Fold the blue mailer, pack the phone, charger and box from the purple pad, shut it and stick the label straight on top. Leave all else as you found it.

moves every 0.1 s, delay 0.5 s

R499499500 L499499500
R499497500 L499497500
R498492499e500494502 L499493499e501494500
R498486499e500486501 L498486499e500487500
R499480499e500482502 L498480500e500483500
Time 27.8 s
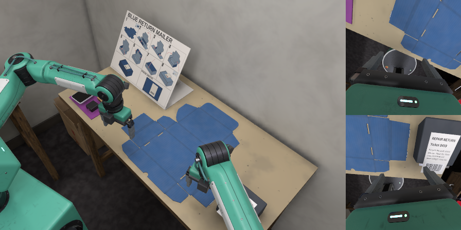C548 R522716359500600501586500448110e545675270 L446714421500600500585500447110e361669457

R499476500e501482503 L498477500e501481500
R499475500e501480503 L499475500e501479500
R498476500e500478502 L499476499e501478500
R498478500e500479502 L499478499e501480500
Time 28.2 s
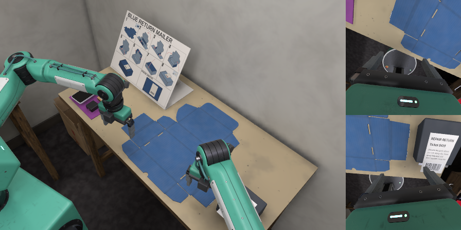C548 R522714359500600501586500448110e545674270 L446711421500600500585500447110e361668457

R499480499e500481502 L499481500e501482500
R499480499e500481501 L499481500e501481500
R499479500e500479502 L499479500e501480500
R498478500e500478502 L498477499e501480500
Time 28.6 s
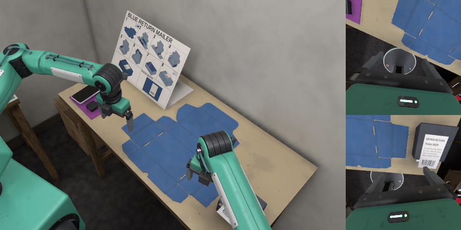C548 R522704359500600501586500448110e545666270 L446701421500600500585500447110e361659457

R498477500e500479502 L498477499e501480500
R499478499e500480502 L498480500e500480500
R499480499e500481501 L499481500e500481500
R499483500e500483502 L499483500e501484500
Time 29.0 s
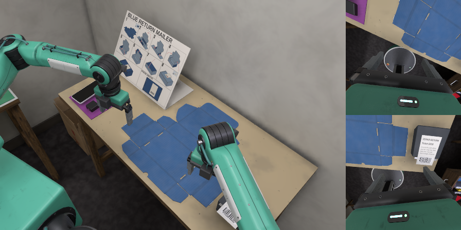C548 R522695359500600501586500448110e545657270 L446693421500600500585500447110e361650457

R498482500e501483502 L499482499e501484500
R498483500e500482502 L498483499e500483501
R498487499e500484501 L498488500e501486500
L498495500
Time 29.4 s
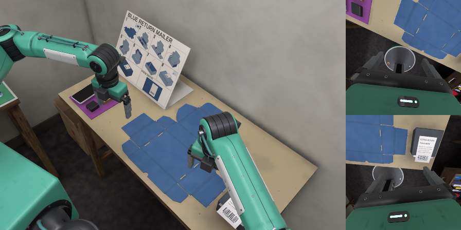C548 R522686359500600501586500448110e545647270 L446683421500600500585500447110e361641457

hold
hold
hold
hold
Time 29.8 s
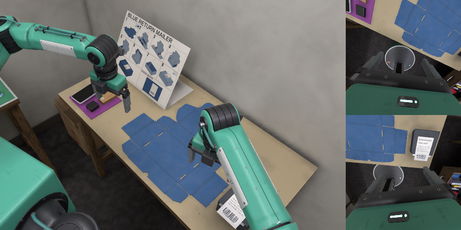C548 R522679359500600501586500448110e545639270 L446676421500600500585500447110e361633457

B500500499
B500500490
R499499500 B500500473
B500500456
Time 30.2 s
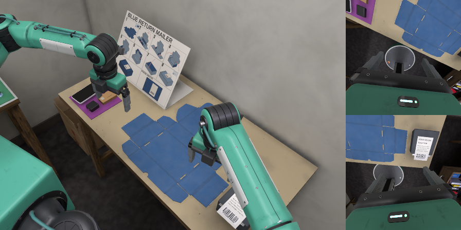C548 R522678359500600501586500448110e545638270 L446676421500600500585500447110e361631457

B501499445
B501499441
B500499443
B500500452
B500500467
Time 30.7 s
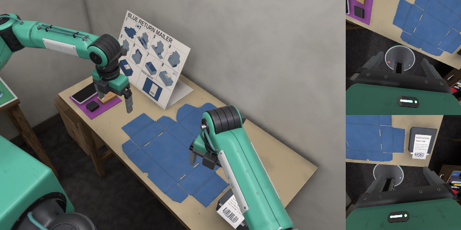C548 R524678352500600500583500444110e542638258 L452676418500600500582500443110e372631459

B500500484
hold
hold
hold
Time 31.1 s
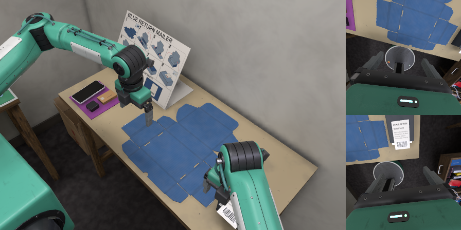C548 R530678330500600501573501432110e533638237 L468676406500600500572500431110e392631459

hold
L497513500501514500495
L495528502501529500490
L494534503501534500500
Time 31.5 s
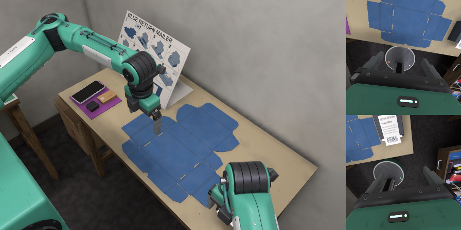C548 R530678321500600501569500427110e529638229 L474676401500600500568500427110e401631459

L494533503502534500494
L495532502502534500500e498515501
L495533501501534500495e497514501
L495532502501534499500
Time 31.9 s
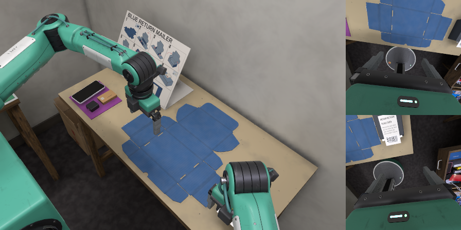C548 R530678321500600501569500427110e529638228 L473680401500600501556501417100e400635459

L495532502502534499495
L494533502502533500500
L494533502502533500494
L495534502501533500500e495511501
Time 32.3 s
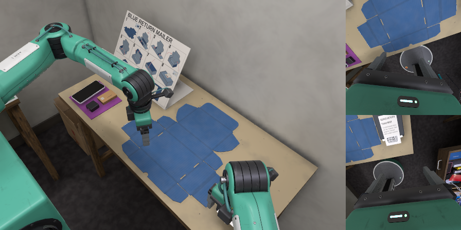C548 R530678321500600501569500427110e529638229 L472693402501600503514503401094e399641460

L495535502501531500500
L497530502501520499500
L498523500501508499500
L499512500500502500500
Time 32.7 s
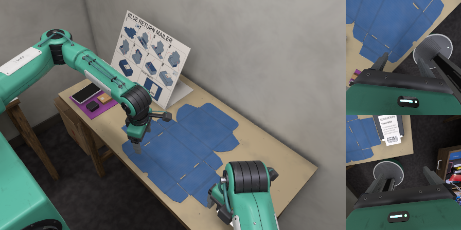C548 R530678321500600501569500427110e529638229 L470708403503600504464505407084e397648460

L498506500500501500500
hold
hold
hold
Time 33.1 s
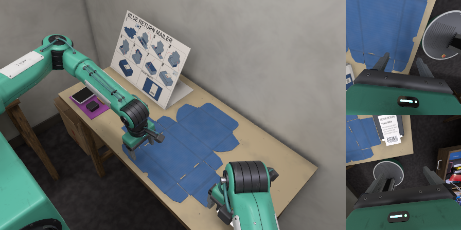C548 R530678321500600501569500427110e529638229 L469723404505600505429507430078e395653460

hold
hold
L498498500
hold
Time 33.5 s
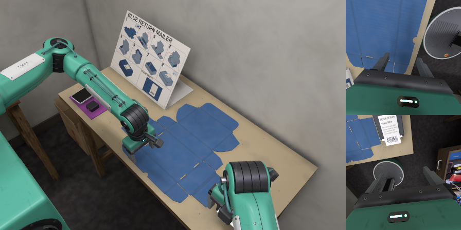C548 R530678321500600501569500427110e529638229 L468727404505600505427507432078e395655460

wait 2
R498499501
R496500504501501501500
R492501508503502503500
R488502514504503506500
R483502520506505509500
R479502526507508512500
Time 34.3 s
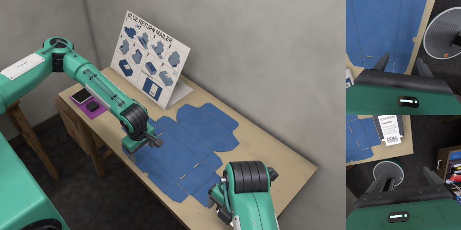C548 R530678321500600501569500427110e529638229 L468726404505600505427507432078e395655460

R474501530508510515500e507501513
R469499535509512519500e508501515
R466496540509514522500e508503517
R464492544508517525500e509505519
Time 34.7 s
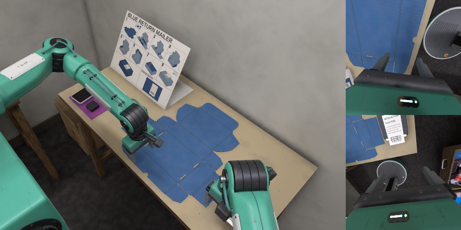C548 R527679326493600505566508425110e530638231 L468726404505600505427507432078e395655460

R462487548507520529500e509504522
R462482550505522533500e509505523
R465477553502524536500e509507525
R471473556499527539500e508511528
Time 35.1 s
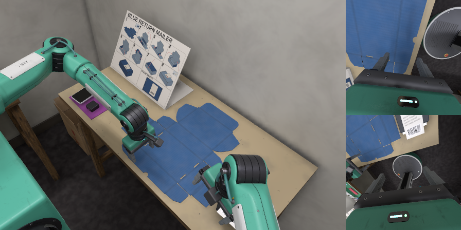C548 R515680340471594520548532418110e533639237 L468727404505600505427507432078e395655460

R478471558496529543500e507512529
R486472559493530546500e506512529
R495475560489531549500e506512530
R506480561486531551500e505512531
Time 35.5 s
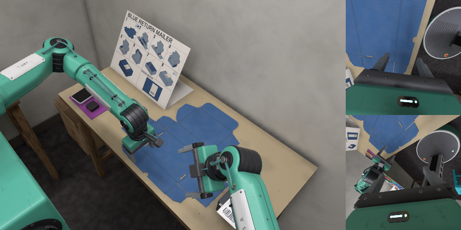C548 R501675358445575538509550414110e536641244 L468726404505600505427507432078e395655460

R516489561483531552500e503517534
R523500559480532554500e502517532
R528515554478532554500
R532529549476532553500
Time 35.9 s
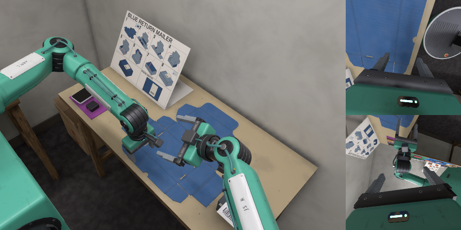C548 R492662386431532565439522424110e540646260 L468726404505600505427507432078e395655460

R533541542476532552500
R532552534475533549500e495521532
R529559525475533545500
R524562516475531540500e493519529
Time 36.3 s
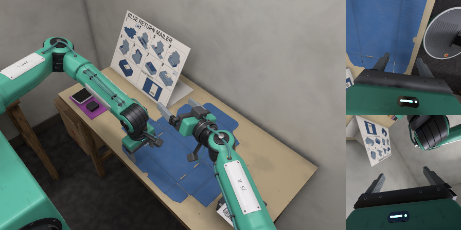C548 R498658409449507586422455457110e541650270 L468726404505600505427507432078e395655460

R519561508475528534500e492519528
R512555501475524528500e491518526
R503548496476519525500e491517523
R496542493477514522500e490517522
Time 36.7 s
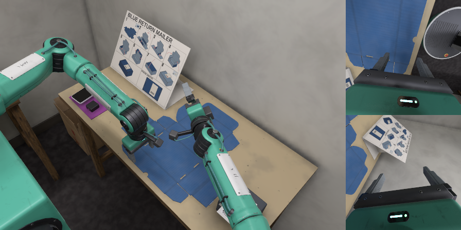C548 R514678430491519598483403517110e539660287 L468726404505600505427507432078e395655460

R491536490478510520500e490516519
R486529489480506519500e491513516
R481524488482503518500e491514515
R479517488484501517500e491513513
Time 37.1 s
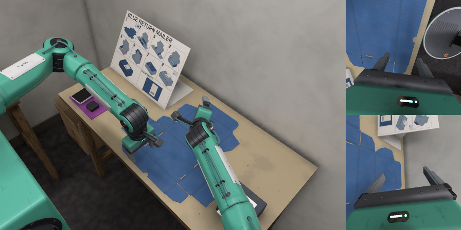C548 R521702434509550586536418544110e536666295 L468726404505600505427507432078e395655460

R478513489486500516500e491512512
R479508490489499514500e492510511
R480506491491498512500e493509509
R483503493493498510500e494507508
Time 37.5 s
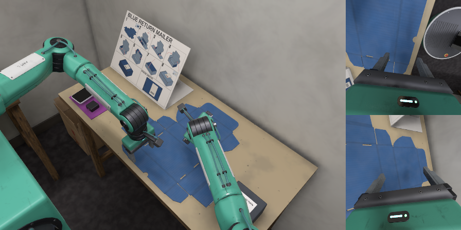C548 R517719429497579561568456559110e532675304 L468727404505600505427507432078e395655460

R486502494494498508500e495506507
R490500495496498506500
R494499497498499504500
R497499498
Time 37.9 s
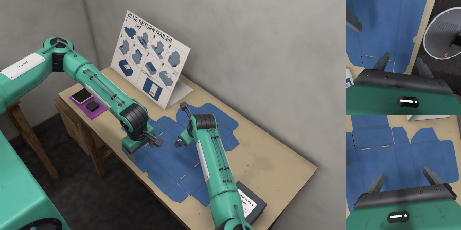C548 R509725425480586546574483565110e529678307 L468726404505600505427507432078e395655460

hold
R499499500500500500500
hold
R499499500500500500476 L499500500
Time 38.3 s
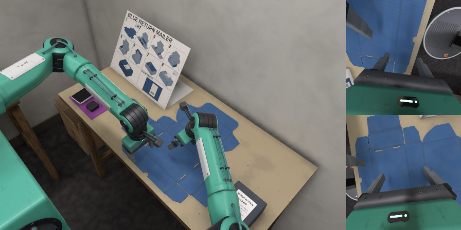C548 R503726423467587537573498568110e527681309 L468727404505600505427507432078e395655460

R497504502 L499514500
R494510506500500500464 L499532501
R491514508 L499534501
R492515509500500500485 L499525500
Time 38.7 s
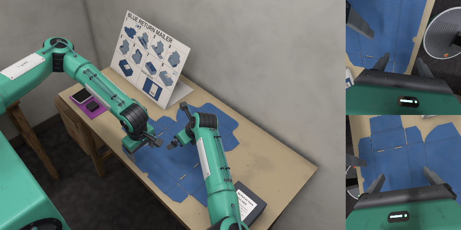C548 R502726423466586537573500568110e527681309 L468726404505600505427507432078e395655460

R493517507 L499516499
R494520504 L499510498
R497517502 L499505499
R499511500
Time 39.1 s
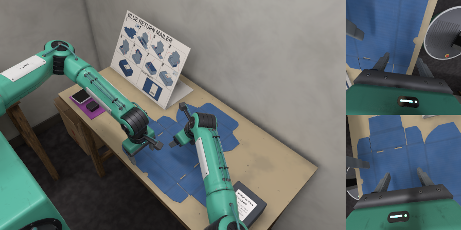C548 R501729425465586537573500568062e525683312 L468735405505600505427507432078e395661459

R499508499
R499508499
R499509499
hold
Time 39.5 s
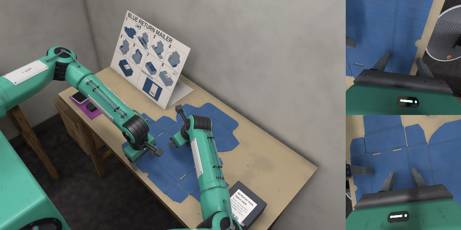C548 R498736428465586536573501568051e523686314 L468742405505600505427507432078e395664458

hold
R499514498 L501502501
R498519497 L503502503e503498499
R498520497 L506501506
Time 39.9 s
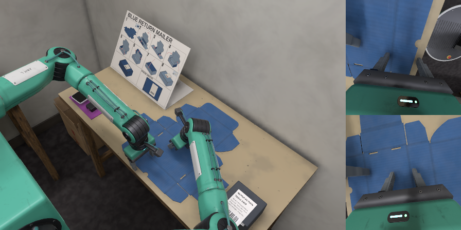C548 R498739428466586537573500568050e522687314 L468742405505600505427507432077e395664458

L508501508
L507500507
R498520497497500499500 L505499505
L505495504501499499500
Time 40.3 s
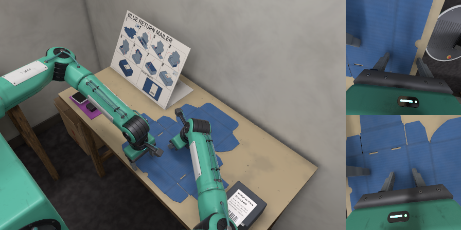C548 R498739428465586538573499568050e522688314 L468742405505600504427507432078e395664458

L505489505
L507483506
L509478509
L515474514501499498507
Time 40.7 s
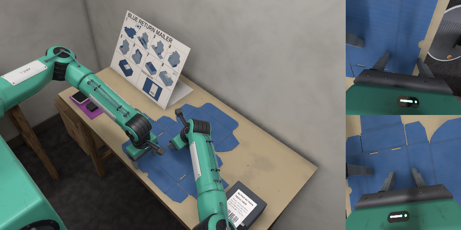C548 R498739428465585538573499568050e521688314 L470742406504600504427506432080e396663458

L521474519500499497490
L524483522497499494500
L523495523494499490460
L521508521494499489464e484508505
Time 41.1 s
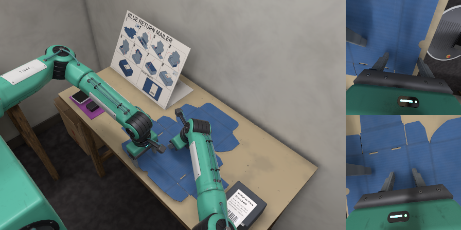C548 R498739428465586538573499568050e521688314 L470738407504600504427505432081e396662458

R497520498 L516522517495499490472e485514503
L511532511496499492500e490519500
L507537507497500495500e496520497
L505530505
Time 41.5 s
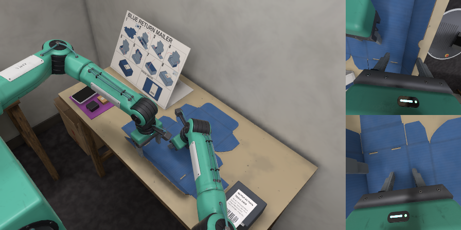C548 R498739428465586538573499568050e521688314 L476727412505600500427503432075e395657460

L503527505
L502526504
hold
hold
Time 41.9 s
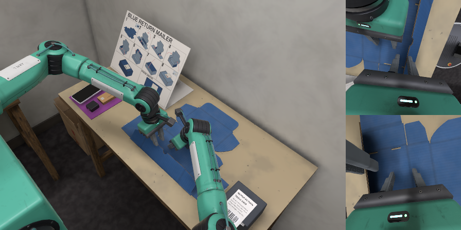C548 R498739428465586538573499568050e521688314 L483731419517598491428506431025e390660461

hold
hold
hold
hold
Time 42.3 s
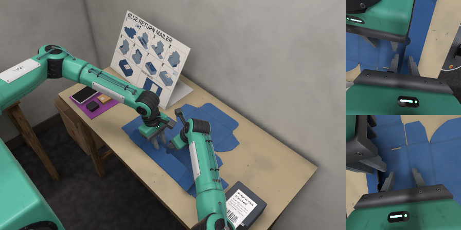C548 R498739428466586538573499568050e521688315 L485735420519597489428506431026e390663460

hold
hold
L494494496502500502517
R498517497 L489474491503500503530
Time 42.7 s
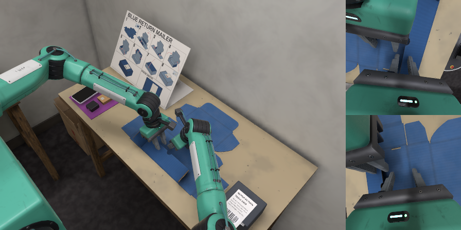C548 R498739428465586538573499568050e521688314 L485737420519598489428506431025e391664460

R498505497 L485460486
R500491496497502500500 L482460487
R510485491494513501500 L487470513500499500500e485482508
R522484484490526501500e512486490 L494482540500497500500e481486508
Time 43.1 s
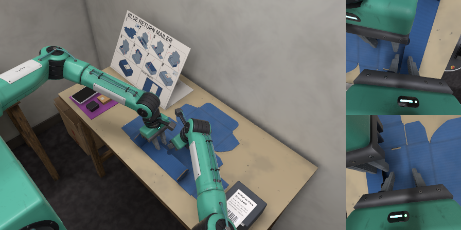C548 R498739428465586538573499568050e521688314 L485737420520597489428507431025e390664460

R528489481488531502500e512486488 L499493546499487502500e486494505
R529490482488532502503 L502499539497476503500e496499501
R529492481487532502500 L505503529497470504500
R529491481487532502500 L505504522497467504500
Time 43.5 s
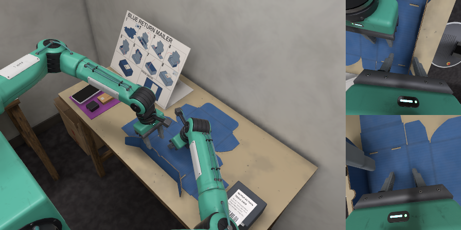C548 R498738428466587536574501568051e522687314 L479724416517598492428507431055e388657463

R529491481488532502500 L505505519497466504500
R528491481488532502500 L505505519497466504500
R529491481488532502500 L505505520497466505500e509502497
R529492481488532502500 L505505520496466504500e511501497
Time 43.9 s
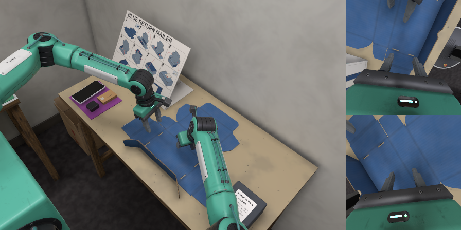C548 R510733421478592534595512529051e527681308 L479719434516598493443503418055e382653465

R528493481487531502503 L506505519497467504500
R526494483488530502500 L505505519497467504500
R518504488492521501500 L505506519497466504500
R509515493496511500500e498501505 L504509518497468504500
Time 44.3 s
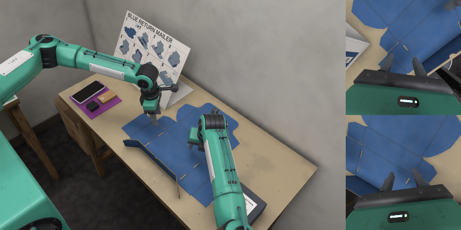C548 R524728412490597522595516473054e531676305 L481722444512599495497495400055e384655464

R502512497498504500500e498501504 L503514511498480502500
R500504498 L501517505499491501500
L499513501
L499506499
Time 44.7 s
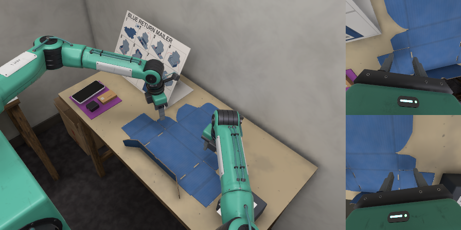C548 R536726404493599509572511432057e531674306 L484724453508600495546492412055e388656463

hold
L500500499
hold
hold
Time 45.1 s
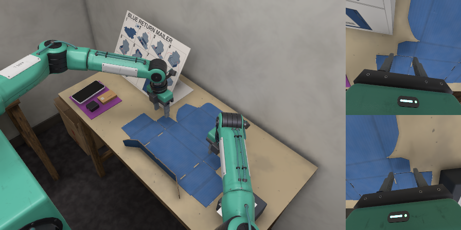C548 R538730403494600506568509427057e531674306 L486730458506600493568491427055e390659462

hold
hold
R499498499
L499499498
hold
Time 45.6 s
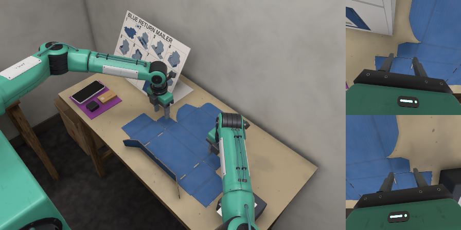C548 R538730403494600506568509427057e531674306 L486732458506600493568491427055e390660461

R499499499
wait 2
R498514500500500499500 L501514499501499500500
R498528500 L502527499e510513493
R498527500 L502527498e510512493
R499517500 L502516499
R497508501 L502508497
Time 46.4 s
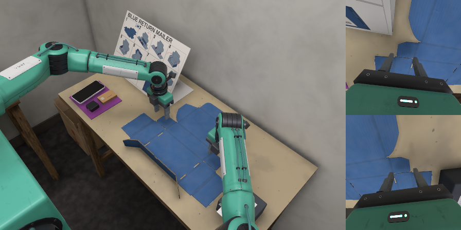C548 R537730403494600506568509427057e531674306 L486732457506600493568491427055e390660461

R496502503 L502503495
R493502505500500500500 L505503493
R491501508 L507502490
R493500507 L507501491
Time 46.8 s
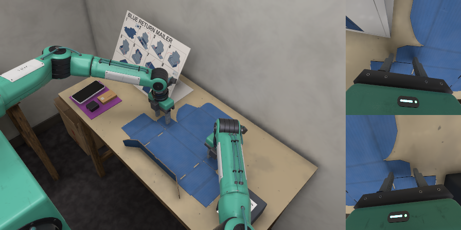C548 R537739403494600506568508427057e529678307 L487740457506600494569492428055e392664459

R494498505 L505499492
R494494505 L505495492499501498508
R493488505 L506490492
R491481508502500502506 L507482489498500498500
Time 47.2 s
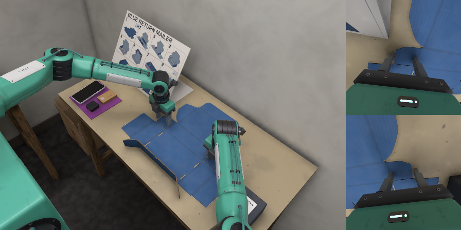C548 R536741405496600505568507427058e528678309 L488742456505600495569493428056e395664458

R487476511502500502490 L510476485498500498490
R481475518503499503500 L516474479497500497500
R474479525506499505478 L524478471494501494477e514496495
R470491529512499511500 L528491467488501489500e508508495
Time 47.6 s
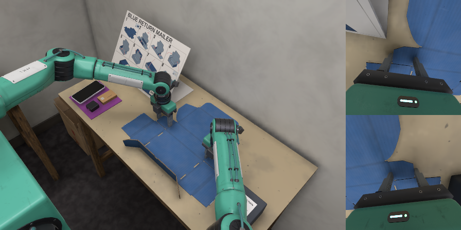C548 R536740405496600504568506427060e528678309 L488741456504600496569495427060e395664458

R470508530516499516493 L529508467482501485493e498524495
R476523524517500518500 L522524475481500484500e490533496
R481531518516500516500 L516532481483500485500
R487523512511500510500 L511522486489500489500
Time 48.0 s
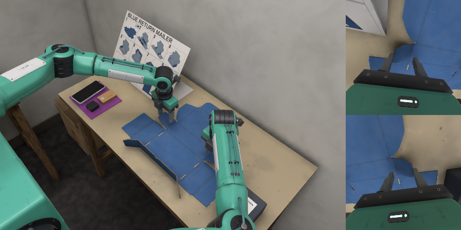C548 R533730408497600504568505427055e529674312 L491731454504600497569495428055e397660458

R491512505505500504500 L504511490
R494505501 L501505494499500498500
R499500498500500499500 L499500499501500500500
R508487491493500493500 L492487508507500507500
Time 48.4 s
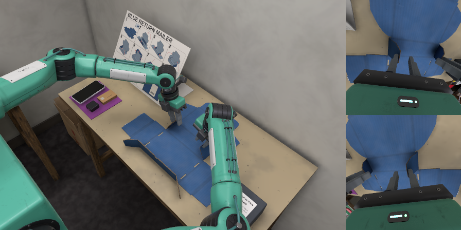C548 R522728419479595522565531431030e526680314 L502730442521595478565469431030e398665457

R516476483486500487503e511470510 L484477516514500514503
R522480476482500483500 L477481522518500517500
R523490472481501482500 L473489524519499518500
R512480476488506488500 L477479514513494512500e503476504
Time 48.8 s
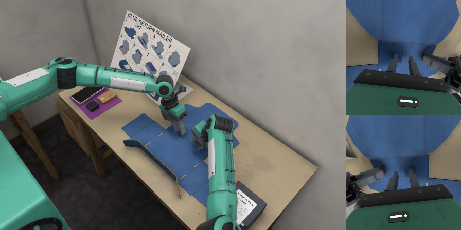C548 R519736423470590531562543434030e523687312 L505737438530590469562457434030e396673455

R498466480496513494503 L480466500506487504500e488476510
R486472470501525496500 L469473488504474499500
R477488458502537495500 L456489481505463497505
R475497453502542494500e506511463 L451497478505458497500
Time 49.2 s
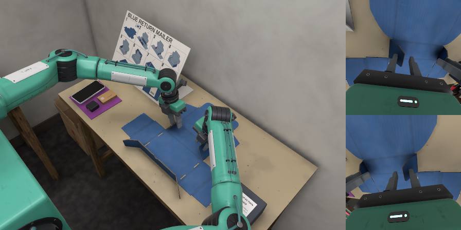C548 R526729415490599511567515428033e527675315 L497731445511599489568485428033e400661457

R474499454503543494505e503511467 L451499477505456497503
R471501455503544494500e499515473 L454501474505455497500
R467502457503546495503e496518481 L456502470505454497500
R466502459503546494500 L458502469506454497500
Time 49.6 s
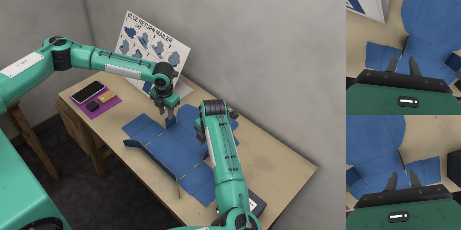C548 R526719405501600506551505414036e531672308 L488721446506600500583496444033e393654461

R466504462502543494500 L461504470505457498503
R474510475501531496500 L474510477503469498500
R484516490501517498500 L489516485502483499500e507512496
R492513498500507500500 L497512493501493500500
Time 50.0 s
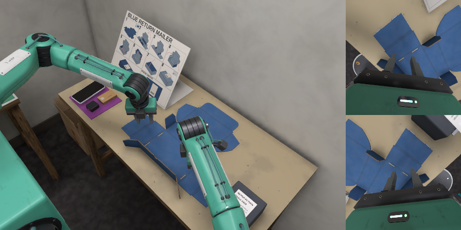C548 R514719385514599506490507401041e533677293 L467720436507599513600493505041e379654466

hold
R499500499500500500500
L499499499500500500500
R499501499500500500491 L500501499500499500489
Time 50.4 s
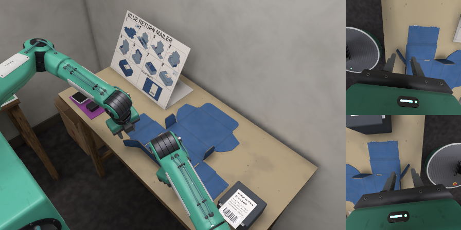C548 R501721370523597499436514424044e529686289 L452723424500598522579486559044e376660465

R501511500500499500500 L501511500
R502521501500498499485 L501520500500499500478
R502516500 L500515499
R501505500501500500496 L500505500500500499497
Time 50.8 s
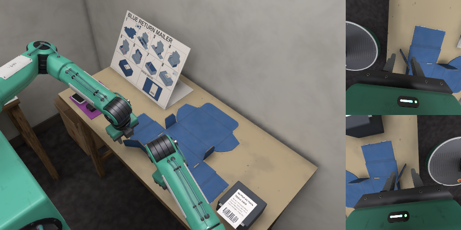C548 R500725370523597497432514428044e528689289 L451726422499597523575486564044e377662465

R504499500 L500499504
R507498501500500500491e503494500 L502498507500500500494
R510497504500500500494 L504498509
R511498505500499500495 L505498510500500500490
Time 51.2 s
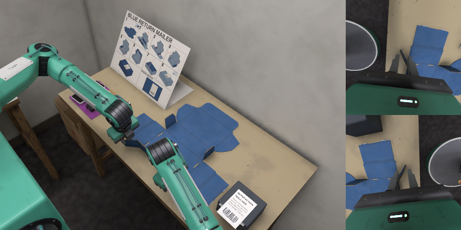C548 R500730370523597497433514427021e527691288 L451732422498597523574486565019e378665464

R511497506500499500495 L506497510
R510497508500497499500 L506499508500503501500
R510497510498481498500 L509498510503519502500e506491501
R510497513496464496500 L513497510505537504500e508484502
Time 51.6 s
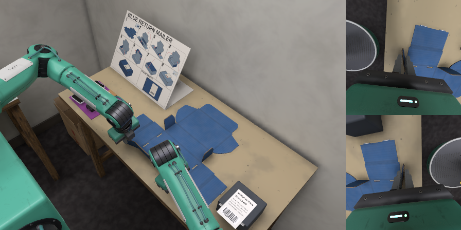C548 R502731370523597498433515428008e527690287 L452732424499597523574486565010e377665464

R508496516495456495500 L516497508505545505500e509484501
R505496517495454495500 L517497505505547505500e510485500
R501496518495453496500 L518497501506547505500e510486500
R498497518495454496500 L518497497506546505500e509488500
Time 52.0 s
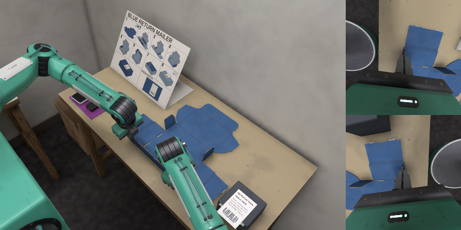C548 R507730374523597499434515426003e528688288 L455731428499597522575486564002e377664464

R494497518495454496500 L517498493505546505500e510488499
R490498517495454496500 L516498490505547505500e510487499
R487498515496454496500 L515499487505547505500e510487499
R485499513496454496500 L513499485505546505500e511488498
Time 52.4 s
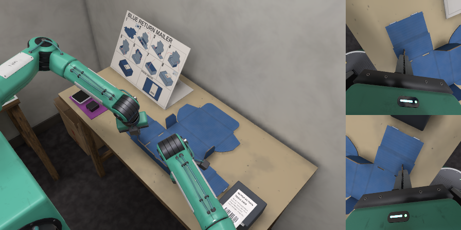C548 R510729381528596508489511401003e532681291 L462730432509596526599488507002e380657465

R483499510496454496500 L510500482504546505500e509491498
R481499508496454496500 L507501480504546505500e509490498
R479499505496454496500 L503501479505546505500e509490498
R478500502496455496500 L500501479505546505500e510490497
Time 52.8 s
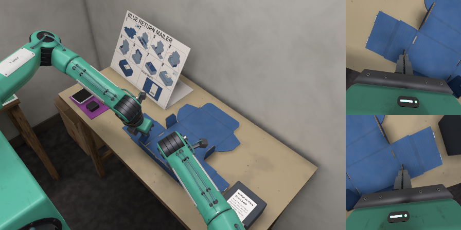C548 R509728389525595519556502417003e534673294 L470729429521595524580497440002e384651465

R479500499495455496500 L497502479505546505500e510489497
R480500497496458497500 L495502480504542505500e510490497
R486499498498473498500 L496502486502526503500e509493497
R493498500500490500490 L499501493501509501500e505500498
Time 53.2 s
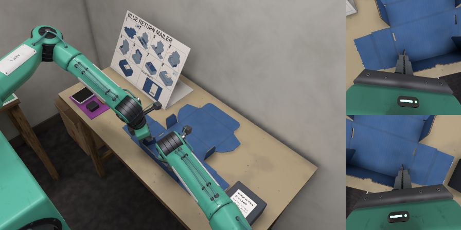C548 R501729393514595527598491482003e536666296 L475730422528595512513509401002e387645464

L500500495500503500500e503502499
R497497503501502501500 L501500497499499500500
R501497506503517502500 L502499504498484498500
R506496510504533504500 L502498513496468496500
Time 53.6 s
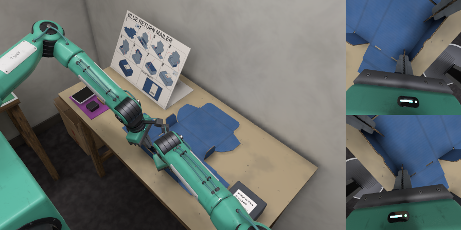C548 R494730392504597525591486539004e537662298 L473730415526597502456514411002e389641464

R509496509505541505500 L500498519495459496500
R511497506506544505500 L497498520495456495500e491511502
R511497502506544504500 L494498520496455495500e491510502
R510498499505544504500 L491499520496456495500e490511502
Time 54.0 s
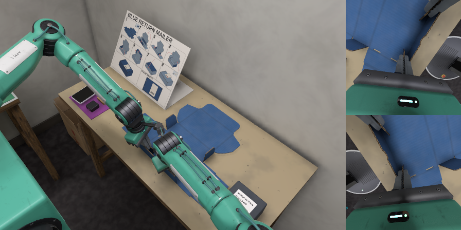C548 R494730392504597525588485545004e537662298 L473730415525597502451514414002e390640463

R510498497505544504500 L489499520496456495500
R508498495505542504538e496512501 L488499518496458495538
R505499496503527503500 L491500511498473497500
hold
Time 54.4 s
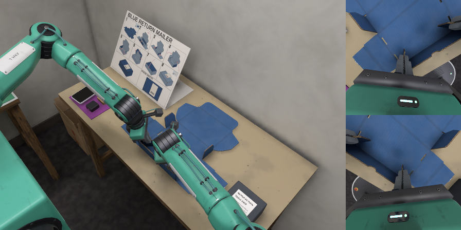C548 R499729396514595527598491483002e535668299 L473730423527596511511509401002e384645465

hold
R502499501498501502518 L502498502499499501518
R516497511491501509500 L512497515491499509500
R528495520485500516500 L522495527485500516500
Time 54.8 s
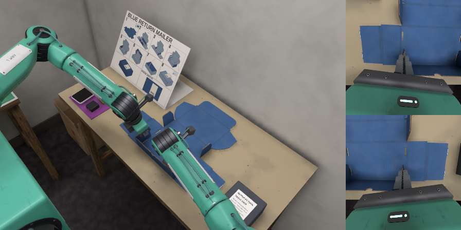C548 R503728395522595523575499434003e534672299 L469729431524595520562501421014e380648466

R521496516489500513500 L518496520488500512500
R506498505496500505500 L506498506
hold
hold
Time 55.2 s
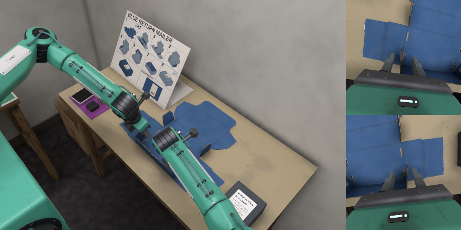C548 R504728394522595521569500427058e533673300 L468729432522595521569500427058e380649466

L499499498500500500500
hold
R501501501
R501501500
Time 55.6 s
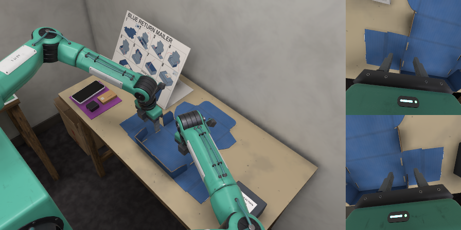C548 R512727401506600506569500427058e532670307 L475729441506600506569500427058e386648465

hold
hold
hold
R512504510496501505500 L517505484499501501506e526502491
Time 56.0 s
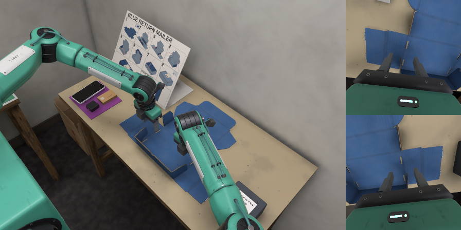C548 R512727400506600506569500427058e532670307 L475728440506600506569500427058e386648464

R524509520492502509497 L532510469498502502531e544507483
R531511525492502509500 L527514467499502502500e538514483
R530509525494501506500 L511517472500501501517e520514489
R525504522 L500519479e513513492
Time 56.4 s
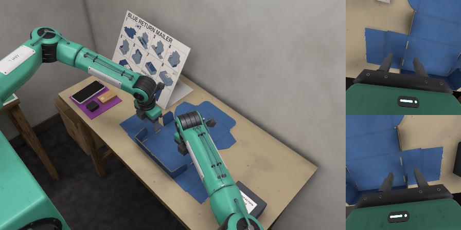C548 R512727401506600506569500427058e532670307 L475728440506600506569500427058e386648465

R519501518 L497520486
R511500511500500499460 L498516493
R502500505500500500460 L499510498
R499500501501500500466 L499507499
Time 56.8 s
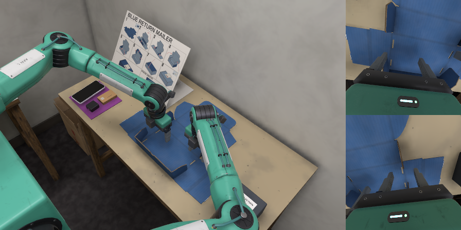C548 R521731408496600497567500426058e529670316 L484732430504600504567500426089e398651460

L499507499
hold
L499507500
hold
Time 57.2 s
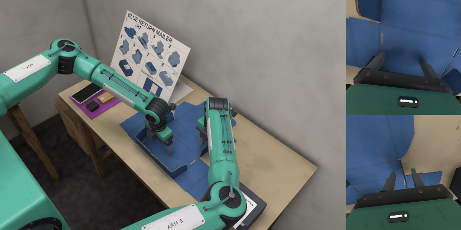C548 R530732416493600494567500426035e524669326 L484741424504600504567501426100e401655457

hold
hold
hold
R497496496500500498504
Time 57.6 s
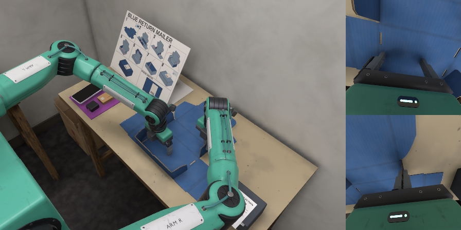C548 R529732417493600495567501426003e524669327 L484742424504600504567500426099e401656457

R492492492502500496500
R486489486504500495500 L499507500
R480489482505500494500
R476494479506499493500e512499475
R473501478506498493504
R473510478505498494500 L499507502501498500500
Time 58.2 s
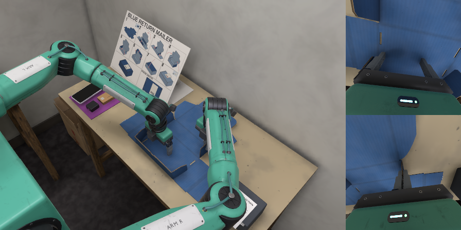C548 R529732416496600496567500426003e524669326 L484742424504600503567500425099e401657457

R476518480505499495500
R483526486502499498500
R491530492
R496527497
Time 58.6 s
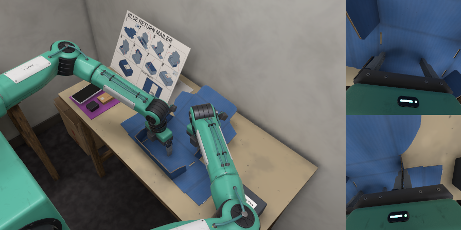C548 R522728409508600506566500425004e530669314 L484742423504600503566500425099e401656457

R500522499 L499505501
R500517500498499500500 L499491501
R501515500 L499473501
L500455501e498474505
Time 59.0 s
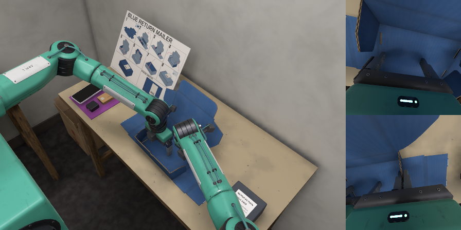C548 R514735402514598513566501425004e532673306 L484742423504600503566500425099e401657457

L498451503e493471507
L489461515500500499500e481478511
R500514500e498503503 L477475528499500498500e465486516
L469488537499500497500e455493517
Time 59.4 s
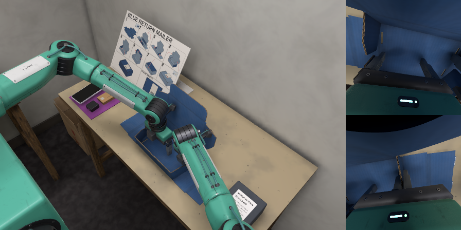C548 R513740402513598512567500426003e530676305 L484739423504600504567500426100e401656457

L467496540499500497500e452497515
L466501541499500497500e451501512
L468504540499500497500e453501509
L473516533499500498500
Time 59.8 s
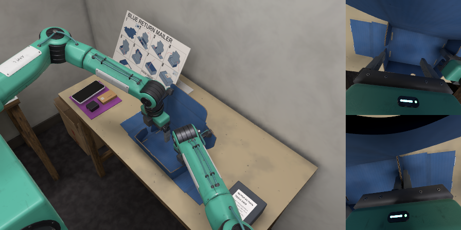C548 R513740402513598512567500426003e530677306 L481721428505600504567499426100e397645461

L480528524500500499500
L488528514
L494520507
L498512503
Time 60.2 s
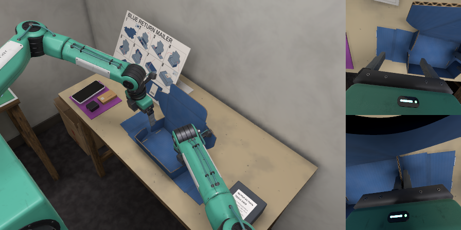C548 R513740402513598512567500426003e531676306 L466719445511599502567495426100e376644467

L499506501
hold
hold
hold
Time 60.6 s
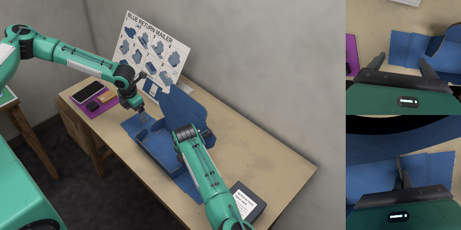C548 R513740402513598512567500426003e531676306 L458729454512599502566493426100e364648469

hold
hold
L502501501
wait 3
L502514501
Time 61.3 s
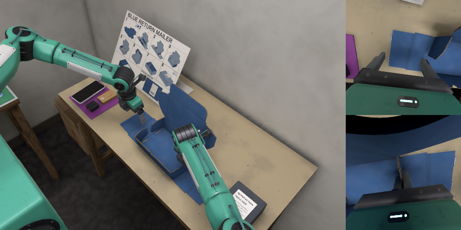C548 R513740402513598512567500426003e531676306 L458731455512599502567494426100e364649469

L503527501499501499500
L503527501e507511498
L502517500500501500500
L503508498
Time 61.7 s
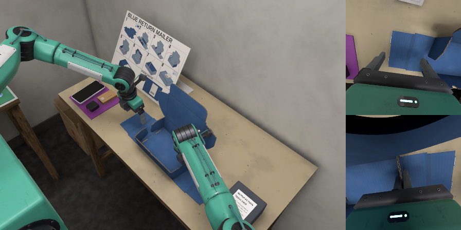C548 R513740402513598512567500426003e531676306 L458732455512599502567494426100e364649469

L504504496
L506504493
L508503491
L508502491
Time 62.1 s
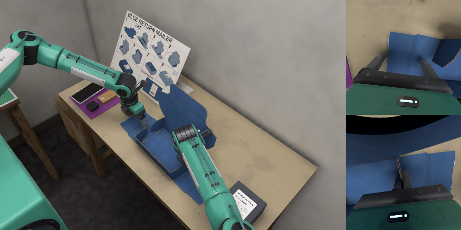C548 R513740402513598512567500426003e531676306 L459741455513599501566492425100e366653468

L506500493
L506496494497500497500
L506491493
L507484492496501496500
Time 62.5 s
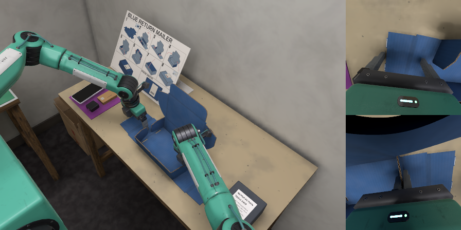C548 R513740402513598512567500426003e531676306 L460742454511599503566495425102e368654468

L509479490495501495506
L513473486494500494500
L518470480493501494500e501491501
L524476473494501495500e512494499
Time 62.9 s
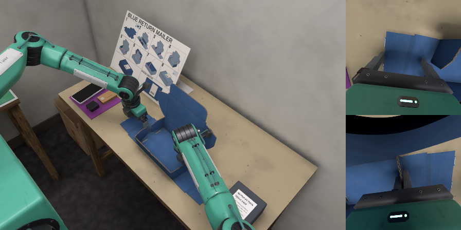C548 R513740402513598512567500426003e531676306 L461740454512599503566494425104e369653468

L526485471496500497500e521499497
L526497471498500498510e525502496
L524508473
L519516478500500500490
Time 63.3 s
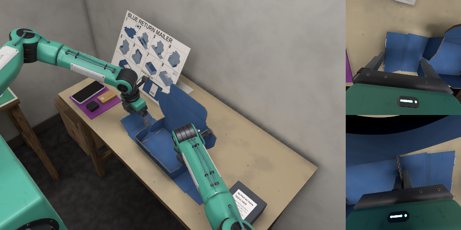C548 R513740402513598512567500426003e531676306 L463731451516599498566488425102e367651468

L513520485
L507513492
L500505500
L489501513501500501500
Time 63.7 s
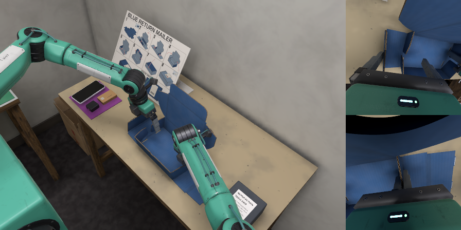C548 R513740402513598512567500426003e531676306 L474726439520598494564482426110e375649467

L479502524503500503500
L479511524504500504500e488498503
L486521516504500504500e498502500
L494522508503500503500
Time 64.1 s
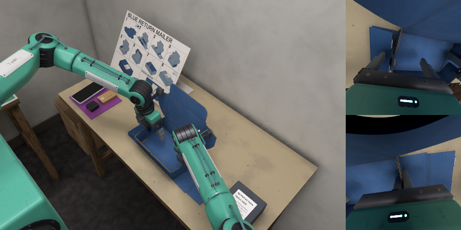C548 R513740402513598512567500426003e531676306 L478732434519598494565483426100e382653465

L499517502502500501500
L504509496
L507502492
L506501493
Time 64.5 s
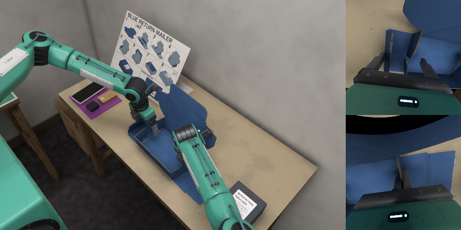C548 R513740402513598512567500426003e531676306 L470737442514599499565490425100e378653466

hold
hold
hold
L504496495
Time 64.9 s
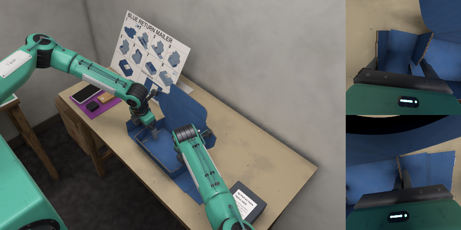C548 R513740402513598512567500426003e531675306 L471741442512599502566493425102e380655465

L505490495
L507483493497500498500
L509479490496500496500
L512476486491501492507
L516474482485501487500e482500504
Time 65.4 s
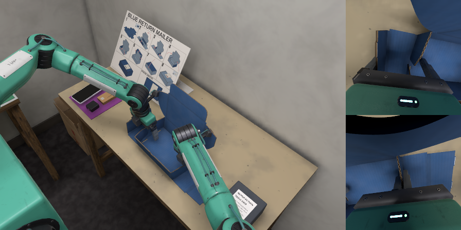C548 R513740402513598512567500426003e531675306 L471741442512599503566494425103e380655465

L518476479479501482500e474508504
L515479483476500480500e466517503
L511481488475500478500e465525500
L508485492476499479490e468529497
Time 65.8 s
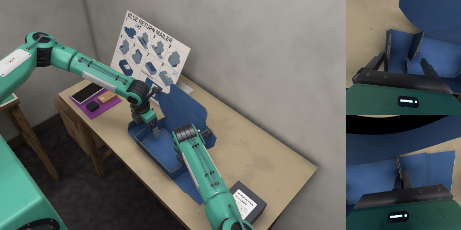C548 R513740402513598512567500426003e531675306 L472735441513599501566492425103e380653466

L503494499484499485500e476521497
L498503504493500493500e486514497
L495507506499500499465e493505499
L495508506501500501460e497501500
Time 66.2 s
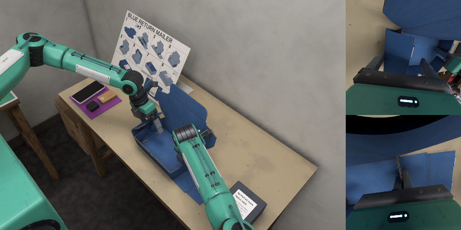C548 R513740402513598512567500426003e531676306 L478724433538587470557452433101e366658467

L498504504501500501479e500501500
hold
L501500499
L501501499502500501497
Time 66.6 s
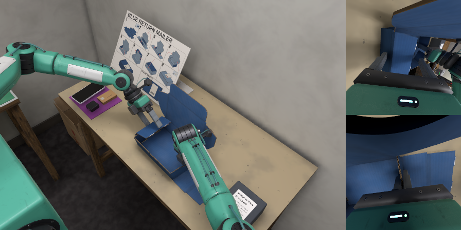C548 R513740402513598512567500426003e531676306 L479722433553572455547431445091e359664466

L502506500513497506500
L505509501525495511496
L508510503531493509500
L510511507533493505497
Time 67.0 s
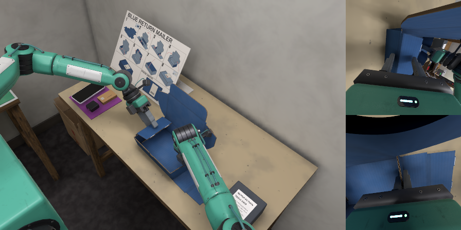C548 R513740402513598512567500426003e531676306 L477724435552574456548433444050e358664466

L511512510534493500500
L513513512534494496495
L514516515533495491500
L514517518530497487487e516525491
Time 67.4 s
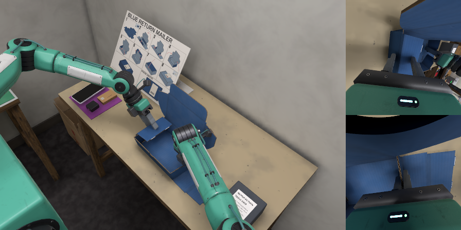C548 R513740402513598512567500426003e531676306 L477726435546585473556449435044e363659467

L505514516519498491500e506519494
L499514515507499497490e499509498
L497515514502498501490
L497514514501497502490
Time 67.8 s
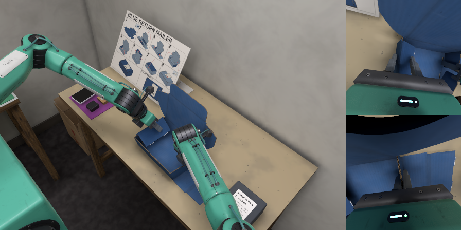C548 R513740402513598512567500426003e531676306 L481730439545587522564486424037e377656466

hold
hold
hold
hold
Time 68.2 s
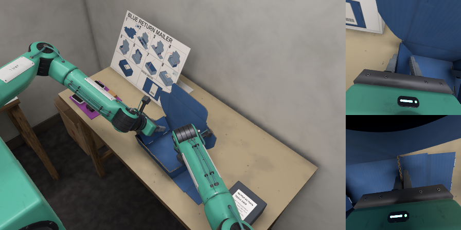C548 R513740402513598512567500425004e530676306 L484732442556570544563497423034e379662464

L498512512502497503490
hold
hold
L498511512502497502500
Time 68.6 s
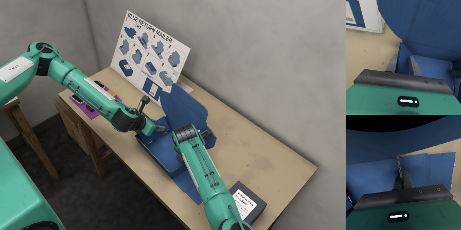C548 R513740402513598512567501425003e530676306 L484732442557570543563496423033e379662464

hold
hold
L498510512502497502490
hold
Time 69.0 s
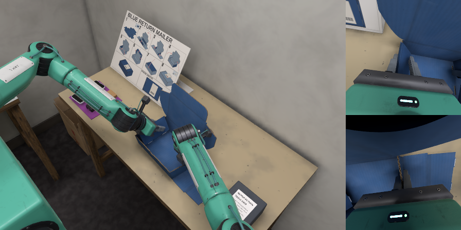C548 R513740402513598512567500425003e530676306 L484733442556571543563497423031e379662464

hold
hold
hold
hold
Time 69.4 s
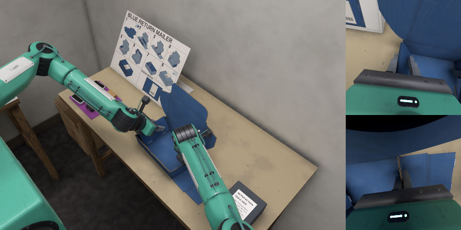C548 R513740402513598512567500425003e530676306 L484733442556571543563497423030e379662464

L498508510502497502490
hold
hold
hold
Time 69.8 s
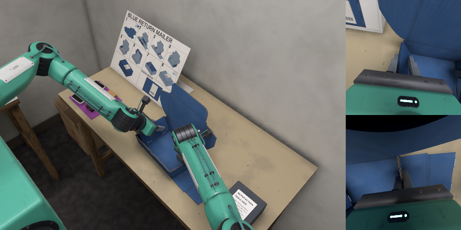C548 R513740402513598512566500425003e530676306 L484733443556571543563497423028e379663464

L499507509
L499507509502497501490
L499509509
L499511509
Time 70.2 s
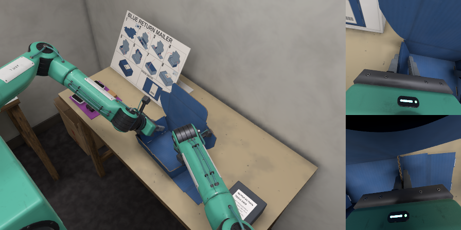C548 R513740402513598512566500425003e530676306 L484733443555571543564497423027e379662464

L500514508
L500516508502497501490
L500519507
L500520507501498502490
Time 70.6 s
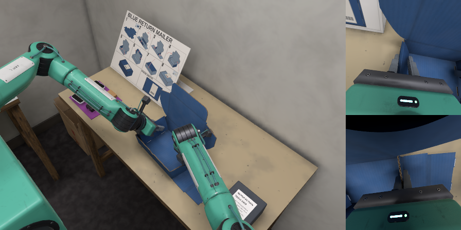C548 R513740402513598512567500425003e530676306 L484734443555571543564497423025e379663464

L499521507501498503490
L498522507501498504490
L498523507501497504490
L498524507
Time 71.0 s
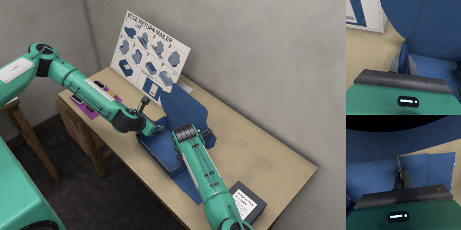C548 R513740402513598512567500425003e530676306 L484734444556570544564497423022e379664464

hold
L499524506
hold
L499523506
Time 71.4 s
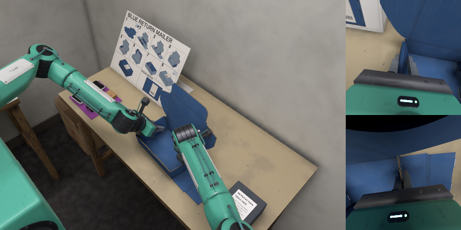C548 R513740402513598512567500425003e530676306 L484735444556570544564497423024e379665464

hold
L499523506502499500500
L500523506502499500490
hold
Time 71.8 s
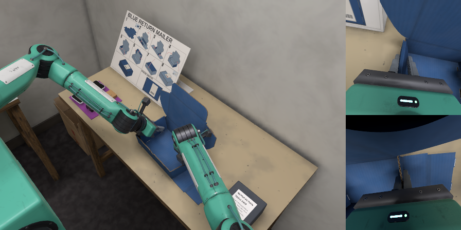C548 R513740402513598512567500425003e530676306 L484736444555571544565498424023e379665463

hold
hold
L501522505503500498500
hold
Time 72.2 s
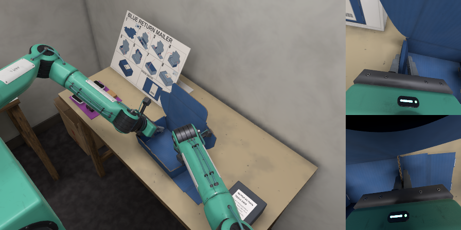C548 R513740402513598512567500425003e530676306 L484736444553572544565498424022e380664463

L501521505503500498490
hold
hold
hold
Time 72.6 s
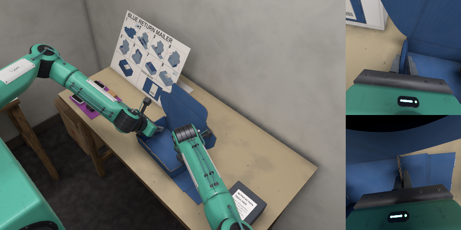C548 R513740402513598512567500425003e530676306 L484737444552573544566499424020e380664463

hold
hold
hold
hold
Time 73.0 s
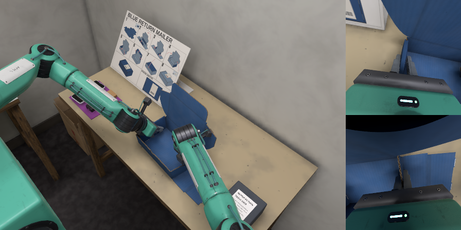C548 R513740402513598512567500425003e530676306 L483737444552573544565499424017e380664463

L502520504504500497509
L502520504504500497490
L502521504504500497492
L502521504504500497492
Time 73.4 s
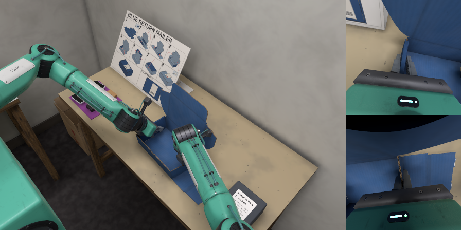C548 R513740402513598512567500425003e530676306 L483737444552574544565499424016e380664463

L502521504503500496492
L502522504503500496493
L503522503504500496493
L503522503504500496494
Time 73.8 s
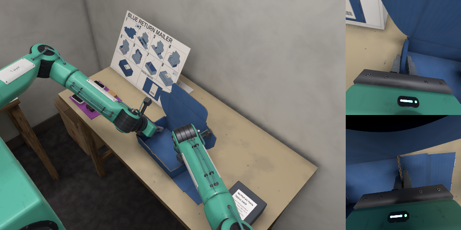C548 R513740402513598512567500425003e530676306 L483737444552574544565499424016e380664463

L503522503504501496494
hold
hold
hold
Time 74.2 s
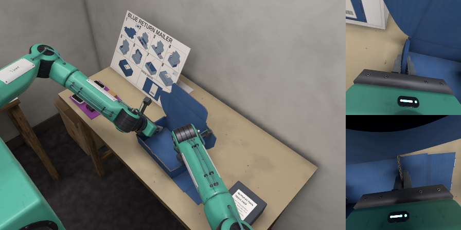C548 R513740402514598512567500425003e530676306 L483738445551574544566499425012e380664463

hold
L503522502504500496506
hold
L503521502
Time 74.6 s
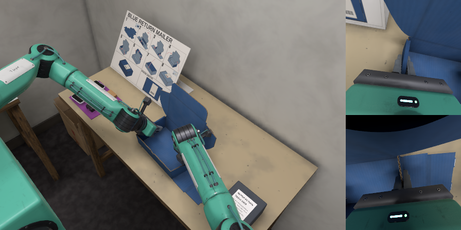C548 R513740402514598513567500425003e530676306 L483738445551574543566499425011e379664463

hold
hold
hold
hold
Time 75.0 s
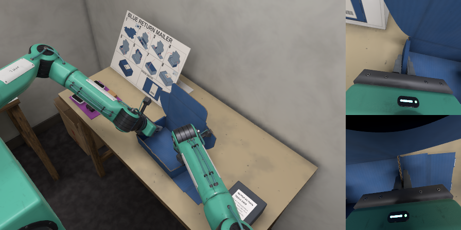C548 R513740402514598513567500425003e530676306 L483738445551574543565499424011e379664463

hold
hold
hold
hold
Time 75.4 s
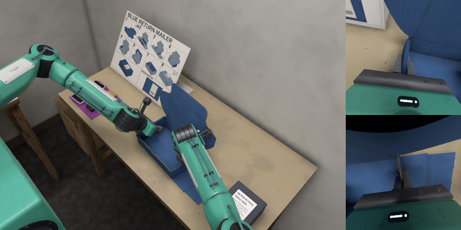C548 R513740402514598513567500425003e530676306 L483738445551574543565499424011e379664463

hold
L503521503
hold
hold
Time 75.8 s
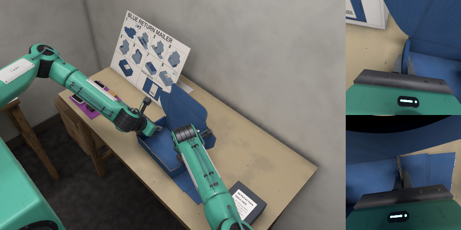C548 R513740402514598513567500425003e530676306 L483738445551574543565499424011e379664463

hold
L503521503505500496490
hold
L503522502
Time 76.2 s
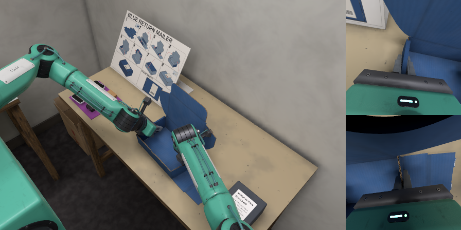C548 R513740402514598513567500425003e530676306 L483738445551574543565499424011e379664463

hold
L503522502504500496505
hold
hold
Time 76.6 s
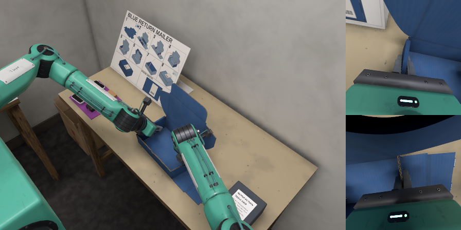C548 R513740402514598513567500425003e530676306 L483738445551574543565499424011e379664463

L503521503
hold
hold
L503522503
hold
hold
L503522503505500496490
hold
hold
hold
L503521502504500496505
hold
hold
L503522503
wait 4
L503522503505500496510
hold
L503521503
hold
L503521504
L502521504505499496490
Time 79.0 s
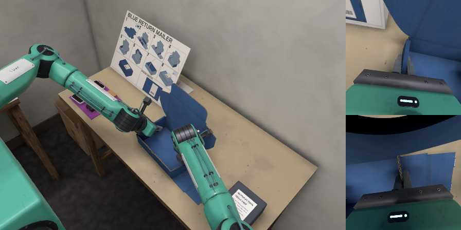C548 R513740402514598513566500425003e530676306 L483738445551574543565499424011e379664463

L502522504
hold
hold
hold
L502510505506498496488
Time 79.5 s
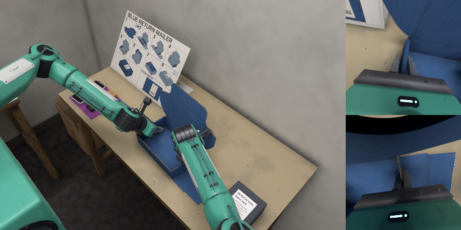C548 R513740402514598513566500425003e530676306 L483738444552574542565499424021e379664463

L501501506507498497500
L502499505
L502499505506499496500
hold
L501501504
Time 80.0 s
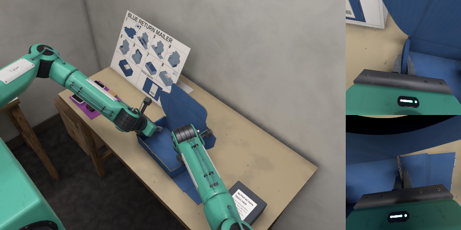C548 R513740402514598513566500425003e530676306 L483738444551575542564499424012e379664463

L501507504
L501513504
L501518504e505510496
L501523504
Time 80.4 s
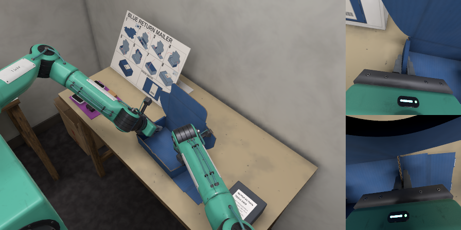C548 R513740402514598513566500425003e531676306 L483738445551574544565500424010e379665463

hold
L500524504505498498505
hold
hold
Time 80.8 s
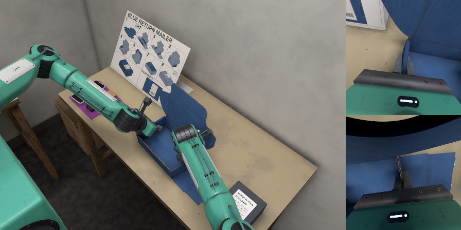C548 R513740402514598513566500425003e530676306 L483737445552574544565500424009e379665463

hold
hold
hold
hold
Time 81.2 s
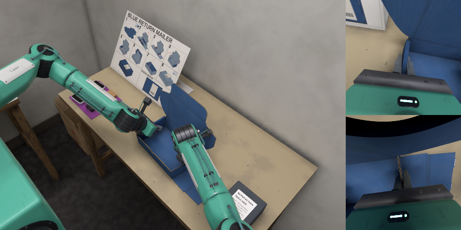C548 R513740402514598513566500425003e530676306 L483738445551574544564501424010e380664463

hold
hold
L501522504
hold
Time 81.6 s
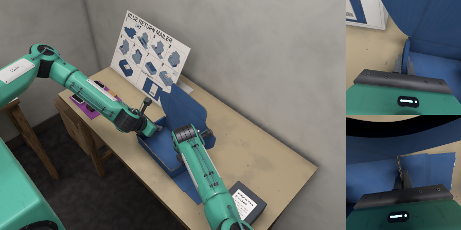C548 R513740402514598513566500425003e530676306 L483738445551574544564501424010e380664463

hold
hold
hold
hold
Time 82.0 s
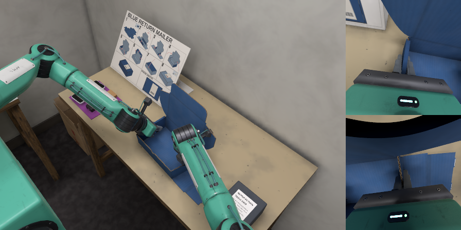C548 R513740402514598513566500425003e530676306 L483738445551574544564501424010e380664463

hold
hold
hold
hold
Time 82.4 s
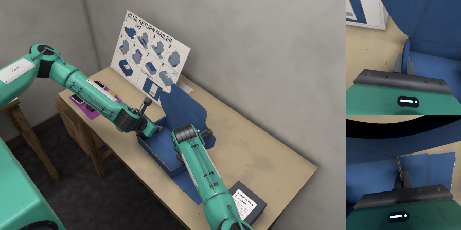C548 R513740402514598513566500425003e530676306 L483738445551574544564501424010e380664463

L501522504505499496509
hold
hold
hold
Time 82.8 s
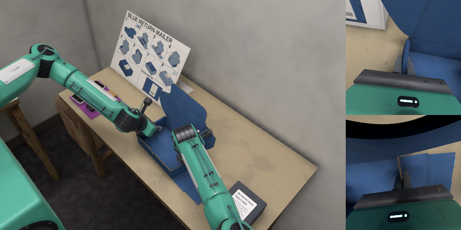C548 R513740402514598513566500425003e530676306 L483738445551574544564501424010e380664463

hold
L501522505
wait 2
L501524505
L501526505
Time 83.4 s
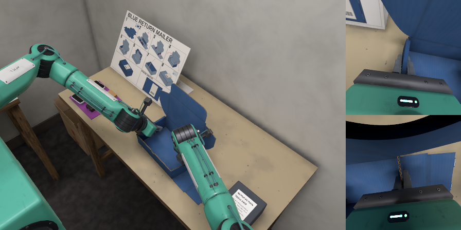C548 R513740402514598513566500425003e530676306 L483738445551574543564501424010e380664463

hold
L501526505
hold
hold
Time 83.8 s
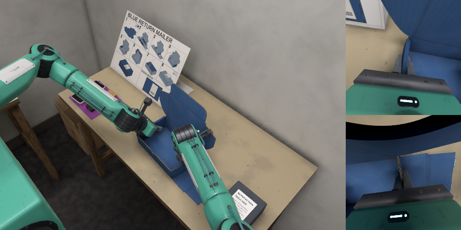C548 R513740402514598513566500425003e530676306 L483738445551574543564501424011e380664463

hold
hold
hold
L501526505506498496500
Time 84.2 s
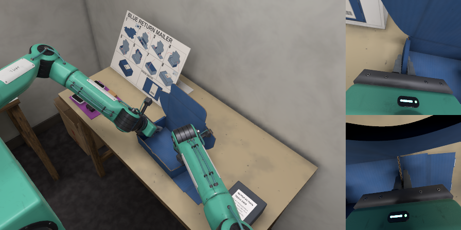C548 R513740402514598513566500425003e530676306 L483738445550575543564501423011e380664463

L501526505506498496490
hold
hold
hold
hold
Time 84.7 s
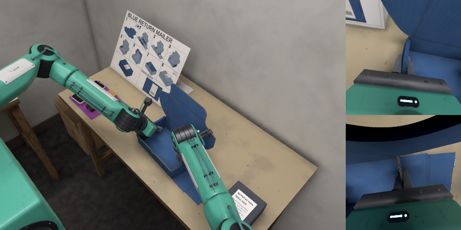C548 R513740402514598513566500425003e530676306 L483738445550575543564501423011e380664463

hold
hold
hold
hold
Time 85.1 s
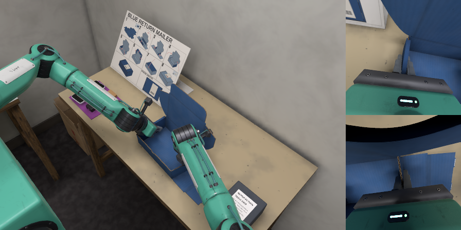C548 R513740402514598513566500425003e530676306 L483738445550575543564501424010e380664463

hold
R500512498498499501517 L502516505506499495506
R500506499 L502508505
R499493500 L502506505507499495500
R498475502
R499456501
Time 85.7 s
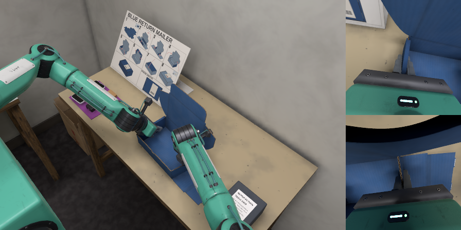C548 R513740402514598513566500425003e530676306 L483738445550575543564501424010e380664463

R500450497500501500521e508475500
R503460489500501501500
R507474481500501503525
R509488476500502504500
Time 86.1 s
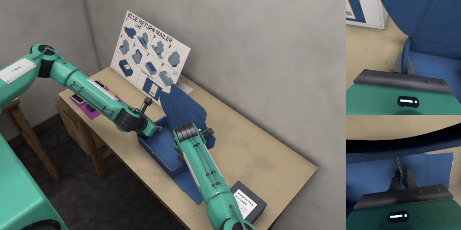C548 R514738402513599511567500426020e531675306 L483738445550575543564501423010e379665464

R511497474500502504527
R510503474500502504500
R510506474500502504514
R511517476500502503500
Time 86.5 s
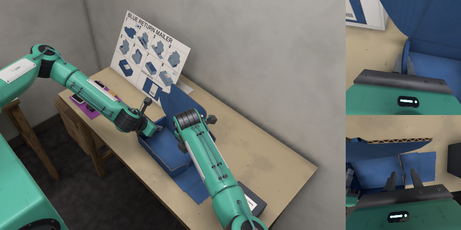C548 R514719399512599512566500425051e534666304 L483738445551574544564501423010e379665463

R511528478500501502500
R508528485
R505520493e499504494
R502512498
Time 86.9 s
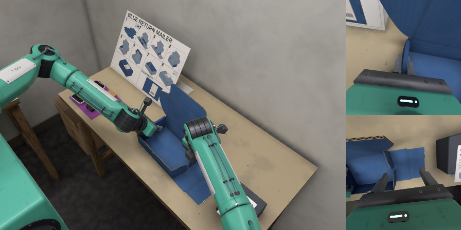C548 R519718387507599512564505423098e537666292 L483738445551574544564501423010e379665463

R501506499
hold
hold
hold
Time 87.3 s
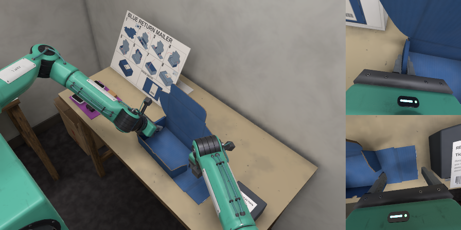C548 R523728379504599512563507423100e537669281 L483738445551574544564501423010e379665463

hold
hold
R499500501
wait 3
R500515501
R500529502
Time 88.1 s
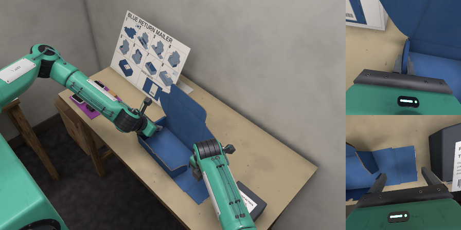C548 R523730379504599512563507422100e537669281 L483738445551574544564501423010e379665463

R500528502
R499518502500501501500
R498509502
R496503504500500500500
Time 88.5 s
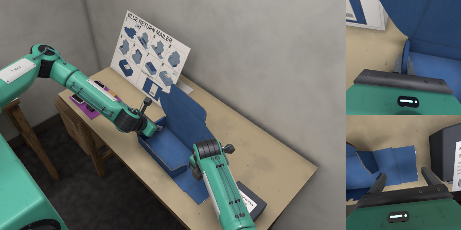C548 R523730379504599512563507422100e537669281 L483738445551574544564501423010e379665463

R494502507
R493502509
R494501507
R494499507
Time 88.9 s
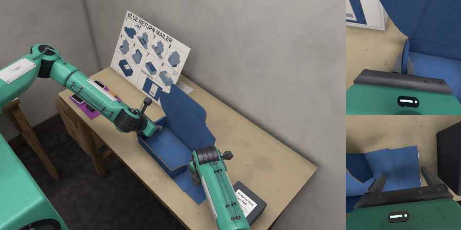C548 R523740380504599511562506422101e535674282 L483738445551574544564501423010e379665463

R494495507
R494490507503499502500
R493483507504499503506
R491478509505500504500
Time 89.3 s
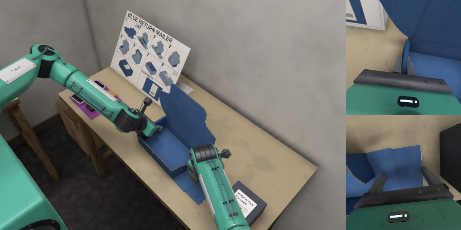C548 R522741381505599510562505422103e535675285 L483738445551574544564501423010e379665463

R487473515507500505500e503492501
R483471521508500506500
R477477528
R474487532505500504500
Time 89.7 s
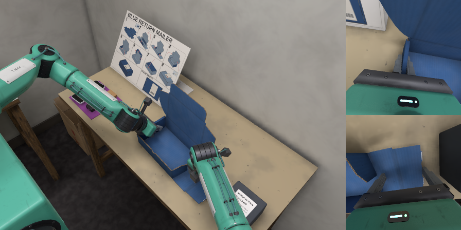C548 R522737382504599511563506422104e535674285 L483738445551573544564501423010e379665463

R473501533
R476512530503499502510
R482521523
R488524515
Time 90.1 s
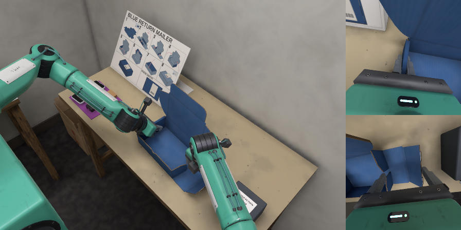C548 R518726387500599517562513422102e536670286 L483738445551573544564501424010e379665463

R493515507501500501490e496505507
R499504500
R510499487499500499500
R520501475497500497500
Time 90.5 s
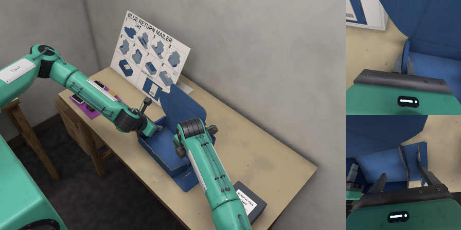C548 R507728401498598519562516423110e533674300 L483738445551573544564501424010e379665463

R520511475496500496500
R513521483495500496500
R506521492
R501516499498500499500
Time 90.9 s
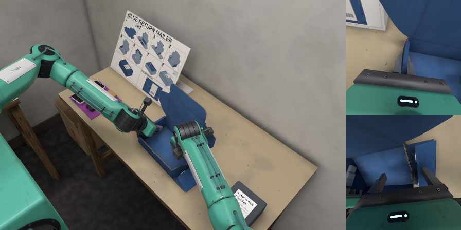C548 R507731400498598518562516423100e533675300 L483738445551573544564501424010e379665463

R496509505
R493502509
R494500507
hold
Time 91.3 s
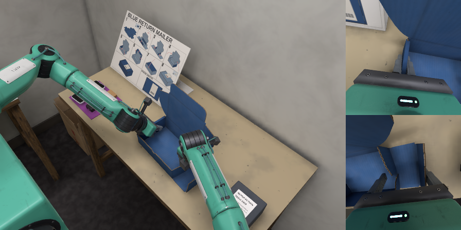C548 R513737392503599513562508422100e533675295 L483738445551573544564501424010e379665463

hold
hold
R496494505
R495489506
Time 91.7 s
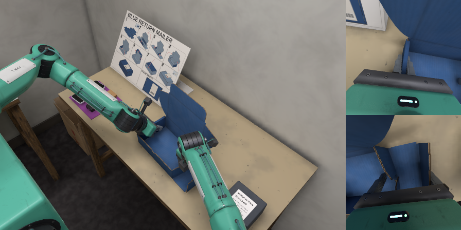C548 R513740394504599511562506422103e532677298 L483738445551573544564501424010e379665463

R494483508503500502500
R491479510505500503507e503492501
R488475514510500507500
R484474518516500513500
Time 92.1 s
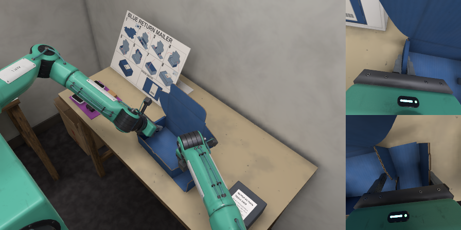C548 R512740394504599510562505422103e532677298 L483738445551573544564501424010e379665463

R482477521522499518500
R481481522526499521500
R482488521529500523500
R486496517529500523490
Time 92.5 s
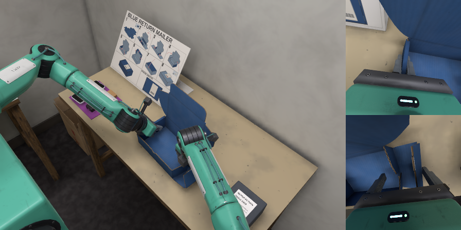C548 R511733395503599513562509422104e533674298 L483738445551573545565501424010e379665463

R493508509522500517478
R499517502513501510462
R502515497506501505500
R497497503501500500512 L500500500500500500500
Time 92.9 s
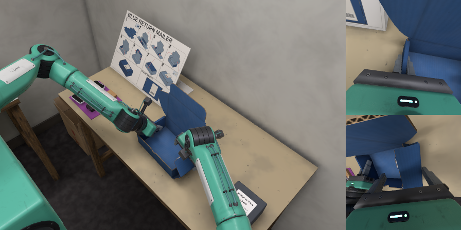C548 R507719401481590539557542429101e534675290 L483738445551573545565501424010e379665463

hold
hold
R497500499501500501500
hold
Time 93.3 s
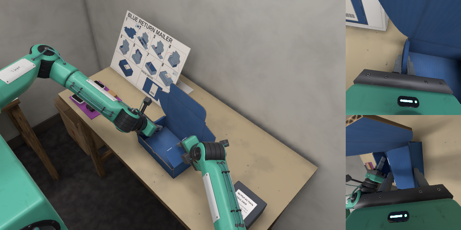C548 R506720403468576556548564440058e532683279 L483738446551573545565501424010e379665463

R499500500501500501500 L499502499
R500504500503499502500 L499505499
R501507498504498502484 L499507499
R502508496503499502500 L499510499
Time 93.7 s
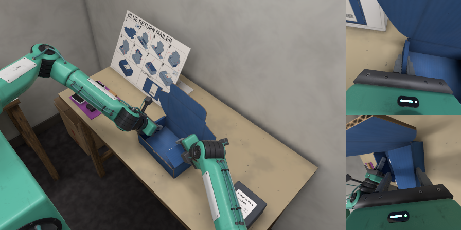C548 R505719403468577555548563439072e532682280 L483737446551574544564501423010e379664464

R503506497502500502482 L499512499
hold
R499503502498501496497
R500507504490503485500
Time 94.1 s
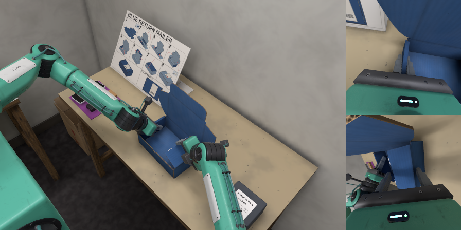C548 R506721403466575557548566442067e531684278 L483737446551574544564501423010e379664464

R501510507486506475497
R505510509488507469500
R508511511492507467496
R511512511496507467500
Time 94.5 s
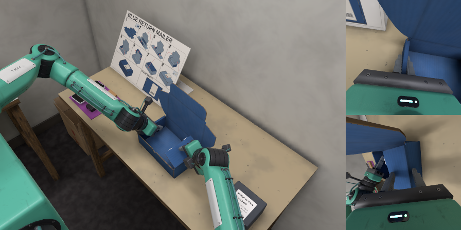C548 R507722401466574558548567443048e531684276 L483738446551575543564501423010e379665463

R514514512501506467494e493504529
R518516512506504466500e491509521
R518515510508502471490e491513512 L501510499502501498500
R514509501506501484488e496508500
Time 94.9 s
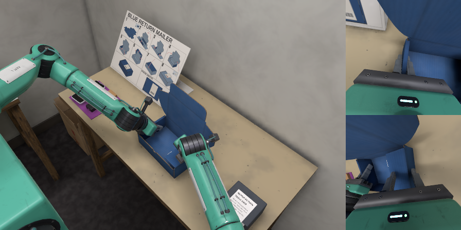C548 R508726403502590544562534429042e533680287 L483738446550575544565501424010e379665463

R509506496503500496490
R507504496500501499473
hold
L500510499
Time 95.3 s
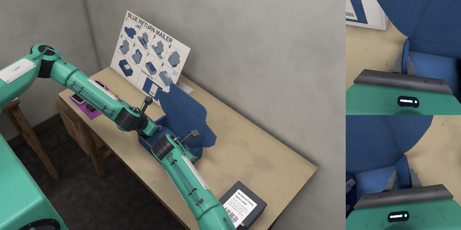C548 R515732407547577543564503424030e530681300 L483738446549575544565501424010e379665463

R503503500
R503507499499501498500
R503511499498502498500
R503514500498502498500
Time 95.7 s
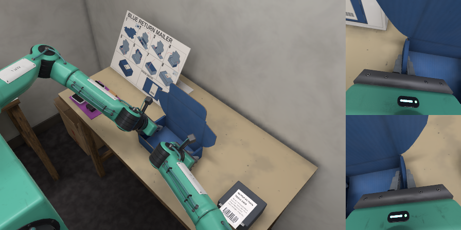C548 R517733407553571546565501424015e529683299 L483738446549575544565501424009e379665463

R502517501
R502519500
R501519500
R501520500
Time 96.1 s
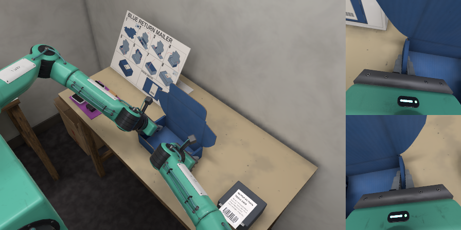C548 R517734406553571547565501424010e529683298 L483738446549575544565501424009e379665463

hold
R502518501
R502517501
hold
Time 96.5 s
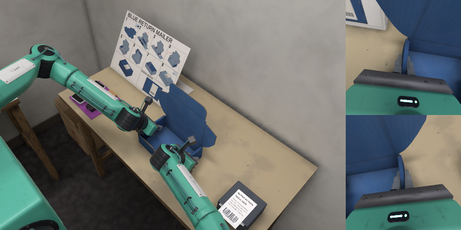C548 R518735406553571547566500425009e529684298 L483738446549575544565501424009e380665463

hold
R502518501500502498509 L501503499502501498510
R502519501 L501496498502501498522
R502520501 L501488499502501497500
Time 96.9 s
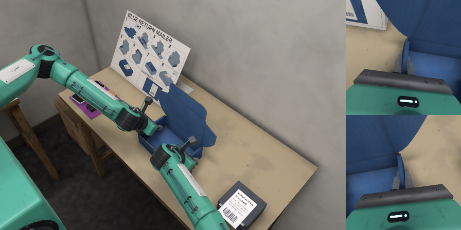C548 R518736406553572545565500424010e529684298 L483738446549575544565501424009e380665463

R503519502 L499480499501500498510e496489504
L487469492495500504500e495476506
L473462486489500512512e487467509
L461466496486499516500e476465510
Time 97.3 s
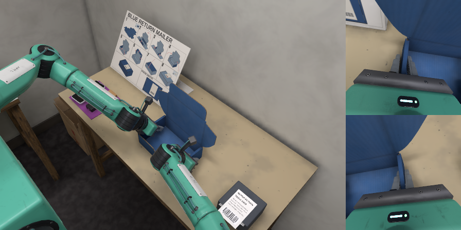C548 R517737406551573544565500424011e529684298 L483738445550575543565501424029e379665463

R503517502503502494510 L452475512485498517506
R503508502503502494508e498503502 L448487528487498514500
R503498502503502495520 L448497537490497510507
R500487500503502497500 L448501541492496508500
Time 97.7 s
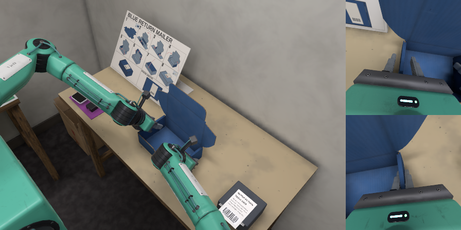C548 R517737406550575544565500424010e529684299 L479727442547579540564500423051e377659465

R495476495501501500521 L447500540494496507506e449492497
R484463483495501507500 L447499539494497506500e454492494
R477456473490499513507 L447500538494497507507e459493493
R485457473489491515500 L448502539494497507500
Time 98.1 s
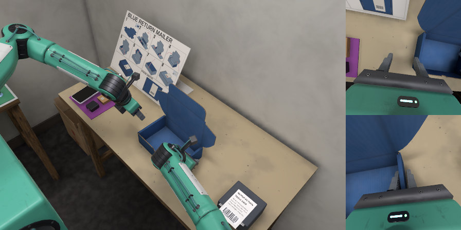C548 R517737406551574543565500424018e529683299 L459718449528593524566500425066e362647469

R498465476491483513497 L449502540493496507506
R509471485498475508500 L449500540493496507500
R513479493504469504500 L450502539494497507504
R516482497507467502500e506482462 L454508537495497506500e485498495
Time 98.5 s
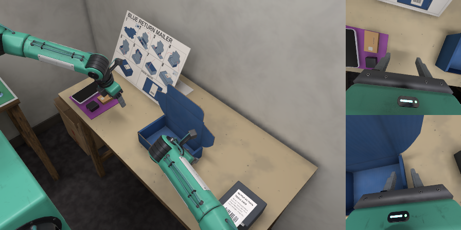C548 R511722400543582538565501424049e532676297 L433719470516598514571499429080e334643467

R516483498507467502496 L460514533496498505500
R516483499507467502500 L473517524
R515483498508467502500 L485517514
R515483498508467502500 L494509506
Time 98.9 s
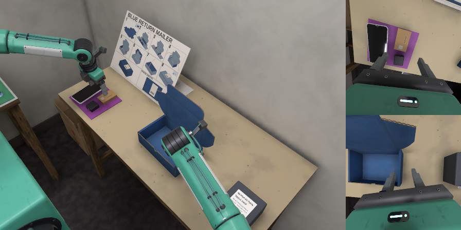C548 R512711394521588542584506446046e537669287 L414719486507600505574499433089e323643463

R515482498508467501495
R515483498508466501500 L500500499
R516485500507467501500
R523490513506473501500
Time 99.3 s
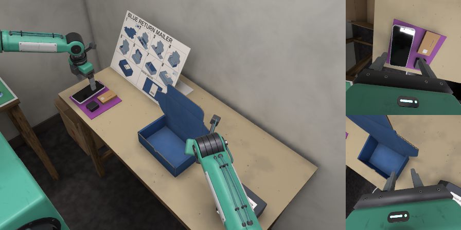C548 R519703394494583555599512494042e539662272 L399726499501600500575499434090e317643461

R528496524505481501500 L500499499
R519500518503490501500
R506500506
R500499498500500499500
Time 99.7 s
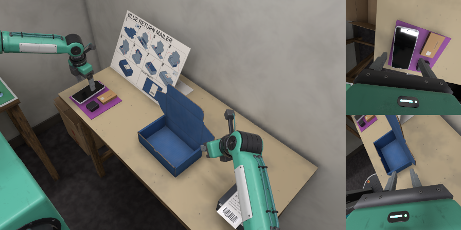C548 R526696393464577553589511543037e539661270 L398727500501600501575500434090e317644461

hold
hold
hold
hold
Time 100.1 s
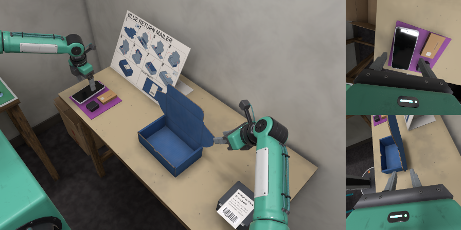C548 R536694401451573548576510564037e538664283 L398728500501600501575500434090e317644461

L498499499
hold
hold
hold
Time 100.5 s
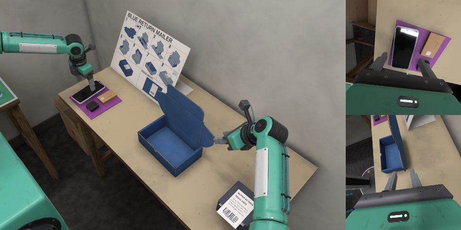C548 R535694400451573548576509564037e538664284 L398727500501600501575500434090e317644461

L501516500
L502531500499500501500
L501529500
L501518500
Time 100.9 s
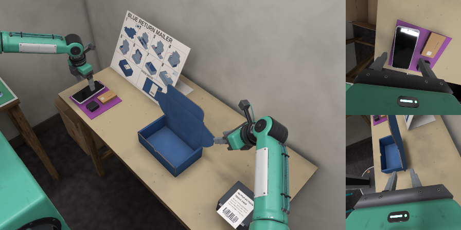C548 R535694400451573548576509564037e538664283 L397727500501600501575500434090e316644461

L500508499
hold
hold
L500498499500500500473
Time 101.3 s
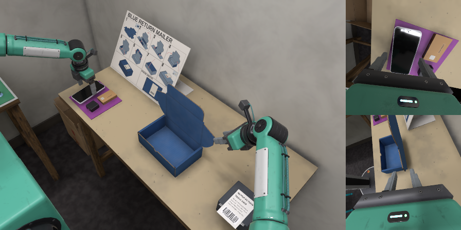C548 R536694400451573548576509564037e538664283 L398737500500600500575500434090e320647462

hold
hold
hold
hold
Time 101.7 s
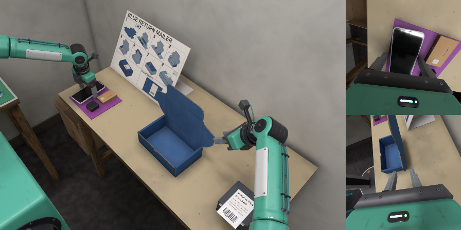C548 R535694400451573548576509564037e538664283 L398740500500600500575500434090e321647463

hold
hold
hold
L499498498
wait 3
L500481499
L502463497e495489499
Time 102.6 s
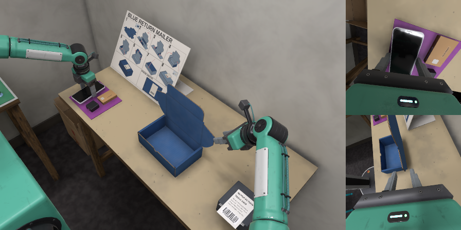C548 R535694400451573548576509564037e538664283 L398740500500600500575500434072e321647463

L511451489500506500500e497484500
L523450479500514500500
L538466468500522500500
L549486459500529500500
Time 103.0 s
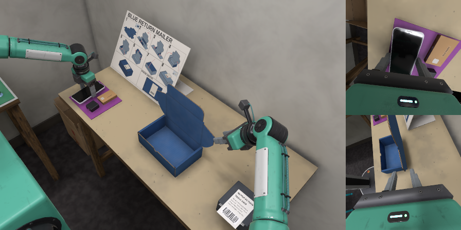C548 R535694400451573548576509564037e538664283 L398739500500600500575500434072e321647462

L553497455500531500500
L554498454500532500500e548500513
Re500497502 L554498454500532500500e551499511
L553497455500531500500e552502508
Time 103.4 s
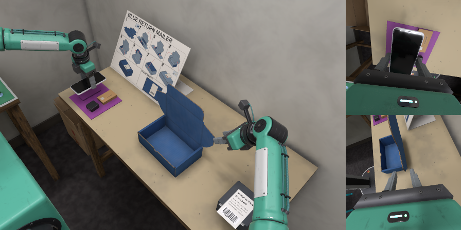C548 R535694400451573548576509564037e539664283 L408719492500600500561500421072e321642463

L553498454500531499500e557503505
L553499455500531499500e558502502
L553498456500532500500e562502498
L553497455500532500500e562503494
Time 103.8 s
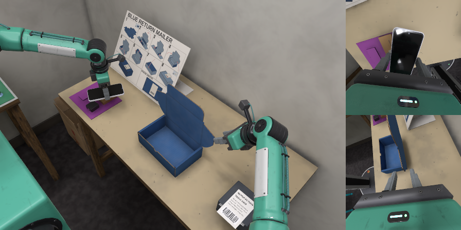C548 R535694400451573548576509564037e539664284 L428718475500600500523500403072e335642467

L553498454500531499500e561503490
L552499455500530499500e563504485
L552501455500525500500e561505481
L550504456500518500500e559506477
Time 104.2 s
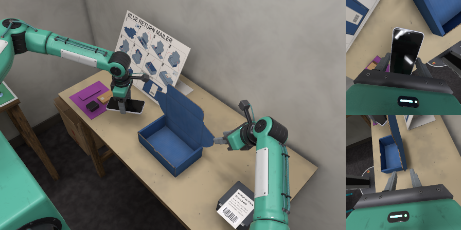C548 R535694400451573548576509564037e539663283 L452718455500600500475500403072e358642469

L545507460500510499500e551508476
L536507467e542510477
L519504481e523508486
Le508503495
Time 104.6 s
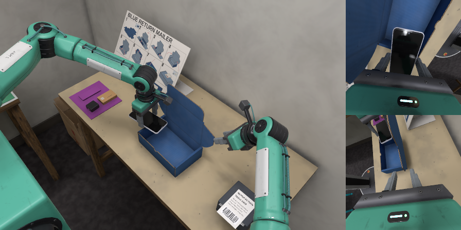C548 R536694400451573548576509564037e539663283 L475718436500600500434500425072e385643465

L498499501
L498499502500500500500
hold
hold
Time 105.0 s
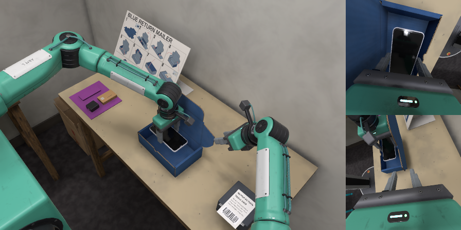C548 R536694400451573548576509564037e539663283 L494721419500600500425500434072e409647454

hold
L498498500
L498498501
L497498502
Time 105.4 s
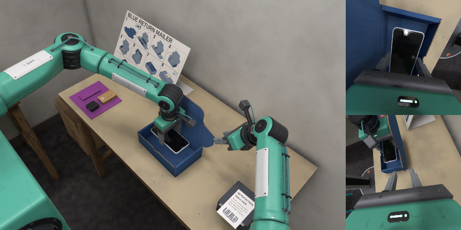C548 R536694400451573548576509564037e539663283 L494722419500600500425500434072e409647454

hold
hold
hold
L499520499
L499540498
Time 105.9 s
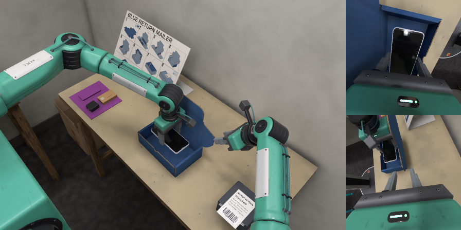C548 R536694400451573548576509564037e539663283 L494722419500600500425500434072e409647454

L498542499
L499531500e503517495
L499520500e503510496
L498513499500500499512e502508497
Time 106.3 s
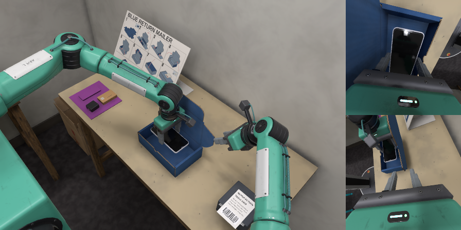C548 R536694400451573548576509564037e539663283 L493721420500600500425500434072e409647454

L498505499
L498501500500500500500
hold
hold
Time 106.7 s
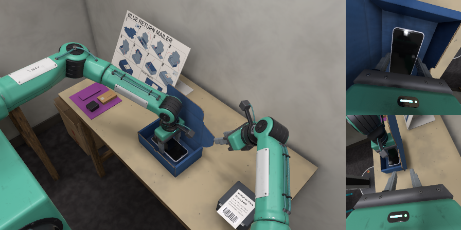C548 R536694400451573548576509564037e539663283 L494738420500600500425500434072e410656452

hold
hold
hold
L500499499
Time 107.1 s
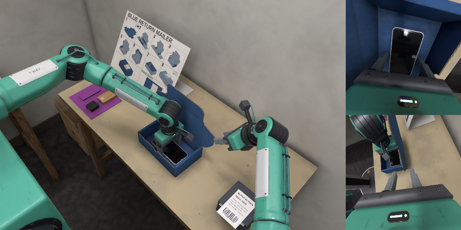C548 R536694400451573548576509564037e539663283 L493742419500600500425500434084e410657451

hold
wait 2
L499483500
L498466501
L494450504500497500500e492475509
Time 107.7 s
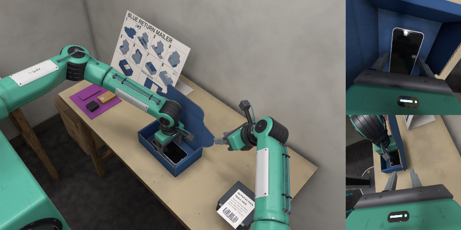C548 R536694400451573548576509564037e539663283 L494742419500600500425500434084e411657451

L485446508500492500496e485471513
L469460519500482500500e468476520
L453482529499473500497
L445495534499469500500
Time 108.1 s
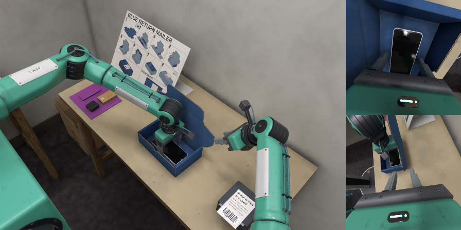C548 R536694400451573548576509564037e539663283 L494734419500600500425501434084e410654453

L443499535500468501500
L443501535500468501500e444497515
L444501534500467500494
L445500534500467500500
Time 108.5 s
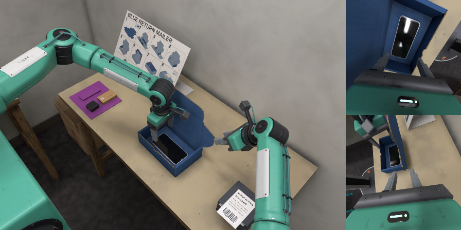C548 R536694400451573548576509564037e539663283 L484719425501600501439501421077e402645458

L445501534500468501497
L444501534500468501500e444499499
L445501534500468500500e442496496
L445500533500468500500e446498492
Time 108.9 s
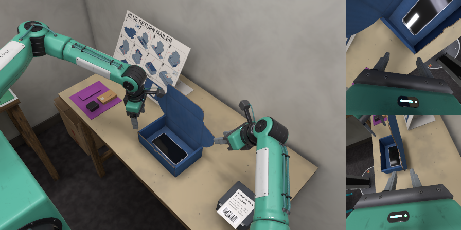C548 R536694400451573548576509564037e539663283 L457718443501600500490500400071e369643468

L446501533500469501495e447501489
L450505533500473500500e456498488
L456511530500478500500
L471512522500488500500
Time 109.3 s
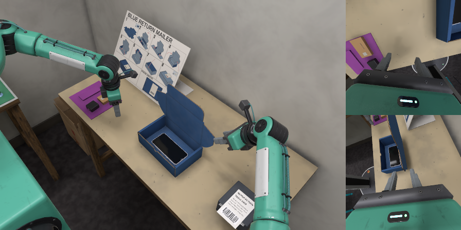C548 R536694400451573548576509564037e539663283 L436719456500600500533500406068e349643469

L485511513500496501500
L494508506
L498503502
L498500500
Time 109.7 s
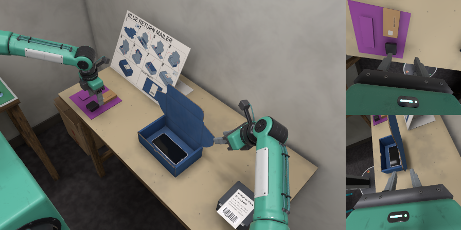C548 R535694400451573548576509564037e539663283 L411722472501600500573499431063e321642463

hold
hold
hold
hold
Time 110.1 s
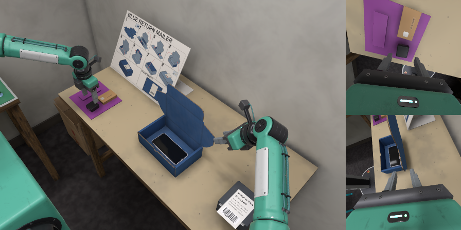C548 R536694400451573548576509564037e539663283 L407726477500600499575500434063e319643462

hold
L501499498
hold
L500499498
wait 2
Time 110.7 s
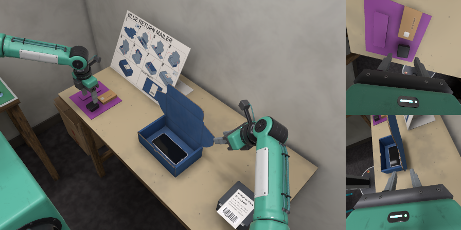C548 R535694400451573548576509564037e539663283 L407726477500600500575500434063e319643462

hold
L498519500501500500497
L497538501501501500500
L498536501
L499522500500500499500
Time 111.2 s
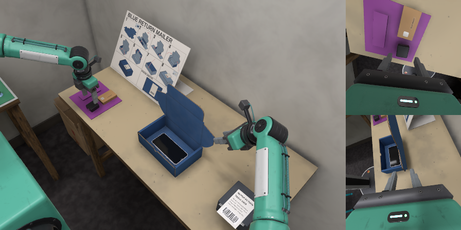C548 R535694400451573548576509564037e539663283 L407726476500600500575500434063e319643462

L500509499
hold
L500499499
L499499499500500500475
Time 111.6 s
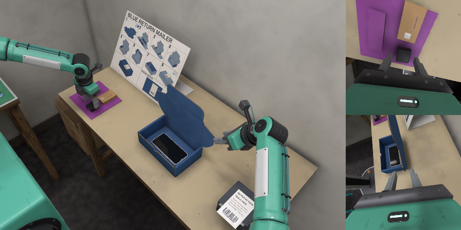C548 R535694400451573548576509564037e539663283 L407736477500600500575500433060e321646463

hold
hold
hold
hold
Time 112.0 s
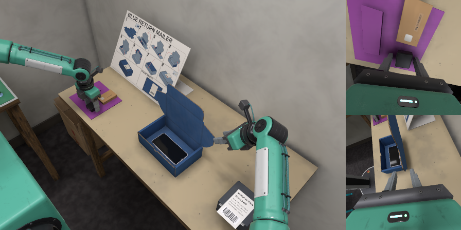C548 R535694400451573548576509564037e539663283 L407740477500600500575500433060e322648463

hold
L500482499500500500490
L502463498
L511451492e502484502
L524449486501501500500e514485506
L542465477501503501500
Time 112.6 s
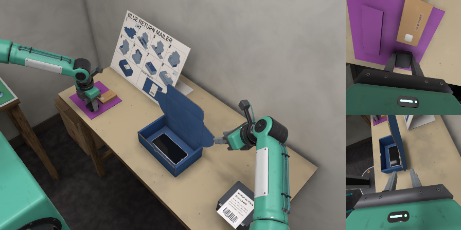C548 R535694400451573548576509564037e539663283 L406741477500600500575500433041e322648463

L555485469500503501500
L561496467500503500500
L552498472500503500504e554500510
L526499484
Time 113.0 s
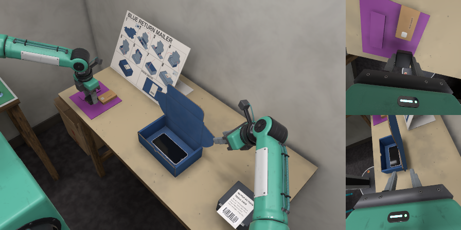C548 R535694400451573548576509564037e539663283 L412722474501600501574500433042e322642463

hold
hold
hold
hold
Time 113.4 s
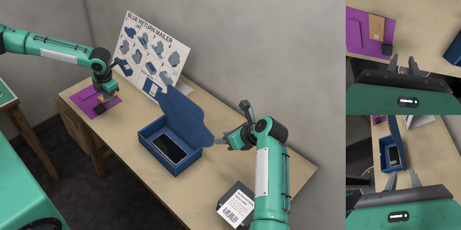C548 R536694400451573548576509564037e539663283 L433718462500600501571500430031e339643468

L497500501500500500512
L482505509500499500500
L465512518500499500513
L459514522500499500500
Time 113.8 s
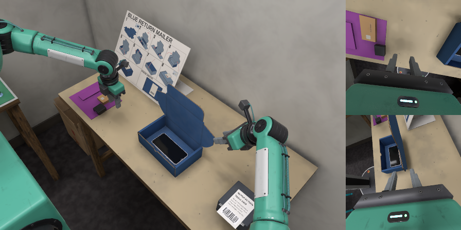C548 R535694400452573548576509564037e539664283 L437718460500600501571501429035e346642469

L462513521500499499503
L473509515500499500500
L483505509500499500500
L491502504
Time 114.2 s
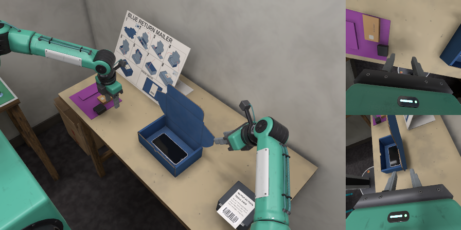C548 R536694400451573548576509564037e539664283 L432720463499600501571501430056e343643468

L495501502
hold
L499499499
hold
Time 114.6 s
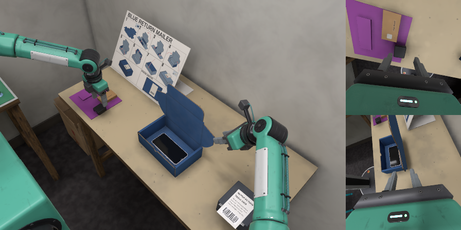C548 R535694400451573548576509564037e539664283 L417725472500600500572500431061e328645465

hold
L500519499e510502503
L500538499e515508504
L500535500e513511503
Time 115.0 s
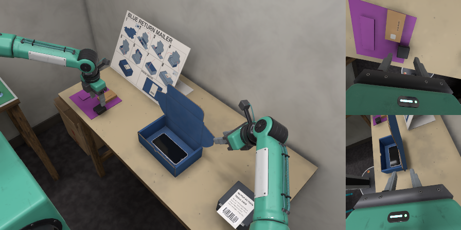C548 R535694400451573548576509564037e539664283 L416726472500600500573500431061e326645465

L499522500500500500500e507510501
L499510498e506505501
L499502498e505501501
Le503500501
L500498500500499500472
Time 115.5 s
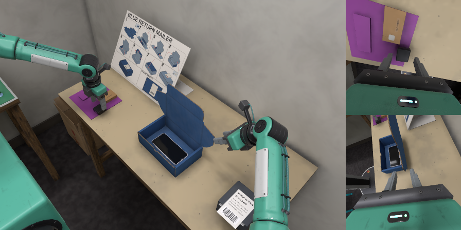C548 R535694400451573548576509564037e539664283 L416734472500600500573500431061e329646465

hold
L499499499500500500500
hold
L499499499
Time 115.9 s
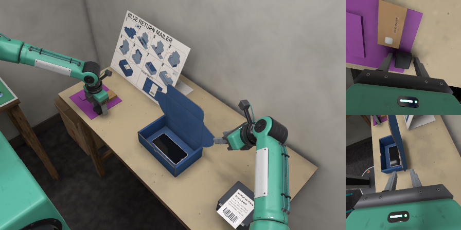C548 R535694400451573548576509564037e539664283 L416741472500600500573500431061e331649466

hold
hold
L500484499
L501468498
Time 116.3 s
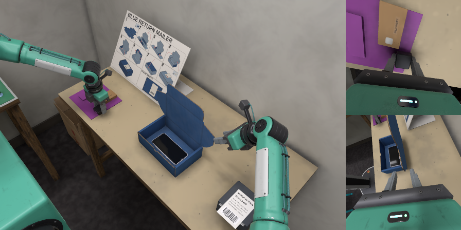C548 R535694400451573548576509564037e539664283 L416741473500600500573500432041e331648466

L507454495
L516450490500501500500
L533462481500502500500
L548481473500502500500e549494511
L555493469500502500500
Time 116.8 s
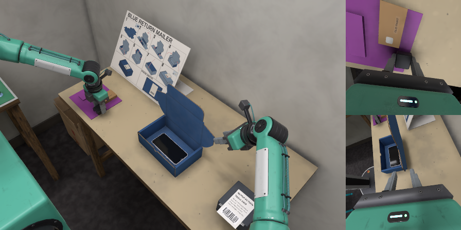C548 R536694400451573548576509564037e539664283 L416736473500600500573500432041e329647465

L556496469500503500500
L555498468500503500500
L554498468500503499500
L554499468500503499500e561503494
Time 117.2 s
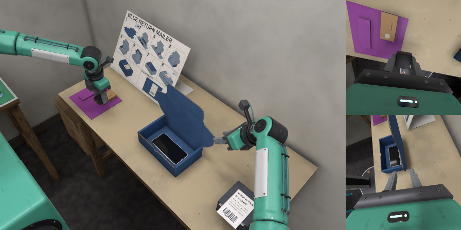C548 R535694400452573548576509564037e539664283 L427719467500600500572500430041e339642468

R499499499 L555499468e562500490
L553502466500502499500
L549506464
L542507466
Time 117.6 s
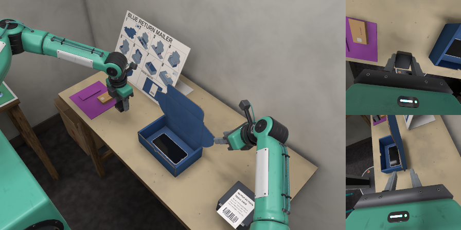C548 R536694400451573548576509564037e539665283 L451718453499600500569500427041e365644469

L532507471
L517504483
Le509498496
hold
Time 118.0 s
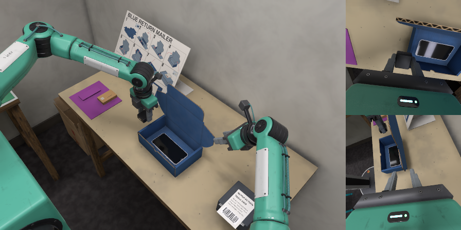C548 R536694400451573548576509564037e539664283 L472718441500600500567500425041e384644465

hold
hold
hold
L499500500
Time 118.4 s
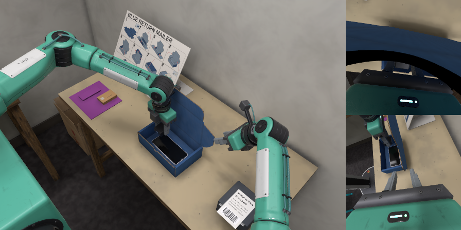C548 R536694400451573548576509564037e539664283 L487722428500600500566500425041e400648459

L499500501
hold
hold
hold
L498518499
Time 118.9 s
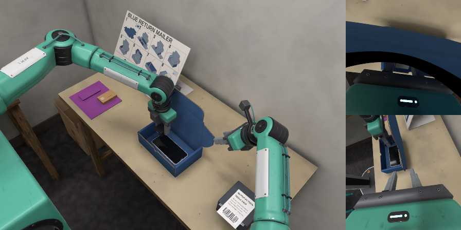C548 R536694400451573548576509564037e539664283 L487722429500600500566500425041e400647459

L497536498
L498536499501501501500
L499524500
L499516499
L498510500500500499512
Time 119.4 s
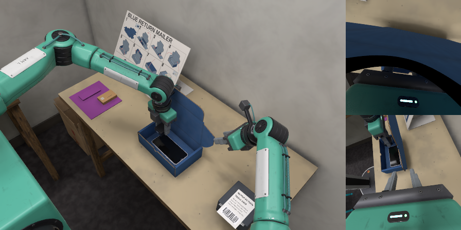C548 R536694400451573548576509564037e539664283 L487722429500600500566500425041e400647459

L498505500
hold
hold
hold
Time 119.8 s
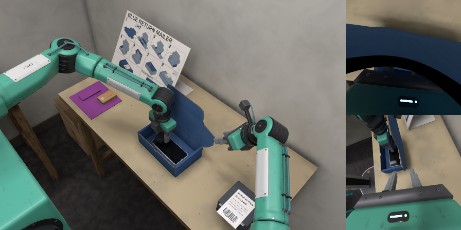C548 R536694400451573548576509564037e539664283 L487736429499600500566501425041e402655457

hold
L499483500
L498467501e497483504
L492454506e490475508
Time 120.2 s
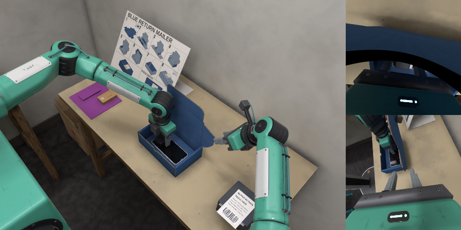C548 R536694400451573548576509564037e539664283 L486739429500600500566500425053e402657457

L484450514500499500503e482474511
L470466527e468480515
L457487539499499500503
L451498545
L451500545
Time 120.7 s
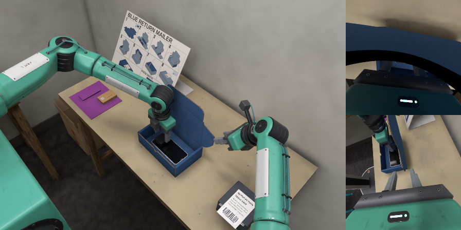C548 R536694400451573548576509564037e539664283 L485727430500600501566500425053e399650459

L452501544e452498508
Re500499503 L452500544500499501505e453496504
L452500544e453496503
L452502544500499500500e454502500
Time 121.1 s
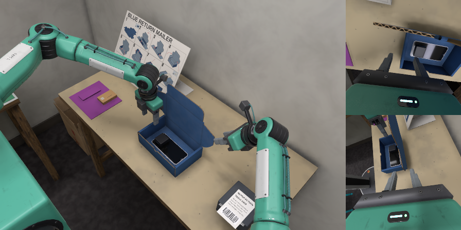C548 R536694400451573548576509564037e539664283 L469718445500600500567500426059e380644466

L453499545e458499498
L453502543501499500504e461500496
L458508539e470502496
L464514534500499501500
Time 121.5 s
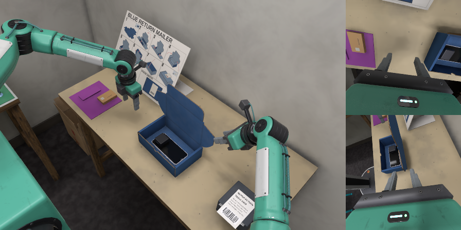C548 R535695400451573548576509564037e539664283 L448719465500600499567500426064e357643469

L476516523
L488514512
L495509505
L497504501
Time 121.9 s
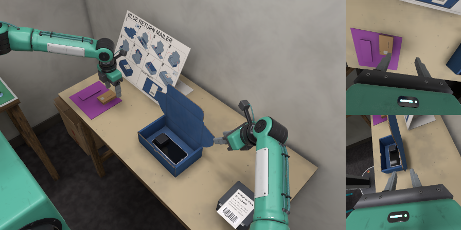C548 R535694400452573548576509564037e539663283 L429720484501600500568500427068e339643468

L499500500
hold
hold
hold
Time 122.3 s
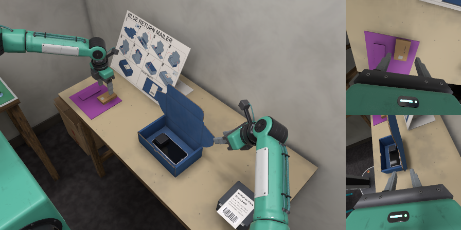C548 R535694400451573548576509564037e539664283 L422727491500600499569500427068e335645467

hold
hold
L500498498
hold
L500498498
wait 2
L498518501
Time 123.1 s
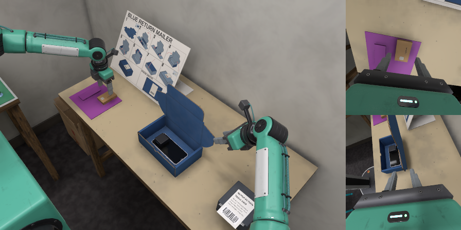C548 R535694400451573548576509564037e539664283 L421727492500600500569500427068e335645467

L497535502501501499500
L498534501
L499521499
L499509499
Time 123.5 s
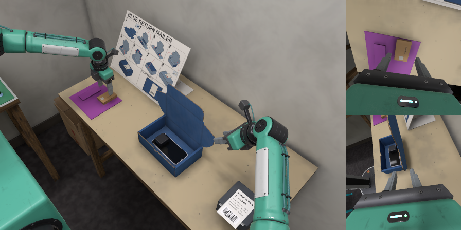C548 R535694400451573548576509564037e539664283 L422727491500600500569500427068e335645467

hold
hold
L500498499500500500496
hold
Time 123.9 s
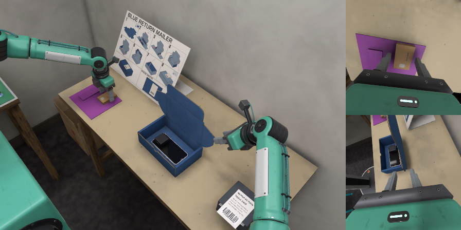C548 R535694400451573548576509564037e539664283 L421739492500600500568500427068e337650467

L500499499500500500496
hold
L500499499500500500496
hold
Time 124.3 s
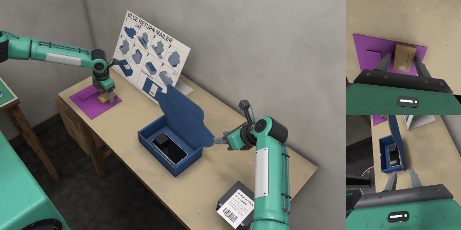C548 R535694400451573548576509564037e539664283 L421741492500600500568500427065e337651467

L499499499500500500496
hold
L499498499500500500496
L500498499
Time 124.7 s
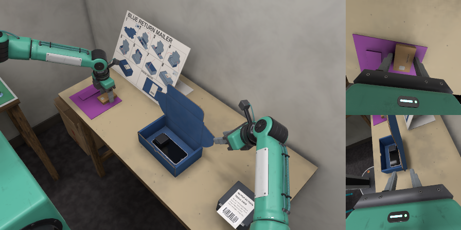C548 R535694400451573548576509564037e539664283 L421741492500600500568500427057e337651467

L500499499500500500496
L500499499
hold
hold
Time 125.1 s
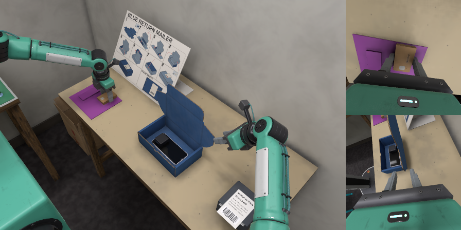C548 R535694400451573548576509564037e539664283 L421741492500600500568500427050e337651467

L500481499e500491501
L501463497e495485500
L509450489e500484501
L520449478e507485502
L534465465e524490505
L545486455e537497506
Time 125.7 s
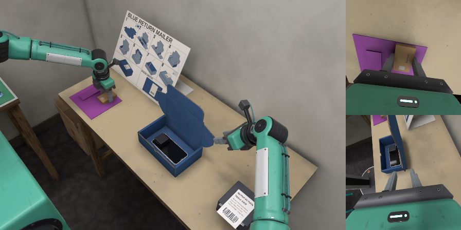C548 R535694400451573548576509564037e539664283 L421741492500600500568500427049e337651467

L550496450500501500500e546502505
Re499502503 L550498449e551501504
L549499448e553501501
Re500502503 L549498449500501500500
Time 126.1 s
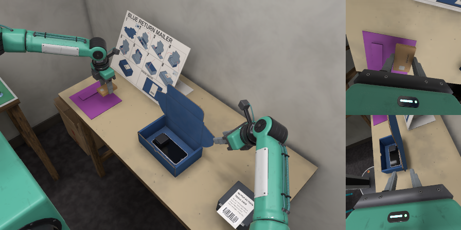C548 R535694400451573548576509564037e539663283 L425722488501600500568500427049e336644467

Re500495503 L549497450e558504493
L549498449e557507490
L548501449e560509485
L550498450e560505481
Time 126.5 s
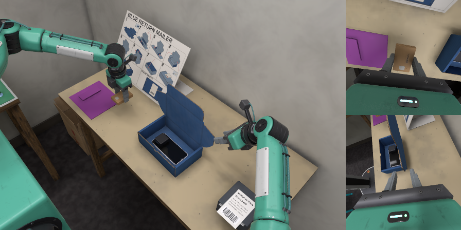C548 R535694400451573548576509564037e539665283 L449718464500600500567500426049e360643469

L549502450500501499500e561505476
L549505451
L544506458
L536508466
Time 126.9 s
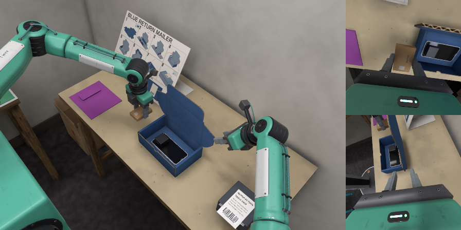C548 R535694400451573548576509564037e539664283 L468718445500600500567500426049e379644467

L520506481
L505501494
hold
hold
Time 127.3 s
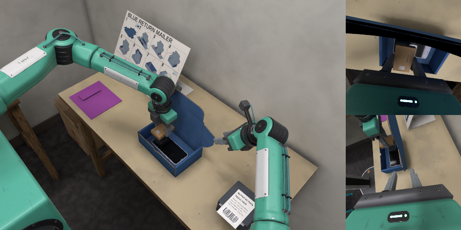C548 R536694400451573548576509564037e539664283 L490719423500600500566500425049e405646457

hold
hold
L498500501
L498500502
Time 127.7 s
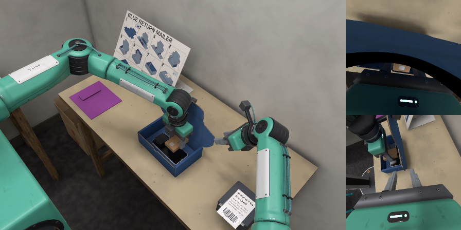C548 R536694400451573548576509564037e539664283 L500722413500600500566500425049e416649449

hold
hold
hold
L498518500e503507497
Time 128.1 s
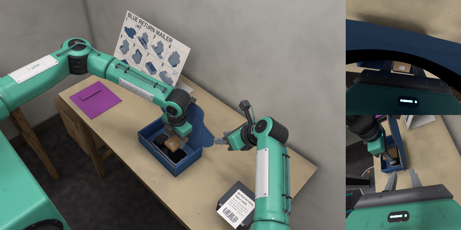C548 R536694400451573548576509564037e539664283 L500722413500600500566500425049e415649450

L497535500
L498535499
L499524499500500500500
L498516499
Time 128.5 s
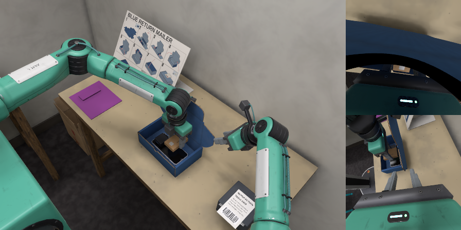C548 R536694400451573548576509564037e539664283 L500722414500600500566500425049e415649450

L498510500500500500512
L498505500
hold
hold
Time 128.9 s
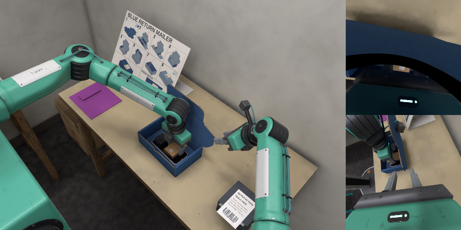C548 R536694400451573548576509564037e539664283 L500735414500600500566500425049e416654448

hold
hold
L499483500
L499465501500501500500
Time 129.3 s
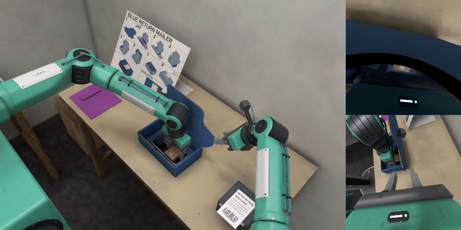C548 R536694400451573548576509564037e539664283 L499739414500600500566500425061e416658448

L498448501500505499500e496472507
L496440502500511498496e493468509
L495445504500521496500e489472510
L493456506499529495500e485479511
L492462508499531495496
L492465507499532495500
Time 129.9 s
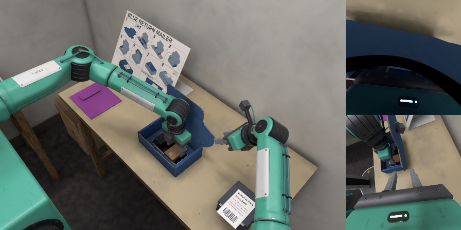C548 R536694400451573548576509564037e539664283 L499729414500600500565500424061e415651450

L492466506499532495497
L492465507499532495500
L493466507499532494497e486491507
L493466507499533494500e487491506
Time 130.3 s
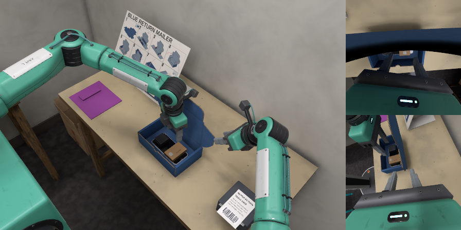C548 R536694400451573548576509564037e539664283 L497707416506600498535496406053e408640455

R497498501502499497500 L492466507500532494496e488491505
R496498502503497494500 L493466508499532494500e490494504
R496498502 L497467513497531492497e488500505
L502471522493527489500e486506506
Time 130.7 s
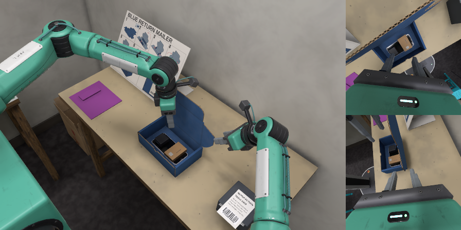C548 R536694400451573548576509564037e539663283 L495692419512599493487494401047e400635459

L510483533487517485500
L517493541483507483500
L516499535486502487500
L510500522491500492500
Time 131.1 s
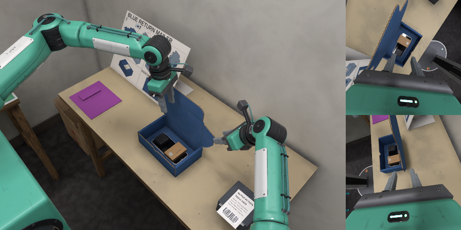C548 R535694401454574549575504566037e539663283 L492677423516597484441497419040e394632462

L505499509495500495500
L502499503
hold
L500500500
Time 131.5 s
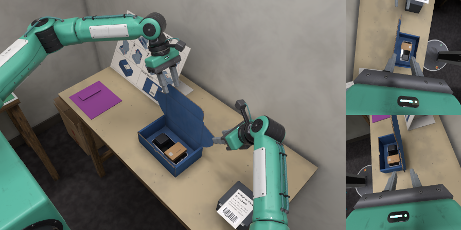C548 R535694401454574548575503566037e539663283 L497671435529589464425498434040e389639464

hold
hold
hold
hold
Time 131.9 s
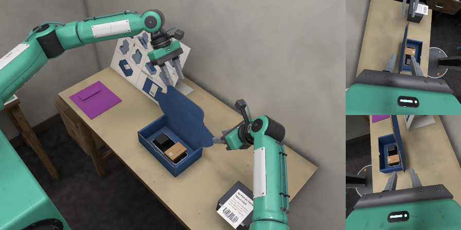C548 R535694401454574548575503566037e539663283 L500671442536582456424498435040e388644464

R499498499 L498499499
R498498498
L498499499499500500500
hold
hold
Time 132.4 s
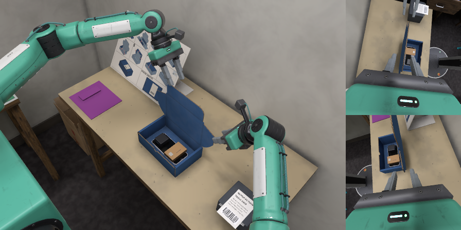C548 R535694401454574548575504566037e539663283 L500671442536582456425498434040e389644464

R490514509501500499495 L507518487501499499493e507508497
R482527518502500498493 L513535476502499499490e511516495
R483527518502500498500 L513535477501500499500e510514495
R489518512501500499470 L508523486500500499470e508512496
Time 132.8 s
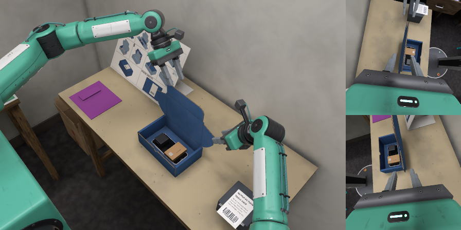C548 R534694401454574548575503566037e539663283 L500671442536582455425497434040e388644464

R493507505 L503510492e506507497
hold
hold
R499500500 L499500498502500498500
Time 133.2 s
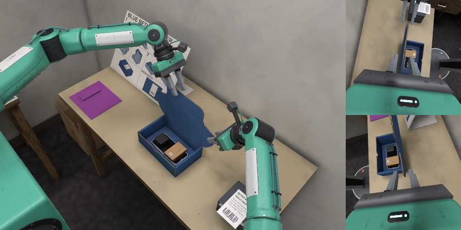C548 R530701406455574550575501566030e538666285 L504681435537582457425499434030e390647463

L497502496511500488500
L495503494521500477500
L493504493525500472500
L493505494525500472500
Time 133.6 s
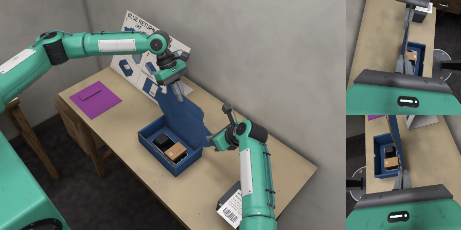C548 R528704408456574550575500566003e537668287 L505685433538582457425499434002e392650462

L494507494525500473500
L495507494524501474500
R499500500500500500500 L496508495522501475500
L497508495522501475500
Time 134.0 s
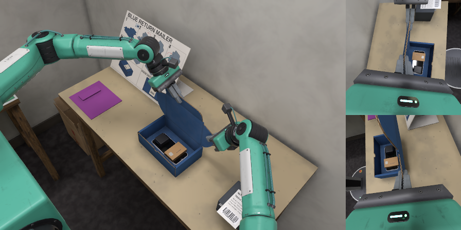C548 R528704408456574550575500566003e537668288 L504685432557578474429531437002e384651465

L498508496522501476500
L499508497522501476500
L499508497521500476500
L500507497520500477500
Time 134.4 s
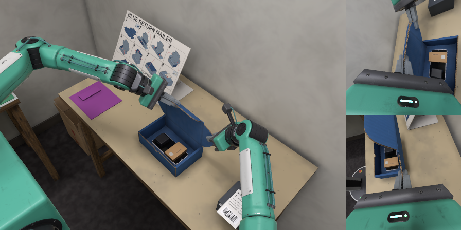C548 R528704408456574550575500566003e537668287 L501687430585553499451576457002e370658467

L501505497519500479500
L500505498515500484500
L500503498508500491500
L500498498499500501514
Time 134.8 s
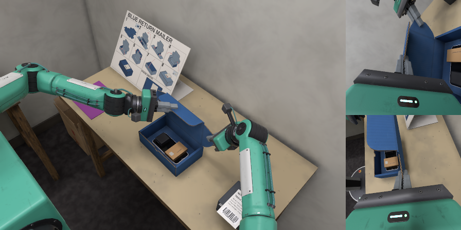C548 R528704408456575550575499566003e537668288 L500690429598516510485598486002e361682460

R497500500 L501494499489500512500
L501493501483500519521
L498493502481500522500
L494491502479500524500
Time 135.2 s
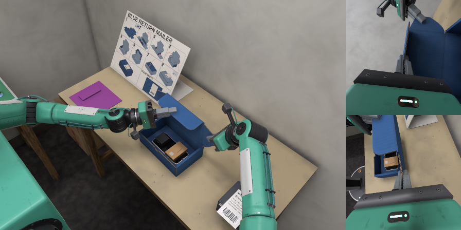C548 R528704408457575550575499566003e537668287 L500693429599487511512599511002e355709442

L488486502478500526507
L477478503478501525500
L469477507479501523500
L468487517479501521500
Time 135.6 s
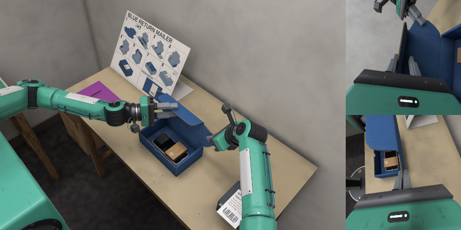C548 R528704408457575550575499566003e537668288 L501691428599508511493600493032e358696452

L472497525479501520500
L475504534478501520500e485486501
L476510539475502521500
L476514541473503522500
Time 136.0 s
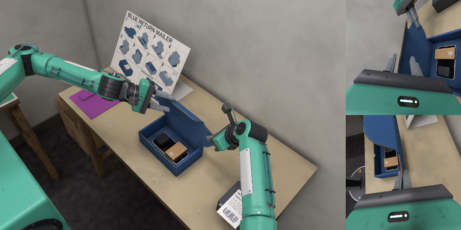C548 R528704408456575550575499566003e537668288 L494684430589545503459584463039e361666466

L477513542473502522500
L488517536477502519497
L508523525483502514500
L516522514490501509500
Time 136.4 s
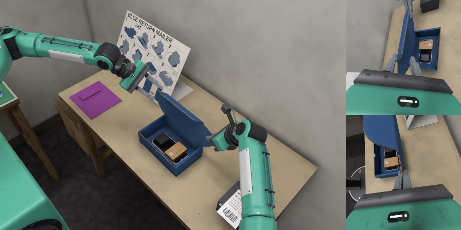C548 R528704408456575550575499566003e537668288 L480685445568570479435546440039e350650469

L510511505
hold
L499499498
hold
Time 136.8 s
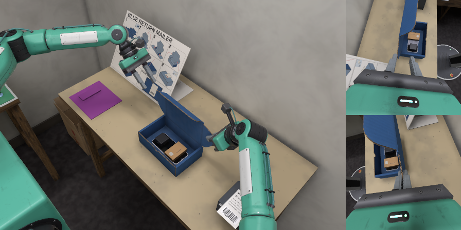C548 R528704408456575550575500566003e537668287 L475691460548575454426507434036e355652469

hold
hold
hold
hold
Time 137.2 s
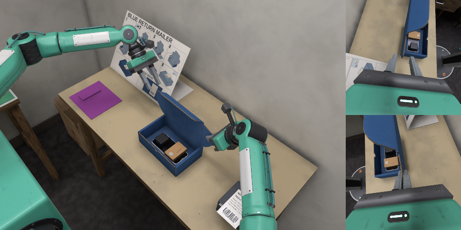C548 R528704408456574550575499566003e537668287 L479696463544574450425499434036e364655468

hold
hold
L500499499
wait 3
L506513491500499499496
L513525483501497499494e510509498
L513525483501497499500
L509516488501498499470
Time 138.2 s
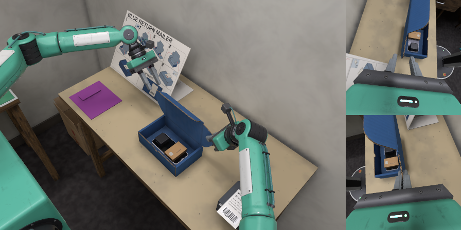C548 R528704408456574550575500566003e537668288 L479696463544574450425500434036e364655468

L504508493
L501502497
hold
R498500499500502501500 L500500498500497500500
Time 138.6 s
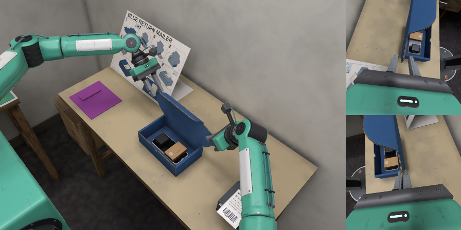C548 R528704408456574550575500566003e537669288 L484704458546574452427501432030e366658467

R495501498501516500500 L498500495500484500500
R492501497501530500500 L495500492500471499500
R489501496501534500500 L494501489500467499500e474487503
R489502498501532500500e499504486 L496501490500468500500
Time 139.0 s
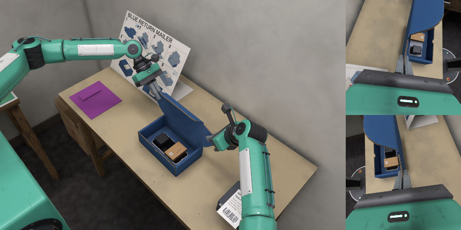C548 R528704408456574550575500566003e537669287 L485706456547574452428501431002e367659467

R491502500500531500500e496513496 L498501490499469500500e493490501
R491502501499530501500 L499501490499470501500e497509499
R490502502499531501500 L500501489499471501500e504527496
R490501503500533501500 L501502489499468500500e514529495
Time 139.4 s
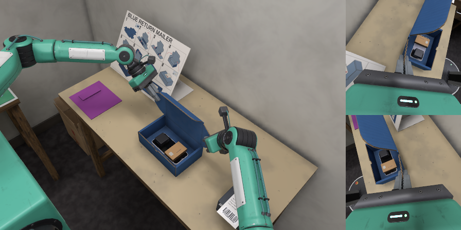C548 R525704406477574563593499536003e538667278 L483706454561574472456502410002e356656468

R489501504500535501500 L503501488499465500500
R490501506500537501500 L505501489499464500500
R490501506501536500500 L505501489499465499500
R490502505504532497500 L503503489502469495500
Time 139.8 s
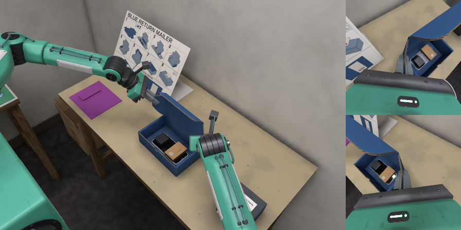C548 R522705406504573568600499495003e537671276 L482706451568574498496502400002e353655468

R489505501508526493500 L499506488506476490500e527522489
R486510494516514485500e487521507 L492511487513487482500e505526490
R484514488522504477500e490523487 L487516486520496476500e488533489
R484517487523500473500e488526483 L486519486523500474500e483536486
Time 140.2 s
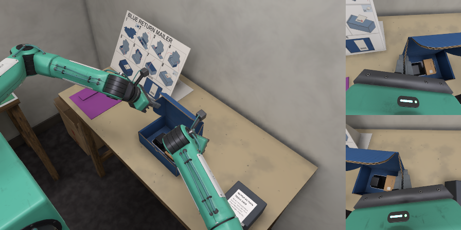C548 R518705407539573556583500444003e533679289 L483706447560573533548501412002e362665466

R486517489522500475500e487525487 L488518488521500476519e487534485
R491510493514499484500 L492512492513500485500e493521490
L497504496505501495500
R499499500501500499500
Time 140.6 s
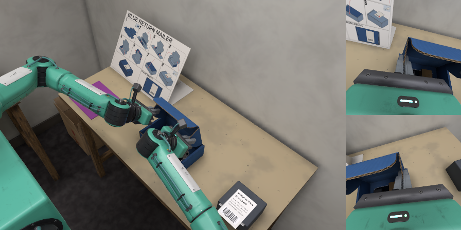C548 R513708407566554553561503421003e527688300 L481709442560553560571498430003e373676462

L495498496500501501504
L479492484501505504500
L464485475501511509510e471482511
L466476482497518518500e463457521
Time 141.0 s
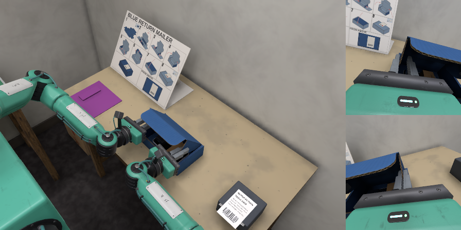C548 R509714403576519562563505422003e522697294 L477715438570518569571495429022e367689456

R499498499 L475470493493523525510e460435525
L482470499491523526500
L485472500492521524500
L488474499492521523504
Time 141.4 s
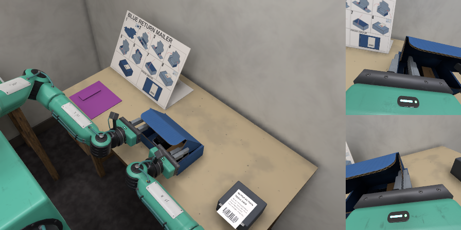C548 R509714403576519562562505422003e522697294 L469712432575522563564501423036e360685459

L495478497492522521500
L503482495491523520500
L511486494491525519500
Re500500502 L521490492490528519500e532483504
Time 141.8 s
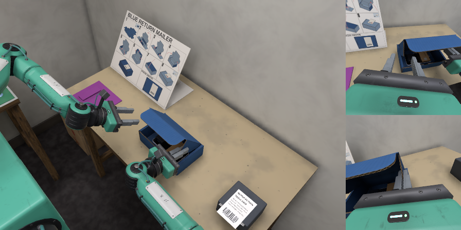C548 R508714403576519562562505422003e522697294 L461702431577552537537510408046e347665466

Re500500502 L528494489489531519500e549497503
L532496486488534519500
L534496485487536519500
L536498483487536520500
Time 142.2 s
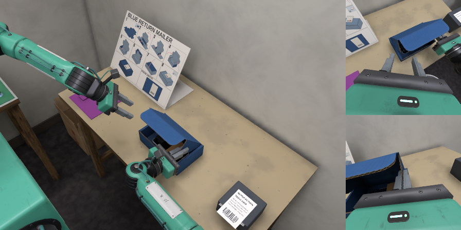C548 R508714403576519562562505422003e522697294 L460694429564577505502505400050e342644468

L537501482488534518500
L533510482492522512500
L525520484497509505500e545510481
L513522490e523510489
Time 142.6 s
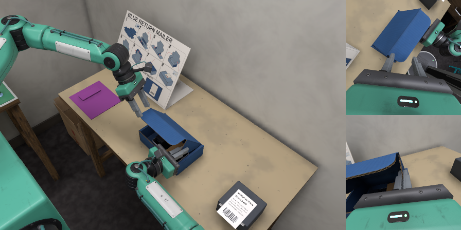C548 R508714403576519562562505422003e523697295 L473692425532589467457483411050e361639469

R498498499501500499520 L504516496501500499500e510510495
R499499500 L500509499e504506498
hold
hold
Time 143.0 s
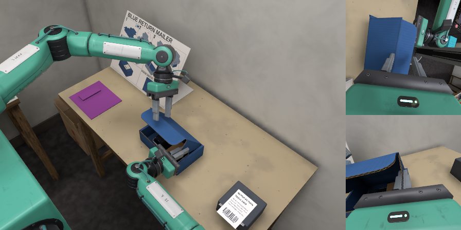C548 R509714403576519562562505422003e523697295 L488694418494585448433458439050e396643461

R498499497499499500500
R488494482494493501500
R480490467487485504495
R494491470481480508500e523469453
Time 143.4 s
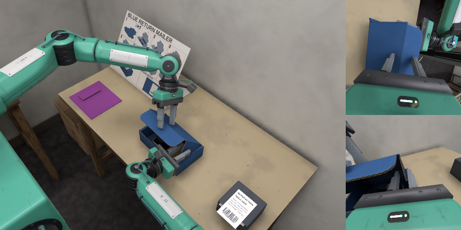C548 R508714403576518562562505422023e522697294 L491700416494585448432459440050e402646458

R513494481477477512500e526456450
R522496488476476514495
R522496491477477514500
R520495492478479514500
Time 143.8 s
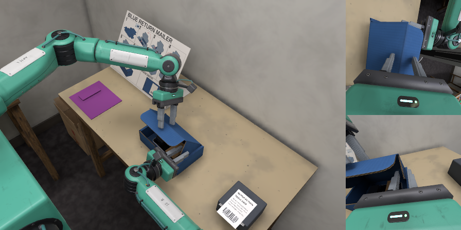C548 R505713398571523566568501427020e524696291 L491700416494585448432459440050e402646458

R520497495479478513497 L498500499
R519502505482475510500 L497501499502500498500
R519506515484472508500 L496503498504500496500
R518510522486469506500 L496503498504500495500
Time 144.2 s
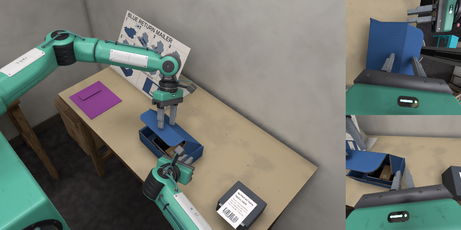C548 R512711389536561571591494459013e536672268 L491700416494586449432459439050e402646458

R517514531489466504500 L496503497504500496500
R515518537492465503491 L496503497504500496500
R512519539493466502500 L496503497504500496500
R509519539494467502500 L495503497504500495500
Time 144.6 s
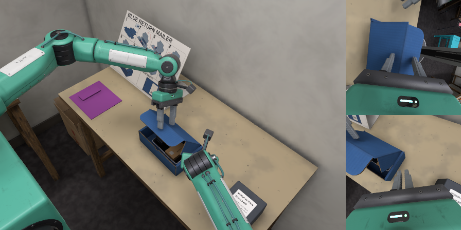C548 R521712391501582557600502496009e540655269 L490701416497587451431463438050e400646459

R503518540494469502500 L495503497504500495500
R483518542496479501500e472511572 L496503498504500495500
R462517543498489500500e471510560 L496503497505500494500
R455514536e476508543 L496503497505500494500
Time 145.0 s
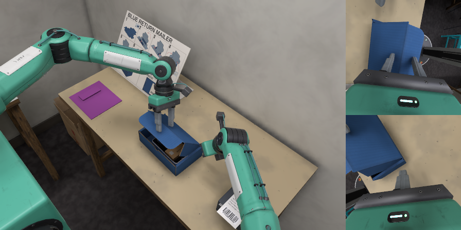C548 R528718405475588541592508539000e540656286 L489702415502590456429470436050e398646460

R457509527500499499500 L496504497505500494500
R468505516 L497504497506500494500e495498502
R478502508 L498503497505500495500e498495501
R489500502 L499502498503500497500
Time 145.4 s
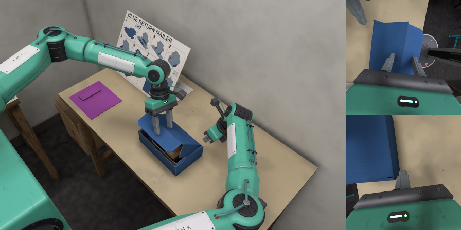C548 R523727426459589521570515570000e528663322 L488704414510592463427482434050e393645462

hold
R499500499 L500499500
hold
L499501499501500499500
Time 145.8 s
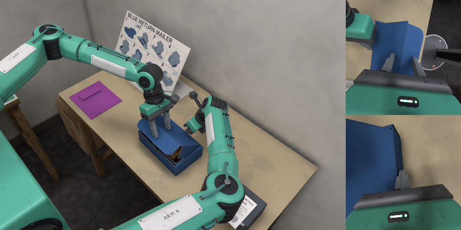C548 R508730434460589521569515571000e523664330 L487706413518594470426493433050e391643463

L499506500507498493500
L498510501512496488500
L500512502512497488500
L503513504508498491500
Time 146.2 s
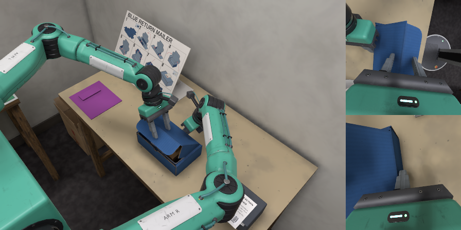C548 R507730435460589521569514571000e523665331 L487706413519594471426495433050e390643463

L506514506503499497500
L507514507499500501500
L504514504500500500500
L499514499504500497500
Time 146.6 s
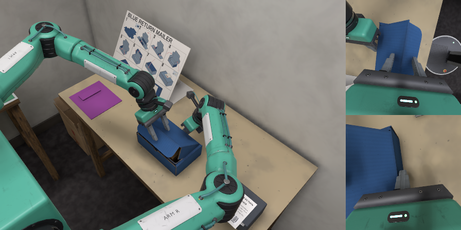C548 R507730435460589521569514571000e523665331 L486709413531593482428511431050e388642464

L495514496507500494500
L494514495507500493513
L496509496504500496500
hold
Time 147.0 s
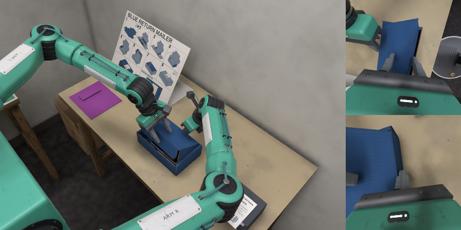C548 R507730435460589521569514571000e523665331 L489715415535593486430516431051e388646464

hold
L499501498499500502503e504496499
L496503496491500510500e506499498
L494506494483500518500e511503496
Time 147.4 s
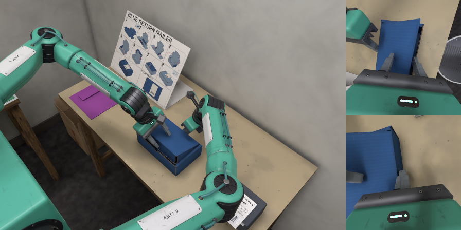C548 R507730435460589521569514571000e523665331 L487720414543590494431528433063e386648464

L495513494485499515500
L497517496492500508500
L498512497497500503500
hold
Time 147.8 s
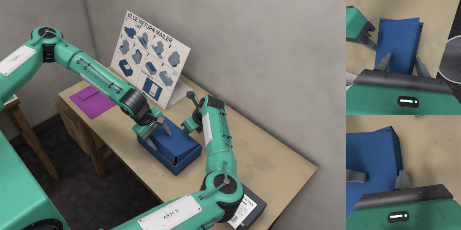C548 R507730435460589521569515571000e523665331 L487720414541591492431525432068e387648464

hold
hold
R512475491501500499500 L499485502499494503497
R523454480502500498510 L500469507499486504492
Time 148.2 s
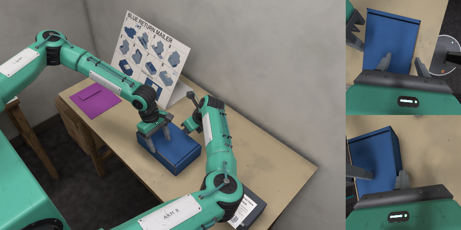C548 R507730435460589521569515571000e523665331 L485725413525594477429501430068e390650463

R524455463507501492507e530475454 L502471513499478505500
R517472449511501487509e533478433 L502486517500472507495
R513485441515501483500e529483422 L503494520500469508500e507489497
R509493438516501482508 L504495521500469508495
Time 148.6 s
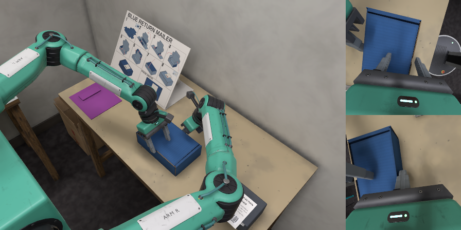C548 R507729434460589521569515571000e523665331 L485725412525594477430501429067e390650463

R507495437517501481500 L503494522500469508500
R506496438517501481505 L502494522500469508494
R506497437516501482500 L502494521500468508500
R508498438516501482504 L502495521501468508495e512491495
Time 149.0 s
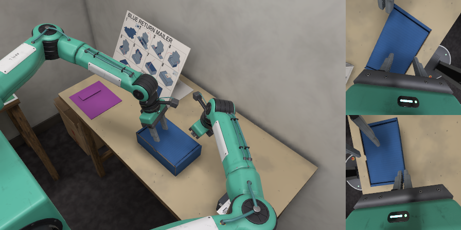C548 R517713417474591533571495570008e535654310 L486716419523596485460495409055e389644464

R510500438516501482500 L502495521501469508500e514490494
R511502439515501482504 L503494521500469507495
R511502443514501484500 L502494520500471506500
R511502448513500485500 L501495519500474506500
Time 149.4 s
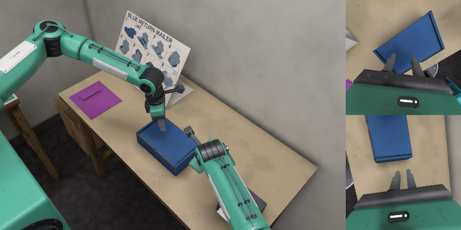C548 R521712390501583556566458562018e541651273 L488714429516599494507493401044e392640463

R510502455511500486503 L501497514500481505500
R509502462509501488500
R508502466509501490500 L499499502501498500500
R506504474507500492500 L498499500
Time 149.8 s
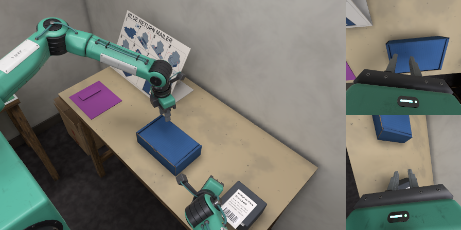C548 R526712362522565573552429548026e532654237 L490712438506600499553496415034e397637461

R504507486504500494500
R503507495502500497500
R502505499501500499500
R500502499501500499500
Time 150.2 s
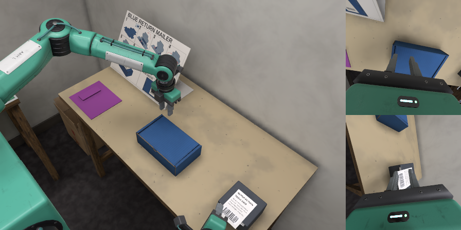C548 R530714343533547582538414534029e519650215 L490711443500600500570500429034e400637459

R499500499
hold
hold
hold
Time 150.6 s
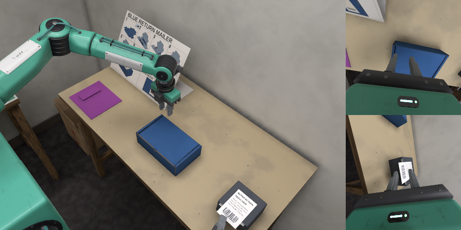C548 R532717338536540584532410529029e515648210 L490711443500600501570500429034e400636459

hold
hold
R499498501 L498499501
hold
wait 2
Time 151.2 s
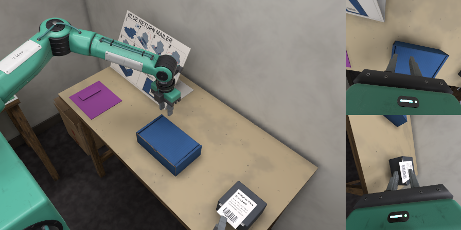C548 R533717337536539585531409529029e515648210 L490711443500600501570500429034e400636459

R507507507505500494500
R515514513509500489500
R514512514508500491500 L499500500
R511505512505500495500
R505500507
R500499502501500499500
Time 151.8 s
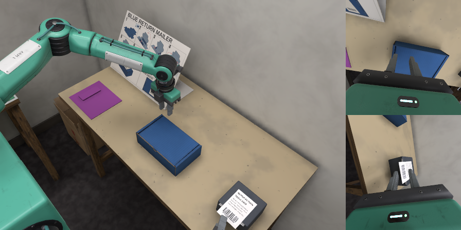C548 R533717338536539585531409529029e515648210 L490711443500600501570500429034e400636459

hold
R499499499500500500471
hold
hold
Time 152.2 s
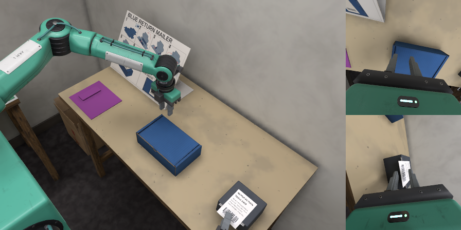C548 R539722343540525588520404518029e519657216 L490711443500600501570500429034e400636459

R499499500
hold
R499501500499500500500
hold
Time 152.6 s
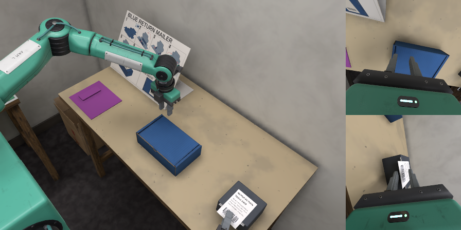C548 R540722344540524588519403518028e519658217 L490711443500600501570500429034e400636459

hold
R500495501496500503500
R502487502493501506500
R505473505493501506500
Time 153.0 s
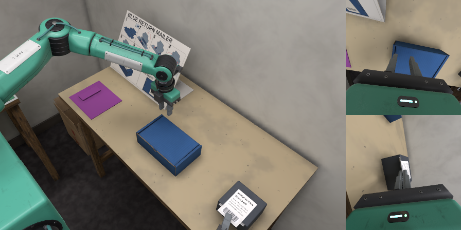C548 R540721344541523588519403517000e519658217 L490711443500600501570500429034e400636459

R502465509494500506500
R488468522498500502500
R472478537502500498500
R464488546504500496500
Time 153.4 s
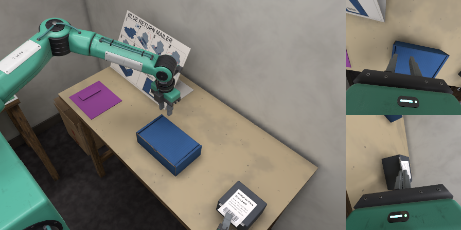C548 R540720344540528587522405520000e519657216 L490711443500600501570500429034e400636459

R462493548504499496500
R461495548504499496500
R460495547504500496500e516535557
R460498547503500497500
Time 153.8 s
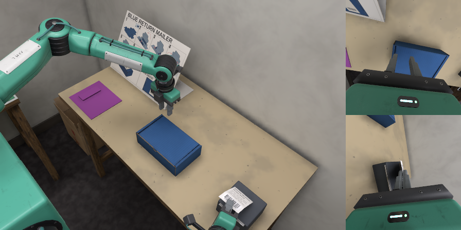C548 R538708351539535586527407525000e520652216 L490711443500600501570500429034e400636459

R461503548
R462506549
R462507548e497530566
R463508547e492526565
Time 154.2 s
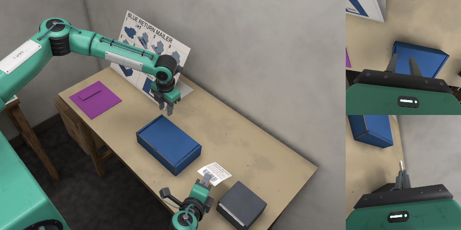C548 R519705375540527588521404520000e530670241 L490711443500600501570500429034e400636459

R464508546e487524561
R468507540e485520551
R475506530e487514539
R486503516
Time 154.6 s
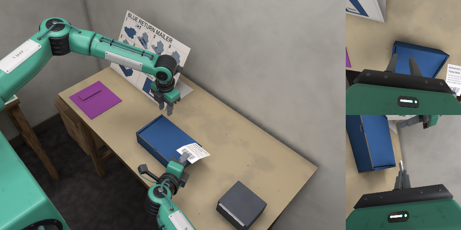C548 R505707393540525588520404519000e531682262 L490711443500600501570500429034e400636459

hold
hold
hold
R499499499
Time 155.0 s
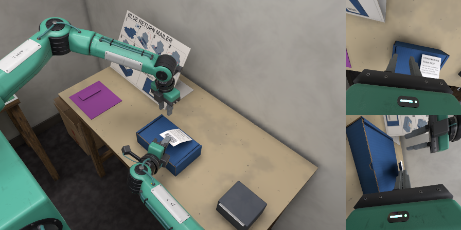C548 R490710414540525588520404519000e525694292 L490711443500600500570500429034e400636459

hold
hold
R500500499
hold
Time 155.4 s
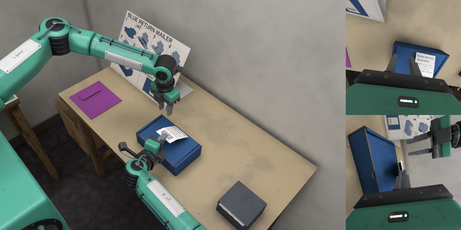C548 R489711415540525588520404519000e524695294 L490711443500600501570500429034e400636459

hold
R499499499
hold
R498503498501499499500
R496509496502498498500
R495513495502497497500 L506502490
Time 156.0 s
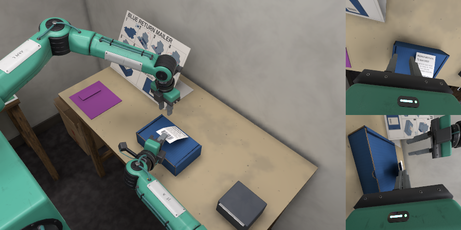C548 R489711415540525588520404519000e524695293 L490711443500600500570500429034e400636459

R496514495503498497500 L519508475500501501500e525507487
R496515495503499497500 L527515465e534510481
R496515495504500497500 L528519463500501500500e535512479
R496511497503500497500 L520521471e526515482
L508521485e514514490
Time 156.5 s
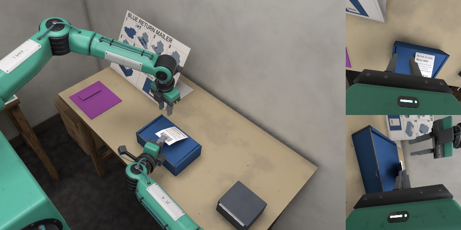C548 R488714414539523589517403517000e524696292 L490711443500600500570500429034e400636459

L500520494e507514495
R498500500 L497516498e502511498
L498509499e503507498
Le501505499
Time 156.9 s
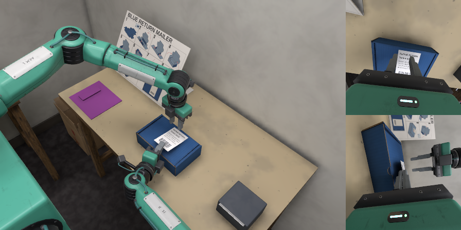C548 R486721412539517591513402513000e521700289 L501718429499600500569501428034e412640452

hold
hold
hold
R499495499500500500514
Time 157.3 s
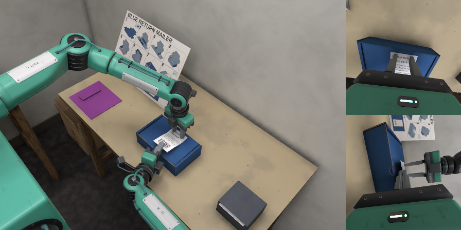C548 R486721412539516591512401512000e520701289 L502725426500600500569500428034e416645450

R497492498
R487494488498500502500
R478499479495500504493e499501496
R478511483490501509500e497502502
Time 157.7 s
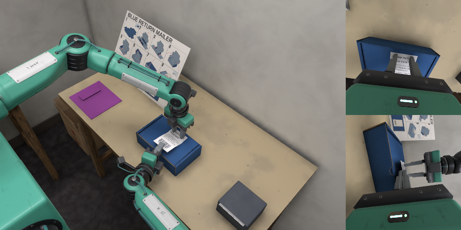C548 R486721412539516591512401512000e520701289 L502725426500600500569500428034e415645450

R483521493486502514495e496502510
R492523503487502513500 L498504500499501501500
R500518508491501509500 L497504499
R502510506 L492504494
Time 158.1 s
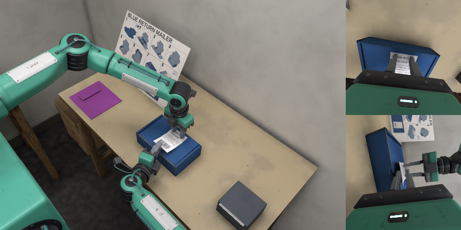C548 R482719409538519591514402514013e521701288 L502725426500600500569500428034e415645450

R500502501499500502500 L486505488
L482505483
L481505482
L482505483e495499503
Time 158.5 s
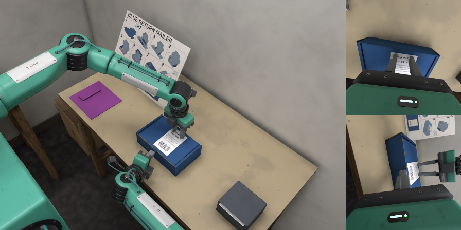C548 R477727407535540585531410530000e519702290 L502725426500600500569500428034e415645450

L482505484
L482505484
L481505483
L481505482
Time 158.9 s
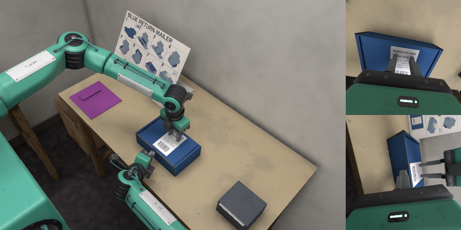C548 R477729408533544584534412532000e519702291 L497726421501600501569500427034e413644452

L482505483
L487504489
L493504494
hold
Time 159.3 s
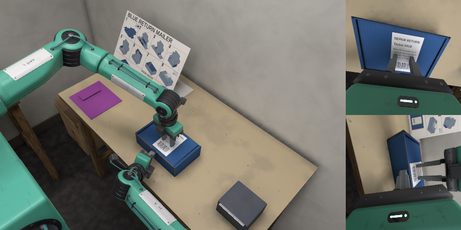C548 R477729408533544584534412533000e519702291 L491726415501600501569500428034e410643454

R501499502
R502497499500500499511 L497501498499500501503
R504490483 L495484501e498490502
R508479467499501501525 L492466505500500501516
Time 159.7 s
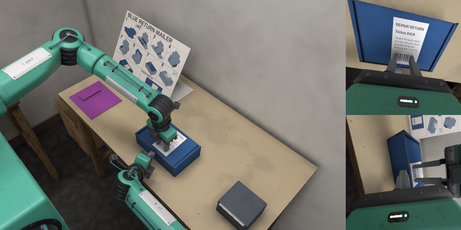C548 R477729408533544583534412533000e519702291 L487726412501600501569500428034e409643455

R515475462498500502500 L485460515
R524473467498500503526e522469466 L477467526500500500531
R529473472497500503500 L473475533
R530473474496500503526 L472479535499500501527e464487514
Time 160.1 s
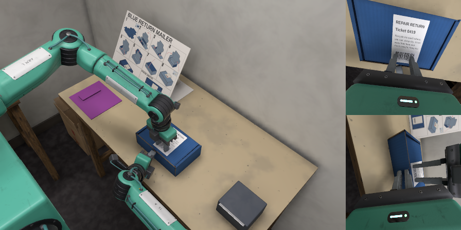C548 R478729407534544583534412533011e519702291 L486726411500600500569500428034e409643455

R530473473497500503500 L471479534
R528474474497500503500 L473480531
R516484483 L483488518
R505494495 L494496507
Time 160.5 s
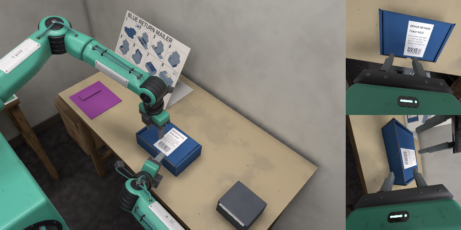C548 R487717390532548581538415536058e529689273 L478710422500600500569500428065e395634461

hold
L500500500
hold
hold
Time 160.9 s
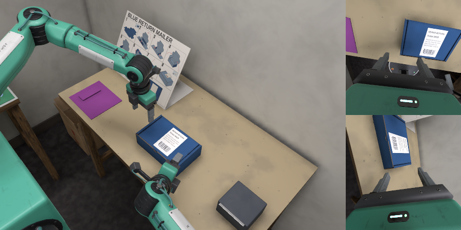C548 R498707380530553579541418540081e533676259 L467702434500600499569500427080e381630466

L499498499
L499499499
R499500499
L499499499
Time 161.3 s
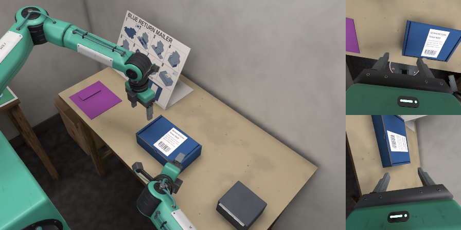C548 R499707380530553579541418540081e533676259 L467703435499600499569500427080e381630466

hold
L499499499
hold
hold
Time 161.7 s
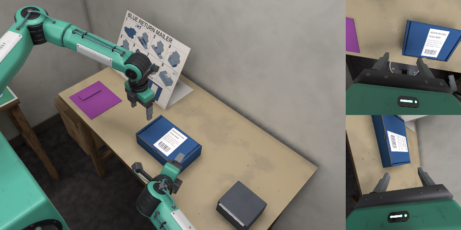C548 R499707380530553579541418540081e533676259 L467702434499600500569500427080e381629465

hold
hold
hold
hold
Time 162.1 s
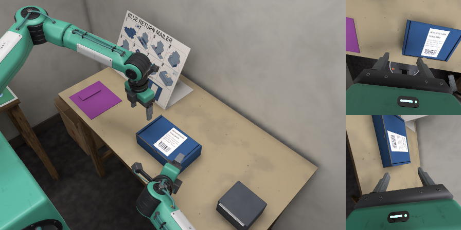C548 R498707380530553579541418540081e533676259 L467702434499600500569500427080e381629465

hold
hold
hold
hold
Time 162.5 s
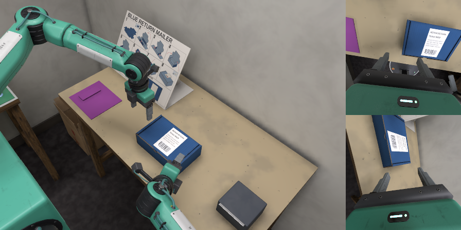C548 R498707380530553579541418540081e533676259 L467702434499600500569500427080e381629465

done
